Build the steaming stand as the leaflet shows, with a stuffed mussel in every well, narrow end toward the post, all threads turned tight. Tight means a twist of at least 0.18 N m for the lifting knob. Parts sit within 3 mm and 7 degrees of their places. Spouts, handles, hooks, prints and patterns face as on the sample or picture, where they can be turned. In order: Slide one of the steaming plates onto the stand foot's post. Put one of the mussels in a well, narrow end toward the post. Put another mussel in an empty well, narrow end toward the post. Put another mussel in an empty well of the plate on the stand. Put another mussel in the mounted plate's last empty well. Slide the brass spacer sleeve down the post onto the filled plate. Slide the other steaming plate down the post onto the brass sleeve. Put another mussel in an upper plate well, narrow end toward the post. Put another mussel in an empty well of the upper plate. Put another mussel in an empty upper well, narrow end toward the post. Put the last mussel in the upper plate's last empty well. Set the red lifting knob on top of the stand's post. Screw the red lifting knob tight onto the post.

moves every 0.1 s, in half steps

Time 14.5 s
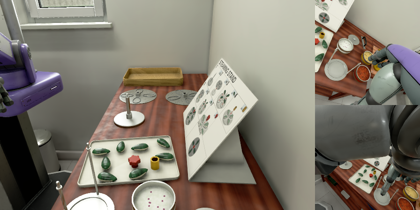C526 R418538337500600500597500474093t515490622i521603619m504605623r487605619l472601598e381497362

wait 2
Ri501500500r500493502l500498501
Ri502500500m501500500r500464501l501481507
Rm502500500r501441485l504457503
Ri502500500m502500500r503437465l509439482
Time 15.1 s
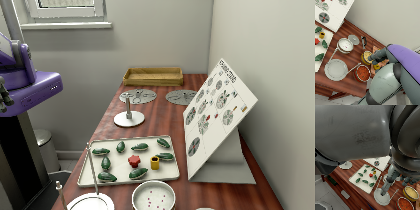C526 R418538337500600500597500474093t515490622i523603619m505605623r487573621l473584605e381497362

Rr505459461l509450468
Rr503482470l507472469
Rr501497490l503491482
Rr500499493l502498494
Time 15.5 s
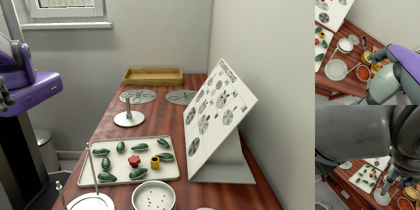C526 R418538337500600500596500474093t515490622i524603619m506605623r491532581l481533573e381497362

R507502512t500504500i500497501m500496500l501499497
R517508528502498499500t500507500i500494502m500493500l501500499
R532518552502494499500t500510500i500491503m500490500
R547526574502492499500t500511500i500492502m500489500
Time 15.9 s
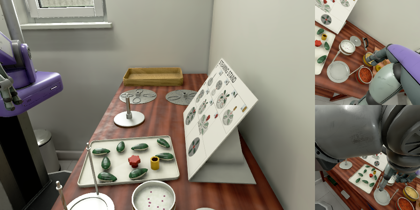C526 R421539341500600501597500475087t515496622i524598621m506599623r491532579l482532571e384499365

R558530592504490499500t500512500i500491502m500489500
R562532599504490499500t500512500i500491501m500488500
R562532599504490499500t500510500i500490501m500488500
R563534600504492499500t500507500i500489500m500488500
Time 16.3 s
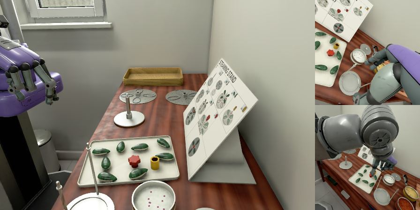C526 R432545359500600502598500481061t515510622i524587623m506585623r491532579l482532571e392504379

R560534599506492498500t500506500i500489500m500490500
R560534599506490500500t500505500i500495500m500495500
R565532593506490498500t500505500i500495500m500496500
R574534590506490498500t500501500i500499500m500499500
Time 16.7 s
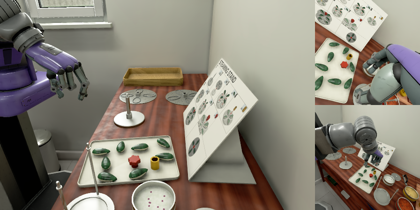C526 R444552378500600505599500487045t515517622i524577623m506575623r491532579l482532571e401510393

R577534587506490498500t500504499i499493500m500494499r500499498l500500499
R581534585504490499500t500497500i500499500m500499500r500499499l500500501
R577532587504490499500t500501500i500499500
R574534590506490498500t500501500i500499500m500501500l500500501
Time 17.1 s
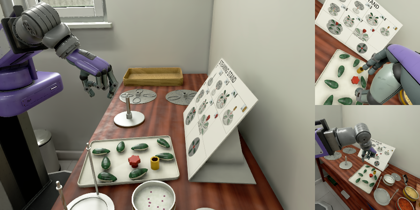C526 R459559394500600508600500493041t515517622i524574623m506573623r491531578l482532570e412516404

R569532594506490498500t501514497i499493499m500495498r500499497l501500498
R565532595506492498500t500502500i500499500m500501500r500500499l501500500
R562532599504492499500t499500500i500502500
R557532601504492499500
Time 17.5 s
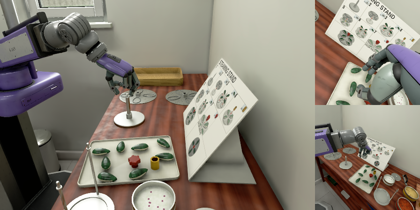C526 R471565412500599511600500499034t515523621i523572623m506572622r491531578l482532570e423521416

R554532604504490500500
R547532604506490500500
R543534605506490498500
R542534608506490498500
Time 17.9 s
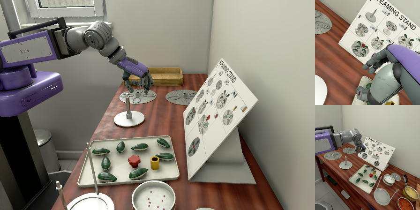C526 R481571432499599513600501506038t515521622i523574623m506574623r491531578l482532570e431526429

R545534605506490498500
R554532599506490500500
R560532597504492500500
R562532599504492500500
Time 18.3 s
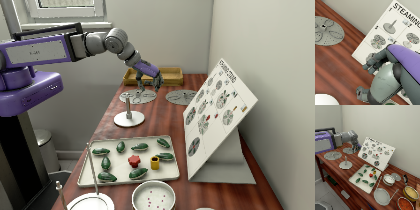C526 R490578452498599516599501512038t515521622i523574623m506574623r491531578l482532570e440532442

R562534599504490500500
R563534596506490500500
R563534596506490498500
R564532598506492498500
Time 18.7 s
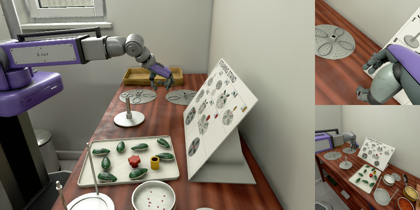C526 R502585471496598518598501518038t515521622i523574623m506574623r491531578l482532570e453537455

R563532596506492498500
R563532596504490500500
R563532594504490500500
R564532598504490500500
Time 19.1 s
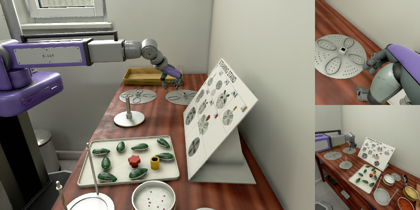C526 R514591490494598520597501524038t515521622i523574623m506574623r491531578l482532570e466543468

R563532596506492500500
R562534597506490500500
R559534591506492500500
R558536587504492499500
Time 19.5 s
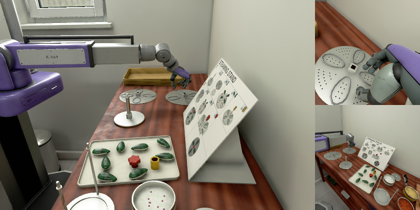C526 R526598508492597523595501530038t515521622i523574623m506574623r491531578l482532570e479549481

R545536569504494499500
R529534543502496499500
R513524519502498499500
R505512507
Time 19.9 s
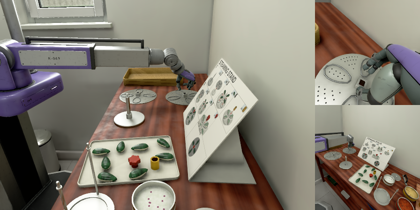C526 R532605518491597524594501533038t515521622i523574623m506574623r491531578l482532570e487555489

hold
hold
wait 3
R497494497
hold
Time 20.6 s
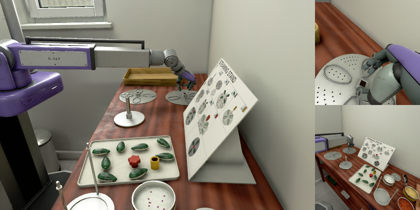C526 R533605519491597524594500533038t515521622i523574623m506574623r491531578l482532570e487555489

R497494497
hold
hold
R499500498
R500512494
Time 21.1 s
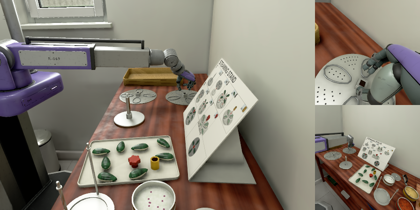C526 R533605518491597524594500533038t515521622i523574623m506574623r491531578l482532570e487555489

R501526491t500501500i500499500m500498500
R502536493t500505500i500496500m500495500
R500534496t500508500i500492500m500492500
R499524498t500511500i500490500m500490500
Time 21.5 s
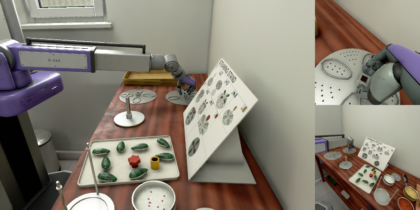C526 R533612517491597524594500533027t515526622i523569623m506568623r491531578l482532570e488560488

R497512499t500510500i500489499m500489500
Rt500508500i500495500m500495500
R497500499t501503499i500498500m500498499
Rt502512496i499494499m500494497r500499497l501500498
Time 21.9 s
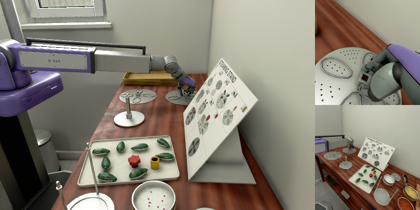C526 R533612517492597524594500533020t515529622i524565623m506565623r491531578l482532570e488562488

Rt503520492i498490498m500489495r500499496l501499496
Rt503522491i498488497m500488495l502499496
Rt503523491i498487497m499486495r500499496l502499496
Rr500499496l502500496
Rr500499496l501499496
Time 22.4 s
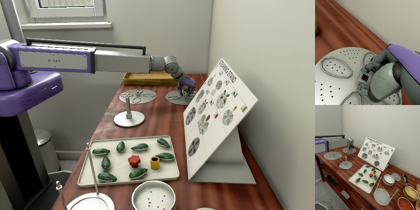C526 R533613517492597524594500533018t515530622i523563623m506563623r492530574l483531564e488562488

Rr500499496l501499496
Rm500488495r500499496l500499496
R497494499
R497482499t502524491r500499496e501484497
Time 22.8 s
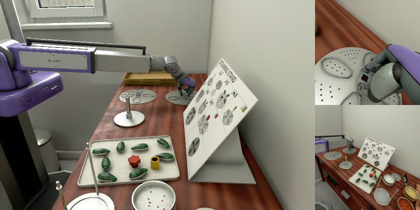C526 R533612517491597524594500533018t515529622i523563623m507563623r492529569l483530559e488562488

R497464499r500499496l500501499e501466497
R499444498e499450498
R499434496e500440500
R497434499t503524490i499489497r500500497l501501499e503438501
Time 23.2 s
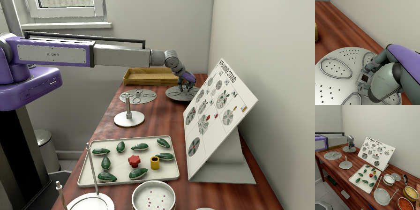C526 R533604517491597524594500533018t514529622i523562623m507563623r492528567l483530558e488554488

R497442499e501446502
R497450499e500454500
R499452498e502456499
R497456499e500460500
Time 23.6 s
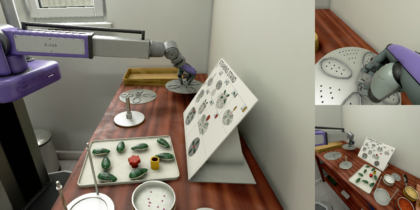C526 R533595517491597524594500533018t514530622i524563623m507563623r492528565l484531556e487544488

R497470499e500472500
hold
hold
hold
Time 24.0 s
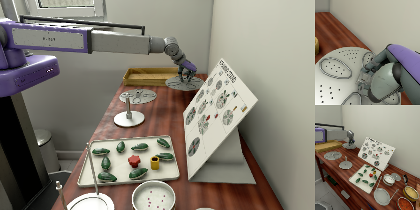C526 R533592517492597524594500533018t514530622i524563623m507563623r492528565l484531556e487541488

Rt504524490r500501498
hold
R496494495
R489490483500504500500
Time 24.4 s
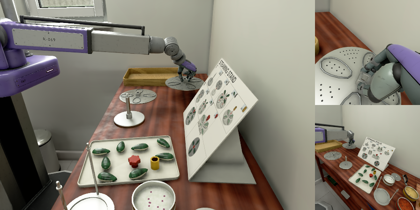C526 R533592517491597524594500533018t515530622i524563623m507563623r492529564l484531556e487541488

R480486463500510500500
R468482437500516500500
R458480422500520500500
R450478406500522500500
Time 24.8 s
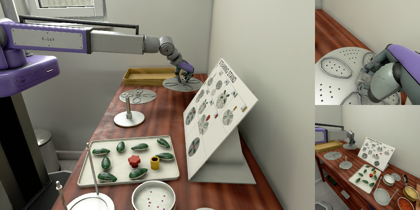C526 R528590507494597525597500525018t515530622i524563623m507563623r492529564l484531556e480539481

R446474394500526500500
R444474389500528500500
R441474387498528501500
R441474387498528501500
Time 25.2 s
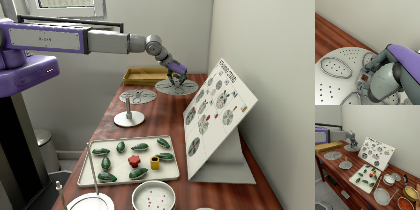C526 R518585487498597526600500508018t515530622i524563623m507563623r492529564l484531556e467535468

R441474387498528501500
R442474389498528501500
R441474387498528501500m498487494l500500501
R442474389498526501500
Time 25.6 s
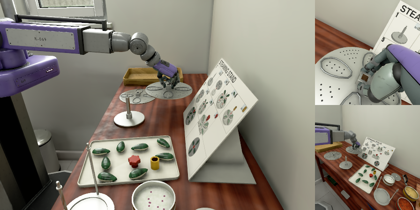C526 R508581467503597525599500489018t515530622i524563623m507563623r492529564l484531556e453532455

R444476391498526501500
R450478401498524501500
R455480414498522501500
R465484434498516501500
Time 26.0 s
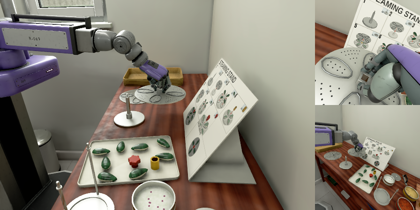C526 R498577448507597524596500474018t515530622i524563623m505563623r492529564l483531556e443528444

R476488451498512501500
R488492473
hold
hold
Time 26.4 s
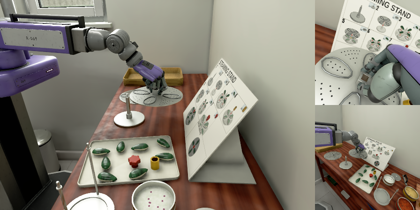C526 R496576441508597523595500469018t515530622i524563623m505563623r492529564l483531556e440527441

hold
hold
hold
R498498501
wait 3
B499500500
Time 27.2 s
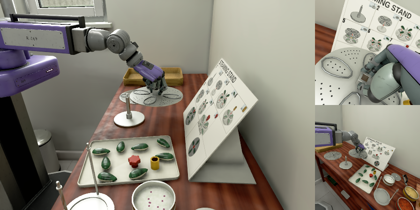C526 R496577442507597523595500469018t515530622i524563623m505563623r492529564l483531556e440527441

B493501500
B485503500
R494494500 B481503500
B488502500
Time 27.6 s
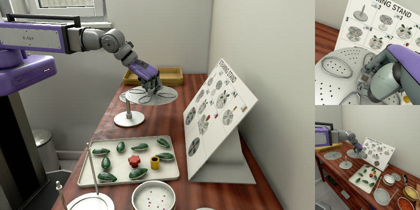C526 R490576444508597523595500469018t515530622i524563623m505563623r492529564l483531556e435527443

hold
B500500500
B498500500
B496501500
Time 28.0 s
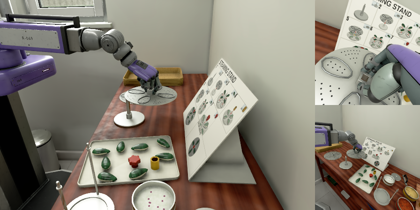C526 R490577444507597523595500469018t515530622i524563623m505563623r492529564l483531556e434527444

B496501501
B495501501
Rt502524491i498488497m501488495 B494501500
B493501500
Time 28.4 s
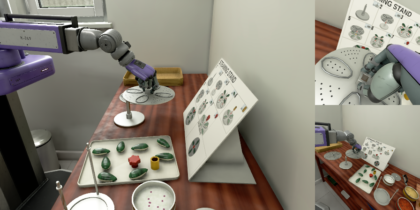C526 R488577446507597523595500469019t515530622i524563623m506563623r492529564l483531556e432527445

B493501500
B492502500
B491502500
B490502500
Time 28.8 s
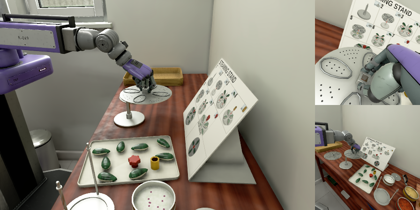C526 R485577447507597523595500469019t515530622i524563623m507563623r492529564l483531556e429527446

B490501500
B490502500
B490502500
B489502500
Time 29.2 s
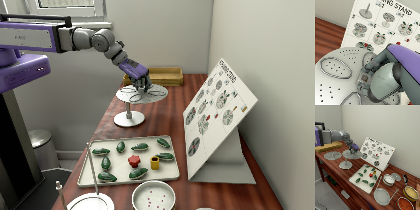C526 R481576449507597523595500469019t515530622i524563623m507563623r492529564l483531556e425527448

B489502500
B488502501
B489502501
B489502500
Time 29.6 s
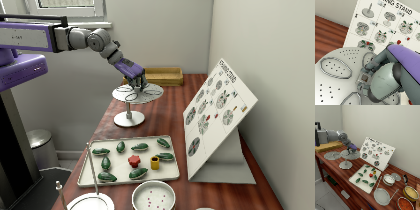C526 R476576451507597523595500469019t515530622i524563623m507563623r492529564l483531556e421527450

B489502500
B489501500
B490501500
B490502500
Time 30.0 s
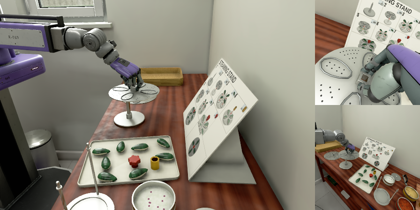C526 R472576453507597523595500469019t515530622i524563623m507563623r492529564l483531556e417527452

B490502500
Rt503525490m498487494 B491502500
B492501500
B493501500
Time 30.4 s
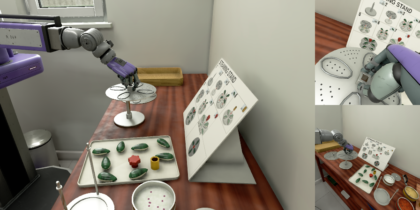C526 R469576455507597523595500469019t515530622i524563623m506563623r492529564l483531556e413527454

B493501500
B494501500
B495501500
B496501500
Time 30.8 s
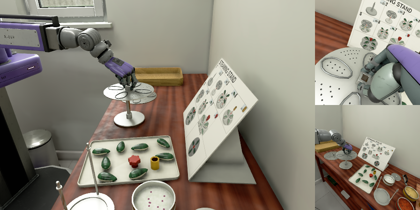C526 R467576456507597523595500469019t515530622i524563623m506563623r492529564l483531556e411527455

B497501500
B498500500
hold
hold
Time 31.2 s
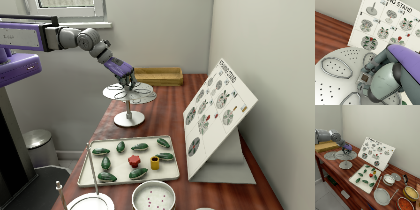C526 R466576456507597523595500469019t515530622i524563623m506563623r492529564l483531556e410527455

hold
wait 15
R491506499502496499500
R485514499504492499500
R487512499
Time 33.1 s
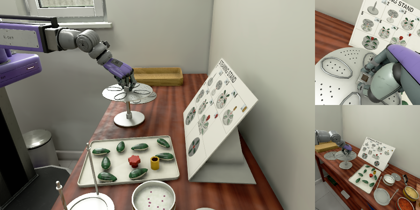C526 R465578456507597524596500471019t515530622i524563623m506563623r492529564l483531556e409529454

hold
hold
hold
R497482499
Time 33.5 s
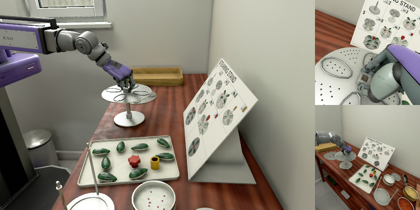C526 R464579456507597525596500472019t515530622i524563623m506563623r492529564l483531556e409530454

R496472500
R496486500
R497512499
R499520498
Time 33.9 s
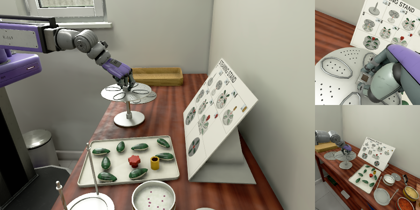C526 R464578456507597525596500472019t515530622i524563623m506563623r492529564l483531556e408528454

hold
hold
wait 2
R497500499
R497504499
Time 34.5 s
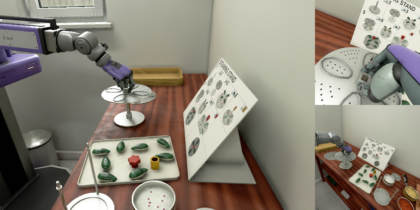C526 R464579456507597525596500472019t515530622i524563623m506563623r492529564l483531556e409530454

R497508499
R497508499
R497508499
R497506499
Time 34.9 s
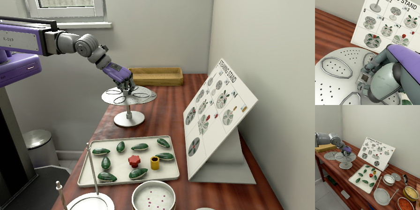C526 R464582456507597525596500472019t515530622i524563623m506563623r492529564l483531556e408531454

R497506499
R497508499
R497508499
R499508498
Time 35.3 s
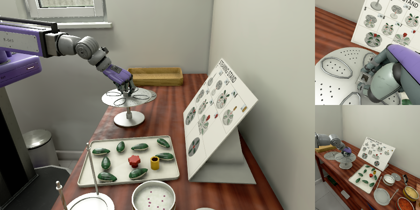C526 R464584456507597525596500472019t515530622i524563623m506563623r492529564l483531556e408533454

R499508498
R497508499
hold
R497498499
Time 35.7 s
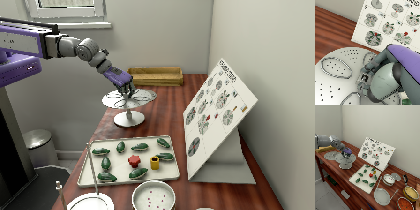C526 R464585456507597525596500472019t515530622i524563623m506563623r492529564l483531556e408535454

hold
hold
R497514499
R497532499502498499500
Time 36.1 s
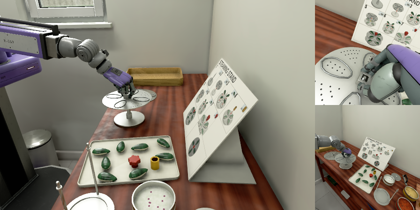C526 R464587456507597525596500472019t515530622i524563623m506563623r492529564l483531556e409535454

R499546498
R499548498
R497546499
R497546499
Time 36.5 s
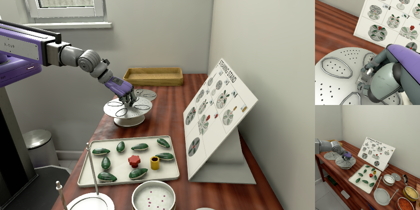C526 R464596456507596526596500473019t515530622i524563623m506563623r492529564l483531556e409543453

R497544499
R500540500t502519493i498491498m500491496
R498528501t500507498i499497499m500497499r500500499
Rt500499500i500501500m500501500r500500499l501500500
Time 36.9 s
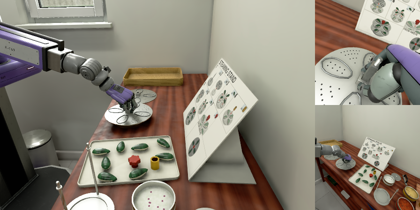C526 R464604456507596526596500473020t515529622i523564623m506564623r492529564l483531556e409550453

R497502499r499500500l500500499
Rt500499500m500501500r499500500l499500500
Rt500499500i500501500r499500500l500500501
Rt500497500i500503500m500503500r501500500l500500501
Rt500496500i500505500m500505500r500500503l501499504
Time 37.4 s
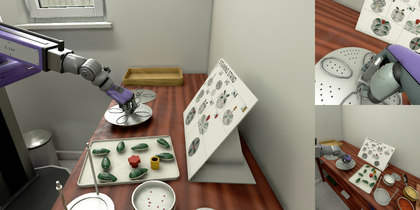C526 R464604456507596525596500473025t515526622i524567623m506566623r492529565l483531556e409550453

Rt500498500i500503500m500504500r500501506l500500508
Rl500500506
R499490492i500502500m500502500l500501509
R498478482497498499500t500496500i500505500m500505500r500501503l500501505
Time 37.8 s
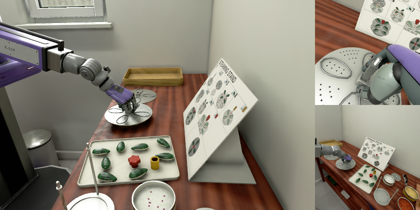C526 R464603455507596525596500473031t515524622i524570623m506570623r492530571l482531564e409550453

R498472460494494500500t500495500i500506500m500506500r500501503l500501505
R499478432490490502500r500501503l500502504
R500488408488488502500r499501503l500501502
R500498396486486503500r499501503l500501502
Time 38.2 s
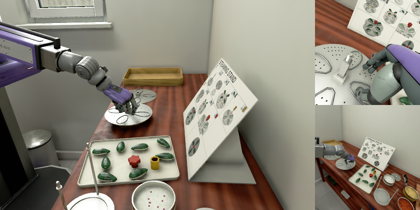C526 R464600442505598520598499480041t515520622i524575623m506576623r492531576l482532568e410546444

R499504392484486504500l500500502
R499506392484486504500
R499506392484486502500r500500501
R499506392484486502500l501500501
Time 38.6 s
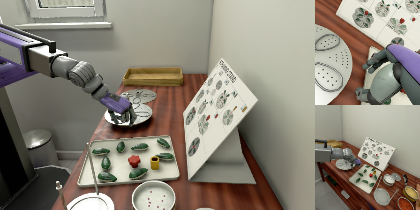C526 R464601421501600510599500489041t515520622i524575623m506576623r491532578l481532570e413547429

R498508396485486501500
R498510401485486501500
R497516418487488500500
R497522446
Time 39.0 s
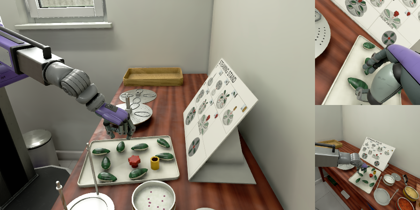C526 R464604404500600502600500498041t515520622i524575623m506576623r491532578l482532570e415548414

R498520471494496500500
R498512488
hold
hold
hold
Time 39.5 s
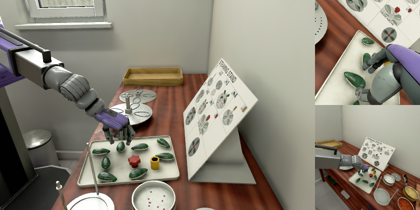C526 R464606401500600500600500499041t515520622i524575623m506576623r491532579l482532570e415551411

R499510503
R499522503t500503500i500497500m500497500
R499528503502500499500t500506500i500494500m500493500
R501524502i500494500
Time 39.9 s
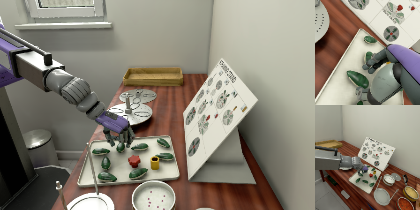C526 R464610401500600500600500499036t515522622i524573623m506573623r491532579l482532570e415554411

R500516500t500505500i500494500m500493500
R500510500t500505500i500494500m500493500
R498504501t500505500i500494500m500493500
R498502501t500502499i500494499m500496499
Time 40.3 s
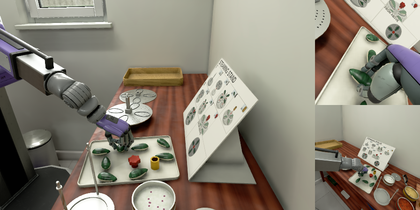C526 R464612401500600500600500499024t515527623i524566623m506566624r491532579l482532570e415556411

Rt500503499i500498500
Rt501508498i499497500m500495498r500499497l501500499
Rt501511497i499497499r500499496l501499496
Ri499496499l502499496
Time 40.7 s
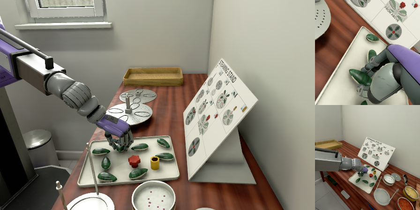C526 R464612401500600500600500499023t515527622i524564623m506565623r491531577l482532569e415556411

Rr500499496l502499496
Rt501509498m500495498r500499496l502500496
hold
R498490505r500499496l501500497
R498474511500502500500r500499496l500500497
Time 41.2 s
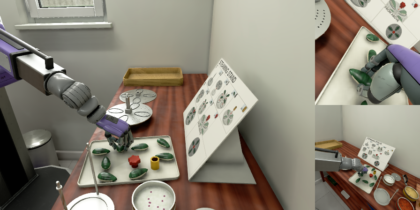C526 R464612402500600500600500499023t515527622i524565623m506565623r491530572l484531563e415556411

R495460532500506500500
R492452558500512500500r500499496l500500498
R490452583500516500500
R488454596498520501500r500500496
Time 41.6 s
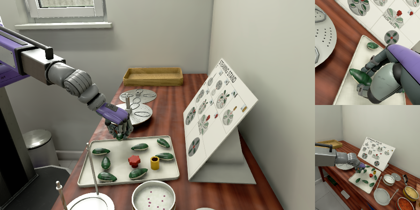C526 R463604411500600500600500492023t515527622i524565623m506565623r492529569l483531560e413549421

R488460600500520500500
R489462602500520500500
R488474600500518500500
R488490596500518500500
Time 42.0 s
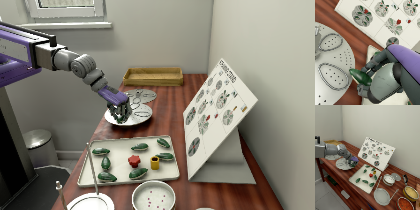C526 R461598430500600499598500479023t515527622i524565623m507565623r492529567l483531559e410543441

R491510574500514500500
R495526544
R497528516
R499518503
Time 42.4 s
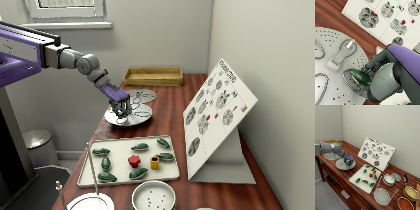C526 R460601440500600499596500473023t515527622i524565623m507565623r492529567l483531559e408546451

hold
hold
hold
R499502498
R499508496501502502500t500507499i500497500m500496499
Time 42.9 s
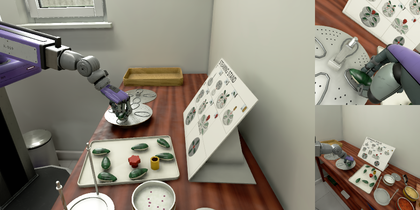C526 R460602440500600499596500474023t515527622i524565623m507565623r492529567l483531559e408546451

R499508496t500502500i500499500m500499500r500500499
R497506499t500499500i500501500m500501500r500499500
Rr499500500
Ri500502500m500501500r500500499
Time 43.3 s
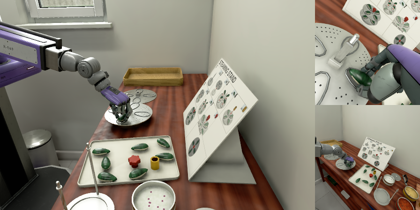C526 R460604440499600500596501473026t515525623i524566623m507566624r492528568l483531559e409548451

Rt500499500i500503500m500501500r500500499
Rt500497500i500504500m500503500
hold
Rt500498500m500503500r500501502l500500502
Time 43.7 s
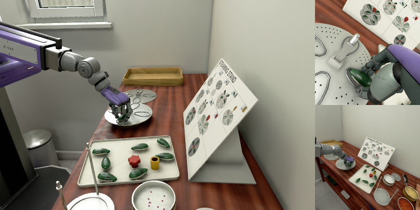C526 R460604440499600500596501473031t515523622i524569623m507568624r492528568l483531559e409548451

Rt500501500r500502505l500500506
R499490492500498500500t500501500i500501500m500502500r500502505l500500505
R498476477497494499500t500497499i500505499m500505499r499502505
R495468451496488500500m500506499l500500504
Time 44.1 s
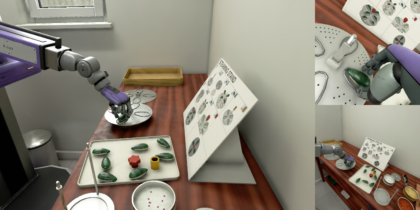C526 R460602439499600499597501474033t515523622i524571623m507571623r492531573l483531564e409546450

R492472420492480501500r500501503l500500504
R491482395490474502500t500498500i500502500m500502500l500500504
R491490382490470502500r500500502
R490494380489470500500l500501502
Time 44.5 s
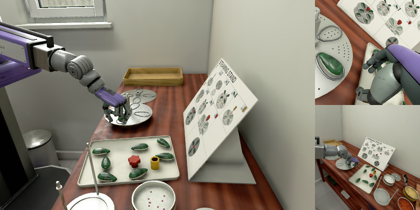C526 R458598421499600494599500489041t515520622i524575623m507576623r492532577l483530568e408543434

R489494378487470500500r500500501
R489496378487470499500
R487498379487470499500l500501502
R489506385489472498500
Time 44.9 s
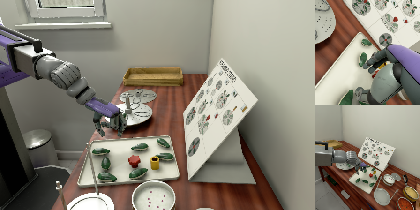C526 R457598398502599486600499509041t515519622i524575623m507576623r492532578l482531569e408543413

R490520391489472498500
R492534414491478499500l500501501
R494542449493486498500
R496536478
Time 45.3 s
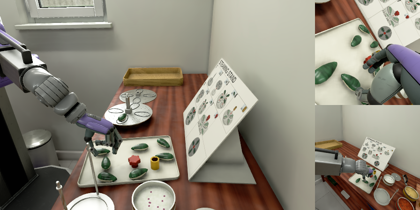C526 R455603381505598481597499524041t515519622i524575623m507576623r492532578l482532570e408549396

hold
R498504501
hold
hold
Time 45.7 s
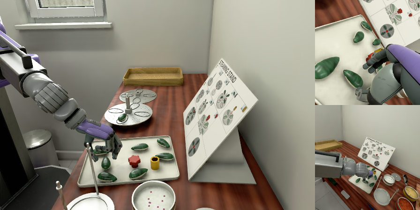C526 R455606380506598480597499524041t515519622i524575623m507576623r492532578l482532570e408551396

R499510503
R499522503499500503500t500502500m500498500
R499530503t500505500i500496500m500495500
R499526503
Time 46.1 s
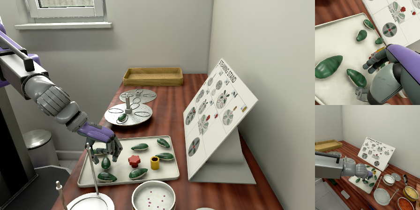C526 R455610381505598480597501524038t515521622i524575623m507574623r492532578l482532570e408554396

R498518501t500504500i500496500m500495500
R498510501t500504500i500496500m500495500
Rm500495500
Rt500504500i500497500m500495500
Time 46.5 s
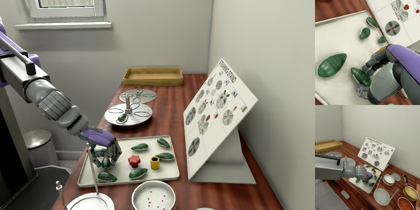C526 R455612381505598480597500524028t515526622i524569623m507568623r492532578l482532570e408556396

Rt500504500i500497500m500495500
Rt500499500i500497500m499500500
Ri500496500
Ri500496500m500500499
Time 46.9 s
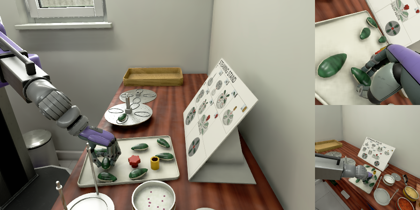C526 R455612381505598480597501524026t515525622i524566623m506567623r492532578l482532570e408556396

Ri500496500
Rt500503500i499500500m500499500
Rt501508498i499499499m500497499r500499497l501500499
R500486500t501507499r500499496l501499497
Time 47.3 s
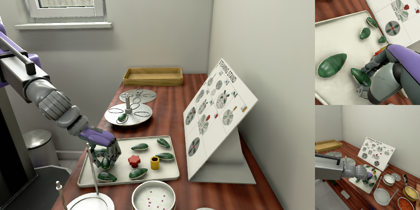C526 R455612381505598480597501524025t515526622i523565623m506566623r492532578l482532570e408556396

R501464502i500497499m500497499l501499496
R504440516500490500500t500505499r500499496
R511426541500476500500t500506499i500496500r500499496l501500497
R521434569500464500500r500499496l501500497
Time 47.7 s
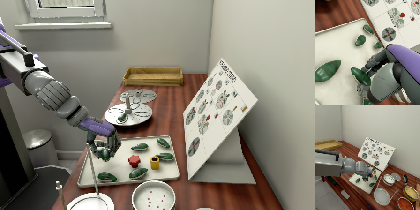C526 R456603384506598480595501530024t515527622i524565623m506566623r492530574l482531566e409548398

R529456591500460500500t500507498m500496499r500499496l501500497
R534478605500456500500i499496499r500499496l501500497
R536492608500456500500t500509498i499495499m500495499r500499496l501500497
R536498608499456498500r500499496
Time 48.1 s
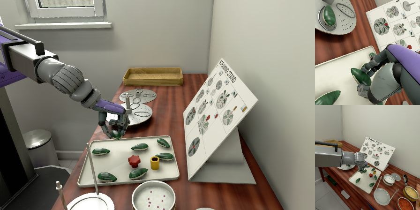C526 R463598402511598481583501555023t515527622i524564623m506565623r492529569l483531562e415543407

R536502608502456499500t501509498l501500498
R536502608502456499500r500500497
R536502608502456499500
R536500608502456499500
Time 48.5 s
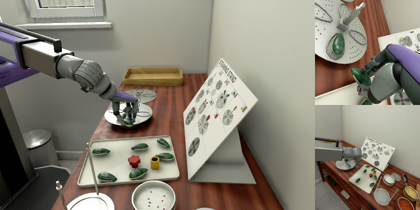C526 R470598423516598485565501576023t515527622i524564623m507565623r492529567l483531559e425544418

R536500608502456499500
R535502606502456499500
R534506605502458499500
R529512590502464499500
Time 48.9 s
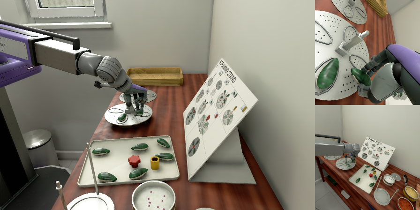C526 R477599443520598490541501591023t515527622i524564623m507565623r492529567l483531559e436544430

R522520565500474500500
R511520536500484500500
hold
R499502503
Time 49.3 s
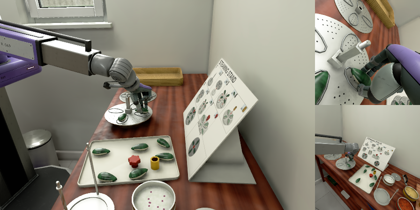C526 R480602453520598493528501596023t515527622i524564623m507565623r492529567l483531559e442547436

hold
hold
R497502499501500497500
R497508497t501507498i500497499m500496498
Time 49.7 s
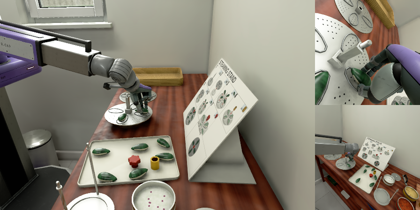C526 R480603453521597493528500596023t515527622i524564623m507565623r492529567l483531559e442548436

R497508497t500502500i500499500m500499500r500500499
Rt500499500i500501500m500501500r500500499
R498500501r499500500
Rt500499500i500501500m500501500r499500500
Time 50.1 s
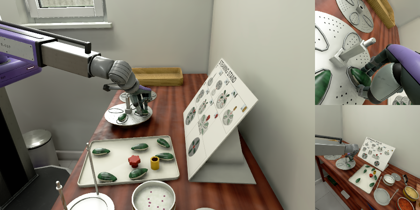C526 R480604452522597493528500596026t515525622i524566623m507566623r492529567l483531559e441549436

Rt500499500i500501500m500501500r499500500
Rt500497500i500504500m500503500r500500499
Ri500503500
Rt500499500i500505500m500503500r500500503l500500503
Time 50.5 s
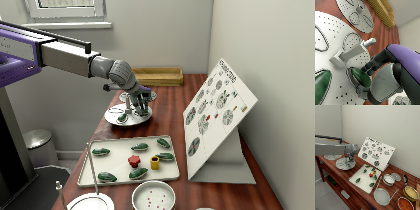C526 R480604453521597493528500596031t515523622i524569624m507569623r492529567l483531559e441549436

R499498498t500501500i500502500r500500505l500499505
R499488496i500502500m500502500r500500505l499501509
R500470494t500497500i500504500m500505500
R509456478501508504500i500505500m500505500r499501503
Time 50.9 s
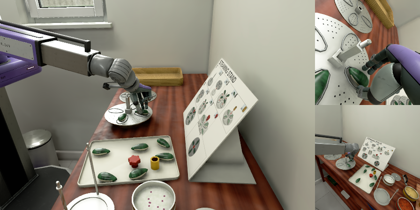C526 R480601452521597493529500596035t515523622i524573624m507573623r492529573l482531567e441548435

R523452451503518508500r499501503
R536464425504528511500l501501502
R543482408506532511500r500501502l501501502
R544496401507534512500r500501502
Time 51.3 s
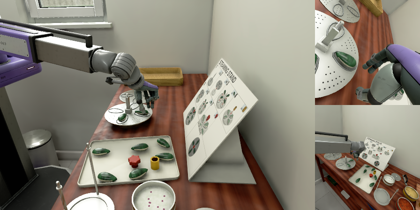C526 R487595438513599494545500589040t514520622i524576624m507575623r492530576l482532569e447542426

R546504400507534512500r500501502l500500502
R546506400506534511500
R546510400508534510500
R543520403508532510500
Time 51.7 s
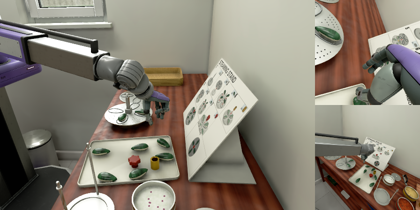C526 R496597419504600497564500577040t514520622i524576624m507575623r492531578l481532571e455543410

R538532413508532510500
R530542436505524507500
R515542465503514503500
R504532488
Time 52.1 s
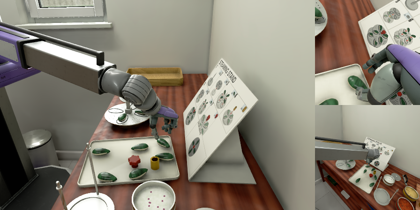C526 R501605408499600501574500568040t514520622i524576624m507575623r492531578l481532571e461550398

hold
hold
hold
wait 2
R498510501
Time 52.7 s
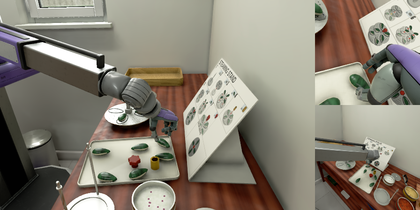C526 R500606408500600500574500568040t514520622i524576624m507575623r492531578l481532571e461552398

R498522501497500499500
R498528501
R500524500t501503500i500492500m500497500
R497516499t501506500i500489500m500494500
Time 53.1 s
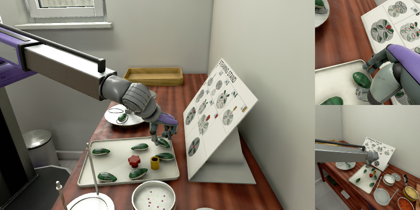C526 R501611408500600499574500568039t515520622i524575624m507575623r492531578l481532571e461556399

R497510499i500488499
Rt500506500i500489499m500494500
R498500501t500505500m500494500
Rt500500499i499499500m500494500
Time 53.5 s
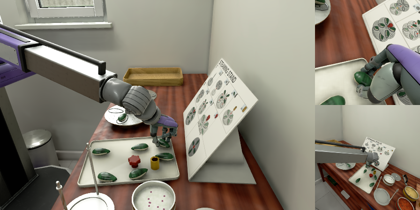C526 R500612408500600499574500568025t515525623i525563623m507567623r492531578l481532571e461557399

Ri499500500m500494500
Rm500494500
Rt500504499i500497499m500499499
Rt500510498i500495499m499498498r500500498l501500498
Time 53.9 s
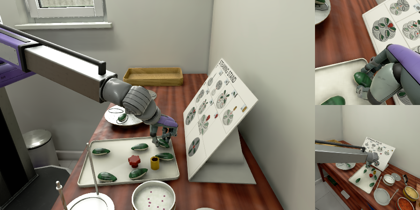C526 R501613408500600499574500568025t515523622i524563623m507563624r492531578l481532571e461557399

Rt500512498m499498498r500499496l502499496
Ri499496499m500496498
R498486501t501509498i499495499r500499496l502499496
R497466503500502500500r500499496l502500496
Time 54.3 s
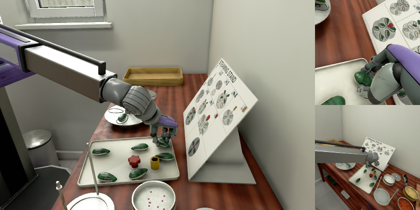C526 R501612408500600499574500568023t514526622i524563623m507564623r492530575l483531566e461557399

R489444521500510500500r500499496l501500496
R475432548500524500500r500499496l501500497
R465432573500536500500r500499496l500500497
R457442586502542499500
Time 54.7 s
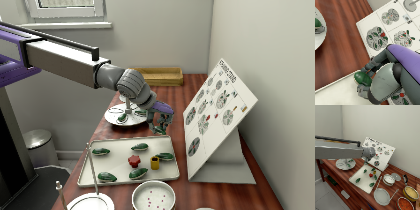C526 R497601416500600499582501557023t514526622i524563623m507564623r492529571l483531562e454547408

R454452594502542499500r500500496l500500498
R451456599500542500500
R451460599500542500500
R449462600500542500500t502509498r500500497
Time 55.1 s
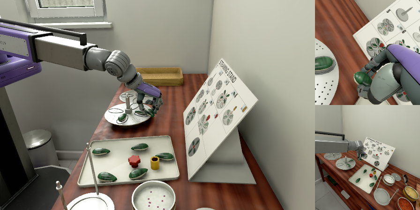C526 R488593434500600499595500533023t514526622i524563623m507564623r492529568l483531559e440539430

R449462600502542499500
R451460599500542500500
R451460599500542500500
R451464599500542500500
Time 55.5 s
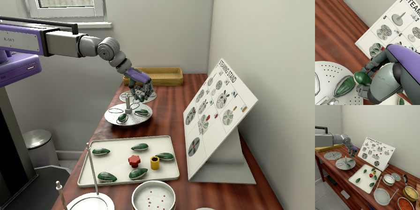C526 R479586453500600499600500506023t515525622i524563623m507564623r492529566l483531559e427533453

R451484599502542499500
R454512594502542499500
R463548573502536499500
R476578545500528500500
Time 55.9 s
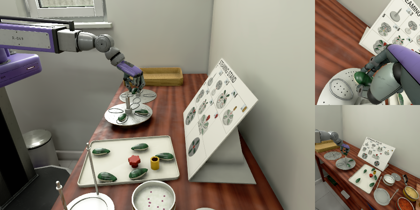C526 R471587470500600500598500479023t515525622i524563623m507564623r492529566l483531559e418534473

R488586519500516500500
R496574506501508502500
R498546501
R499522498
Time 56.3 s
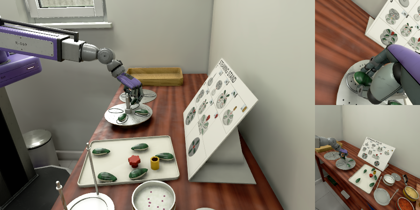C526 R470601473500600500596500472023t515525622i524563623m507564623r492529566l483531559e418546477

hold
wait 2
Rt500509498i499494499m499497499
R497498499
R497504497503504497500
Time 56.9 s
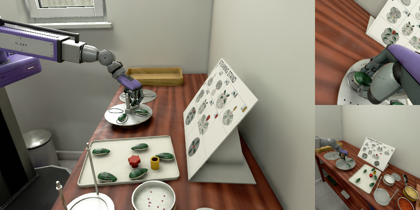C526 R470602473500600500596500472023t515525622i524563623m506564623r492529566l483531559e418546477

R494508496505508496500t500507498i499496499l501500500
R494508496t501502500i500499500m500499500r500500499l501500500
R497504499t501500500i500501500m501500500r500500501l500500501
Rt501500500m500501500r500500501l500500501
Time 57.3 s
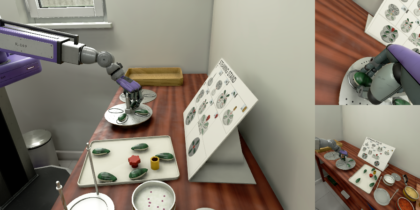C526 R469604473501600502595499468024t515524623i524563623m506564623r492529567l483531559e417548477

Rt501500500i500502500m500501500r499500500
R497498499t500499500i500502500m500502500r500500499
Rt500497500i500505500m500503500
Ri500503500m500503500
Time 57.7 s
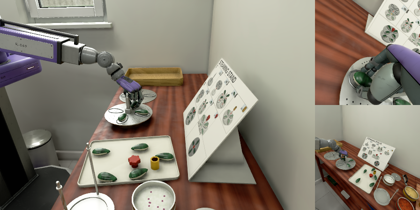C526 R469604473501600502595499468028t515523623i524566623m506566623r492529567l483530559e417548477

Rt500499500i500504500m500504500r500500502l500500502
Rt500501500i500503500r499500504
R499486498t500501500i500504500m500504500r499500505l500501508
R499464498t500497500i500506500m500506500
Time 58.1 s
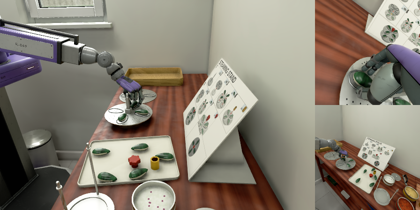C526 R469603473501600502595499468033t515522623i524570623m506570623r492529571l482530562e417548477

R498436494500504500500r500501503l500501505
R494412489500512500500r500501503
R490406472500522500500l500501502
R483416447500534500500r500501502l500501502
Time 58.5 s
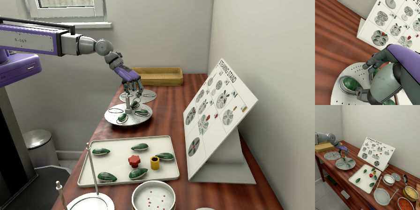C526 R469589471501600502593499462041t515519623i524575623m506575623r492530575l482531567e416536477

R475448420500540500500r500501502l500501502
R468480403498544501500l500501502
R466506395498544501500t500501500r500501502
R465520394498544501500l500500502
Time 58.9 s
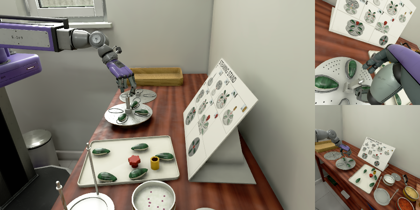C526 R464583455502600502579500439041t515519623i524575623m506575623r492531577l482532569e414531470

R467524393498544501500l500500502
R466526391498544501500
R465526394498544501500
R465526394498544501500
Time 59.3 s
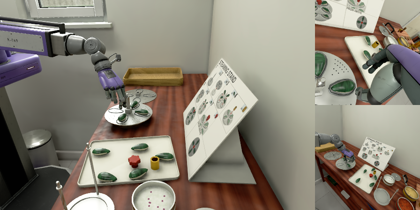C526 R458588435502600501559500419041t515520623i524575623m506575623r492531579l482532570e413535459

R466526395499544503500
R467526393499544503500
R465528394499544503500
R465528394498544501500
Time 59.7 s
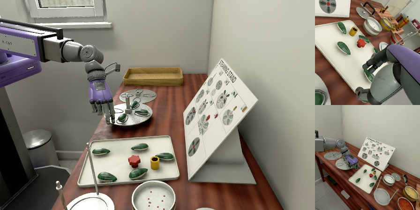C526 R451593415501600501534500406040t515520623i524575623m506575623r492531579l482532570e414539447

R467536399498544501500
R470548407498542501500
R477556427499534503500
R485554454499522503500
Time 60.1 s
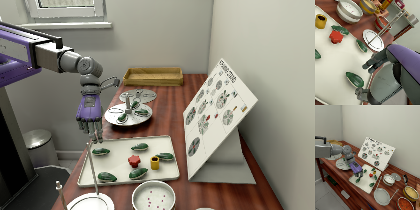C526 R446601398501600500508500400040t515520623i524575623m506575623r492531579l482532570e417546435

R493542481
R496522495
hold
hold
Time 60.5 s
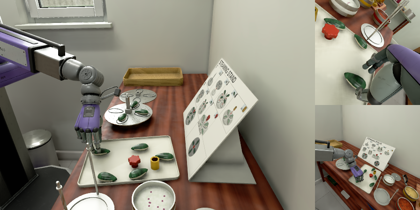C526 R445606396500600500504500400040t515520623i524575623m506575623r492531579l482532570e418550433

hold
R500510500
R501520502
R501528502
R499524503t500503500i499495500m500498500
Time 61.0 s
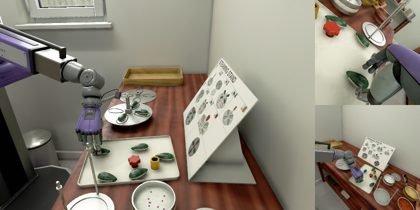C526 R446609396500600500504500400040t515520623i524575623m506575623r492531579l482532570e418553433

R498520501t500506500i499492500m500494500
R498512501i500492500
Rt500506500i500492500m500494500
Rt500505499i500492499m500494500
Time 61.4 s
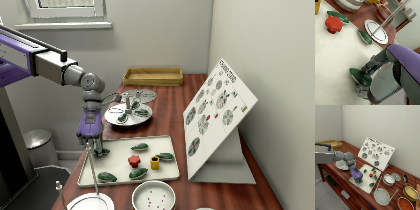C526 R445613396500600500504500400028t515526623i524567623m506569623r492531579l482532570e418556433

Rt500505500i500493499m500494500
R499498498t500501500i500498500m500494500
Rt500502499m500499500
Rt501508498i499497500m500498499r500500498l501500499
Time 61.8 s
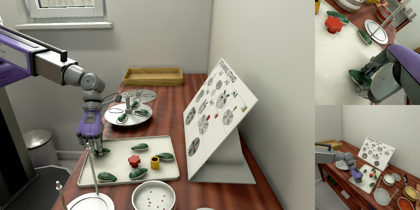C526 R446612396500600500504500400024t515525623i524564623m506565624r492531579l482532570e418556433

Rt501511497i499495499m500497498r500499496l501499496
hold
Rt501510497i499494499m500495498r500499496l501499496
R498488507499502498500r500499496l501499496
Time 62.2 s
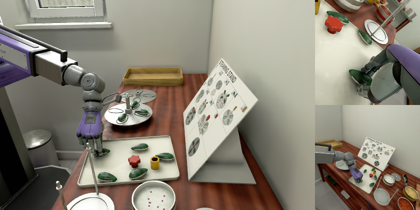C526 R446613396500600500504500400023t515527622i524564623m507565623r492530575l483531566e418556433

R498472518r500499496
R501458542502506499500r500499496l501500496
R501454572502512499500r500499496l501500497
R502456597500516500500
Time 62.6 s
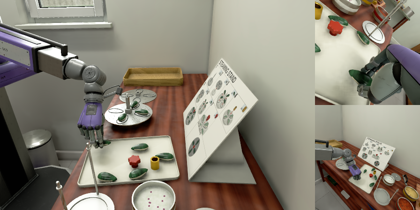C526 R446606403501600500500500400023t514527622i524564623m507565623r492529571l483531562e419550439

R503458612500518500500r500499496l500500498
R502462614500518500500
R502464616502518499500
R502466616502518499500r500500497
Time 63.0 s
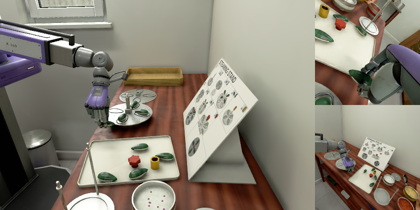C526 R446599424501600499488499401023t514527622i524563623m507565623r492528568l483531559e421544457

R503466618502518499500
R503466618502518499500
R502470616502518499500
R502492610502518499500
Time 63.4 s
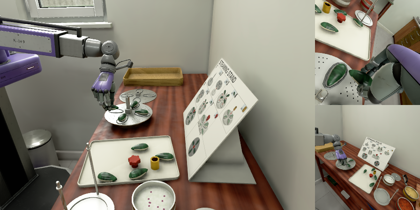C526 R447593446502600499477500403023t514527622i524563623m507565623r492528566l483531559e424539475

R502522597502516499500
R501546572503512501500
R501552538
R500542511
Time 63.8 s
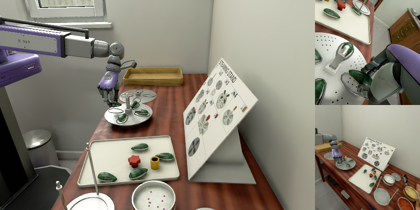C526 R448599461502600499469500405023t514527622i524563623m507565623r492528566l483531559e427545487

hold
R497506497500502500500
hold
hold
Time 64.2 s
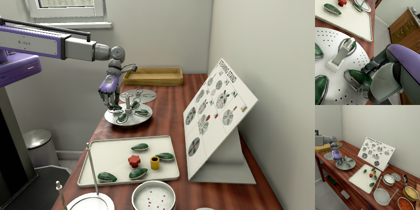C526 R448602461502600499468500405023t514527622i524563623m507565623r492528566l483531559e427547487

R499504498502502499500
R499508498t502508498i499496499m499497499l501500500
R499510498502502499500t501503500i500499500m500499500r500500499l501500500
Rt500499500i500501500m500501500r500500501l500500501
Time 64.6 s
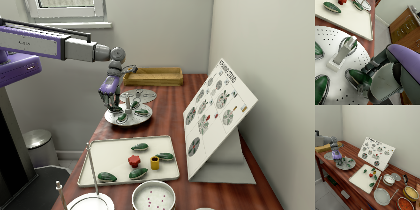C526 R448604461502600500467501406023t515526622i524564623m506565623r492528566l483531559e428548487

Rr500500501l500500501
Rt500499500i500501500m500501500r499500500
Ri500501500m500501500r500500499
Rt500497500i500503500m500503500
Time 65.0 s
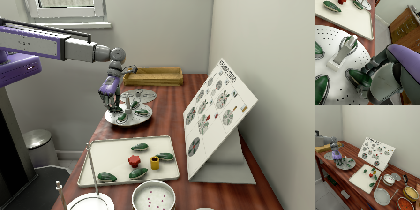C526 R448604461502600500467501406026t515524623i524565623m507566623r492528567l483531559e428548486

Ri500503500
Rt500499500i500503500m500503500r500500502l500500502
Rt500501500i500503500r499502505l500501506
R499486498t500501500i500504500m500502500r499501506l500500505
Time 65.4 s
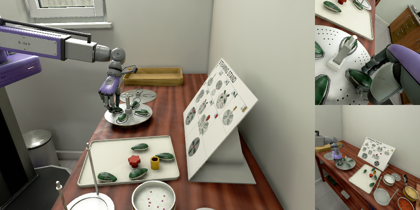C526 R448604461502600500467501406031t514523623i524569623m507570623r492529569l483531561e428548486

R499464498t500497500i500506500m500505500r499501504
R500434496502498499500i500506500m500506500r500501503l500500505
R504408488502494499500r500501503
R515404467500490500500r500501503
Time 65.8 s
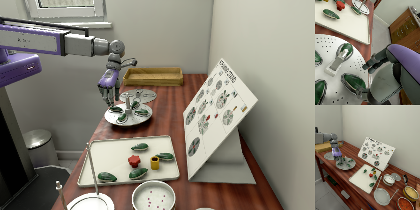C526 R448593460502600501468502405040t514520623i524575623m507575623r492530575l482531567e427539486

R531420440498484501500r500501503l500501502
R547454414500480500500l500501502
R556488398500478500500l500501502
R559512393500480500500l500501502
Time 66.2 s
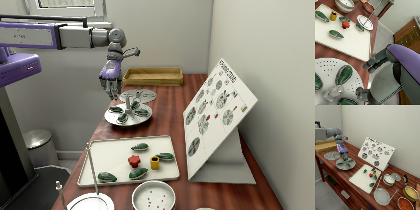C526 R456583447501600502479502402041t514520623i524576623m507576623r492531578l482532569e432531475

R558524391497480499500
R558528391497480499500
R558528391497478499500
R560528391499478498500
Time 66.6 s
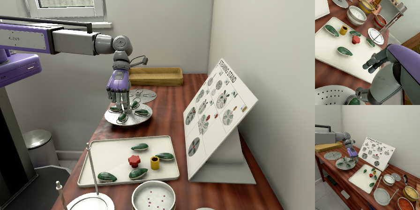C526 R467588427501600501492501400041t514520623i524576623m507576623r492531578l482532570e440535458

R561528392499478498500
R559530393499478498500
R559530393497478499500
R559528393497480499500
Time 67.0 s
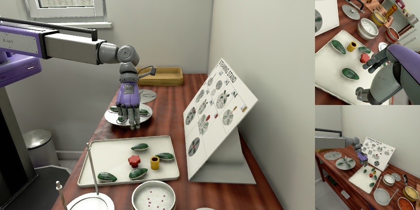C526 R479593407500600501507501400041t514520623i524576623m507576623r492531578l482532570e449540440

R559528393499480498500
R557530394500480500500
R554532397500480500500
R546534417497482499500
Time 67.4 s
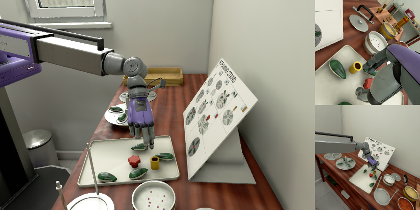C526 R490599387499600501519502402041t514520623i524576623m507576623r492531578l482532570e457545422

R532536441499488498500
R517528470499492498500
R506516487
hold
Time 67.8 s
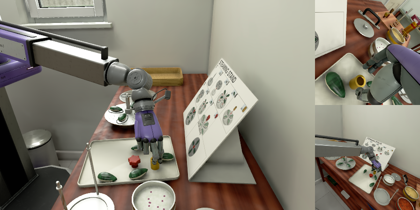C526 R494604379500600501526501403041t514520623i524576623m507576623r492531578l482532570e461549414

hold
hold
R496510501
R497522503497502499500t501503500i500493500m500498500
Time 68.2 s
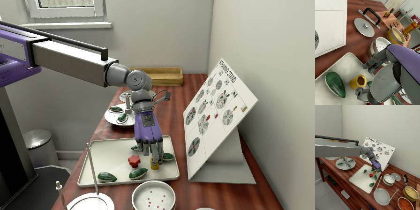C526 R494606379500600501526501403041t514520623i524576623m507576623r492531578l482532570e461550414

R497528503t501506500i500490500m500494500
R499524503i500490500
R498518501t500506499i500491499m500494500
R498510501t500505500i500492499m500494500
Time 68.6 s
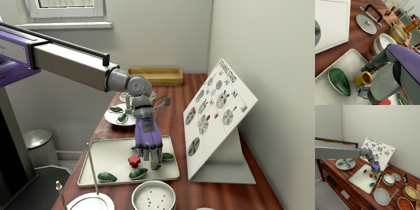C526 R494610379500600500525500403026t515526622i524564623m507569623r492531578l482532570e461555415

R497504499t500505500i500493499m500494500
Rt500499500i499500500m500494500
Rm500494500
Rt500504499i499498500m500499500
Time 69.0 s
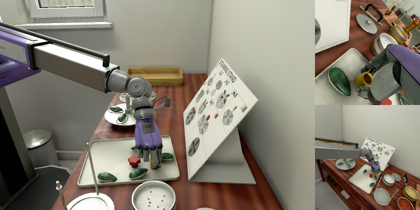C526 R494611379500600500525500403024t515525623i524563623m507563624r492531578l482532570e461556415

Rt501512497i499494499m500498499r500499498l501500499
Rt501516496i499493498m499497498r500499496l501499496
Rt501514497i499494499l502499496
Rt501512497m500495498r500499496l502499496
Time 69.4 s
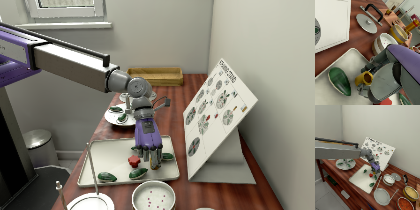C526 R494611379500600500525500403021t515528622i524563623m506564623r492531575l483531567e461556415

Ri499493499r500499496l502500496
R496488506i499492498r500499496l501499496
R492470518t502512496r500499496l501499496
R483452540m499494497r500499496l500499496
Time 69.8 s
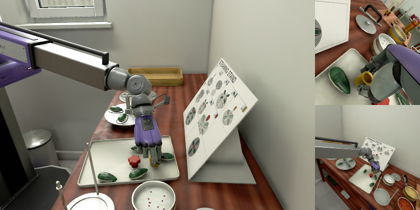C526 R493608381500600500525500403021t515528622i524562623m507564623r492529571l484530562e460554416

R471442571t502513496r500499496
R462444593t502514496i498491498m499493497r500499496
R458446605t502516495r500499496l500501498
R457452610r500500496
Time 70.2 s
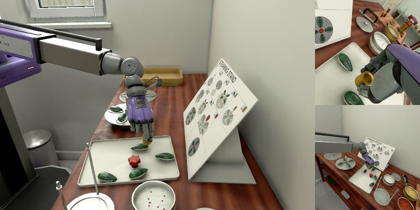C526 R487598398501600499525499403020t515528622i524562623m506563622r492528567l483530558e453545430

R457452610
R457454608r500500497l501501499
R455454610
R455454610
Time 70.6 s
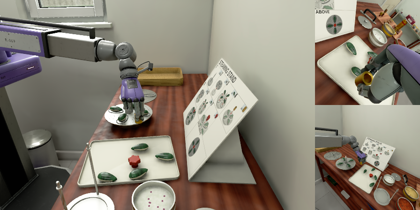C526 R479590419501600499525499403020t515528622i524562623m506563622r492528565l484531556e444538448

R457452610
R457452608
R457454608
R457456608
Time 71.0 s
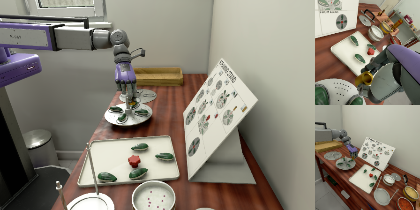C526 R471581439501600499525499403020t515528622i524562623m506563622r492528564l484531556e436531466

R458460607
R464472592
R474492567
R484504538
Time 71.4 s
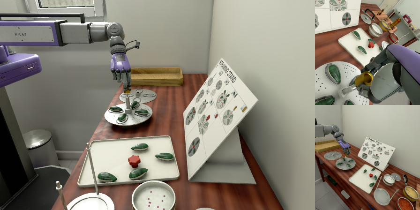C526 R465577455501600499525499403020t514528622i524562623m506563622r492528564l484531556e429526480

R493504515
hold
hold
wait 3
R499498496
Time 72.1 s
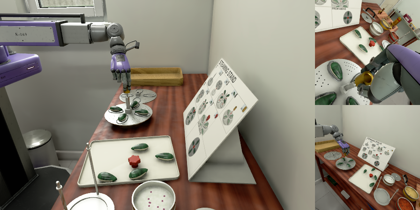C526 R464578457500600500525500403020t514528622i524562623m506563622r492528564l484531556e428527482

hold
hold
hold
R497500499i499491497m500495498r499501498l500500501
R497502499
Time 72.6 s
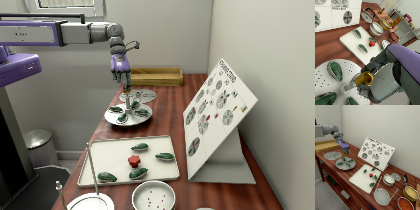C526 R464578456500600500525500403020t515528622i524562623m506564622r492528564l483531556e428527482

R497506499
R497508497
R497510497
R497510497
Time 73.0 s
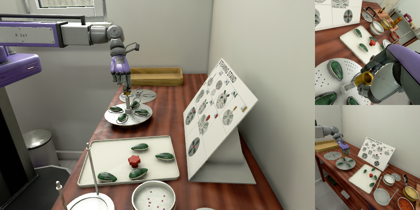C526 R464580456500600500525500403020t515528622i524562622m506564622r492529564l483531556e428528482

R499510498
R499510498
R499510498
R497510499
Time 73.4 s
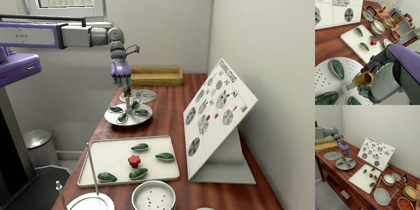C526 R464582456500600500525500403020t515528622i524562622m506564622r492529564l483531556e428530481

R497508499t503515496i498490498
R497508499
R497508499
R497506499
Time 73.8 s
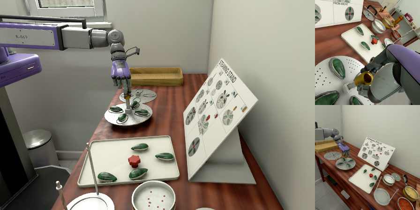C526 R464585456500600500525500403020t515527622i524561623m506563622r492529564l483531556e428532482

hold
hold
hold
R499512498501502497500
R499528498
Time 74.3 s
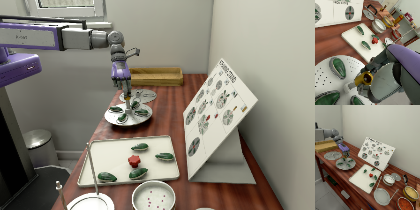C526 R464586456501600500524500403020t515527623i524561623m506563622r492529564l483531556e428533482

R499542498
R497542499
R497540499
R497536499t502512496i498493498m501497499r500500499
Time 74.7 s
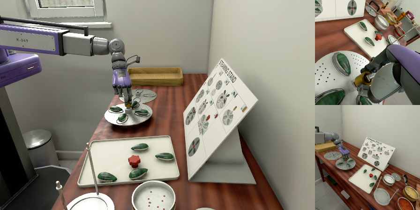C526 R464594456501600500524500403020t515527623i524561623m506563622r492529564l483531556e428540481

R499524498t501504499i499498500m500499500l501500500
R499512498t500499500i500501500m500501500r499500500l500500499
Rr499500500l499500500
Ri500501500m500501500r499500500l500500501
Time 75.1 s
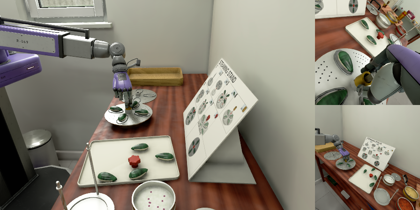C526 R465597456501600500524500403023t515525623i524563623m506565622r491529564l482531556e429543481

R497498499t500499500i500501500m500501500r501500500l500500501
Rt500497500i500503500m500503500r501500500
Rt500496500i500510501m500505500r500500503l501500504
Rt500498499i500507500r500501507l501499507
Rt500501499m500502500r499501505l500500506
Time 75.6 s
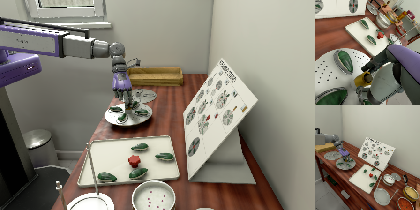C526 R464597456501600500524500403032t515522623i524570624m506569623r492529568l483531559e429543481

R497486499m500501500r500500503l500501509
R497464499t500498500i500503499m500504500r500501503
R499432503500502500500t500496500i500505500m500506500r500501503l500501505
R500406511500504500500r500501503
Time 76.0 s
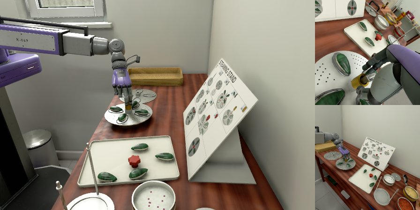C526 R464591456501600500524500403036t515522622i524573623m506573623r492530574l482531567e428538482

R500406536500506500500r499501503l500501502
R502434570500508500500r499501503l500501502
R504476599500512500500l500501502
R505512611500512500500
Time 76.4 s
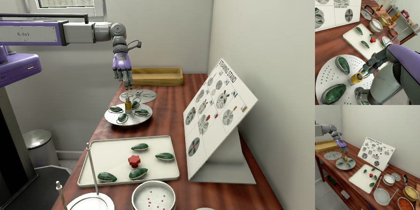C526 R465578468502600500519500402041t515520622i524576623m506576623r491531577l482532569e430527492

R504536614501512502500
R504546614501512502500l501500501
R504548614501512502500
R505548611501512502500
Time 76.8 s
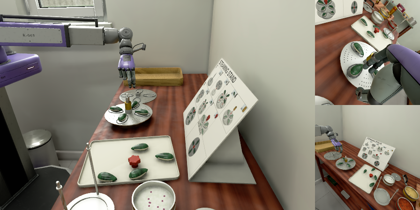C526 R466586489501600499510499401041t515520622i524576623m506576623r491532578l482532570e435534511

R505548613503512501500l500500501
R505548613503512501500
R505548611502512499500
R502550604500512500500
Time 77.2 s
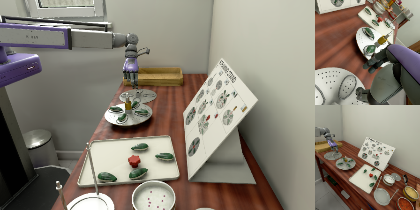C526 R467596511501600499503499400041t515520622i524576623m506576623r491532578l481532570e439542530

R501548585501510502500
R502544557503506501500
R501532532
R500516511
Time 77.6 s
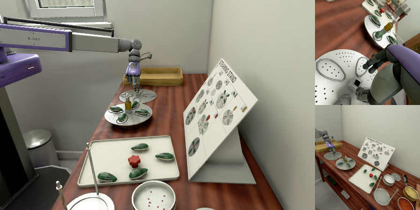C526 R468605524500600499498499400041t515520622i524576623m506576623r491532578l481532570e442550541

hold
hold
hold
R499510498
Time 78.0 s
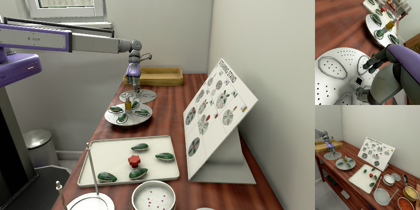C526 R468605524500600500498500400041t515520622i524576623m506576623r491532578l481532570e442550541

R499524498t500502500i500497500m500499500
R499534498t500505500i500493500m500496500
R499530498t500508500i500490500m500492500
R499520498t500510500i500489499m500490500
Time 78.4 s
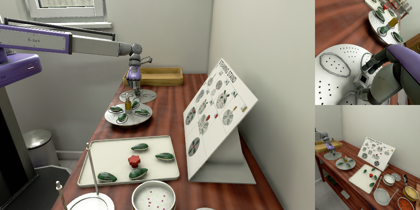C526 R468611524500600500498500400032t515524622i524570623m506572623r491532578l481532570e443555541

R497512499t500511500m500489500
Rt500510500m500490500
Rt501503498m500500499l501500500
Rt502512495i498493499m500497498r500499496l501499497
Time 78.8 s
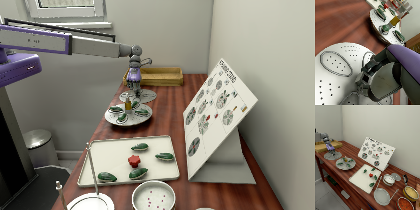C526 R468612524500600500498500400021t515529623i524564623m506564624r491532578l481532570e442556541

Rt503520491i498489497m500493495l502499496
Rr500499496
Rt502521492i498486496m499490496r500499496l502500496
Ri498486497r500499496l502500496
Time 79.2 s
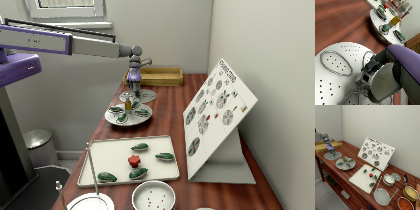C526 R468613524500600500498500400019t515530621i524564623m506564622r491530574l483531565e442557541

Rr500499496
Rm500491497r500499496l501499496
hold
R499488498r500499496l500500497
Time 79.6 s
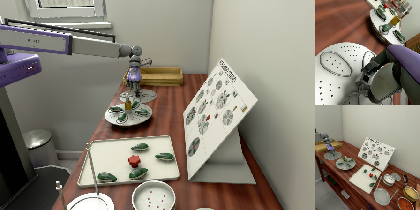C526 R468612524500600500498500400019t514530622i524563623m506564622r491529570l484530560e442556541

R499470498r500499496l500500498
R498444494500502500500
R498422488500504500500t504522492i498488497r500500496l500500498
R498406471500506500500
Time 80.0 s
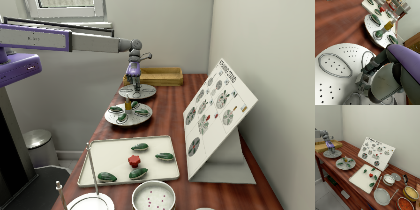C526 R468602523500600500496500400019t514530622i523562623m506564622r492528567l483530557e442549540

R496400448500508500500
R493408424500510500500t504522491r500500497
R493422405500510500500
R492438392500510500500
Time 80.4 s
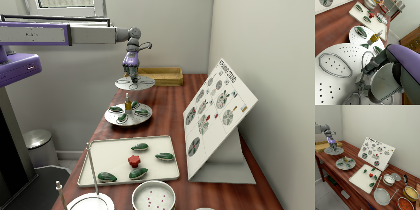C526 R467586508500600500490500400019t514530622i523562623m506564622r492528565l483531556e443535530

R492446386500510500500
R491450384500510500500
R492452386498510501500
R491450384498512501500
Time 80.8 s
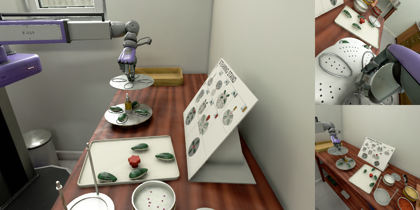C526 R466577487500600501484501401019t514530622i523562623m506564622r492528565l483531556e442527511

R490452386498512501500
R491454384499510498500
R491464384499510498500
R491486395497508499500
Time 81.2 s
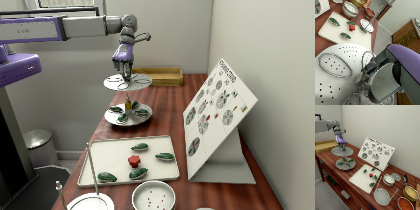C526 R465570465500600501477501403019t514530622i523562623m506564622r492528565l483531556e442520492

R494520419498508501500
R495542451
R498546477t505522491
R495532493
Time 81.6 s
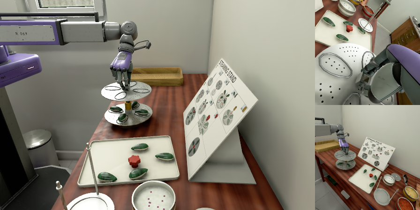C526 R464577457500600500474500403019t514530622i523563623m506564622r492528565l483531556e443526483

R497516499
hold
hold
hold
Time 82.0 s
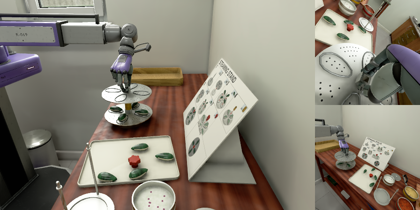C526 R464579457500600500474500403019t515529622i523563623m506564622r492528565l483531556e443528483

R497498499
R497502497499502498500
R497506497
R497508497
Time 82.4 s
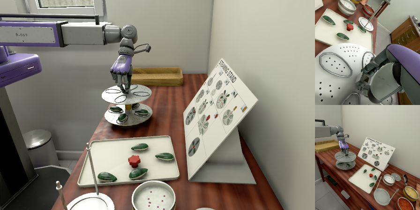C526 R464580456500600500473500404019t515529622i523563623m506564622r492528565l483531556e442529483

R497508499
R497508499499502498500
R497508499
R497508499
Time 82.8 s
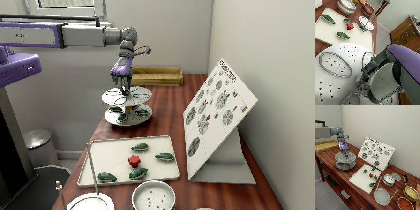C526 R464582456501600499472499404019t515529622i523563623m506564622r492528565l483531556e442531483

R497508499497502499500
R497508499
R497508499
R497508499
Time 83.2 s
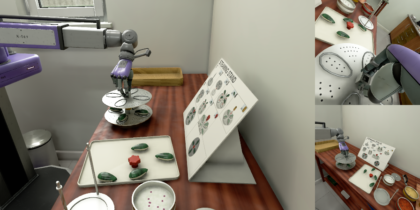C526 R464585456501600498472498404019t515529622i523563623m506564622r492528565l483531556e442533484

R497508499
R497508499
R497508499
R497506499
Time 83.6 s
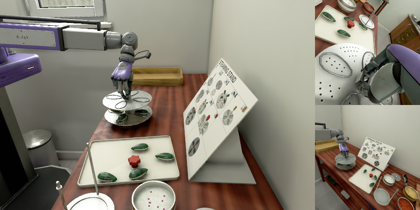C526 R464587456501600498472498404019t515529622i523563623m506564622r492528565l483531556e442535484

R497508499
R497508497
R497506497
hold
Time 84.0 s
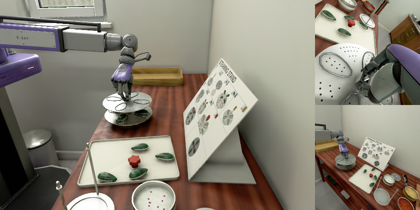C526 R464589456501600498472498404019t515529622i523563623m506564622r492528565l483531556e442536484

hold
hold
R500502500499500498500t502512497i500494499m500496499r500500499
R500504500t500499500i500499500m500501500r500500501
Ri500501500r499500500
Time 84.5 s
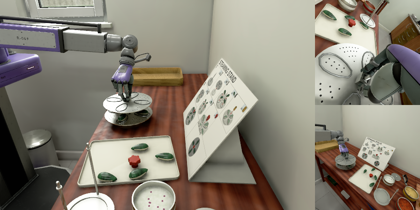C526 R464590456502600497472498404021t514528622i524563623m506565623r492528565l483531556e442537484

Rr500500499
Rt501500500i499501500m500501500r500500499
Rt500499500i500501500m500501500
Rt501496500i500505500m500505500r500500501
Ri500508500r500500503l500500505
Rt501498500i500506500m500503500r500502506l500499507
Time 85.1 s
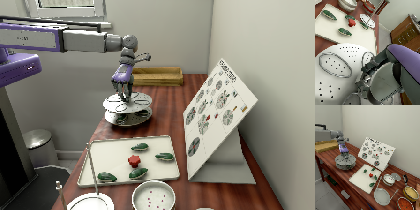C526 R464590456502600498472498404029t515524622i523568624m506569622r492528566l483530557e442537484

Ri500502499r500502507l499501508
R499488496t500499500i500501499m500502500r500501505l500501505
R501466491t500496500i500504500m500506500r500500505l500501503
R514456469499498498500r500501503l500501502
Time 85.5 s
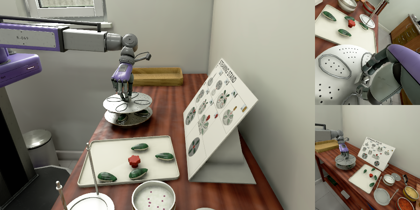C526 R464587456502600498472498404034t515523622i523572623m506572622r492530574l482531565e442535484

R532464437500496494500r499502504l500501506
R548484410499494492500t500498500
R554506397499494492500
R557520394497494492500l500501502
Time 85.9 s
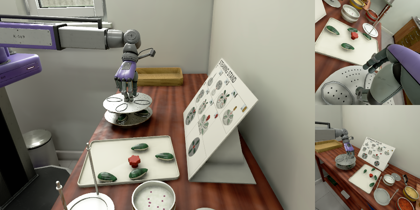C526 R472583442506600498475499403040t515520622i523575623m506576622r491532578l482532570e448532472

R559526393499494492500
R557526394498494490500
R556526392498494490500
R556526392497494491500
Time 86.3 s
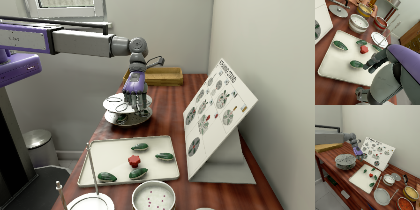C526 R484589422511599497478500402041t515520622i523575623m506576622r491532579l482532570e456537455

R558526391498492490500
R557528394498492490500
R555528395498494490500
R554536399498494490500
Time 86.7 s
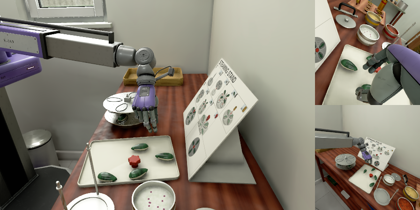C526 R495594402516599497483500402041t515520622i523575623m506576622r491532579l482532570e464542438

R549546407499494492500
R538556429499494492500
R521554458
R506540483
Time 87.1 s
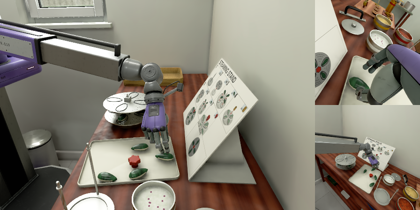C526 R503603388521598498486501401041t515520622i523575623m506576622r491532579l482532570e469550425

R501522497
hold
R498500501
hold
hold
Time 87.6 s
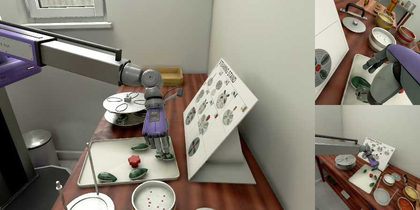C526 R503606388521598497486500401041t515520622i523575623m506576622r491532579l482532570e469553425

hold
R498496501
hold
hold
R498498501
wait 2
R498510501
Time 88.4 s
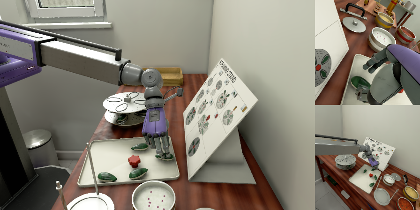C526 R503606388521598497486500401041t515520622i523575623m506576622r491532579l482532570e469553425

R496520501498502501500t500502500i500496500m500499500
R496528501t500505500i500493500m500496500
R498526501i500493500
R497518499t500504500i500493500m500496500
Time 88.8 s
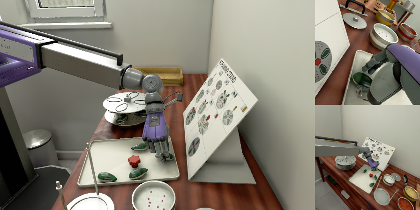C526 R503612388521598496485500401032t515524622i523568623m506572622r491532579l482532570e470557426

R499510498t500504500i500493499m500496500
Rt500504500i500493499m500496500
Rt500504500i500494499m500496500
R498498501t500499500i500501500m500496500
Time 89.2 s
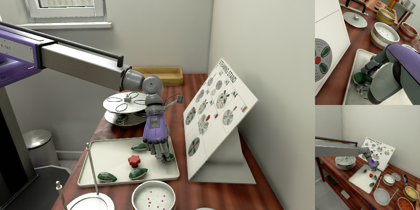C526 R503612388521598496485500401026t515525622i524564623m506568622r491532579l482532570e470559426

Ri500501500m500496500
Rm500496501
Rm500496500
Rm500498500
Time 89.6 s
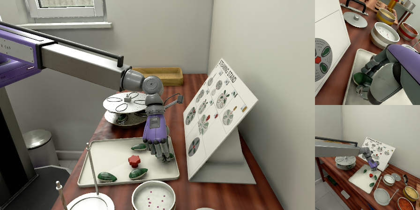C526 R503613388521598496485500401026t515524622i524565623m506564623r491532579l482532570e470559426

Rt501507499i500498500m500499499r500499498
Rt501508498r500499496l501499497
R497486499t500507499i500497500m500499499l501499496
R498466501m500497499r500499496
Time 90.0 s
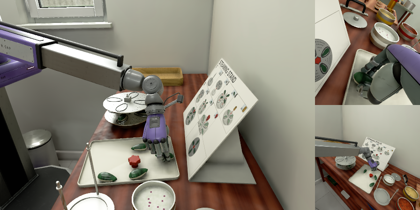C526 R503611388521598496485500401024t515526622i524565623m506565623r491531576l482531567e470559426

R493442511500502500500i499496499m500496499r500499496l501500497
R487422528r500499496l501500497
R477418553500504500500r500499496
R470426575500506500500t501506499r500499496
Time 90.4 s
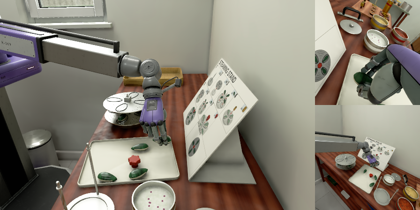C526 R500598395521598496483499401024t515525622i524564623m506564623r491530572l483531563e468548430

R466444593500506500500t501507499r500499496l501500499
R463458601500506500500t501508498m500496499l501500499
R460466604502504499500t501509497i500496499r500500496l501500498
R460468604502506499500r500500496l501500498
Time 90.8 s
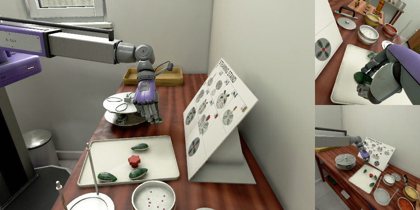C526 R494590413521598495480500402023t515526622i524564623m507564623r492529569l483531561e462540447

R460468604t500508498
R460470606499506498500m499495498r500500496l501500499
R460470606
R460470606500506500500
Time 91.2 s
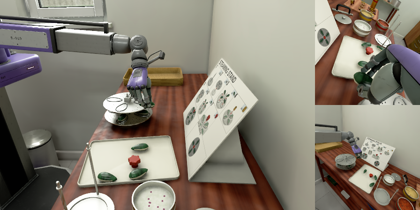C526 R487585433522597494477499403023t515526622i524564623m506564623r492529567l483531559e454535464

R460480604
R462496599502506499500
R469516578
R482530545
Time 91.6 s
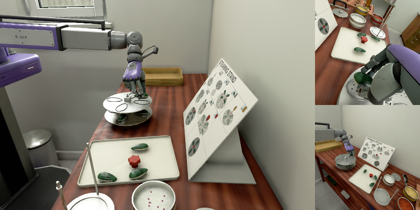C526 R480585450522597493473500404023t515526622i524564623m506564623r492529567l483531559e448534480

R493530515
R497518503
hold
hold
hold
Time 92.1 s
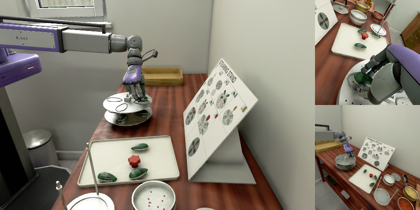C526 R480588452522597494474500404023t515526622i524564623m506564623r492529567l483531559e448537482

hold
hold
R499498496
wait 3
R498502501498498501500
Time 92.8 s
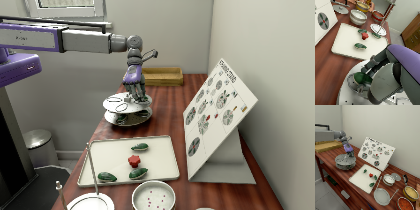C526 R480588451522597494474500404023t515526622i524564623m506564623r492529567l483531559e448537482

R496506501498496501500t500506499i499497500m500497499
R496508501t500502500i500499500m500499500r500500499
Rt500499500i500501500m500501500r500500501l499500500
Ri500501500r499500500l499500500
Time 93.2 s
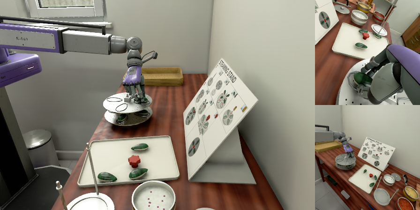C526 R480590452522597493475499403025t515525622i524564623m506564623r492529567l483531559e447539482

Rt500499500i500504500m500501500r500500499l501500500
Ri500502500m500501500r500500499l501500500
Rt500497500i500503500m500503500
Rt500498500i500502500m500504500r500500502l500500502
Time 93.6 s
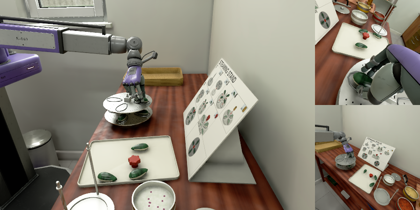C526 R480590452522597493475499403028t515524622i524567623m506566623r492529567l483531558e447539482

R499500498t500500499i500503500m500505500r500500505l499501504
Rr500500506l500501508
R497486499t500501500i500503500m500503500r500500505l500500505
R497464497t500496501i500506500m500505500r499502506l500501506
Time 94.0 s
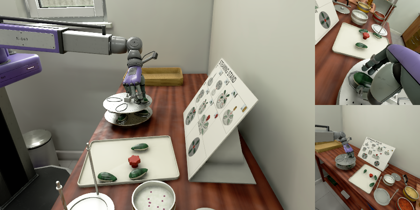C526 R480589452522597493475499403032t515523622i524570623m506571623r492529573l482531565e447539482

R493446481t500496501r500501503l500501502
R486440452499500503500t500497500r500501503l500501502
R477456421498500507500r500501502l500501502
R473484399499502509500l500500504
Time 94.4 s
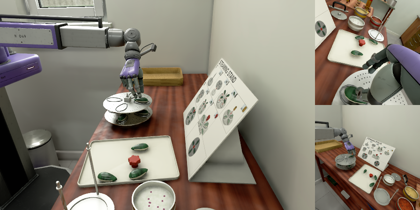C526 R478580444520598493475498403040t515520622i524575623m506575623r492530577l482532567e446530476

R470514390499502509500
R471528387499502509500l500500501
R469534386499502509500l500500501
R470534390496502508500
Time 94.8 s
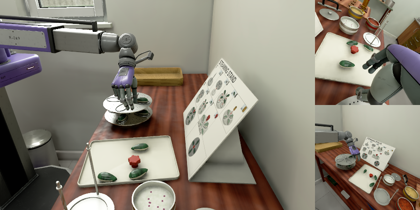C526 R473584424514599493474497403040t515520622i524575623m506575623r492531578l482532570e444534459

R469534388496502508500
R470534390497502510500
R469534388499502509500
R470534390499500509500
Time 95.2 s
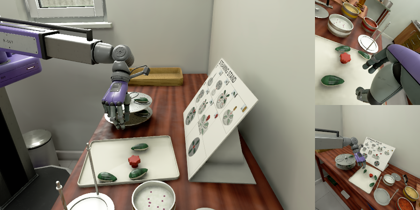C526 R467591403508599492473494404040t515520622i524575623m506575623r492531578l482532570e443540441

R470534390498500507500
R471534391496502508500
R471534393496502508500
R473534399497502510500
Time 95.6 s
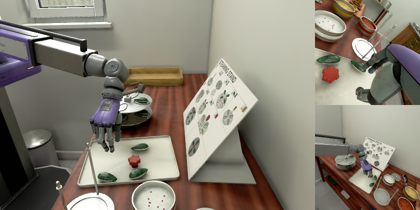C526 R461598382502600491473492404040t515520622i524575623m506575623r492531578l482532570e441546424

R477532415
R483526436498500505500
R487524458499500503500
R492524473499500503500
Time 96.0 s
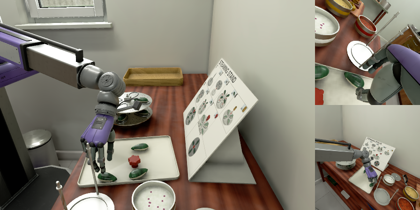C526 R458603368498600490473490404040t515520622i524575623m506575623r492531578l482532570e441551412

R494520483
R497510492
hold
hold
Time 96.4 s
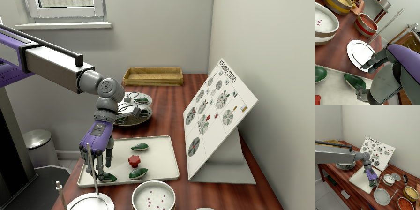C526 R457606366498599490473490404040t515520622i524575623m506575623r492531578l482532570e440554410

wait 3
R499498503
hold
R499498503
hold
hold
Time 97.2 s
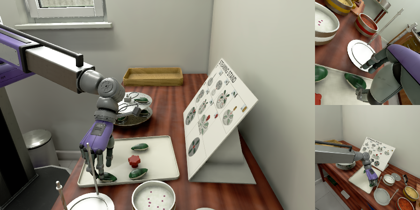C526 R458606366498599490473490404040t515520622i524575623m506575623r492531578l482532570e441554411

R498510501
R498520501501500502500t500502500i500494500m500498500
R498528501t500505500i500491500m500494500
R498526501i500491500
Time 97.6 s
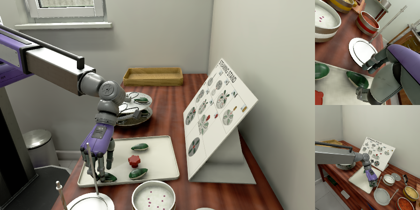C526 R458610367497599490473490404036t515521622i524571623m506573623r492531578l482532570e441557411

R498518501t500505500i499491499m500494500
R497510499t500504500i499492499m500494500
Rt500504500i500493499m500494500
Rt501500500i500499500m500494500
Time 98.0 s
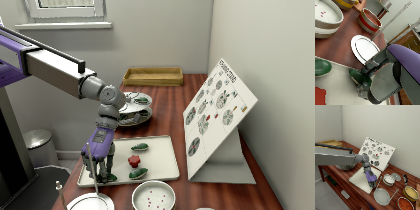C526 R457612366497599490473490404025t514525622i524563623m506566623r492531578l482532570e441559410

R498500501m500494500
Rt501504499i499498500m500499499
Rt501510498i499495499m500498499r500499497l501500498
Rt500509498m500499499r500499496l502499496
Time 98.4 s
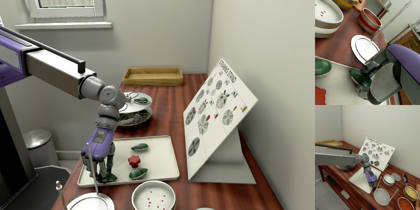C526 R457612367497599490473490404024t515525622i524563623m506564623r492531578l482532570e441559410

Rm500498499
Rr500499496l501499496
Rr500499496l501500497
R498488505
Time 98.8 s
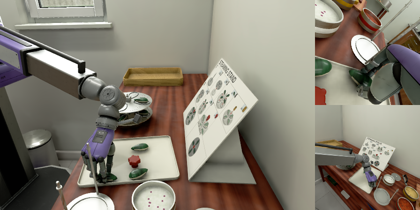C526 R457613367497599490473490404023t515525622i524563623m506564623r492530573l483531565e441559410

R497472516m500497499r500499496l501500498
R495456538r500499496l501500498
R491450567
R487450592r500500497
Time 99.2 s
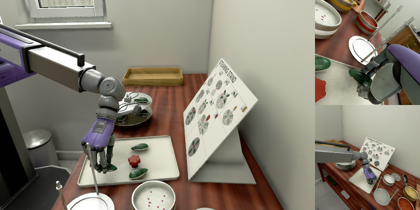C526 R457606373497599490473490404023t514525622i524563623m506564623r492529570l483531562e440554416

R487452609t501508498l500500499
R488456611500502500500t501509498m500496499r500500497
R486460612i499495499l501500499
R487460609r500500497l501500499
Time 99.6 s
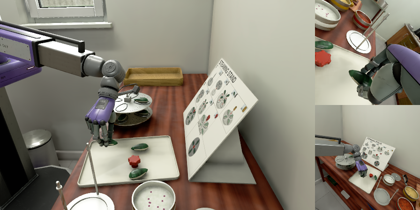C526 R455598393497599490473489404023t514525622i524563623m506564623r492529568l483531561e436547434

R486458612
R488458613
R488460611503502501500
R488460611
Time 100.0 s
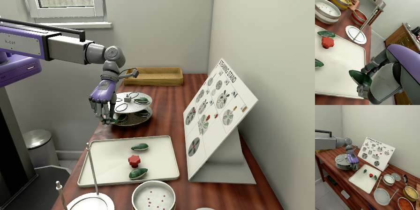C526 R452590415497599490472489404023t514525622i524563623m506564623r492529567l483531559e433540453

R488460611i500495499m500496498r499500497l501500500
R486460614
R486458614
R486462614502502499500
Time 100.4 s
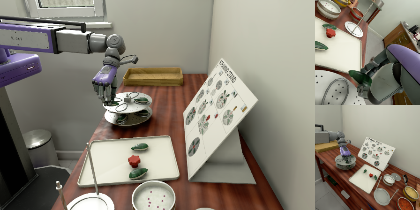C526 R450583436497599490472489405023t514525622i524563623m506564623r492529566l483531559e431534470

R488466611
R488486607
R490518593
R493544567503500501500
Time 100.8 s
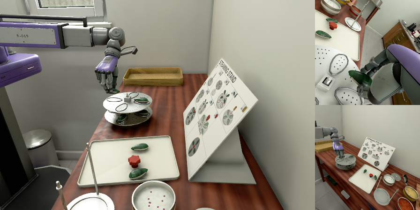C526 R448580456497599490471490405023t514525622i524563623m506564623r492529566l483531559e429531487

R496552536
R497538510
R498520501
hold
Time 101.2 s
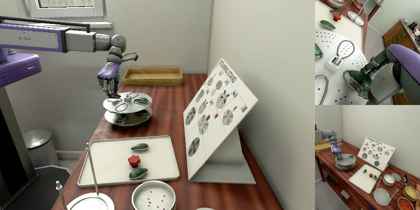C526 R448588461497600491471490405023t514525622i524563623m506564623r492529566l483531559e429538490

hold
hold
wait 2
R499500496
R498500494
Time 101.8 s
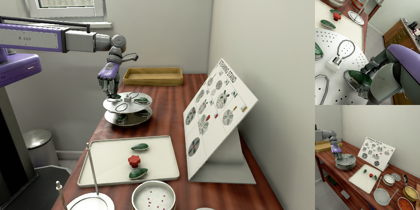C526 R448588461497600491471491405023t514525622i524563623m506564623r492529566l483531559e429538490

hold
hold
hold
R497502499503504497500
R497506499504506494500t501507498i499496499m500498499r500501499l500500501
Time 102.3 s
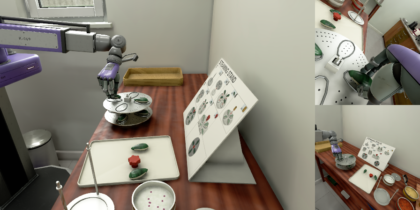C526 R448588460497600491471491405023t514525622i524563623m506564623r492529566l483531559e429538490

R497508499504506494500t500502500i500499500m500499500r500500499l500500501
Rt500499500i500501500m500501500r500499500l501500500
Rr500499500l501500500
Rt500499500i500501500m500501500
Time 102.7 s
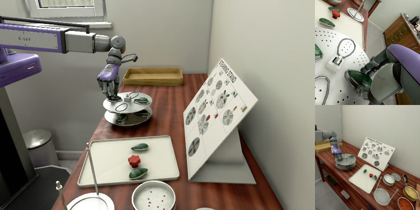C526 R448590460500600493468493406026t514524622i525564623m507565623r492528566l483530559e428538489

Rt500499500i500501500m500501500
Rt500497500i500503500m500503500r500501500
hold
Rt500499500i500505500m500503500r500500503l500500504
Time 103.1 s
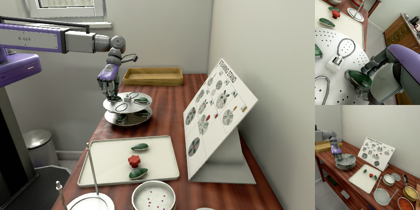C526 R448590460500600493468493406030t514522622i525566623m507567623r492529567l483530559e428538489

R499488496i499505500m500503500r499500505l500501508
R501468491t501498500i499507500m500506500r499500506
R511454472500494500500t501497500i499507500m500507500r499502506l500501504
R531456444502486499500r500502505l500501502
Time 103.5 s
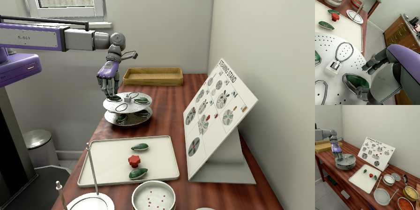C526 R448585459500600493469494405038t515520622i524573623m507573623r492529574l482531565e429534488

R546472417503478501500t500499500r500502504l500501502
R555490401502476499500l500501505
R557502396502476499500
R557510394502476499500
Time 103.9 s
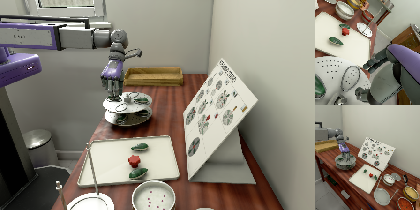C526 R458582442500600495483495402042t515519622i523576623m507576623r492531578l482532569e434531473

R557512396502474499500
R558514396502474499500
R559514395502474499500
R559514393502476499500
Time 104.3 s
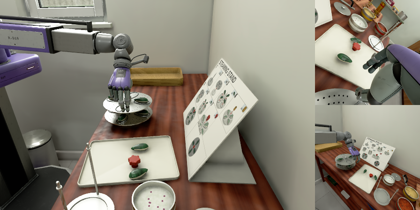C526 R469585423499600498499498400042t515519622i523576623m507576623r492531578l482532570e441533456

R556524398502476499500
R554540403502474499500
R543562420502476499500
R530582442502480499500
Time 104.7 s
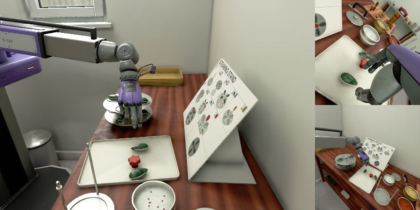C526 R480592405499600499515499401042t515519622i523576623m507576623r492531578l482532570e448539439

R516584468501488497500
R506572487
R499546496499498498500
R497522499
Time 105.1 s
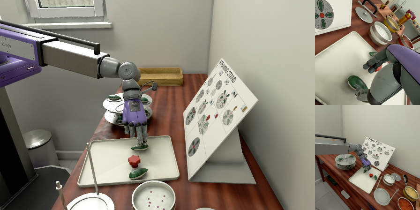C526 R482606401500600500521500402042t515519622i523576623m507576623r492531578l482532570e449551435

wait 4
R498498501
hold
hold
R499508503500502500500
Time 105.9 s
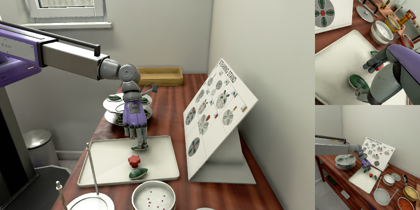C526 R482607401500600500521500402042t515519622i523576623m507576623r492531578l482532570e449551435

R497520503500504500500t500503500i500495500m500498500
R497526503t500506500i500492500m500495500
R498524501502502499500i500492500m500495500
R498516501t500506500i500492500m500495500
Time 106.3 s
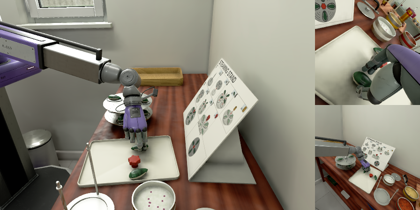C526 R482611402500600500519500402031t515524622i523568623m507571623r492531578l482532570e450555436

R497510499t500505499i500492499m500495500
R497504499t500505500i500492499m500495500
Rt500500499i500498500m500495500
Rm500495500
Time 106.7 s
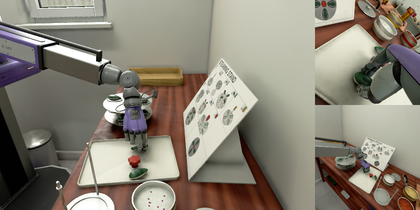C526 R482612402500600500519500402025t515525622i524565623m507566623r492531578l482532570e450556435

Rm500495500
Rt500503499i500497499m500499499
Rt501509498i500495499m500498499r500499498l500500499
Rt501511498r500499496l501499496
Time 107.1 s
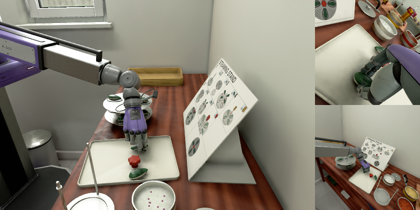C526 R482612402500600500519500402024t515525622i524563623m507564623r492531578l482532569e450556435

hold
Rt501509498i499495499m499497498r500499496l502499496
R498486501m499496498r500499496l501499496
R498464501t501508498r500499496
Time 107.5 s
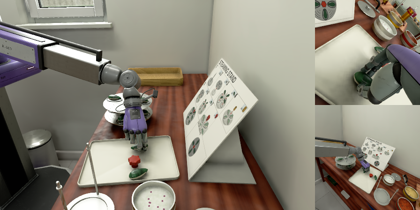C526 R482611402500600500519500402023t515527622i524564623m506565622r492530573l483531564e450556435

R496434508500494500500m500496499r500499496l501500497
R494410519500484500500i499494499r500499496l501500497
R492404541499472498500
R487412564499462498500r500499496l500500498
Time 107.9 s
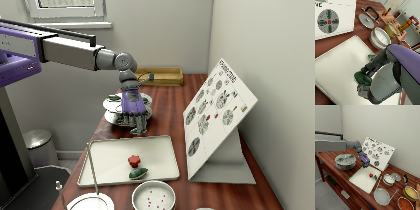C526 R481596407500600500531500405023t515526622i524564623m506565623r492529569l484530560e446544438

R482432585499458498500
R478450597500456500500
R479462604502456499500
R479468606502456499500
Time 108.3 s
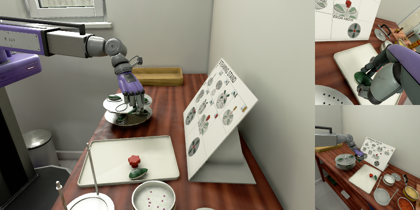C526 R478586425500600500556500417023t515526622i524563623m506564623r492528568l483530559e435535450

R478472608502456499500
R479472610502456499500
R478472608502456499500
R478470608502456499500
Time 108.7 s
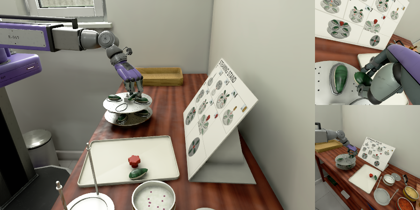C526 R474581446501600500577500437023t515526622i524563623m506564623r492528568l483530559e426530462

R478474608502456499500
R479476610502454499500
R481496605502456499500
R483524594502460499500
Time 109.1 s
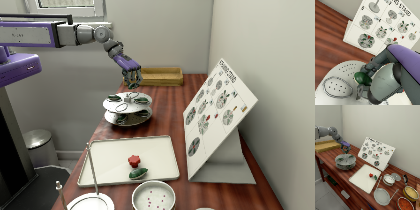C526 R470578466501600500592499461023t515526622i524563623m506564623r492528568l483530559e418527473

R487548569502470499500
R492556537504482499500
R496546512
hold
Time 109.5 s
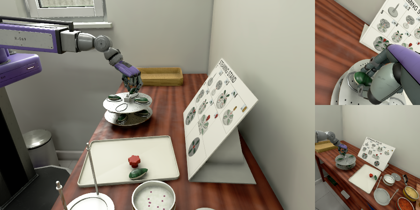C526 R469588473501600501596499472023t515526622i524563623m506564623r492528568l483530559e416534477

hold
R499498496
hold
hold
hold
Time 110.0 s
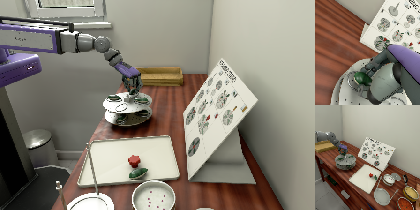C526 R469588473501600502596499472023t515526622i524563623m506564623r492528568l483530559e416535477

hold
Rt500508498m500497499r500501498
hold
hold
R499504496501502502500
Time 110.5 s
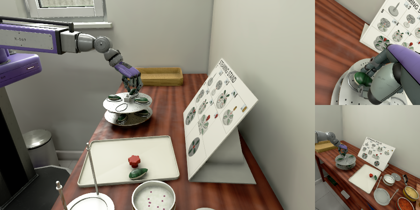C526 R469588473501600502596499472023t514526622i524563623m506564623r492529567l483530559e416535477

R499510496t501506499i499496499m500498499
R499510496502502499500t500502500i500499500m500499500r500500499
Rt500499500i500501500m500501500r500499500
R497500499r500499500
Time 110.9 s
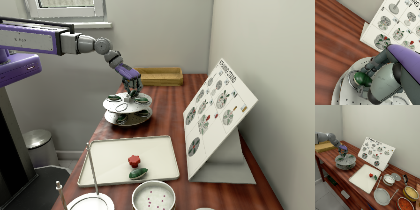C526 R469590473501600503596499470025t514525622i524564623m506565623r492528567l483530559e416537477

Rt500499500i500501500m500501500r499500500
Ri500501500m500501500r500501500
Rt500497500i500503500m500503500
hold
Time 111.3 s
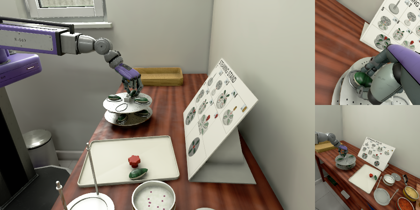C526 R469590473501600503596499470029t514523622i524566623m506567623r493529568l483530559e416537477

Rt501499500i500504500m500503500r500500503l500500502
Rt501501500i500504500m500502500r499501505l499501506
R499486498t501500500i500504500m500503500r499502505l499500505
R499464496t501497500i500506500m500506500r499502505l500500505
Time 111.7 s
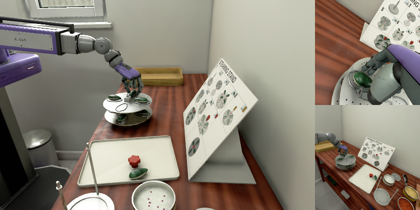C526 R469589473501600503596499471033t515523622i524571623m506571623r492530573l482531564e416536477

R500444477499496503500t500493500i499509500m500509500l500501506
R505436445499486503500t500490500i499511500m500511500r500501503
R510454411499478503500t500488500i500511500m500511500r500500502l500502504
R512486389497474503500t500488500i500511499m500511500r500500502l500501502
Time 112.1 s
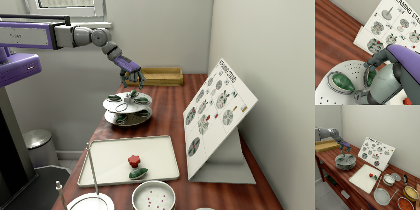C526 R470579462499600502598501480057t515511622i524583624m507583623r492531577l482532569e417528468

R513514380496472501500t500490500i500509499m500510500l500501502
R513528378496472501500t500494500i500506499
R513530378496472501500m500503500
R512532376494474502500
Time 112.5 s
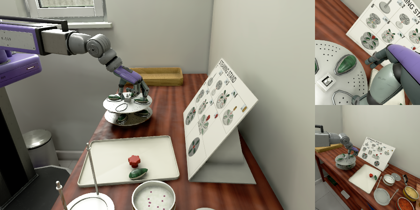C526 R473584439498600499600502498072t515504622i524591622m507591623r492531578l482532570e422531446

R513532378494474502500
R513532378496472501500
R513530380496472501500
R513532378494472502500
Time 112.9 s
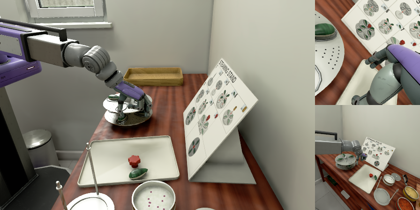C526 R476590416497600496599503516072t515504622i524591622m507591623r492531578l482532570e427536424

R512532376494472502500
R513532378494472500500
R513530378496474500500
R513530378496474500500
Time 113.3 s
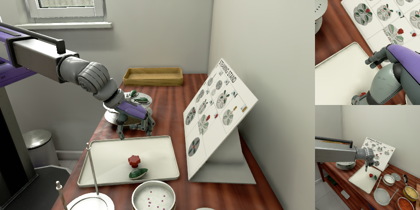C526 R479597393498600493594505533072t515504622i524591622m507591623r492531578l482532570e433541400

R512532383494474502500
R512536387494474500500
R510538407496478500500
R506536434497484499500
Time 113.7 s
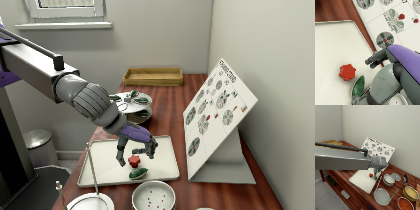C526 R481604373499599490588506548072t515504622i524591622m507591623r492531578l482532570e439547378

R502526465
R500514487498496501500
hold
hold
hold
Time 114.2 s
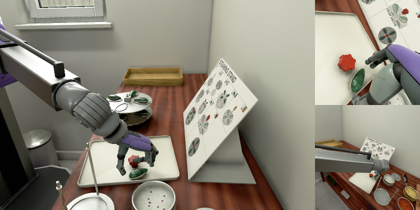C526 R481607370499599489586507550072t515504622i524591622m507591623r492531578l482532570e441551373

hold
hold
R499496503
hold
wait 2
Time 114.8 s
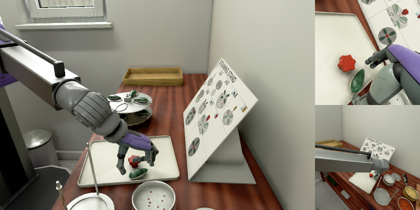C526 R482607370499599489586507550072t515504622i524591622m507591623r492531578l482532570e441551374

R497508503
R497520503t500503500i500495501m500499500
R497526503t500506500i500492501m500495500
R498524501501500497500t500509500i500492501m500492500
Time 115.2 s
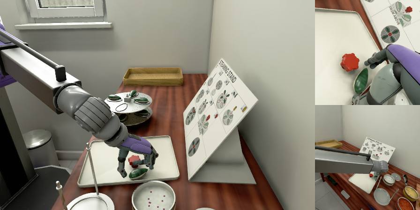C526 R481611370499599489586507550065t515507622i524585623m507588623r492531578l482532570e441553374

R498516501t500511500i500491500m500489500
R498510501m500495500
Rt500506500i500500499m500495500
Rt500496500i500505500m500499500
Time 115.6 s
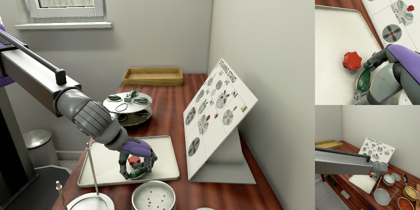C526 R481612370500599490586506550053t515514623i524581623m506582623r492531578l482532570e440556374

Rt501501499i499502500m500496499r500499497l501500498
Rt501502499i499499500r500499496l502499496
Rt500506499i500495500m500494499
Rt500506500r500499496l502499496
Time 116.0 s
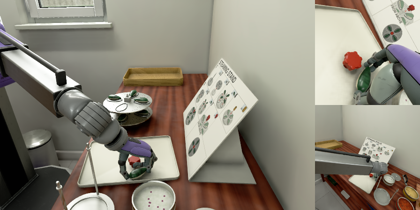C526 R481613370500599490586506550053t515513622i524582623m506579623r492531575l483531566e440556374

Rt500506499i500496500m500494499r500499496l501499496
Rt500507499i499496500m500495500r500499496l501499496
Rm500496500r500499496l501500497
R498486501t500507499i499495500r500499496l501500497
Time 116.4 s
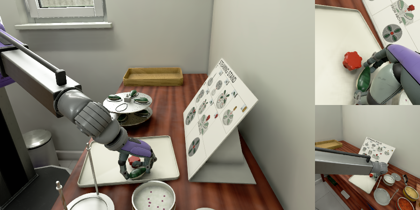C526 R481613370500599490586506550051t515514622i524582623m506577623r492529571l484530562e440556374

R498464501
R495438515500496500500r500499496l500500498
R486416537500484500500
R477416566500476500500
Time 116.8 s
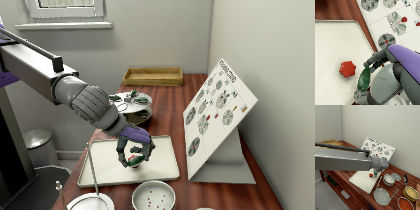C526 R480601374500599489583506555051t515514622i524582623m506577623r492528568l483530559e440548376

R471430589502470499500
R467448606502468499500
R463460614502468499500r500501498
R462466616502468499500
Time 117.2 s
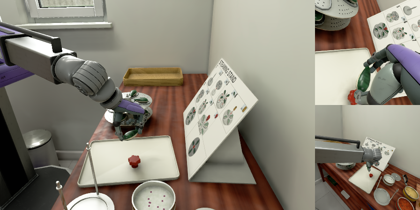C526 R474592394503599490571505570051t515514622i524582623m506577623r492529567l483530559e436538389

R462470616504468500500
R464470616504468500500
R464470616503466501500r499500497
R463470614502468499500
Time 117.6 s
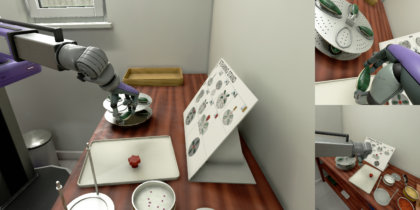C526 R468586416505600492554504584051t515514622i524582623m506577623r492529566l483530559e432533405

R464470616503468501500
R463478614504468500500
R464494611504468500500
R471514589503476501500
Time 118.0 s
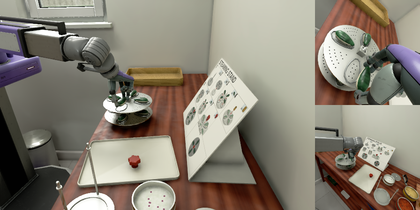C526 R461583437506600494536503593051t515514622i524582623m506577623r492529566l483530558e429530421

R482530556503484501500
R493532522
R498520505
hold
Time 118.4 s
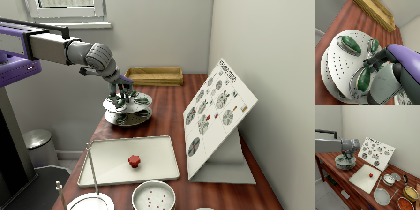C526 R460588442506600495532502595051t515514622i524582623m506577623r492529566l483530558e429535427

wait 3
R497500499
hold
hold
R499498498
hold
hold
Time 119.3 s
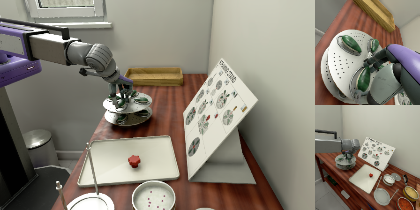C526 R460589442506600496532502595051t515514622i524582623m506577623r492529566l483530558e429535426

R497498499
R497500499
R496504501499502498500
R496508501t500503500i499497500m501498500r500500499
Rt501500500i500501500m500501500r501500500l501500500
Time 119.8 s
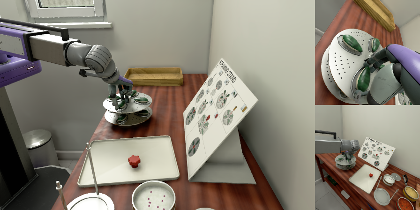C526 R460590442507600495533502594051t515513622i524582623m506577623r492529566l483530558e428536427

R499502498t500499500r500500499l500500499
Ri500501500m500501500r499500500l499500500
Rt500499500i500501500m500501500r499500500l500500501
Rt500498500i500501500m500502500l500500501
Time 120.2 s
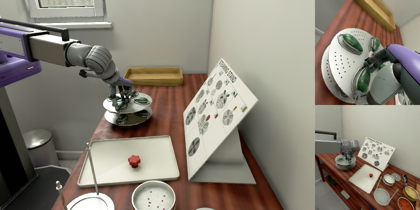C526 R460590442507600495533502594054t516512622i525584623m506579623r492529566l482530558e428536426

Rt500497500i500503500m500504500
Ri500503500m500504500
Rr500500501l501500501
Ri499500500m500504500r500501506l501500505
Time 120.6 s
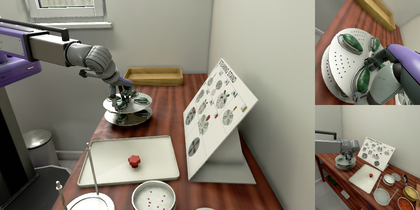C526 R460590442507600495533502594060t516510622i525587623m506583623r492529567l482530559e428536426

R498496501i499499500r500501507l500501509
R498478501t500501500i499498500r500501506
R497456499500502500500t500503500i500499500m500497500r500502507l500502508
R500440494500514500500t500506500i500497500m500495500
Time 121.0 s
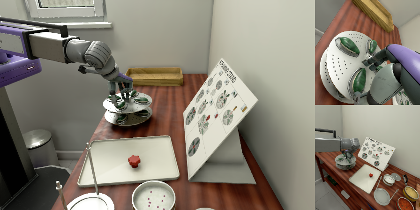C526 R460585442507600495534502594059t516511622i524585623m506584623r492531576l482531568e428533427

R503440484501528502500i500496500m500495500
R508464465503538501500m500495500l500501502
R516494445503540501500i500496500
R517518432503542501500i500497500
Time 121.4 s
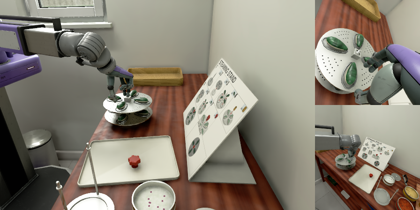C526 R462580434504600495555502584049t516516622i524580623m506578623r492531579l482532571e425528424

R519524431501542502500t499501500i500496500
R517524432500542500500t499499500i500501500m500499500
R517522432500540500500t500504499i500498500m500497499r500499497l501500498
R517524432502540499500t500499500i500499500m501500500r500500499l501500500
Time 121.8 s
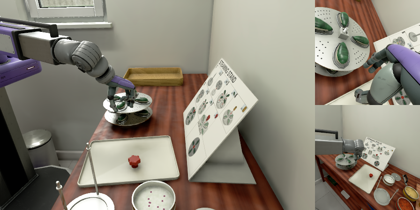C526 R466585421502600495575502566046t515517622i524579623m506576623r492531578l482532570e424532416

R517524432502540499500t500501500i500500499m501500500
R518524434502540499500t500505500i500498500m500498500r500500499l500499500
R520524433500542500500t500501500i500499500m500501500r499500500l500500501
R520524433500542500500i500499500
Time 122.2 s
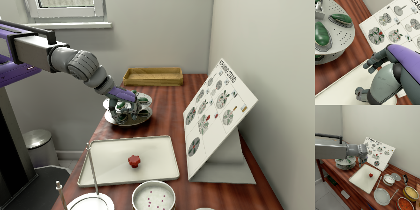C526 R470590409500600497590501543042t515519622i524577623m506576623r491531578l482532570e424536409

R518524434500540500500
R517524432502540499500
R517524432502540499500
R518524434502542499500
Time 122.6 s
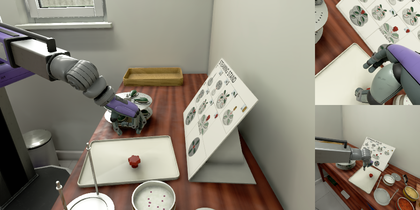C526 R473595396500600499598501518044t515518622i524577623m507578623r491531578l482532570e426540402

R518524434502542499500
R516526434502540499500
R515526437499538498500
R512532453499532498500
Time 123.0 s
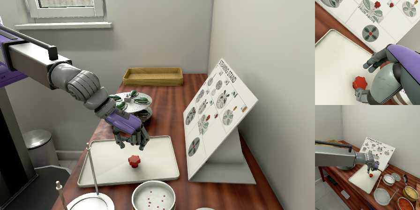C526 R477600383500600500600500492044t515518622i524577623m507578623r491531578l482532570e428545397

R509534471499522498500
R502524489500512500500
hold
hold
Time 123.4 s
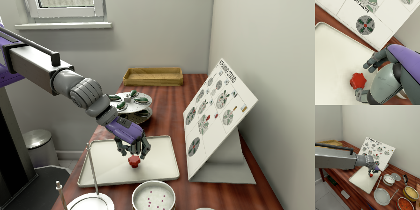C526 R478604381500600500599500485044t515518622i524577623m507578623r491531578l482532570e429549396

R499498503
hold
hold
R498510501
R498520501t500501500i500499500m500498500
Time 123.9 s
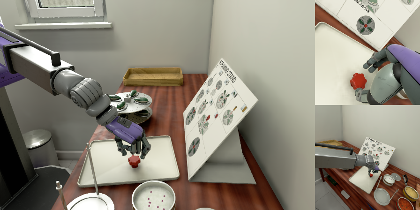C526 R478605381500600500599500485044t515518622i524577623m507578623r491531578l482532570e429550396

R498528501t500505500i500495500m500495500
R498524501m500495500
R498518501m500495500
R500510500t500504500i500497500m500495500
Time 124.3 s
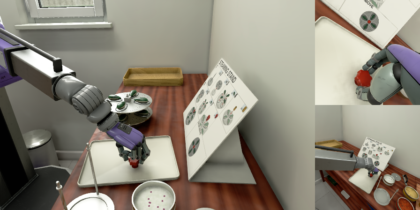C526 R478610381500600500599500485036t515522622i524572623m506573623r491531578l482532570e429554396

Rt500504500i500497500m500495500
Rt500499500m500500499
Rt500503499i500501500m500498499
Rt501508498i500498500m500496499r500499497l501500498
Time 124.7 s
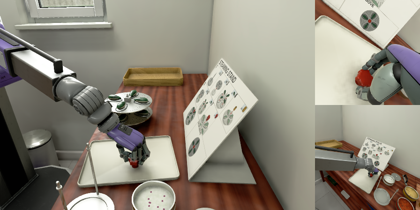C526 R478610381500600500599500485034t515522622i524571623m506571623r491531578l482532570e430555396

Rt501513497i499497500m500494499r501499496l502499496
Ri499495499
Rt501512497i499494499m500492498r500499496l502500496
Rr500499496l502499496
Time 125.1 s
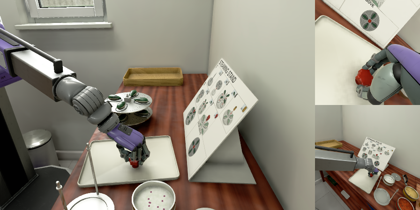C526 R478610381500600500599500485031t515524622i524571623m506570623r492530575l483531566e430555396

Rr500499496
R498486501r500499496l501499496
R496464501t500512497r500499496l500500497
R495438515500496500500
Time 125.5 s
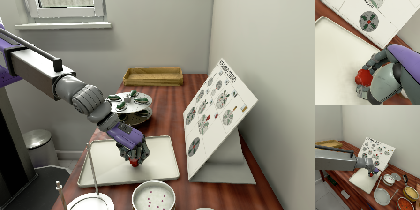C526 R478608381500600500599500485031t516524622i524571623m507570623r492529571l484530561e429553396

R490416538500492500500r500499496l500500498
R486414565500486500500
R482426590500484500500r500499496l501500498
R479444606500482500500t501514496i499494499m499492497r500500496
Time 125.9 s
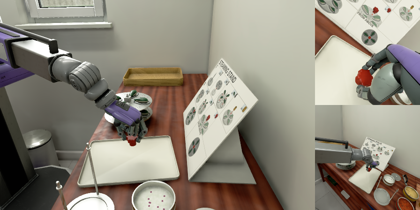C526 R476593391500600500600500492031t515524622i524571623m507570623r492528567l483530559e427540404

R477456617500482500500l500501499
R476462615502484499500l500501499
R476466615502484499500m500492498r500500497
R476466615502484499500
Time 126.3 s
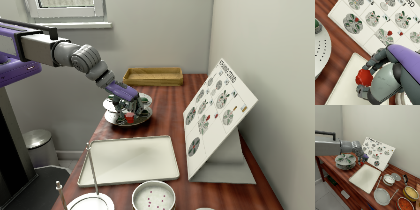C526 R472586413500600499600500503031t515525622i523570623m506570623r492528565l483531557e422534421

R477464617500482500500
R475464618500482500500
R477466617503482501500
R476468615503482501500
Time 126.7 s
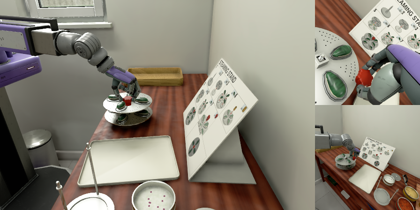C526 R467580436500600499599500514031t515525622i523570623m506570623r492528564l483531556e417528437

R478470613503484501500
R480484595502486499500
R485500569502490499500
R491508540
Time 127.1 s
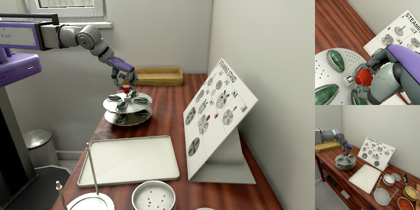C526 R464576454500600499597500523031t515525622i523570623m506570623r492528564l483531556e413526451

R495506517
Rt500513497r499501499
R499500498
hold
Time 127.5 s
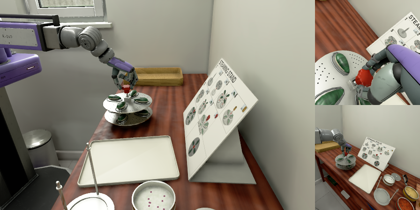C526 R464577457500600500597500524031t515524622i523570623m506570623r492529564l483531556e413526452

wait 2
R497500499
R497504499500498500500
R500508500
R500510500
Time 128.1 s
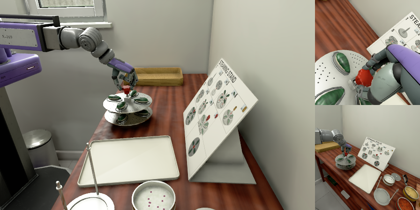C526 R464578457500600500597500525031t515524622i523570623m506570623r492529564l483531556e413527452

R499508498
R497508499
R499508498
R500510500
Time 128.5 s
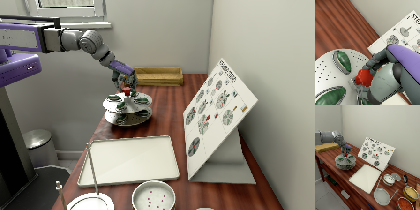C526 R464581457500600500597500525031t515524622i523570623m506570623r492529564l483531556e413529452

R499508498
hold
R499500498
hold
hold
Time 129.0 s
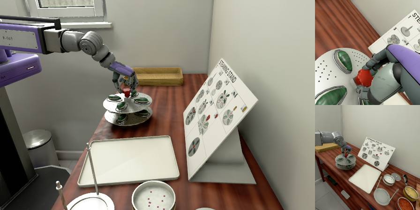C526 R464582457500600500597500525031t515524622i524570623m506569623r492529564l483531556e413530452

R499500498500518500500
R499500498500538500500
R499500498500564500500
R500500500500582500500
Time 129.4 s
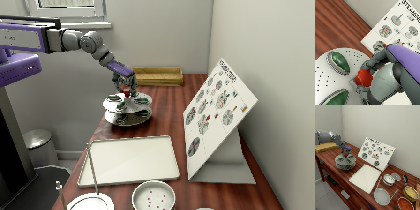C526 R464582457500600500600500497031t515524622i524570623m506569623r492529564l483531556e412530457

R499500498500602500500
R499500498498614501500
R499500498498622501500
R499500498498624501500
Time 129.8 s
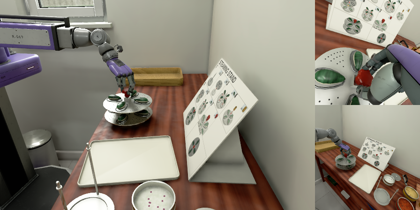C526 R464582457500600501572501431031t515524622i524570623m506569623r492529564l483531556e415530472

R499500498498626501500
R499500496498628501500
R499498496498626501500
R499498496500626500500
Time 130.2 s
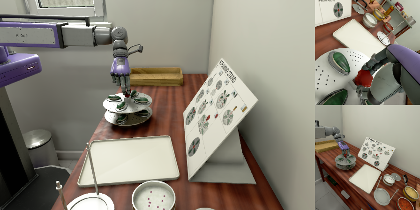C526 R464582457501600500500500400031t515523622i524569623m506569623r492529564l483531556e432530483

R497498497501618502500
R497500497501606502500t500512497i499496499m500495498r500500499
R497498497501584504500t500505499i500499500m500498499
R497498499501564504500t501500500i500501500m500501500r499500500
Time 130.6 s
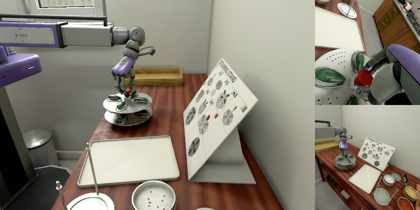C526 R464582456501600499440500420032t514522622i524569622m506569623r492529564l483531556e451530481

R497498499501538504500t501500500r499500500
Rt501500500i500502500m500501500r499500500
Rt501499500m500501500r500500499
R497498499502500499500t501498500i500503500m500503500
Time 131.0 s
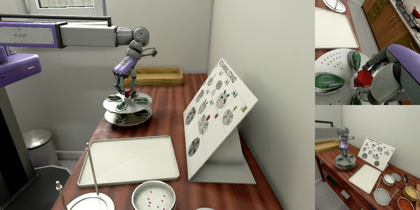C526 R464582457499600500431499428035t514521622i524571623m506570623r491529565l483531556e456530479

Rt501494499i500508500m500508500r500500503l500500502
R497498499i500508500m500508500l500500508
Rt500497500r500502509l500500506
Ri500501500l500501509
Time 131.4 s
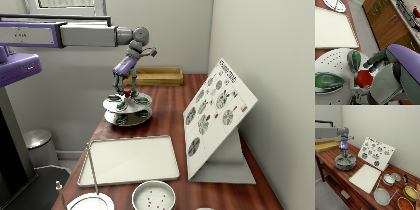C526 R464582457500600500431500428048t515516622i524579623m506578623r492529571l482531562e455530479

R497498499500494500500r500501505l500500504
R497498499500484500500r500501504l500500502
R497498499500472500500r500501503l500501502
R497498499500462500500r500501503l500501505
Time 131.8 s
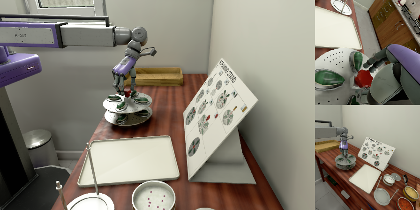C526 R464582457500600500440500420047t515516622i524578623m506579623r492531576l482531566e453530480

R497498499500444500500
R498498501500426500500l500501504
R496498500500408500500
R497498499501394497500
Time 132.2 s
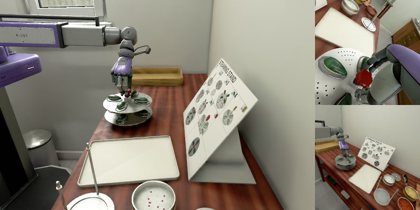C526 R464582457499600500486500401047t515516622i524578623m506579623r492531578l482532570e442530484

R497498497501386497500
R497498499499384498500
R496498500499384498500
R496498500501384497500
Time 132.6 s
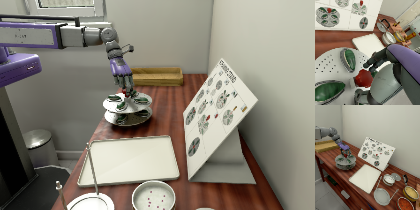C526 R464582457499600500557501418047t515516622i524578623m506579623r492531578l482532570e423530479

R497498497501384497500
R497498497501386497500
R499498498501386497500
R499498498502384499500
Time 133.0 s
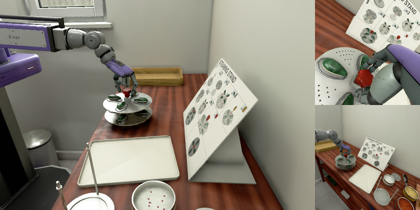C526 R464582457499600499598501478047t515516622i524578623m506579623r492531578l482532570e412530465

R499498496502384499500
R499498496504384499500
R499498498504384499500
R499498498504384499500
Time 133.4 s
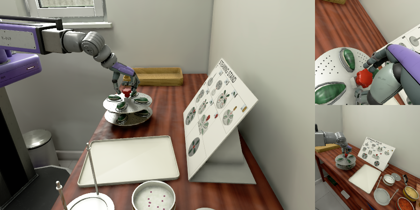C526 R464582457500600498586501550047t515516622i524578623m506579623r492531578l482532570e416530449

R500498500504384499500
R499498498503384501500
R499496498503392501500
R499496498503404501500t500501500i500499500m500498500
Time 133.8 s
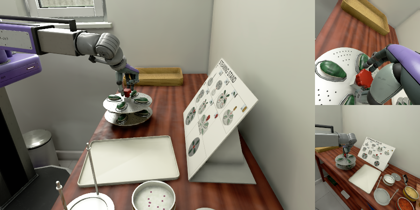C526 R464582457501600499532501595047t515516622i524578623m506579623r492531578l482532570e432530438

R499496498503424501500t500504500i500495500m500495500
R499498498501442502500
R497498499501466502500i500495500m500495500
Rt500504500i500497500m500495500
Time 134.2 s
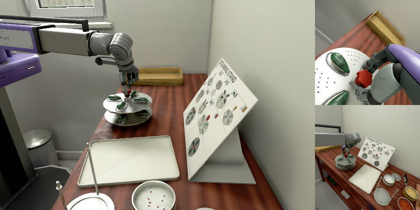C526 R464582457501600500499500600038t515520622i524573623m506573623r492531578l482532570e443530436

Rt500504500i500497500m500495500
R497498499501504502500t500504500i500497500m500495500
R499498498501516502500t500505500i500502500m500499500
R499498498500532500500t500505499
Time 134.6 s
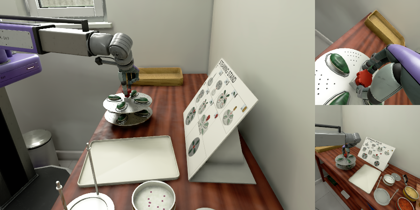C526 R464582457500600500504500600033t515524622i524573623m506571623r492531578l482532570e443530436

R497498499500556500500t500502499
R497498499500576500500t500504499i499497500m500494499r500500499l501500500
R497498499500596500500t501508498i499494500m500491498r500499496l501499497
R497498499499608498500t502513496i499492499m500489496l501499496
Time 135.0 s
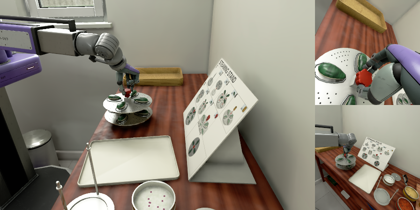C526 R464582457499600500552501585031t515525622i523572623m506571624r492531577l482532569e432530438

R496498500499616498500r500499496l502499496
R496498500499618498500t502513496i500494499m500489496r500499496l502499496
R496498500499618498500r500499496l501499496
R496498501499618498500m499489497r500499496l501499496
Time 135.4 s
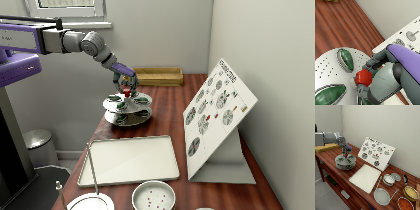C526 R464582456499600500597501526030t515526621i524571623m507571623r492530572l483530563e416530450

R496498501497618499500t501512497r500499496l501499496
R498496501497618499500r500499496l501500497
R498496501497616499500
R498498501497616499500i499493499r500499496l500500498
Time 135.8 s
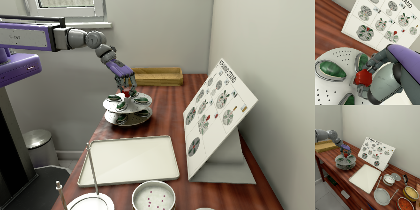C526 R464582457499600501588501453030t515526622i524571623m506571623r492529569l484530560e412530466

R498498501497618499500
R497496499497618499500t502512497r500499496l500501498
R497496499498618501500
R498496501498618501500
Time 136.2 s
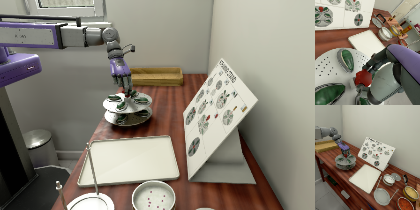C526 R464582456500600501531501405030t516525622i524571623m506570623r492528566l483531557e424530480

R498496501499620503500r500501498
R498496501499616503500
R500496500499608503500
R500496500499598503500t500511497i500496499m500492497
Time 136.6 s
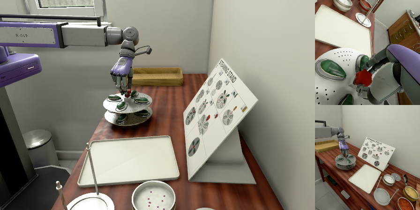C526 R464582457501600500460500408030t515525622i524571623m506570623r493529565l483531557e444530483

R500496500501578502500t500504499i500498500m500497499
R497496499501560502500t501500500i500501500m500501500r500499500
R497496499501536502500t501499500
Rt501499500i500501500
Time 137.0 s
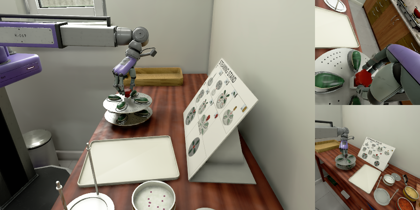C526 R464582457500600500431500428033t515524622i524572623m506572624r493528565l483531557e455530479

Rt501499500i500501500m500501500
Rt501497500i500503500m500502500
Rt500493500i500507500m500507499r500501502l500500502
Rr500500504l500499505
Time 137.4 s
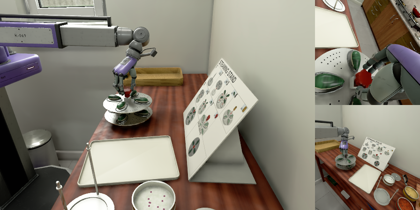C526 R464582457500600500430500428042t516520622i524577623m506576623r493528566l483531558e456530479

Ri500504500r499502507l499501507
Ri500501500m500501500r499501506l500500508
R497498499500494500500l499501508
R499498498500486500500r500501503l500501506
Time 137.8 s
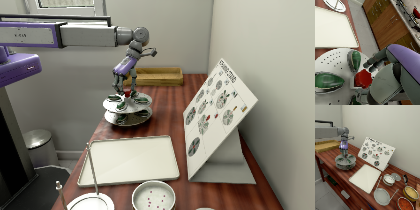C526 R464582457499600500432500427047t515517622i524579623m506579623r492529574l482531566e455530479

R499498498500474500500r500501503l500502505
R498500501499464498500l500501502
R498498501499446498500r499501502l500501502
R497498499500428500500l500500502
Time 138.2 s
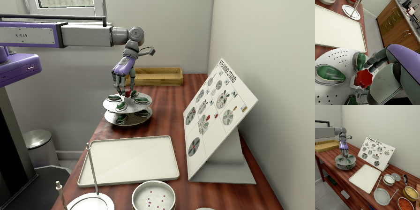C526 R464582457500600500454500411047t515516622i524579623m506579623r491531577l482532569e450530482

R497498499500408500500
R497498497500396500500
R496498500499390498500
R497498499501388497500
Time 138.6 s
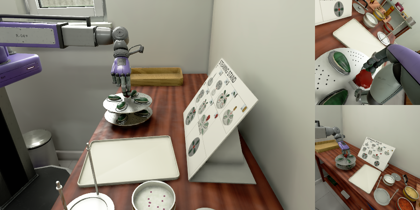C526 R464582457499600500519500402047t515516622i524579623m506579623r491531578l482532571e433530483

R497498499501384497500
R497498497501386497500
R495498498499386498500
R497498497501386497500
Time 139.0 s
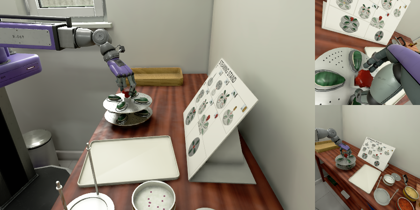C526 R464582457499600499581501441047t515516622i524579623m506579623r491531578l482532571e416530474

R497498499501386497500
R499498496501386497500
R499498496502386499500
R499498496502386499500
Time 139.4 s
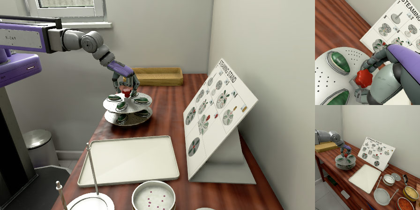C526 R464582457499600498599501511047t515516622i524579623m506579623r491531578l482532571e412530458

R499498498504386499500
R500498500504386499500
R500498500504386500500
R499498498503386501500
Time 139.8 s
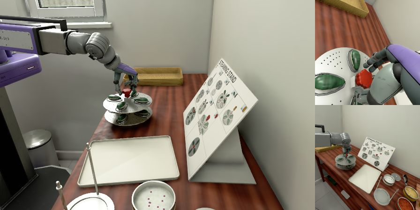C526 R464582457500600499566501575047t515516622i524579623m506579623r491531578l482532571e422530443

R499496498503394501500
R499496498503404501500i500499500m500499500
R499496498503422501500t500504500i500496500m500495500
R499498498503440501500i500495500
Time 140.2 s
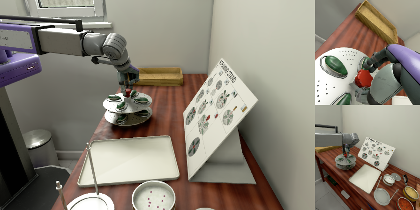C526 R464582457501600499514500599044t515518622i524577623m506576623r491531578l482532571e438530437

R497498499501464502500i500495500m500495500
Rt500503500i500496500m500495500
Rt500503500i500496500m500495500
R497498499501502502500t500504500i500496500m500495500
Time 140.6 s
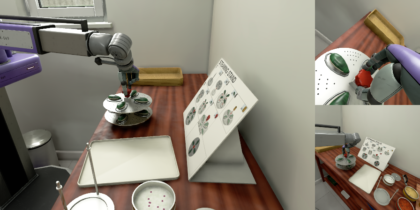C526 R464582457500600500503500600035t515521622i524571623m506571623r491531578l482532571e443530437

R499498498501514502500t500504500i500496500m501500500
R499498498500530500500t500499500i500496500m500501500
R497498499500554500500i500496500
R496498500500574500500t501505499i500499500m500495499l501500500
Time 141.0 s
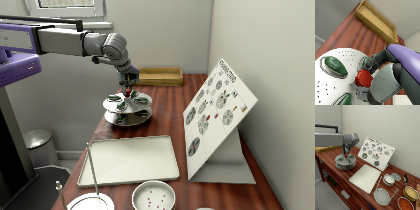C526 R464582457499600500526500596035t515520622i524569623m506572623r491531578l482532571e438530437

R497498499499592498500t501510498i499497499m500494498r500499496l501500497
R497498499499604498500t501509498i499498499l502499496
R498498501499612498500t500509498i499496499m500496499r500499496
R498498501499616498500t500509498i499495499m500495499r500499496l502500496
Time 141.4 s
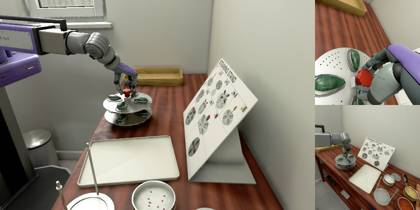C526 R464582457499600500581501559031t515523622i524569623m506569623r491530575l483531567e422530443

R500498500499616498500t500511497r500499496l502500496
R500498500499616498500t501512497i499494499m500494498r500499496
R500498500499616498500t501514497i499493499m500493498r500499496l501499496
R500498500497616499500r500499496l500499496
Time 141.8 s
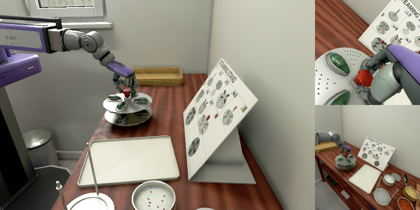C526 R464582457499600501599501487030t515523622i524568623m506569623r491529571l483531561e412530458

R500498500497616499500r500499496
R499498498497616499500r500499496l500500498
R499498498498616501500r500500496l501501498
R499498498498618501500
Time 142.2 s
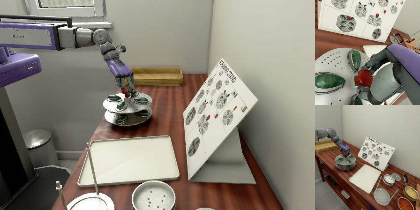C526 R464582457500600501564501423030t514523622i524568623m507569623r492528567l483531558e416530474

R499498498498618501500
R499498498498616501500t503513497r500500497
R499498496499618503500
R497498497500616504500
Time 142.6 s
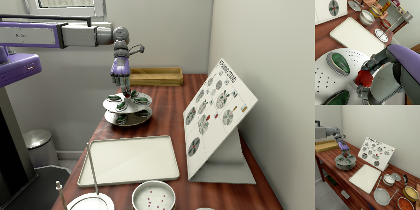C526 R464582457501600500494500400030t515523622i524568623m507569623r492528565l484531557e434530483

R497496499500608504500
R497496499501598504500t502512497i499495499m499495498
R497496499501580502500t501505499i499498500m500498499r500500499
R497496499501562502500t500499500i500499500m501500500r500500501
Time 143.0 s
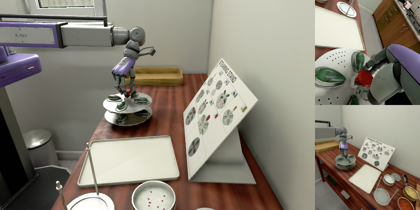C526 R464582457501600500439501421031t515523622i524569623m506569623r492528565l484531557e451530481

R497496499501538502500i500501500m501501500r499500500
Rt500499500r500500499
Rt500499500i500501500m500501500r500500499
R497498499501500502500t500498500i500502500m500502500
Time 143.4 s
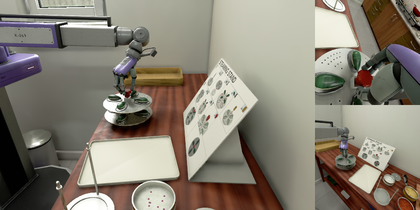C526 R464582457501600500430500429034t515521622i525570623m507571623r492528566l484531557e455530479

Rt500494500i499507500m499507500r500500502l500500502
Ri499510500m499508500r500501505l499500505
Rt500496500i499507500r500501505l499501509
Rt500499500m500502500r500501504l499501507
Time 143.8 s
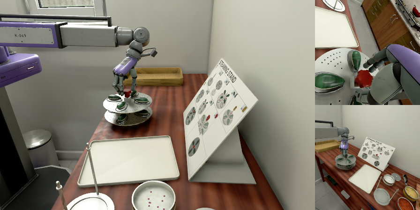C526 R464582457500600500430500429048t515516622i524579623m506579623r492529571l483531563e456530479

Rr500501503l500500504
R497498499500492500500r499501503l500500502
R497498499500484500500r499501503l500501502
R497498499500472500500r499501503l500501502
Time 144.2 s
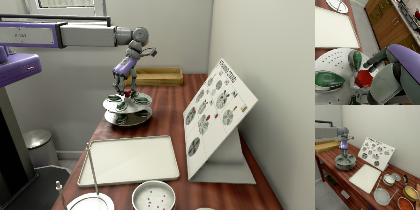C526 R464582457500600500435500424048t515516622i524579623m506578623r491530575l482532566e455530480

R497498499500460500500r500501503l500501502
R497498499500442500500l500501502
R496498500500424500500r500501502
R496498500501406497500l500500503
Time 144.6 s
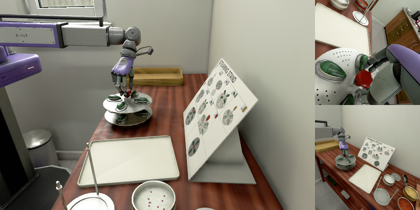C526 R464582457499600500470500405048t515516622i524579623m506578623r491531578l482533568e446530483

R497498499501394497500
R497498499499386498500
R497498499499384498500
R497498497499384498500
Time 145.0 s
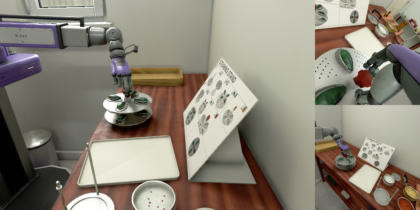C526 R464582457499600500542501409048t515516622i524579623m506578623r491532579l482532570e427530481

R497498497501384497500
R497498499501386497500
R497498499501384497500
R497498499501384497500
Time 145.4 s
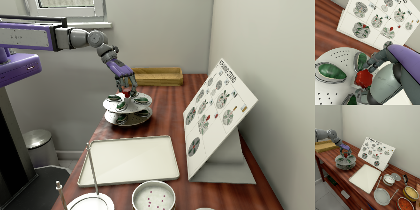C526 R464582457499600499592501462048t515516622i524579623m506578623r491532579l482532570e413530469

R499498496502384499500
R499498496502386499500
R499498496504386499500
R499498498504384499500
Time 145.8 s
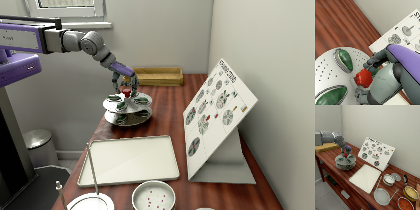C526 R464582457499600499594501534048t515516622i524579623m506578623r491532579l482532570e414530453

R499498498504384499500
R500498500502382499500
R500498500503386501500
R499498498503394501500
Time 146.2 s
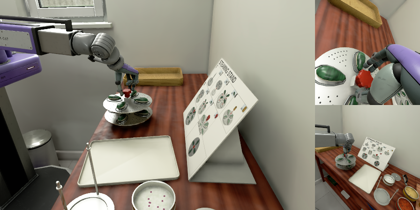C526 R464582457501600498546501589048t515516622i524579623m506578623r491532579l482532570e428530440

R499496498503406503500t500501500i500499500m500498500
R499496498503424503500t500504500i500496500m500494500
R499496498503446501500
R497498499503470501500i500495500m500494500
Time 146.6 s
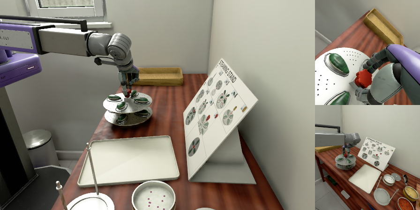C526 R464582457501600500502500600040t515519622i524576623m506573623r491532579l482532570e442530436

Rt500504500i500494500m500494500
Rt500504500i500494500m500494500
R497498499500504500500t500504500i500494500m500494500
R499498498500516500500t500505500i500499500m500500499
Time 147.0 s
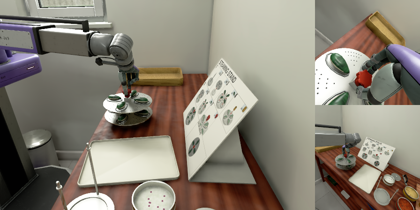C526 R464582457500600500501500600033t515522622i524571623m506569624r491532579l482532570e444530436

R499498498500534500500t500502499i500497499m500497499
R499498498500558500500t501507498i499495499m500495498r500499498l501500499
R497498499500578500500t501511497i499491499m500491498r500499496l501499496
R497498497500596500500t502514496i499491499m499490497l502499496
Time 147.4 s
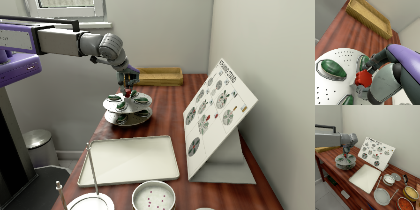C526 R464582457500600500539500592031t515524622i524570623m507569623r491531577l482532568e435530437

R497498497500610500500r500499496l502499496
R497498497499616498500r500499496l502500496
R497498499497616499500r500499496l501499496
R496498500497618499500r500499496l501499496
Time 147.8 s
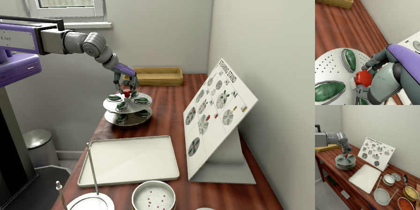C526 R464582457499600500591501541030t515524622i524570623m506569623r491530573l484531563e418530447

R496498500497618499500t501512497r500499496l500499496
R496498500499618498500
R496498500499618498500i498491498r500499496l500500498
R496498500497618499500r500499496l500501498
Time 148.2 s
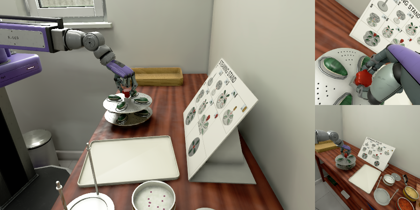C526 R464582457500600501594501467030t515525622i524570623m506569623r492529569l484530559e412530463

R496498500498618501500
R497498499498618501500r500500496
R497498499498620501500
R496496501496620501500
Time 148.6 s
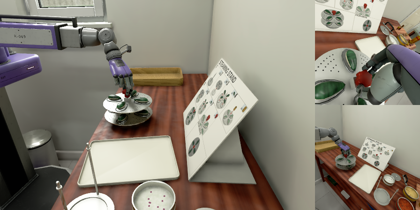C526 R464582456501600501545501411030t515524622i523570623m506569623r492529566l483531557e421530477

R496496501499620503500t500512497m500491497r500500497
R498496501499618503500
R498496501499616503500
R498496501499608503500
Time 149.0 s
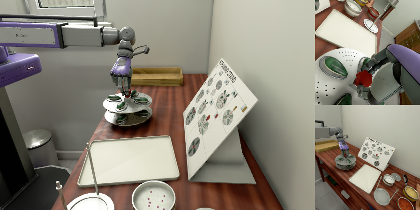C526 R464582456501600500472500404030t514524622i523570623m506569623r492528565l483531557e440530483

R496496501501596502500t501509498i500494499m500493498
R498496501501576502500t500503499i500498499m500498499r500500499l501500500
R499496503501556502500t500499500i500501500m500501500r500500501l501500500
R499496503501532502500r500500501l500500501
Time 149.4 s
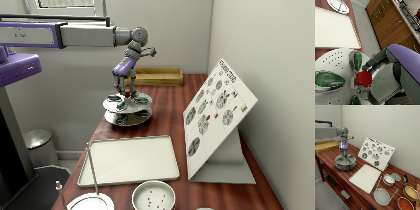C526 R464582457501600500432500427033t514524622i524572623m506571624r492528566l484531556e454530480

R498496501501514502500t501499500i499501500r499500500l500500501
R497498499501504502500t500498500m500500499r500500499
Rt500496500i500502500m500502499
Rt500494500i500506500m500508499r500500503l500500503
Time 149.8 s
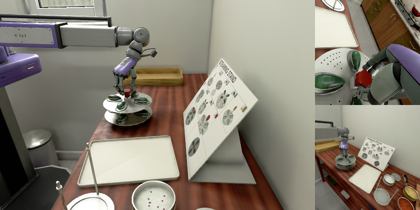C526 R464582457500600500429500429037t514521622i523573623m506573623r492528566l483531557e456530479

Rt500494500i500507500m500508500l499500505
Rt501496500i500504500m500505500r499502506l499501510
Rr500502506l500501506
R497498499500494500500r500502506
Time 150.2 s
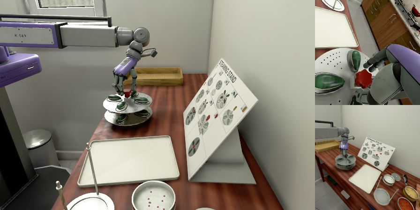C526 R464582457500600500430500429047t515516622i523578623m507579623r492530573l482532565e456530479

R497498499500484500500l500501502
R497498499500472500500r500501504l500501505
R497498499500462500500
R498498501500444500500l500500504
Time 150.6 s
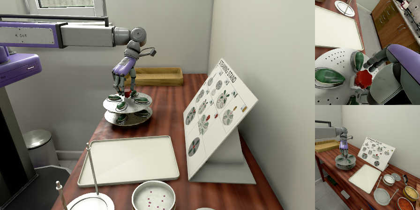C526 R464582457499600500445500417048t515516622i523578623m507579623r492531578l482532569e452530481

R498498501502426499500
R497498499501406497500
R497498497499394498500l500500501
R497498497499386498500
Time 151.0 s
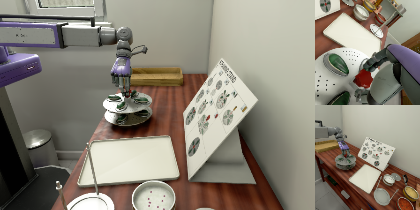C526 R464582457499600500503500400048t515516622i523578623m507579623r492531578l482532570e437530483

R497498499499384498500
R497498499499384498500
R496498500501384497500
R497498499501384497500
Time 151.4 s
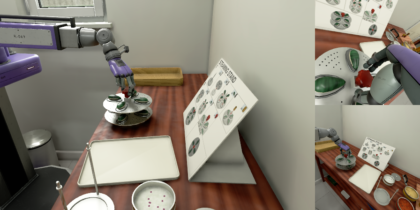C526 R464582457499600500571501429048t515516622i523578623m507579623r492531578l482532570e419530476

R497498497501386497500
R499498496501384497500
R499498496502386499500
R499498496502384499500
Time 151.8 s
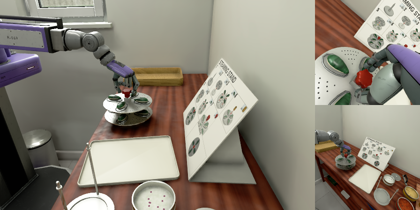C526 R464582457498600499600501496048t515516622i523578623m507579623r492531578l482532570e412530461

R499498498504384499500
R499496498504384499500
R499496498504384499500
R499498498504382499500
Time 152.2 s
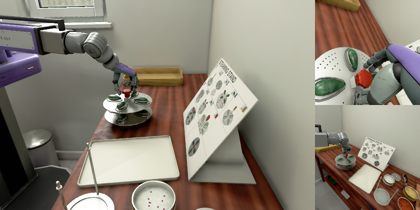C526 R464582457500600498576501565048t515516622i523578623m507579623r492531578l482532570e419530446

R499498498504384500500
R499498498503384501500
R500496500501384502500
R500498500501392502500
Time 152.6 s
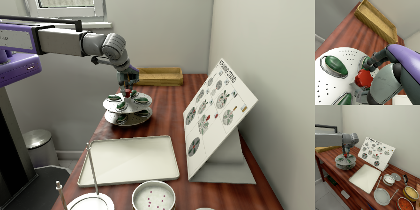C526 R464582457501600499511501599048t515516622i523578623m507579623r492531578l482532570e437530437

R500498500501404504500t500501500i500499500m500499500
R499498498501424504500t500504500i500495500m500495500
R497496499501442504500
R497496499501466502500i500495500m500495500
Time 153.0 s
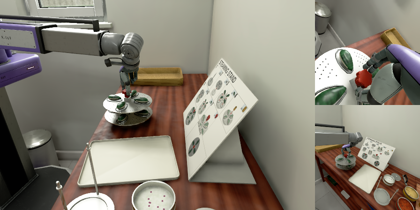C526 R464582457500600500465500594040t515519622i523574623m506575623r492531578l482532570e452530438

Rt500503500i500495500m500495500
Rt500503500i500495500m500495500
R497498499500502500500t500504500i501500500m500495500
R497498499500516500500t500504500i500501500m500495500
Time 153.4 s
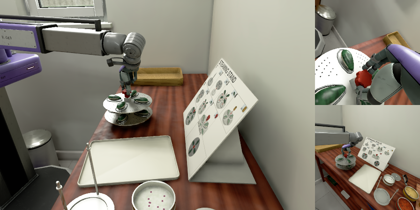C526 R464582457500600500463500593034t515522622i524572623m507570623r492531578l482532570e454530439

R497498499500532500500t500504500m499500500
R497498499502556499500t500505500
R499498498502576499500t500502499i500497500m500497499
R497498499500596500500t501507498i500495499m500493498r500499497l501500498
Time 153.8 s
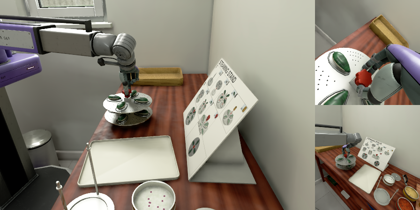C526 R464582457500600500500500600033t515524622i524572623m506571623r492531578l482532570e446530437

R497498499500610500500t502511497i499492499m500489497r500499496l501499496
R496498500499616498500t502513497l502499496
R496498500499618498500r500499496l502499496
R496498500499618498500r500499496l502500496
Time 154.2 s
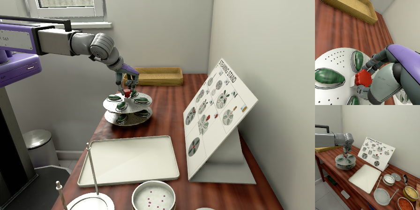C526 R464582457499600500568501573030t514525622i523570623m506570623r492530574l483531565e427530440

R496498500499618498500r500499496l501499496
R496498500499618498500r500499496l501499496
R496498500499618498500m500490497r500499496l500499496
R496498501499618498500
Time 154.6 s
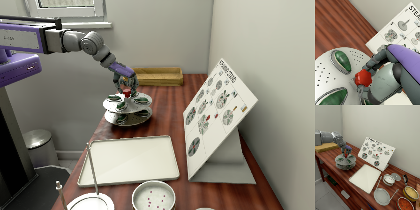C526 R464582456499600501600501506030t514525622i523570623m506570623r492529570l484530560e413530454

R496498501497618499500t503512497r500499496
R496498501497618499500r500499496l500501498
R498498501497620499500
R498498501497618499500
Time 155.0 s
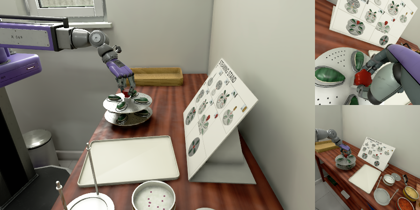C526 R464582456500600501576501435030t515525622i523570623m506570623r492528566l483531557e414530470

R499496503498618501500r500500497l500501499
R499498503498620501500
R501498502498620501500
R500496500498618501500
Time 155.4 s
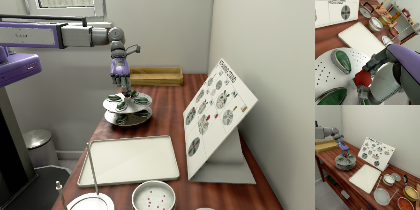C526 R464582457501600501510501401030t514525622i523570623m506570623r492528564l483531556e429530482

R500496500499616503500
R500496500499608503500r500501498
R500496500499600503500t503510497i500495499m499492497r500501499
R500496500501580502500t501504499i500498500m500497499
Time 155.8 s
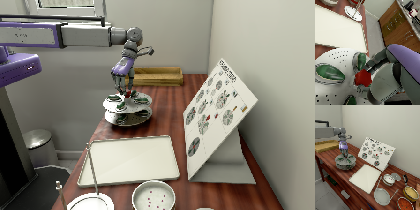C526 R464582457501600500446500416030t514525622i524570623m506570623r492529564l483531556e448530482

R500496500501560502500t500499500i500501500m500501500r500499501
R500496500501534502500
R500498500501516502500t500499500i500501500
R499498498t500499500i500501500m500500499
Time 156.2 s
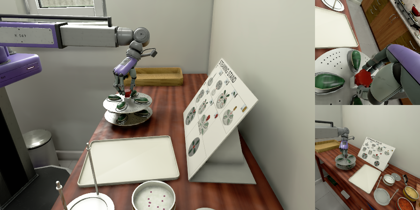C526 R464582457500600500429500430034t514524622i524572623m506573624r493528565l483531556e456530479

Rt500497500i500503500m500502500
Rt500494500i500506500m500506499r500501502l500500502
Rt501493500i500506500m500507499r499502508l500500508
Rt501495500m500504499r499502507l500499508
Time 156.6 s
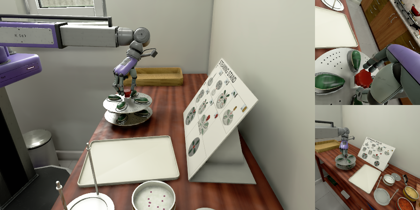C526 R464582457500600500429500430045t514518622i524577623m507579623r492529570l483531561e456530479

Rm500501500l499500506
R497498499500494500500r500501503l500500505
R497500499500486500500r500501503l500500504
R497500499500474500500r500501503l500500504
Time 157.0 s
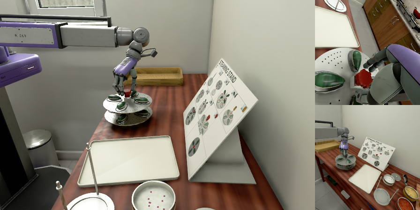C526 R464582457499600500433500426047t515516622i524578623m507579623r492530575l482531567e455531479

R497500499499464498500r500501503
R497498499500446500500l500501502
R497498499500430500500l500501502
R497498499502410499500l500502503
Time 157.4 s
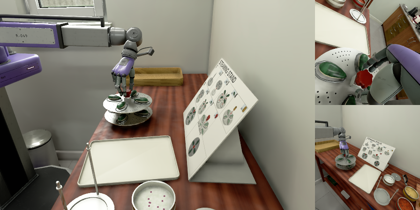C526 R464582457499600500465500406047t515516622i524578623m507579623r492531577l482531569e448531483

R497498499502396499500l500501502
R496498500501386497500
R496498500499384498500
R497498497500384500500
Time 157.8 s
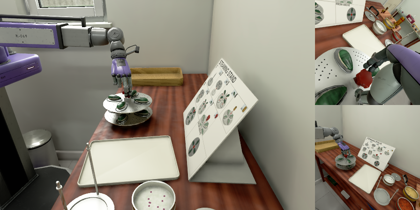C526 R464582457498600500536501407047t515516622i524578623m507579623r492531578l482532570e428530482

R497498499500384500500
R497498499502384499500
R497498499502384499500
R497498497502384499500
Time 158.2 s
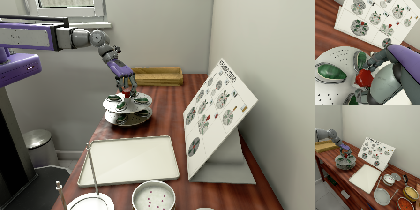C526 R464582457497600499590502457047t515516622i524578623m507579623r492531578l482532570e415530470

R499498496502384499500
R499498496501384497500
R499498498502384499500
R499498498502382499500
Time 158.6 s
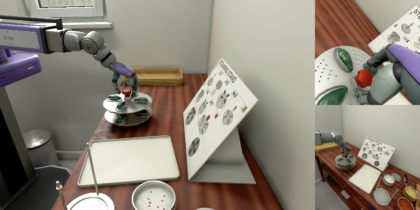C526 R464583457498600496595503531047t515516622i524578623m507579623r492531578l482532570e414530455

R499496498502384499500
R499496498504384499500
R499498498503382501500
R499498498503382501500
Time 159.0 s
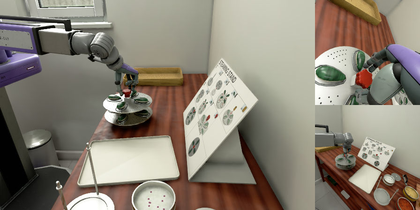C526 R464582457502600496548503588047t515516622i524578623m507579623r492531578l482532570e427530441

R499498498503384501500
R499496498503392501500
R499496498501400502500i500499500m500499500
R499496498501418502500t500504500i500496500m500496500
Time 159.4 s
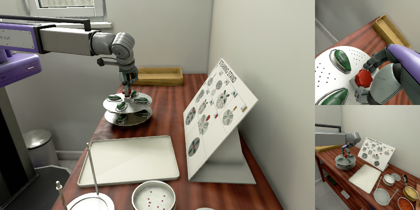C526 R464582457504600498481503598047t515516622i524578623m507579623r492531578l482532570e445530438

R498498501501438502500i500495500m500495500
R497498499501462502500t500504500i500495500m500495500
Rt500503500i500494500m500495500
Rt500503500i500494500m500495500
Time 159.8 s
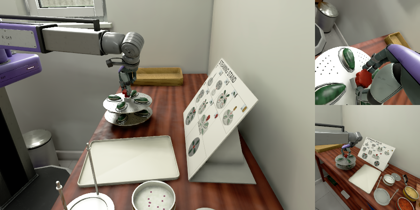C526 R464582457504600499460502591037t515521622i524572623m506573623r492531578l482532570e452530440

Rt500504500i500496500m500495500
Rt500504500i500499500m499500500
R499498498500502500500t500504500m500501500
R499498498500512500500t500501500i500497500m500498500
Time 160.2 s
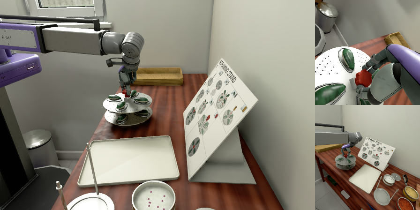C526 R464582457503600499460502592033t515524622i524572623m506573623r492531578l482532570e452530440

R497500499500528500500t501510498i499490499m500492498r500500498l501500499
R497500499500550500500t502519494i498485497m500486496r500499496l501499496
R497500499499572498500t503525491i498483496m499484494l502499496
R499500498499594498500i498485496m499486495r500499496l502499496
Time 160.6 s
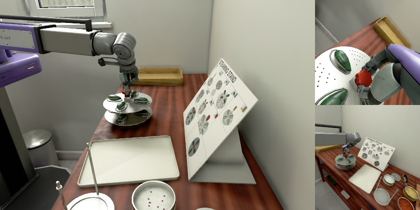C526 R464583457503600497494503600029t514525622i524569623m506570623r492530575l483531567e446530438

R497500499500612500500t504526491i498484497m499485495r500499496l502500496
R497500499500620500500r500499496l501499496
R497500499500624500500i498484496r500499496l501499496
R497500499500624500500r500499496l501499496
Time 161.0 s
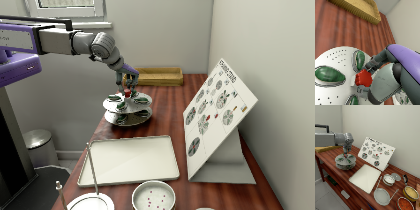C526 R464583457499600496565503576029t514525622i524568623m506570623r492529571l484530562e428530441

R497500497500626500500r500499496
R497500497500624500500t505526490r500499496l500500498
R497500499499624498500r500499496
R496498500499624498500
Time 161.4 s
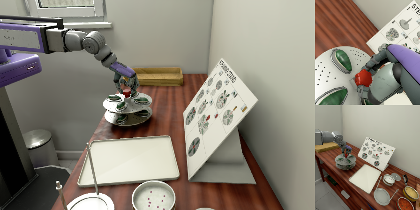C526 R464583457496600499600504506029t514525622i524568623m506570623r492528567l483530559e415530455

R496498501500624500500r500500497l500501499
R498498501500626500500
R497498499500626500500
R497498499498624501500t507525490m499484494r499501498l501501499
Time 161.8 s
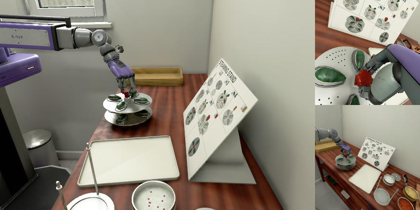C526 R464583457497600503574504432027t510526621i524567623m506570623r492528565l483531557e416530471

R498498501498624501500t509525491r499501498
R498496501498616501500
R498496501499602498500t512522492i497487497m500489496r500500498
R497496499500570500500t507510498i499494499m500495499r500500499
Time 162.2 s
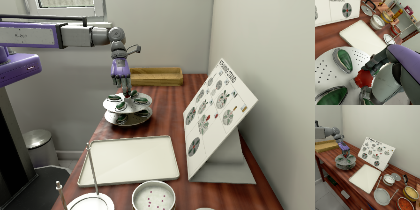C526 R464583457500600504513504401025t506527621i525566623m506568623r492529564l483531556e430530481

R497496499500538500500t502500500i500501500m499500500r500500501l500500501
R497496499500502500500t503499500m499500500r500500501
R499496498500478500500t504499500i499501500m500501500
R499496498500474500500t504499500i499501500
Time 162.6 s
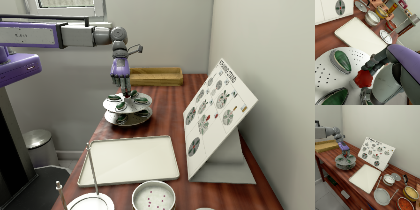C526 R464583457500600504513504401029t506525621i525569623m505569623r492529565l483531557e432530481

Rt503498500i499502500m501502499
Rt504495501i500506500m500505500r500500502l500500502
Rt507491501i500509500m500509500r499501505l500500505
R497498499t509487501i499511500m500511500r499501506l500500509
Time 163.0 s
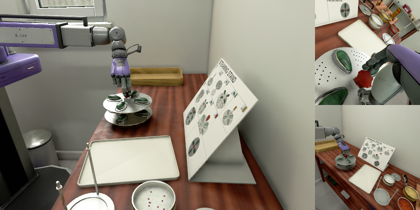C526 R464582457500600504517504402042t512518622i525576623m505576623r492529568l483531560e430530481

Rt505491500m501508500l500500506
Rt502496500r500501503l500500506
R497492499t500501500r500501503l500500505
R497474499m500501500r500501503
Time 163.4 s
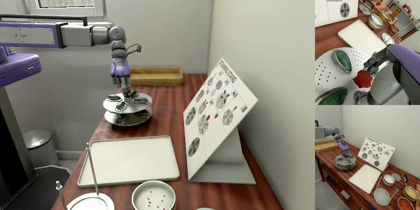C526 R464582457500600504517504401054t515513622i524581623m506581623r492531574l482531567e430529481

R494452500t500501500r500501503l500501504
R486428503r500501503
R476414505
R462410508l500501502
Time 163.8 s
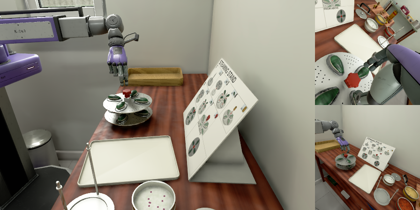C526 R461568457500600504517504401054t515513622i524582623m506582623r492532578l482532569e428520481

R457418510
R459438509
R470460505
R484480502
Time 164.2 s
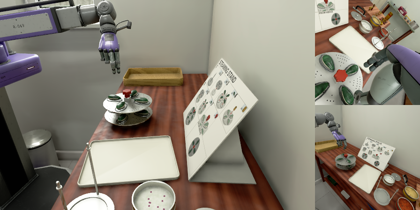C526 R455558459500600504517504402054t515513622i524582623m506582623r492532578l482532570e422510483

R494492500
R497498499
hold
hold
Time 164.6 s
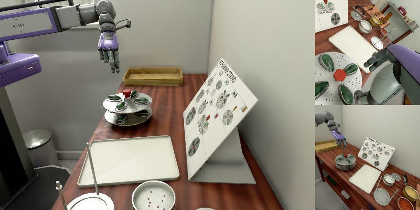C526 R454557459500600504517504401054t515513622i524582623m506582623r492532578l482532570e421509483

hold
hold
hold
hold
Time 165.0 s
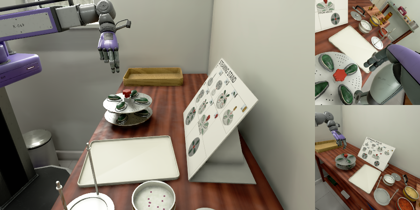C526 R454557459500600504517504401054t515513622i524582623m506582623r492532578l482532570e421509483

done
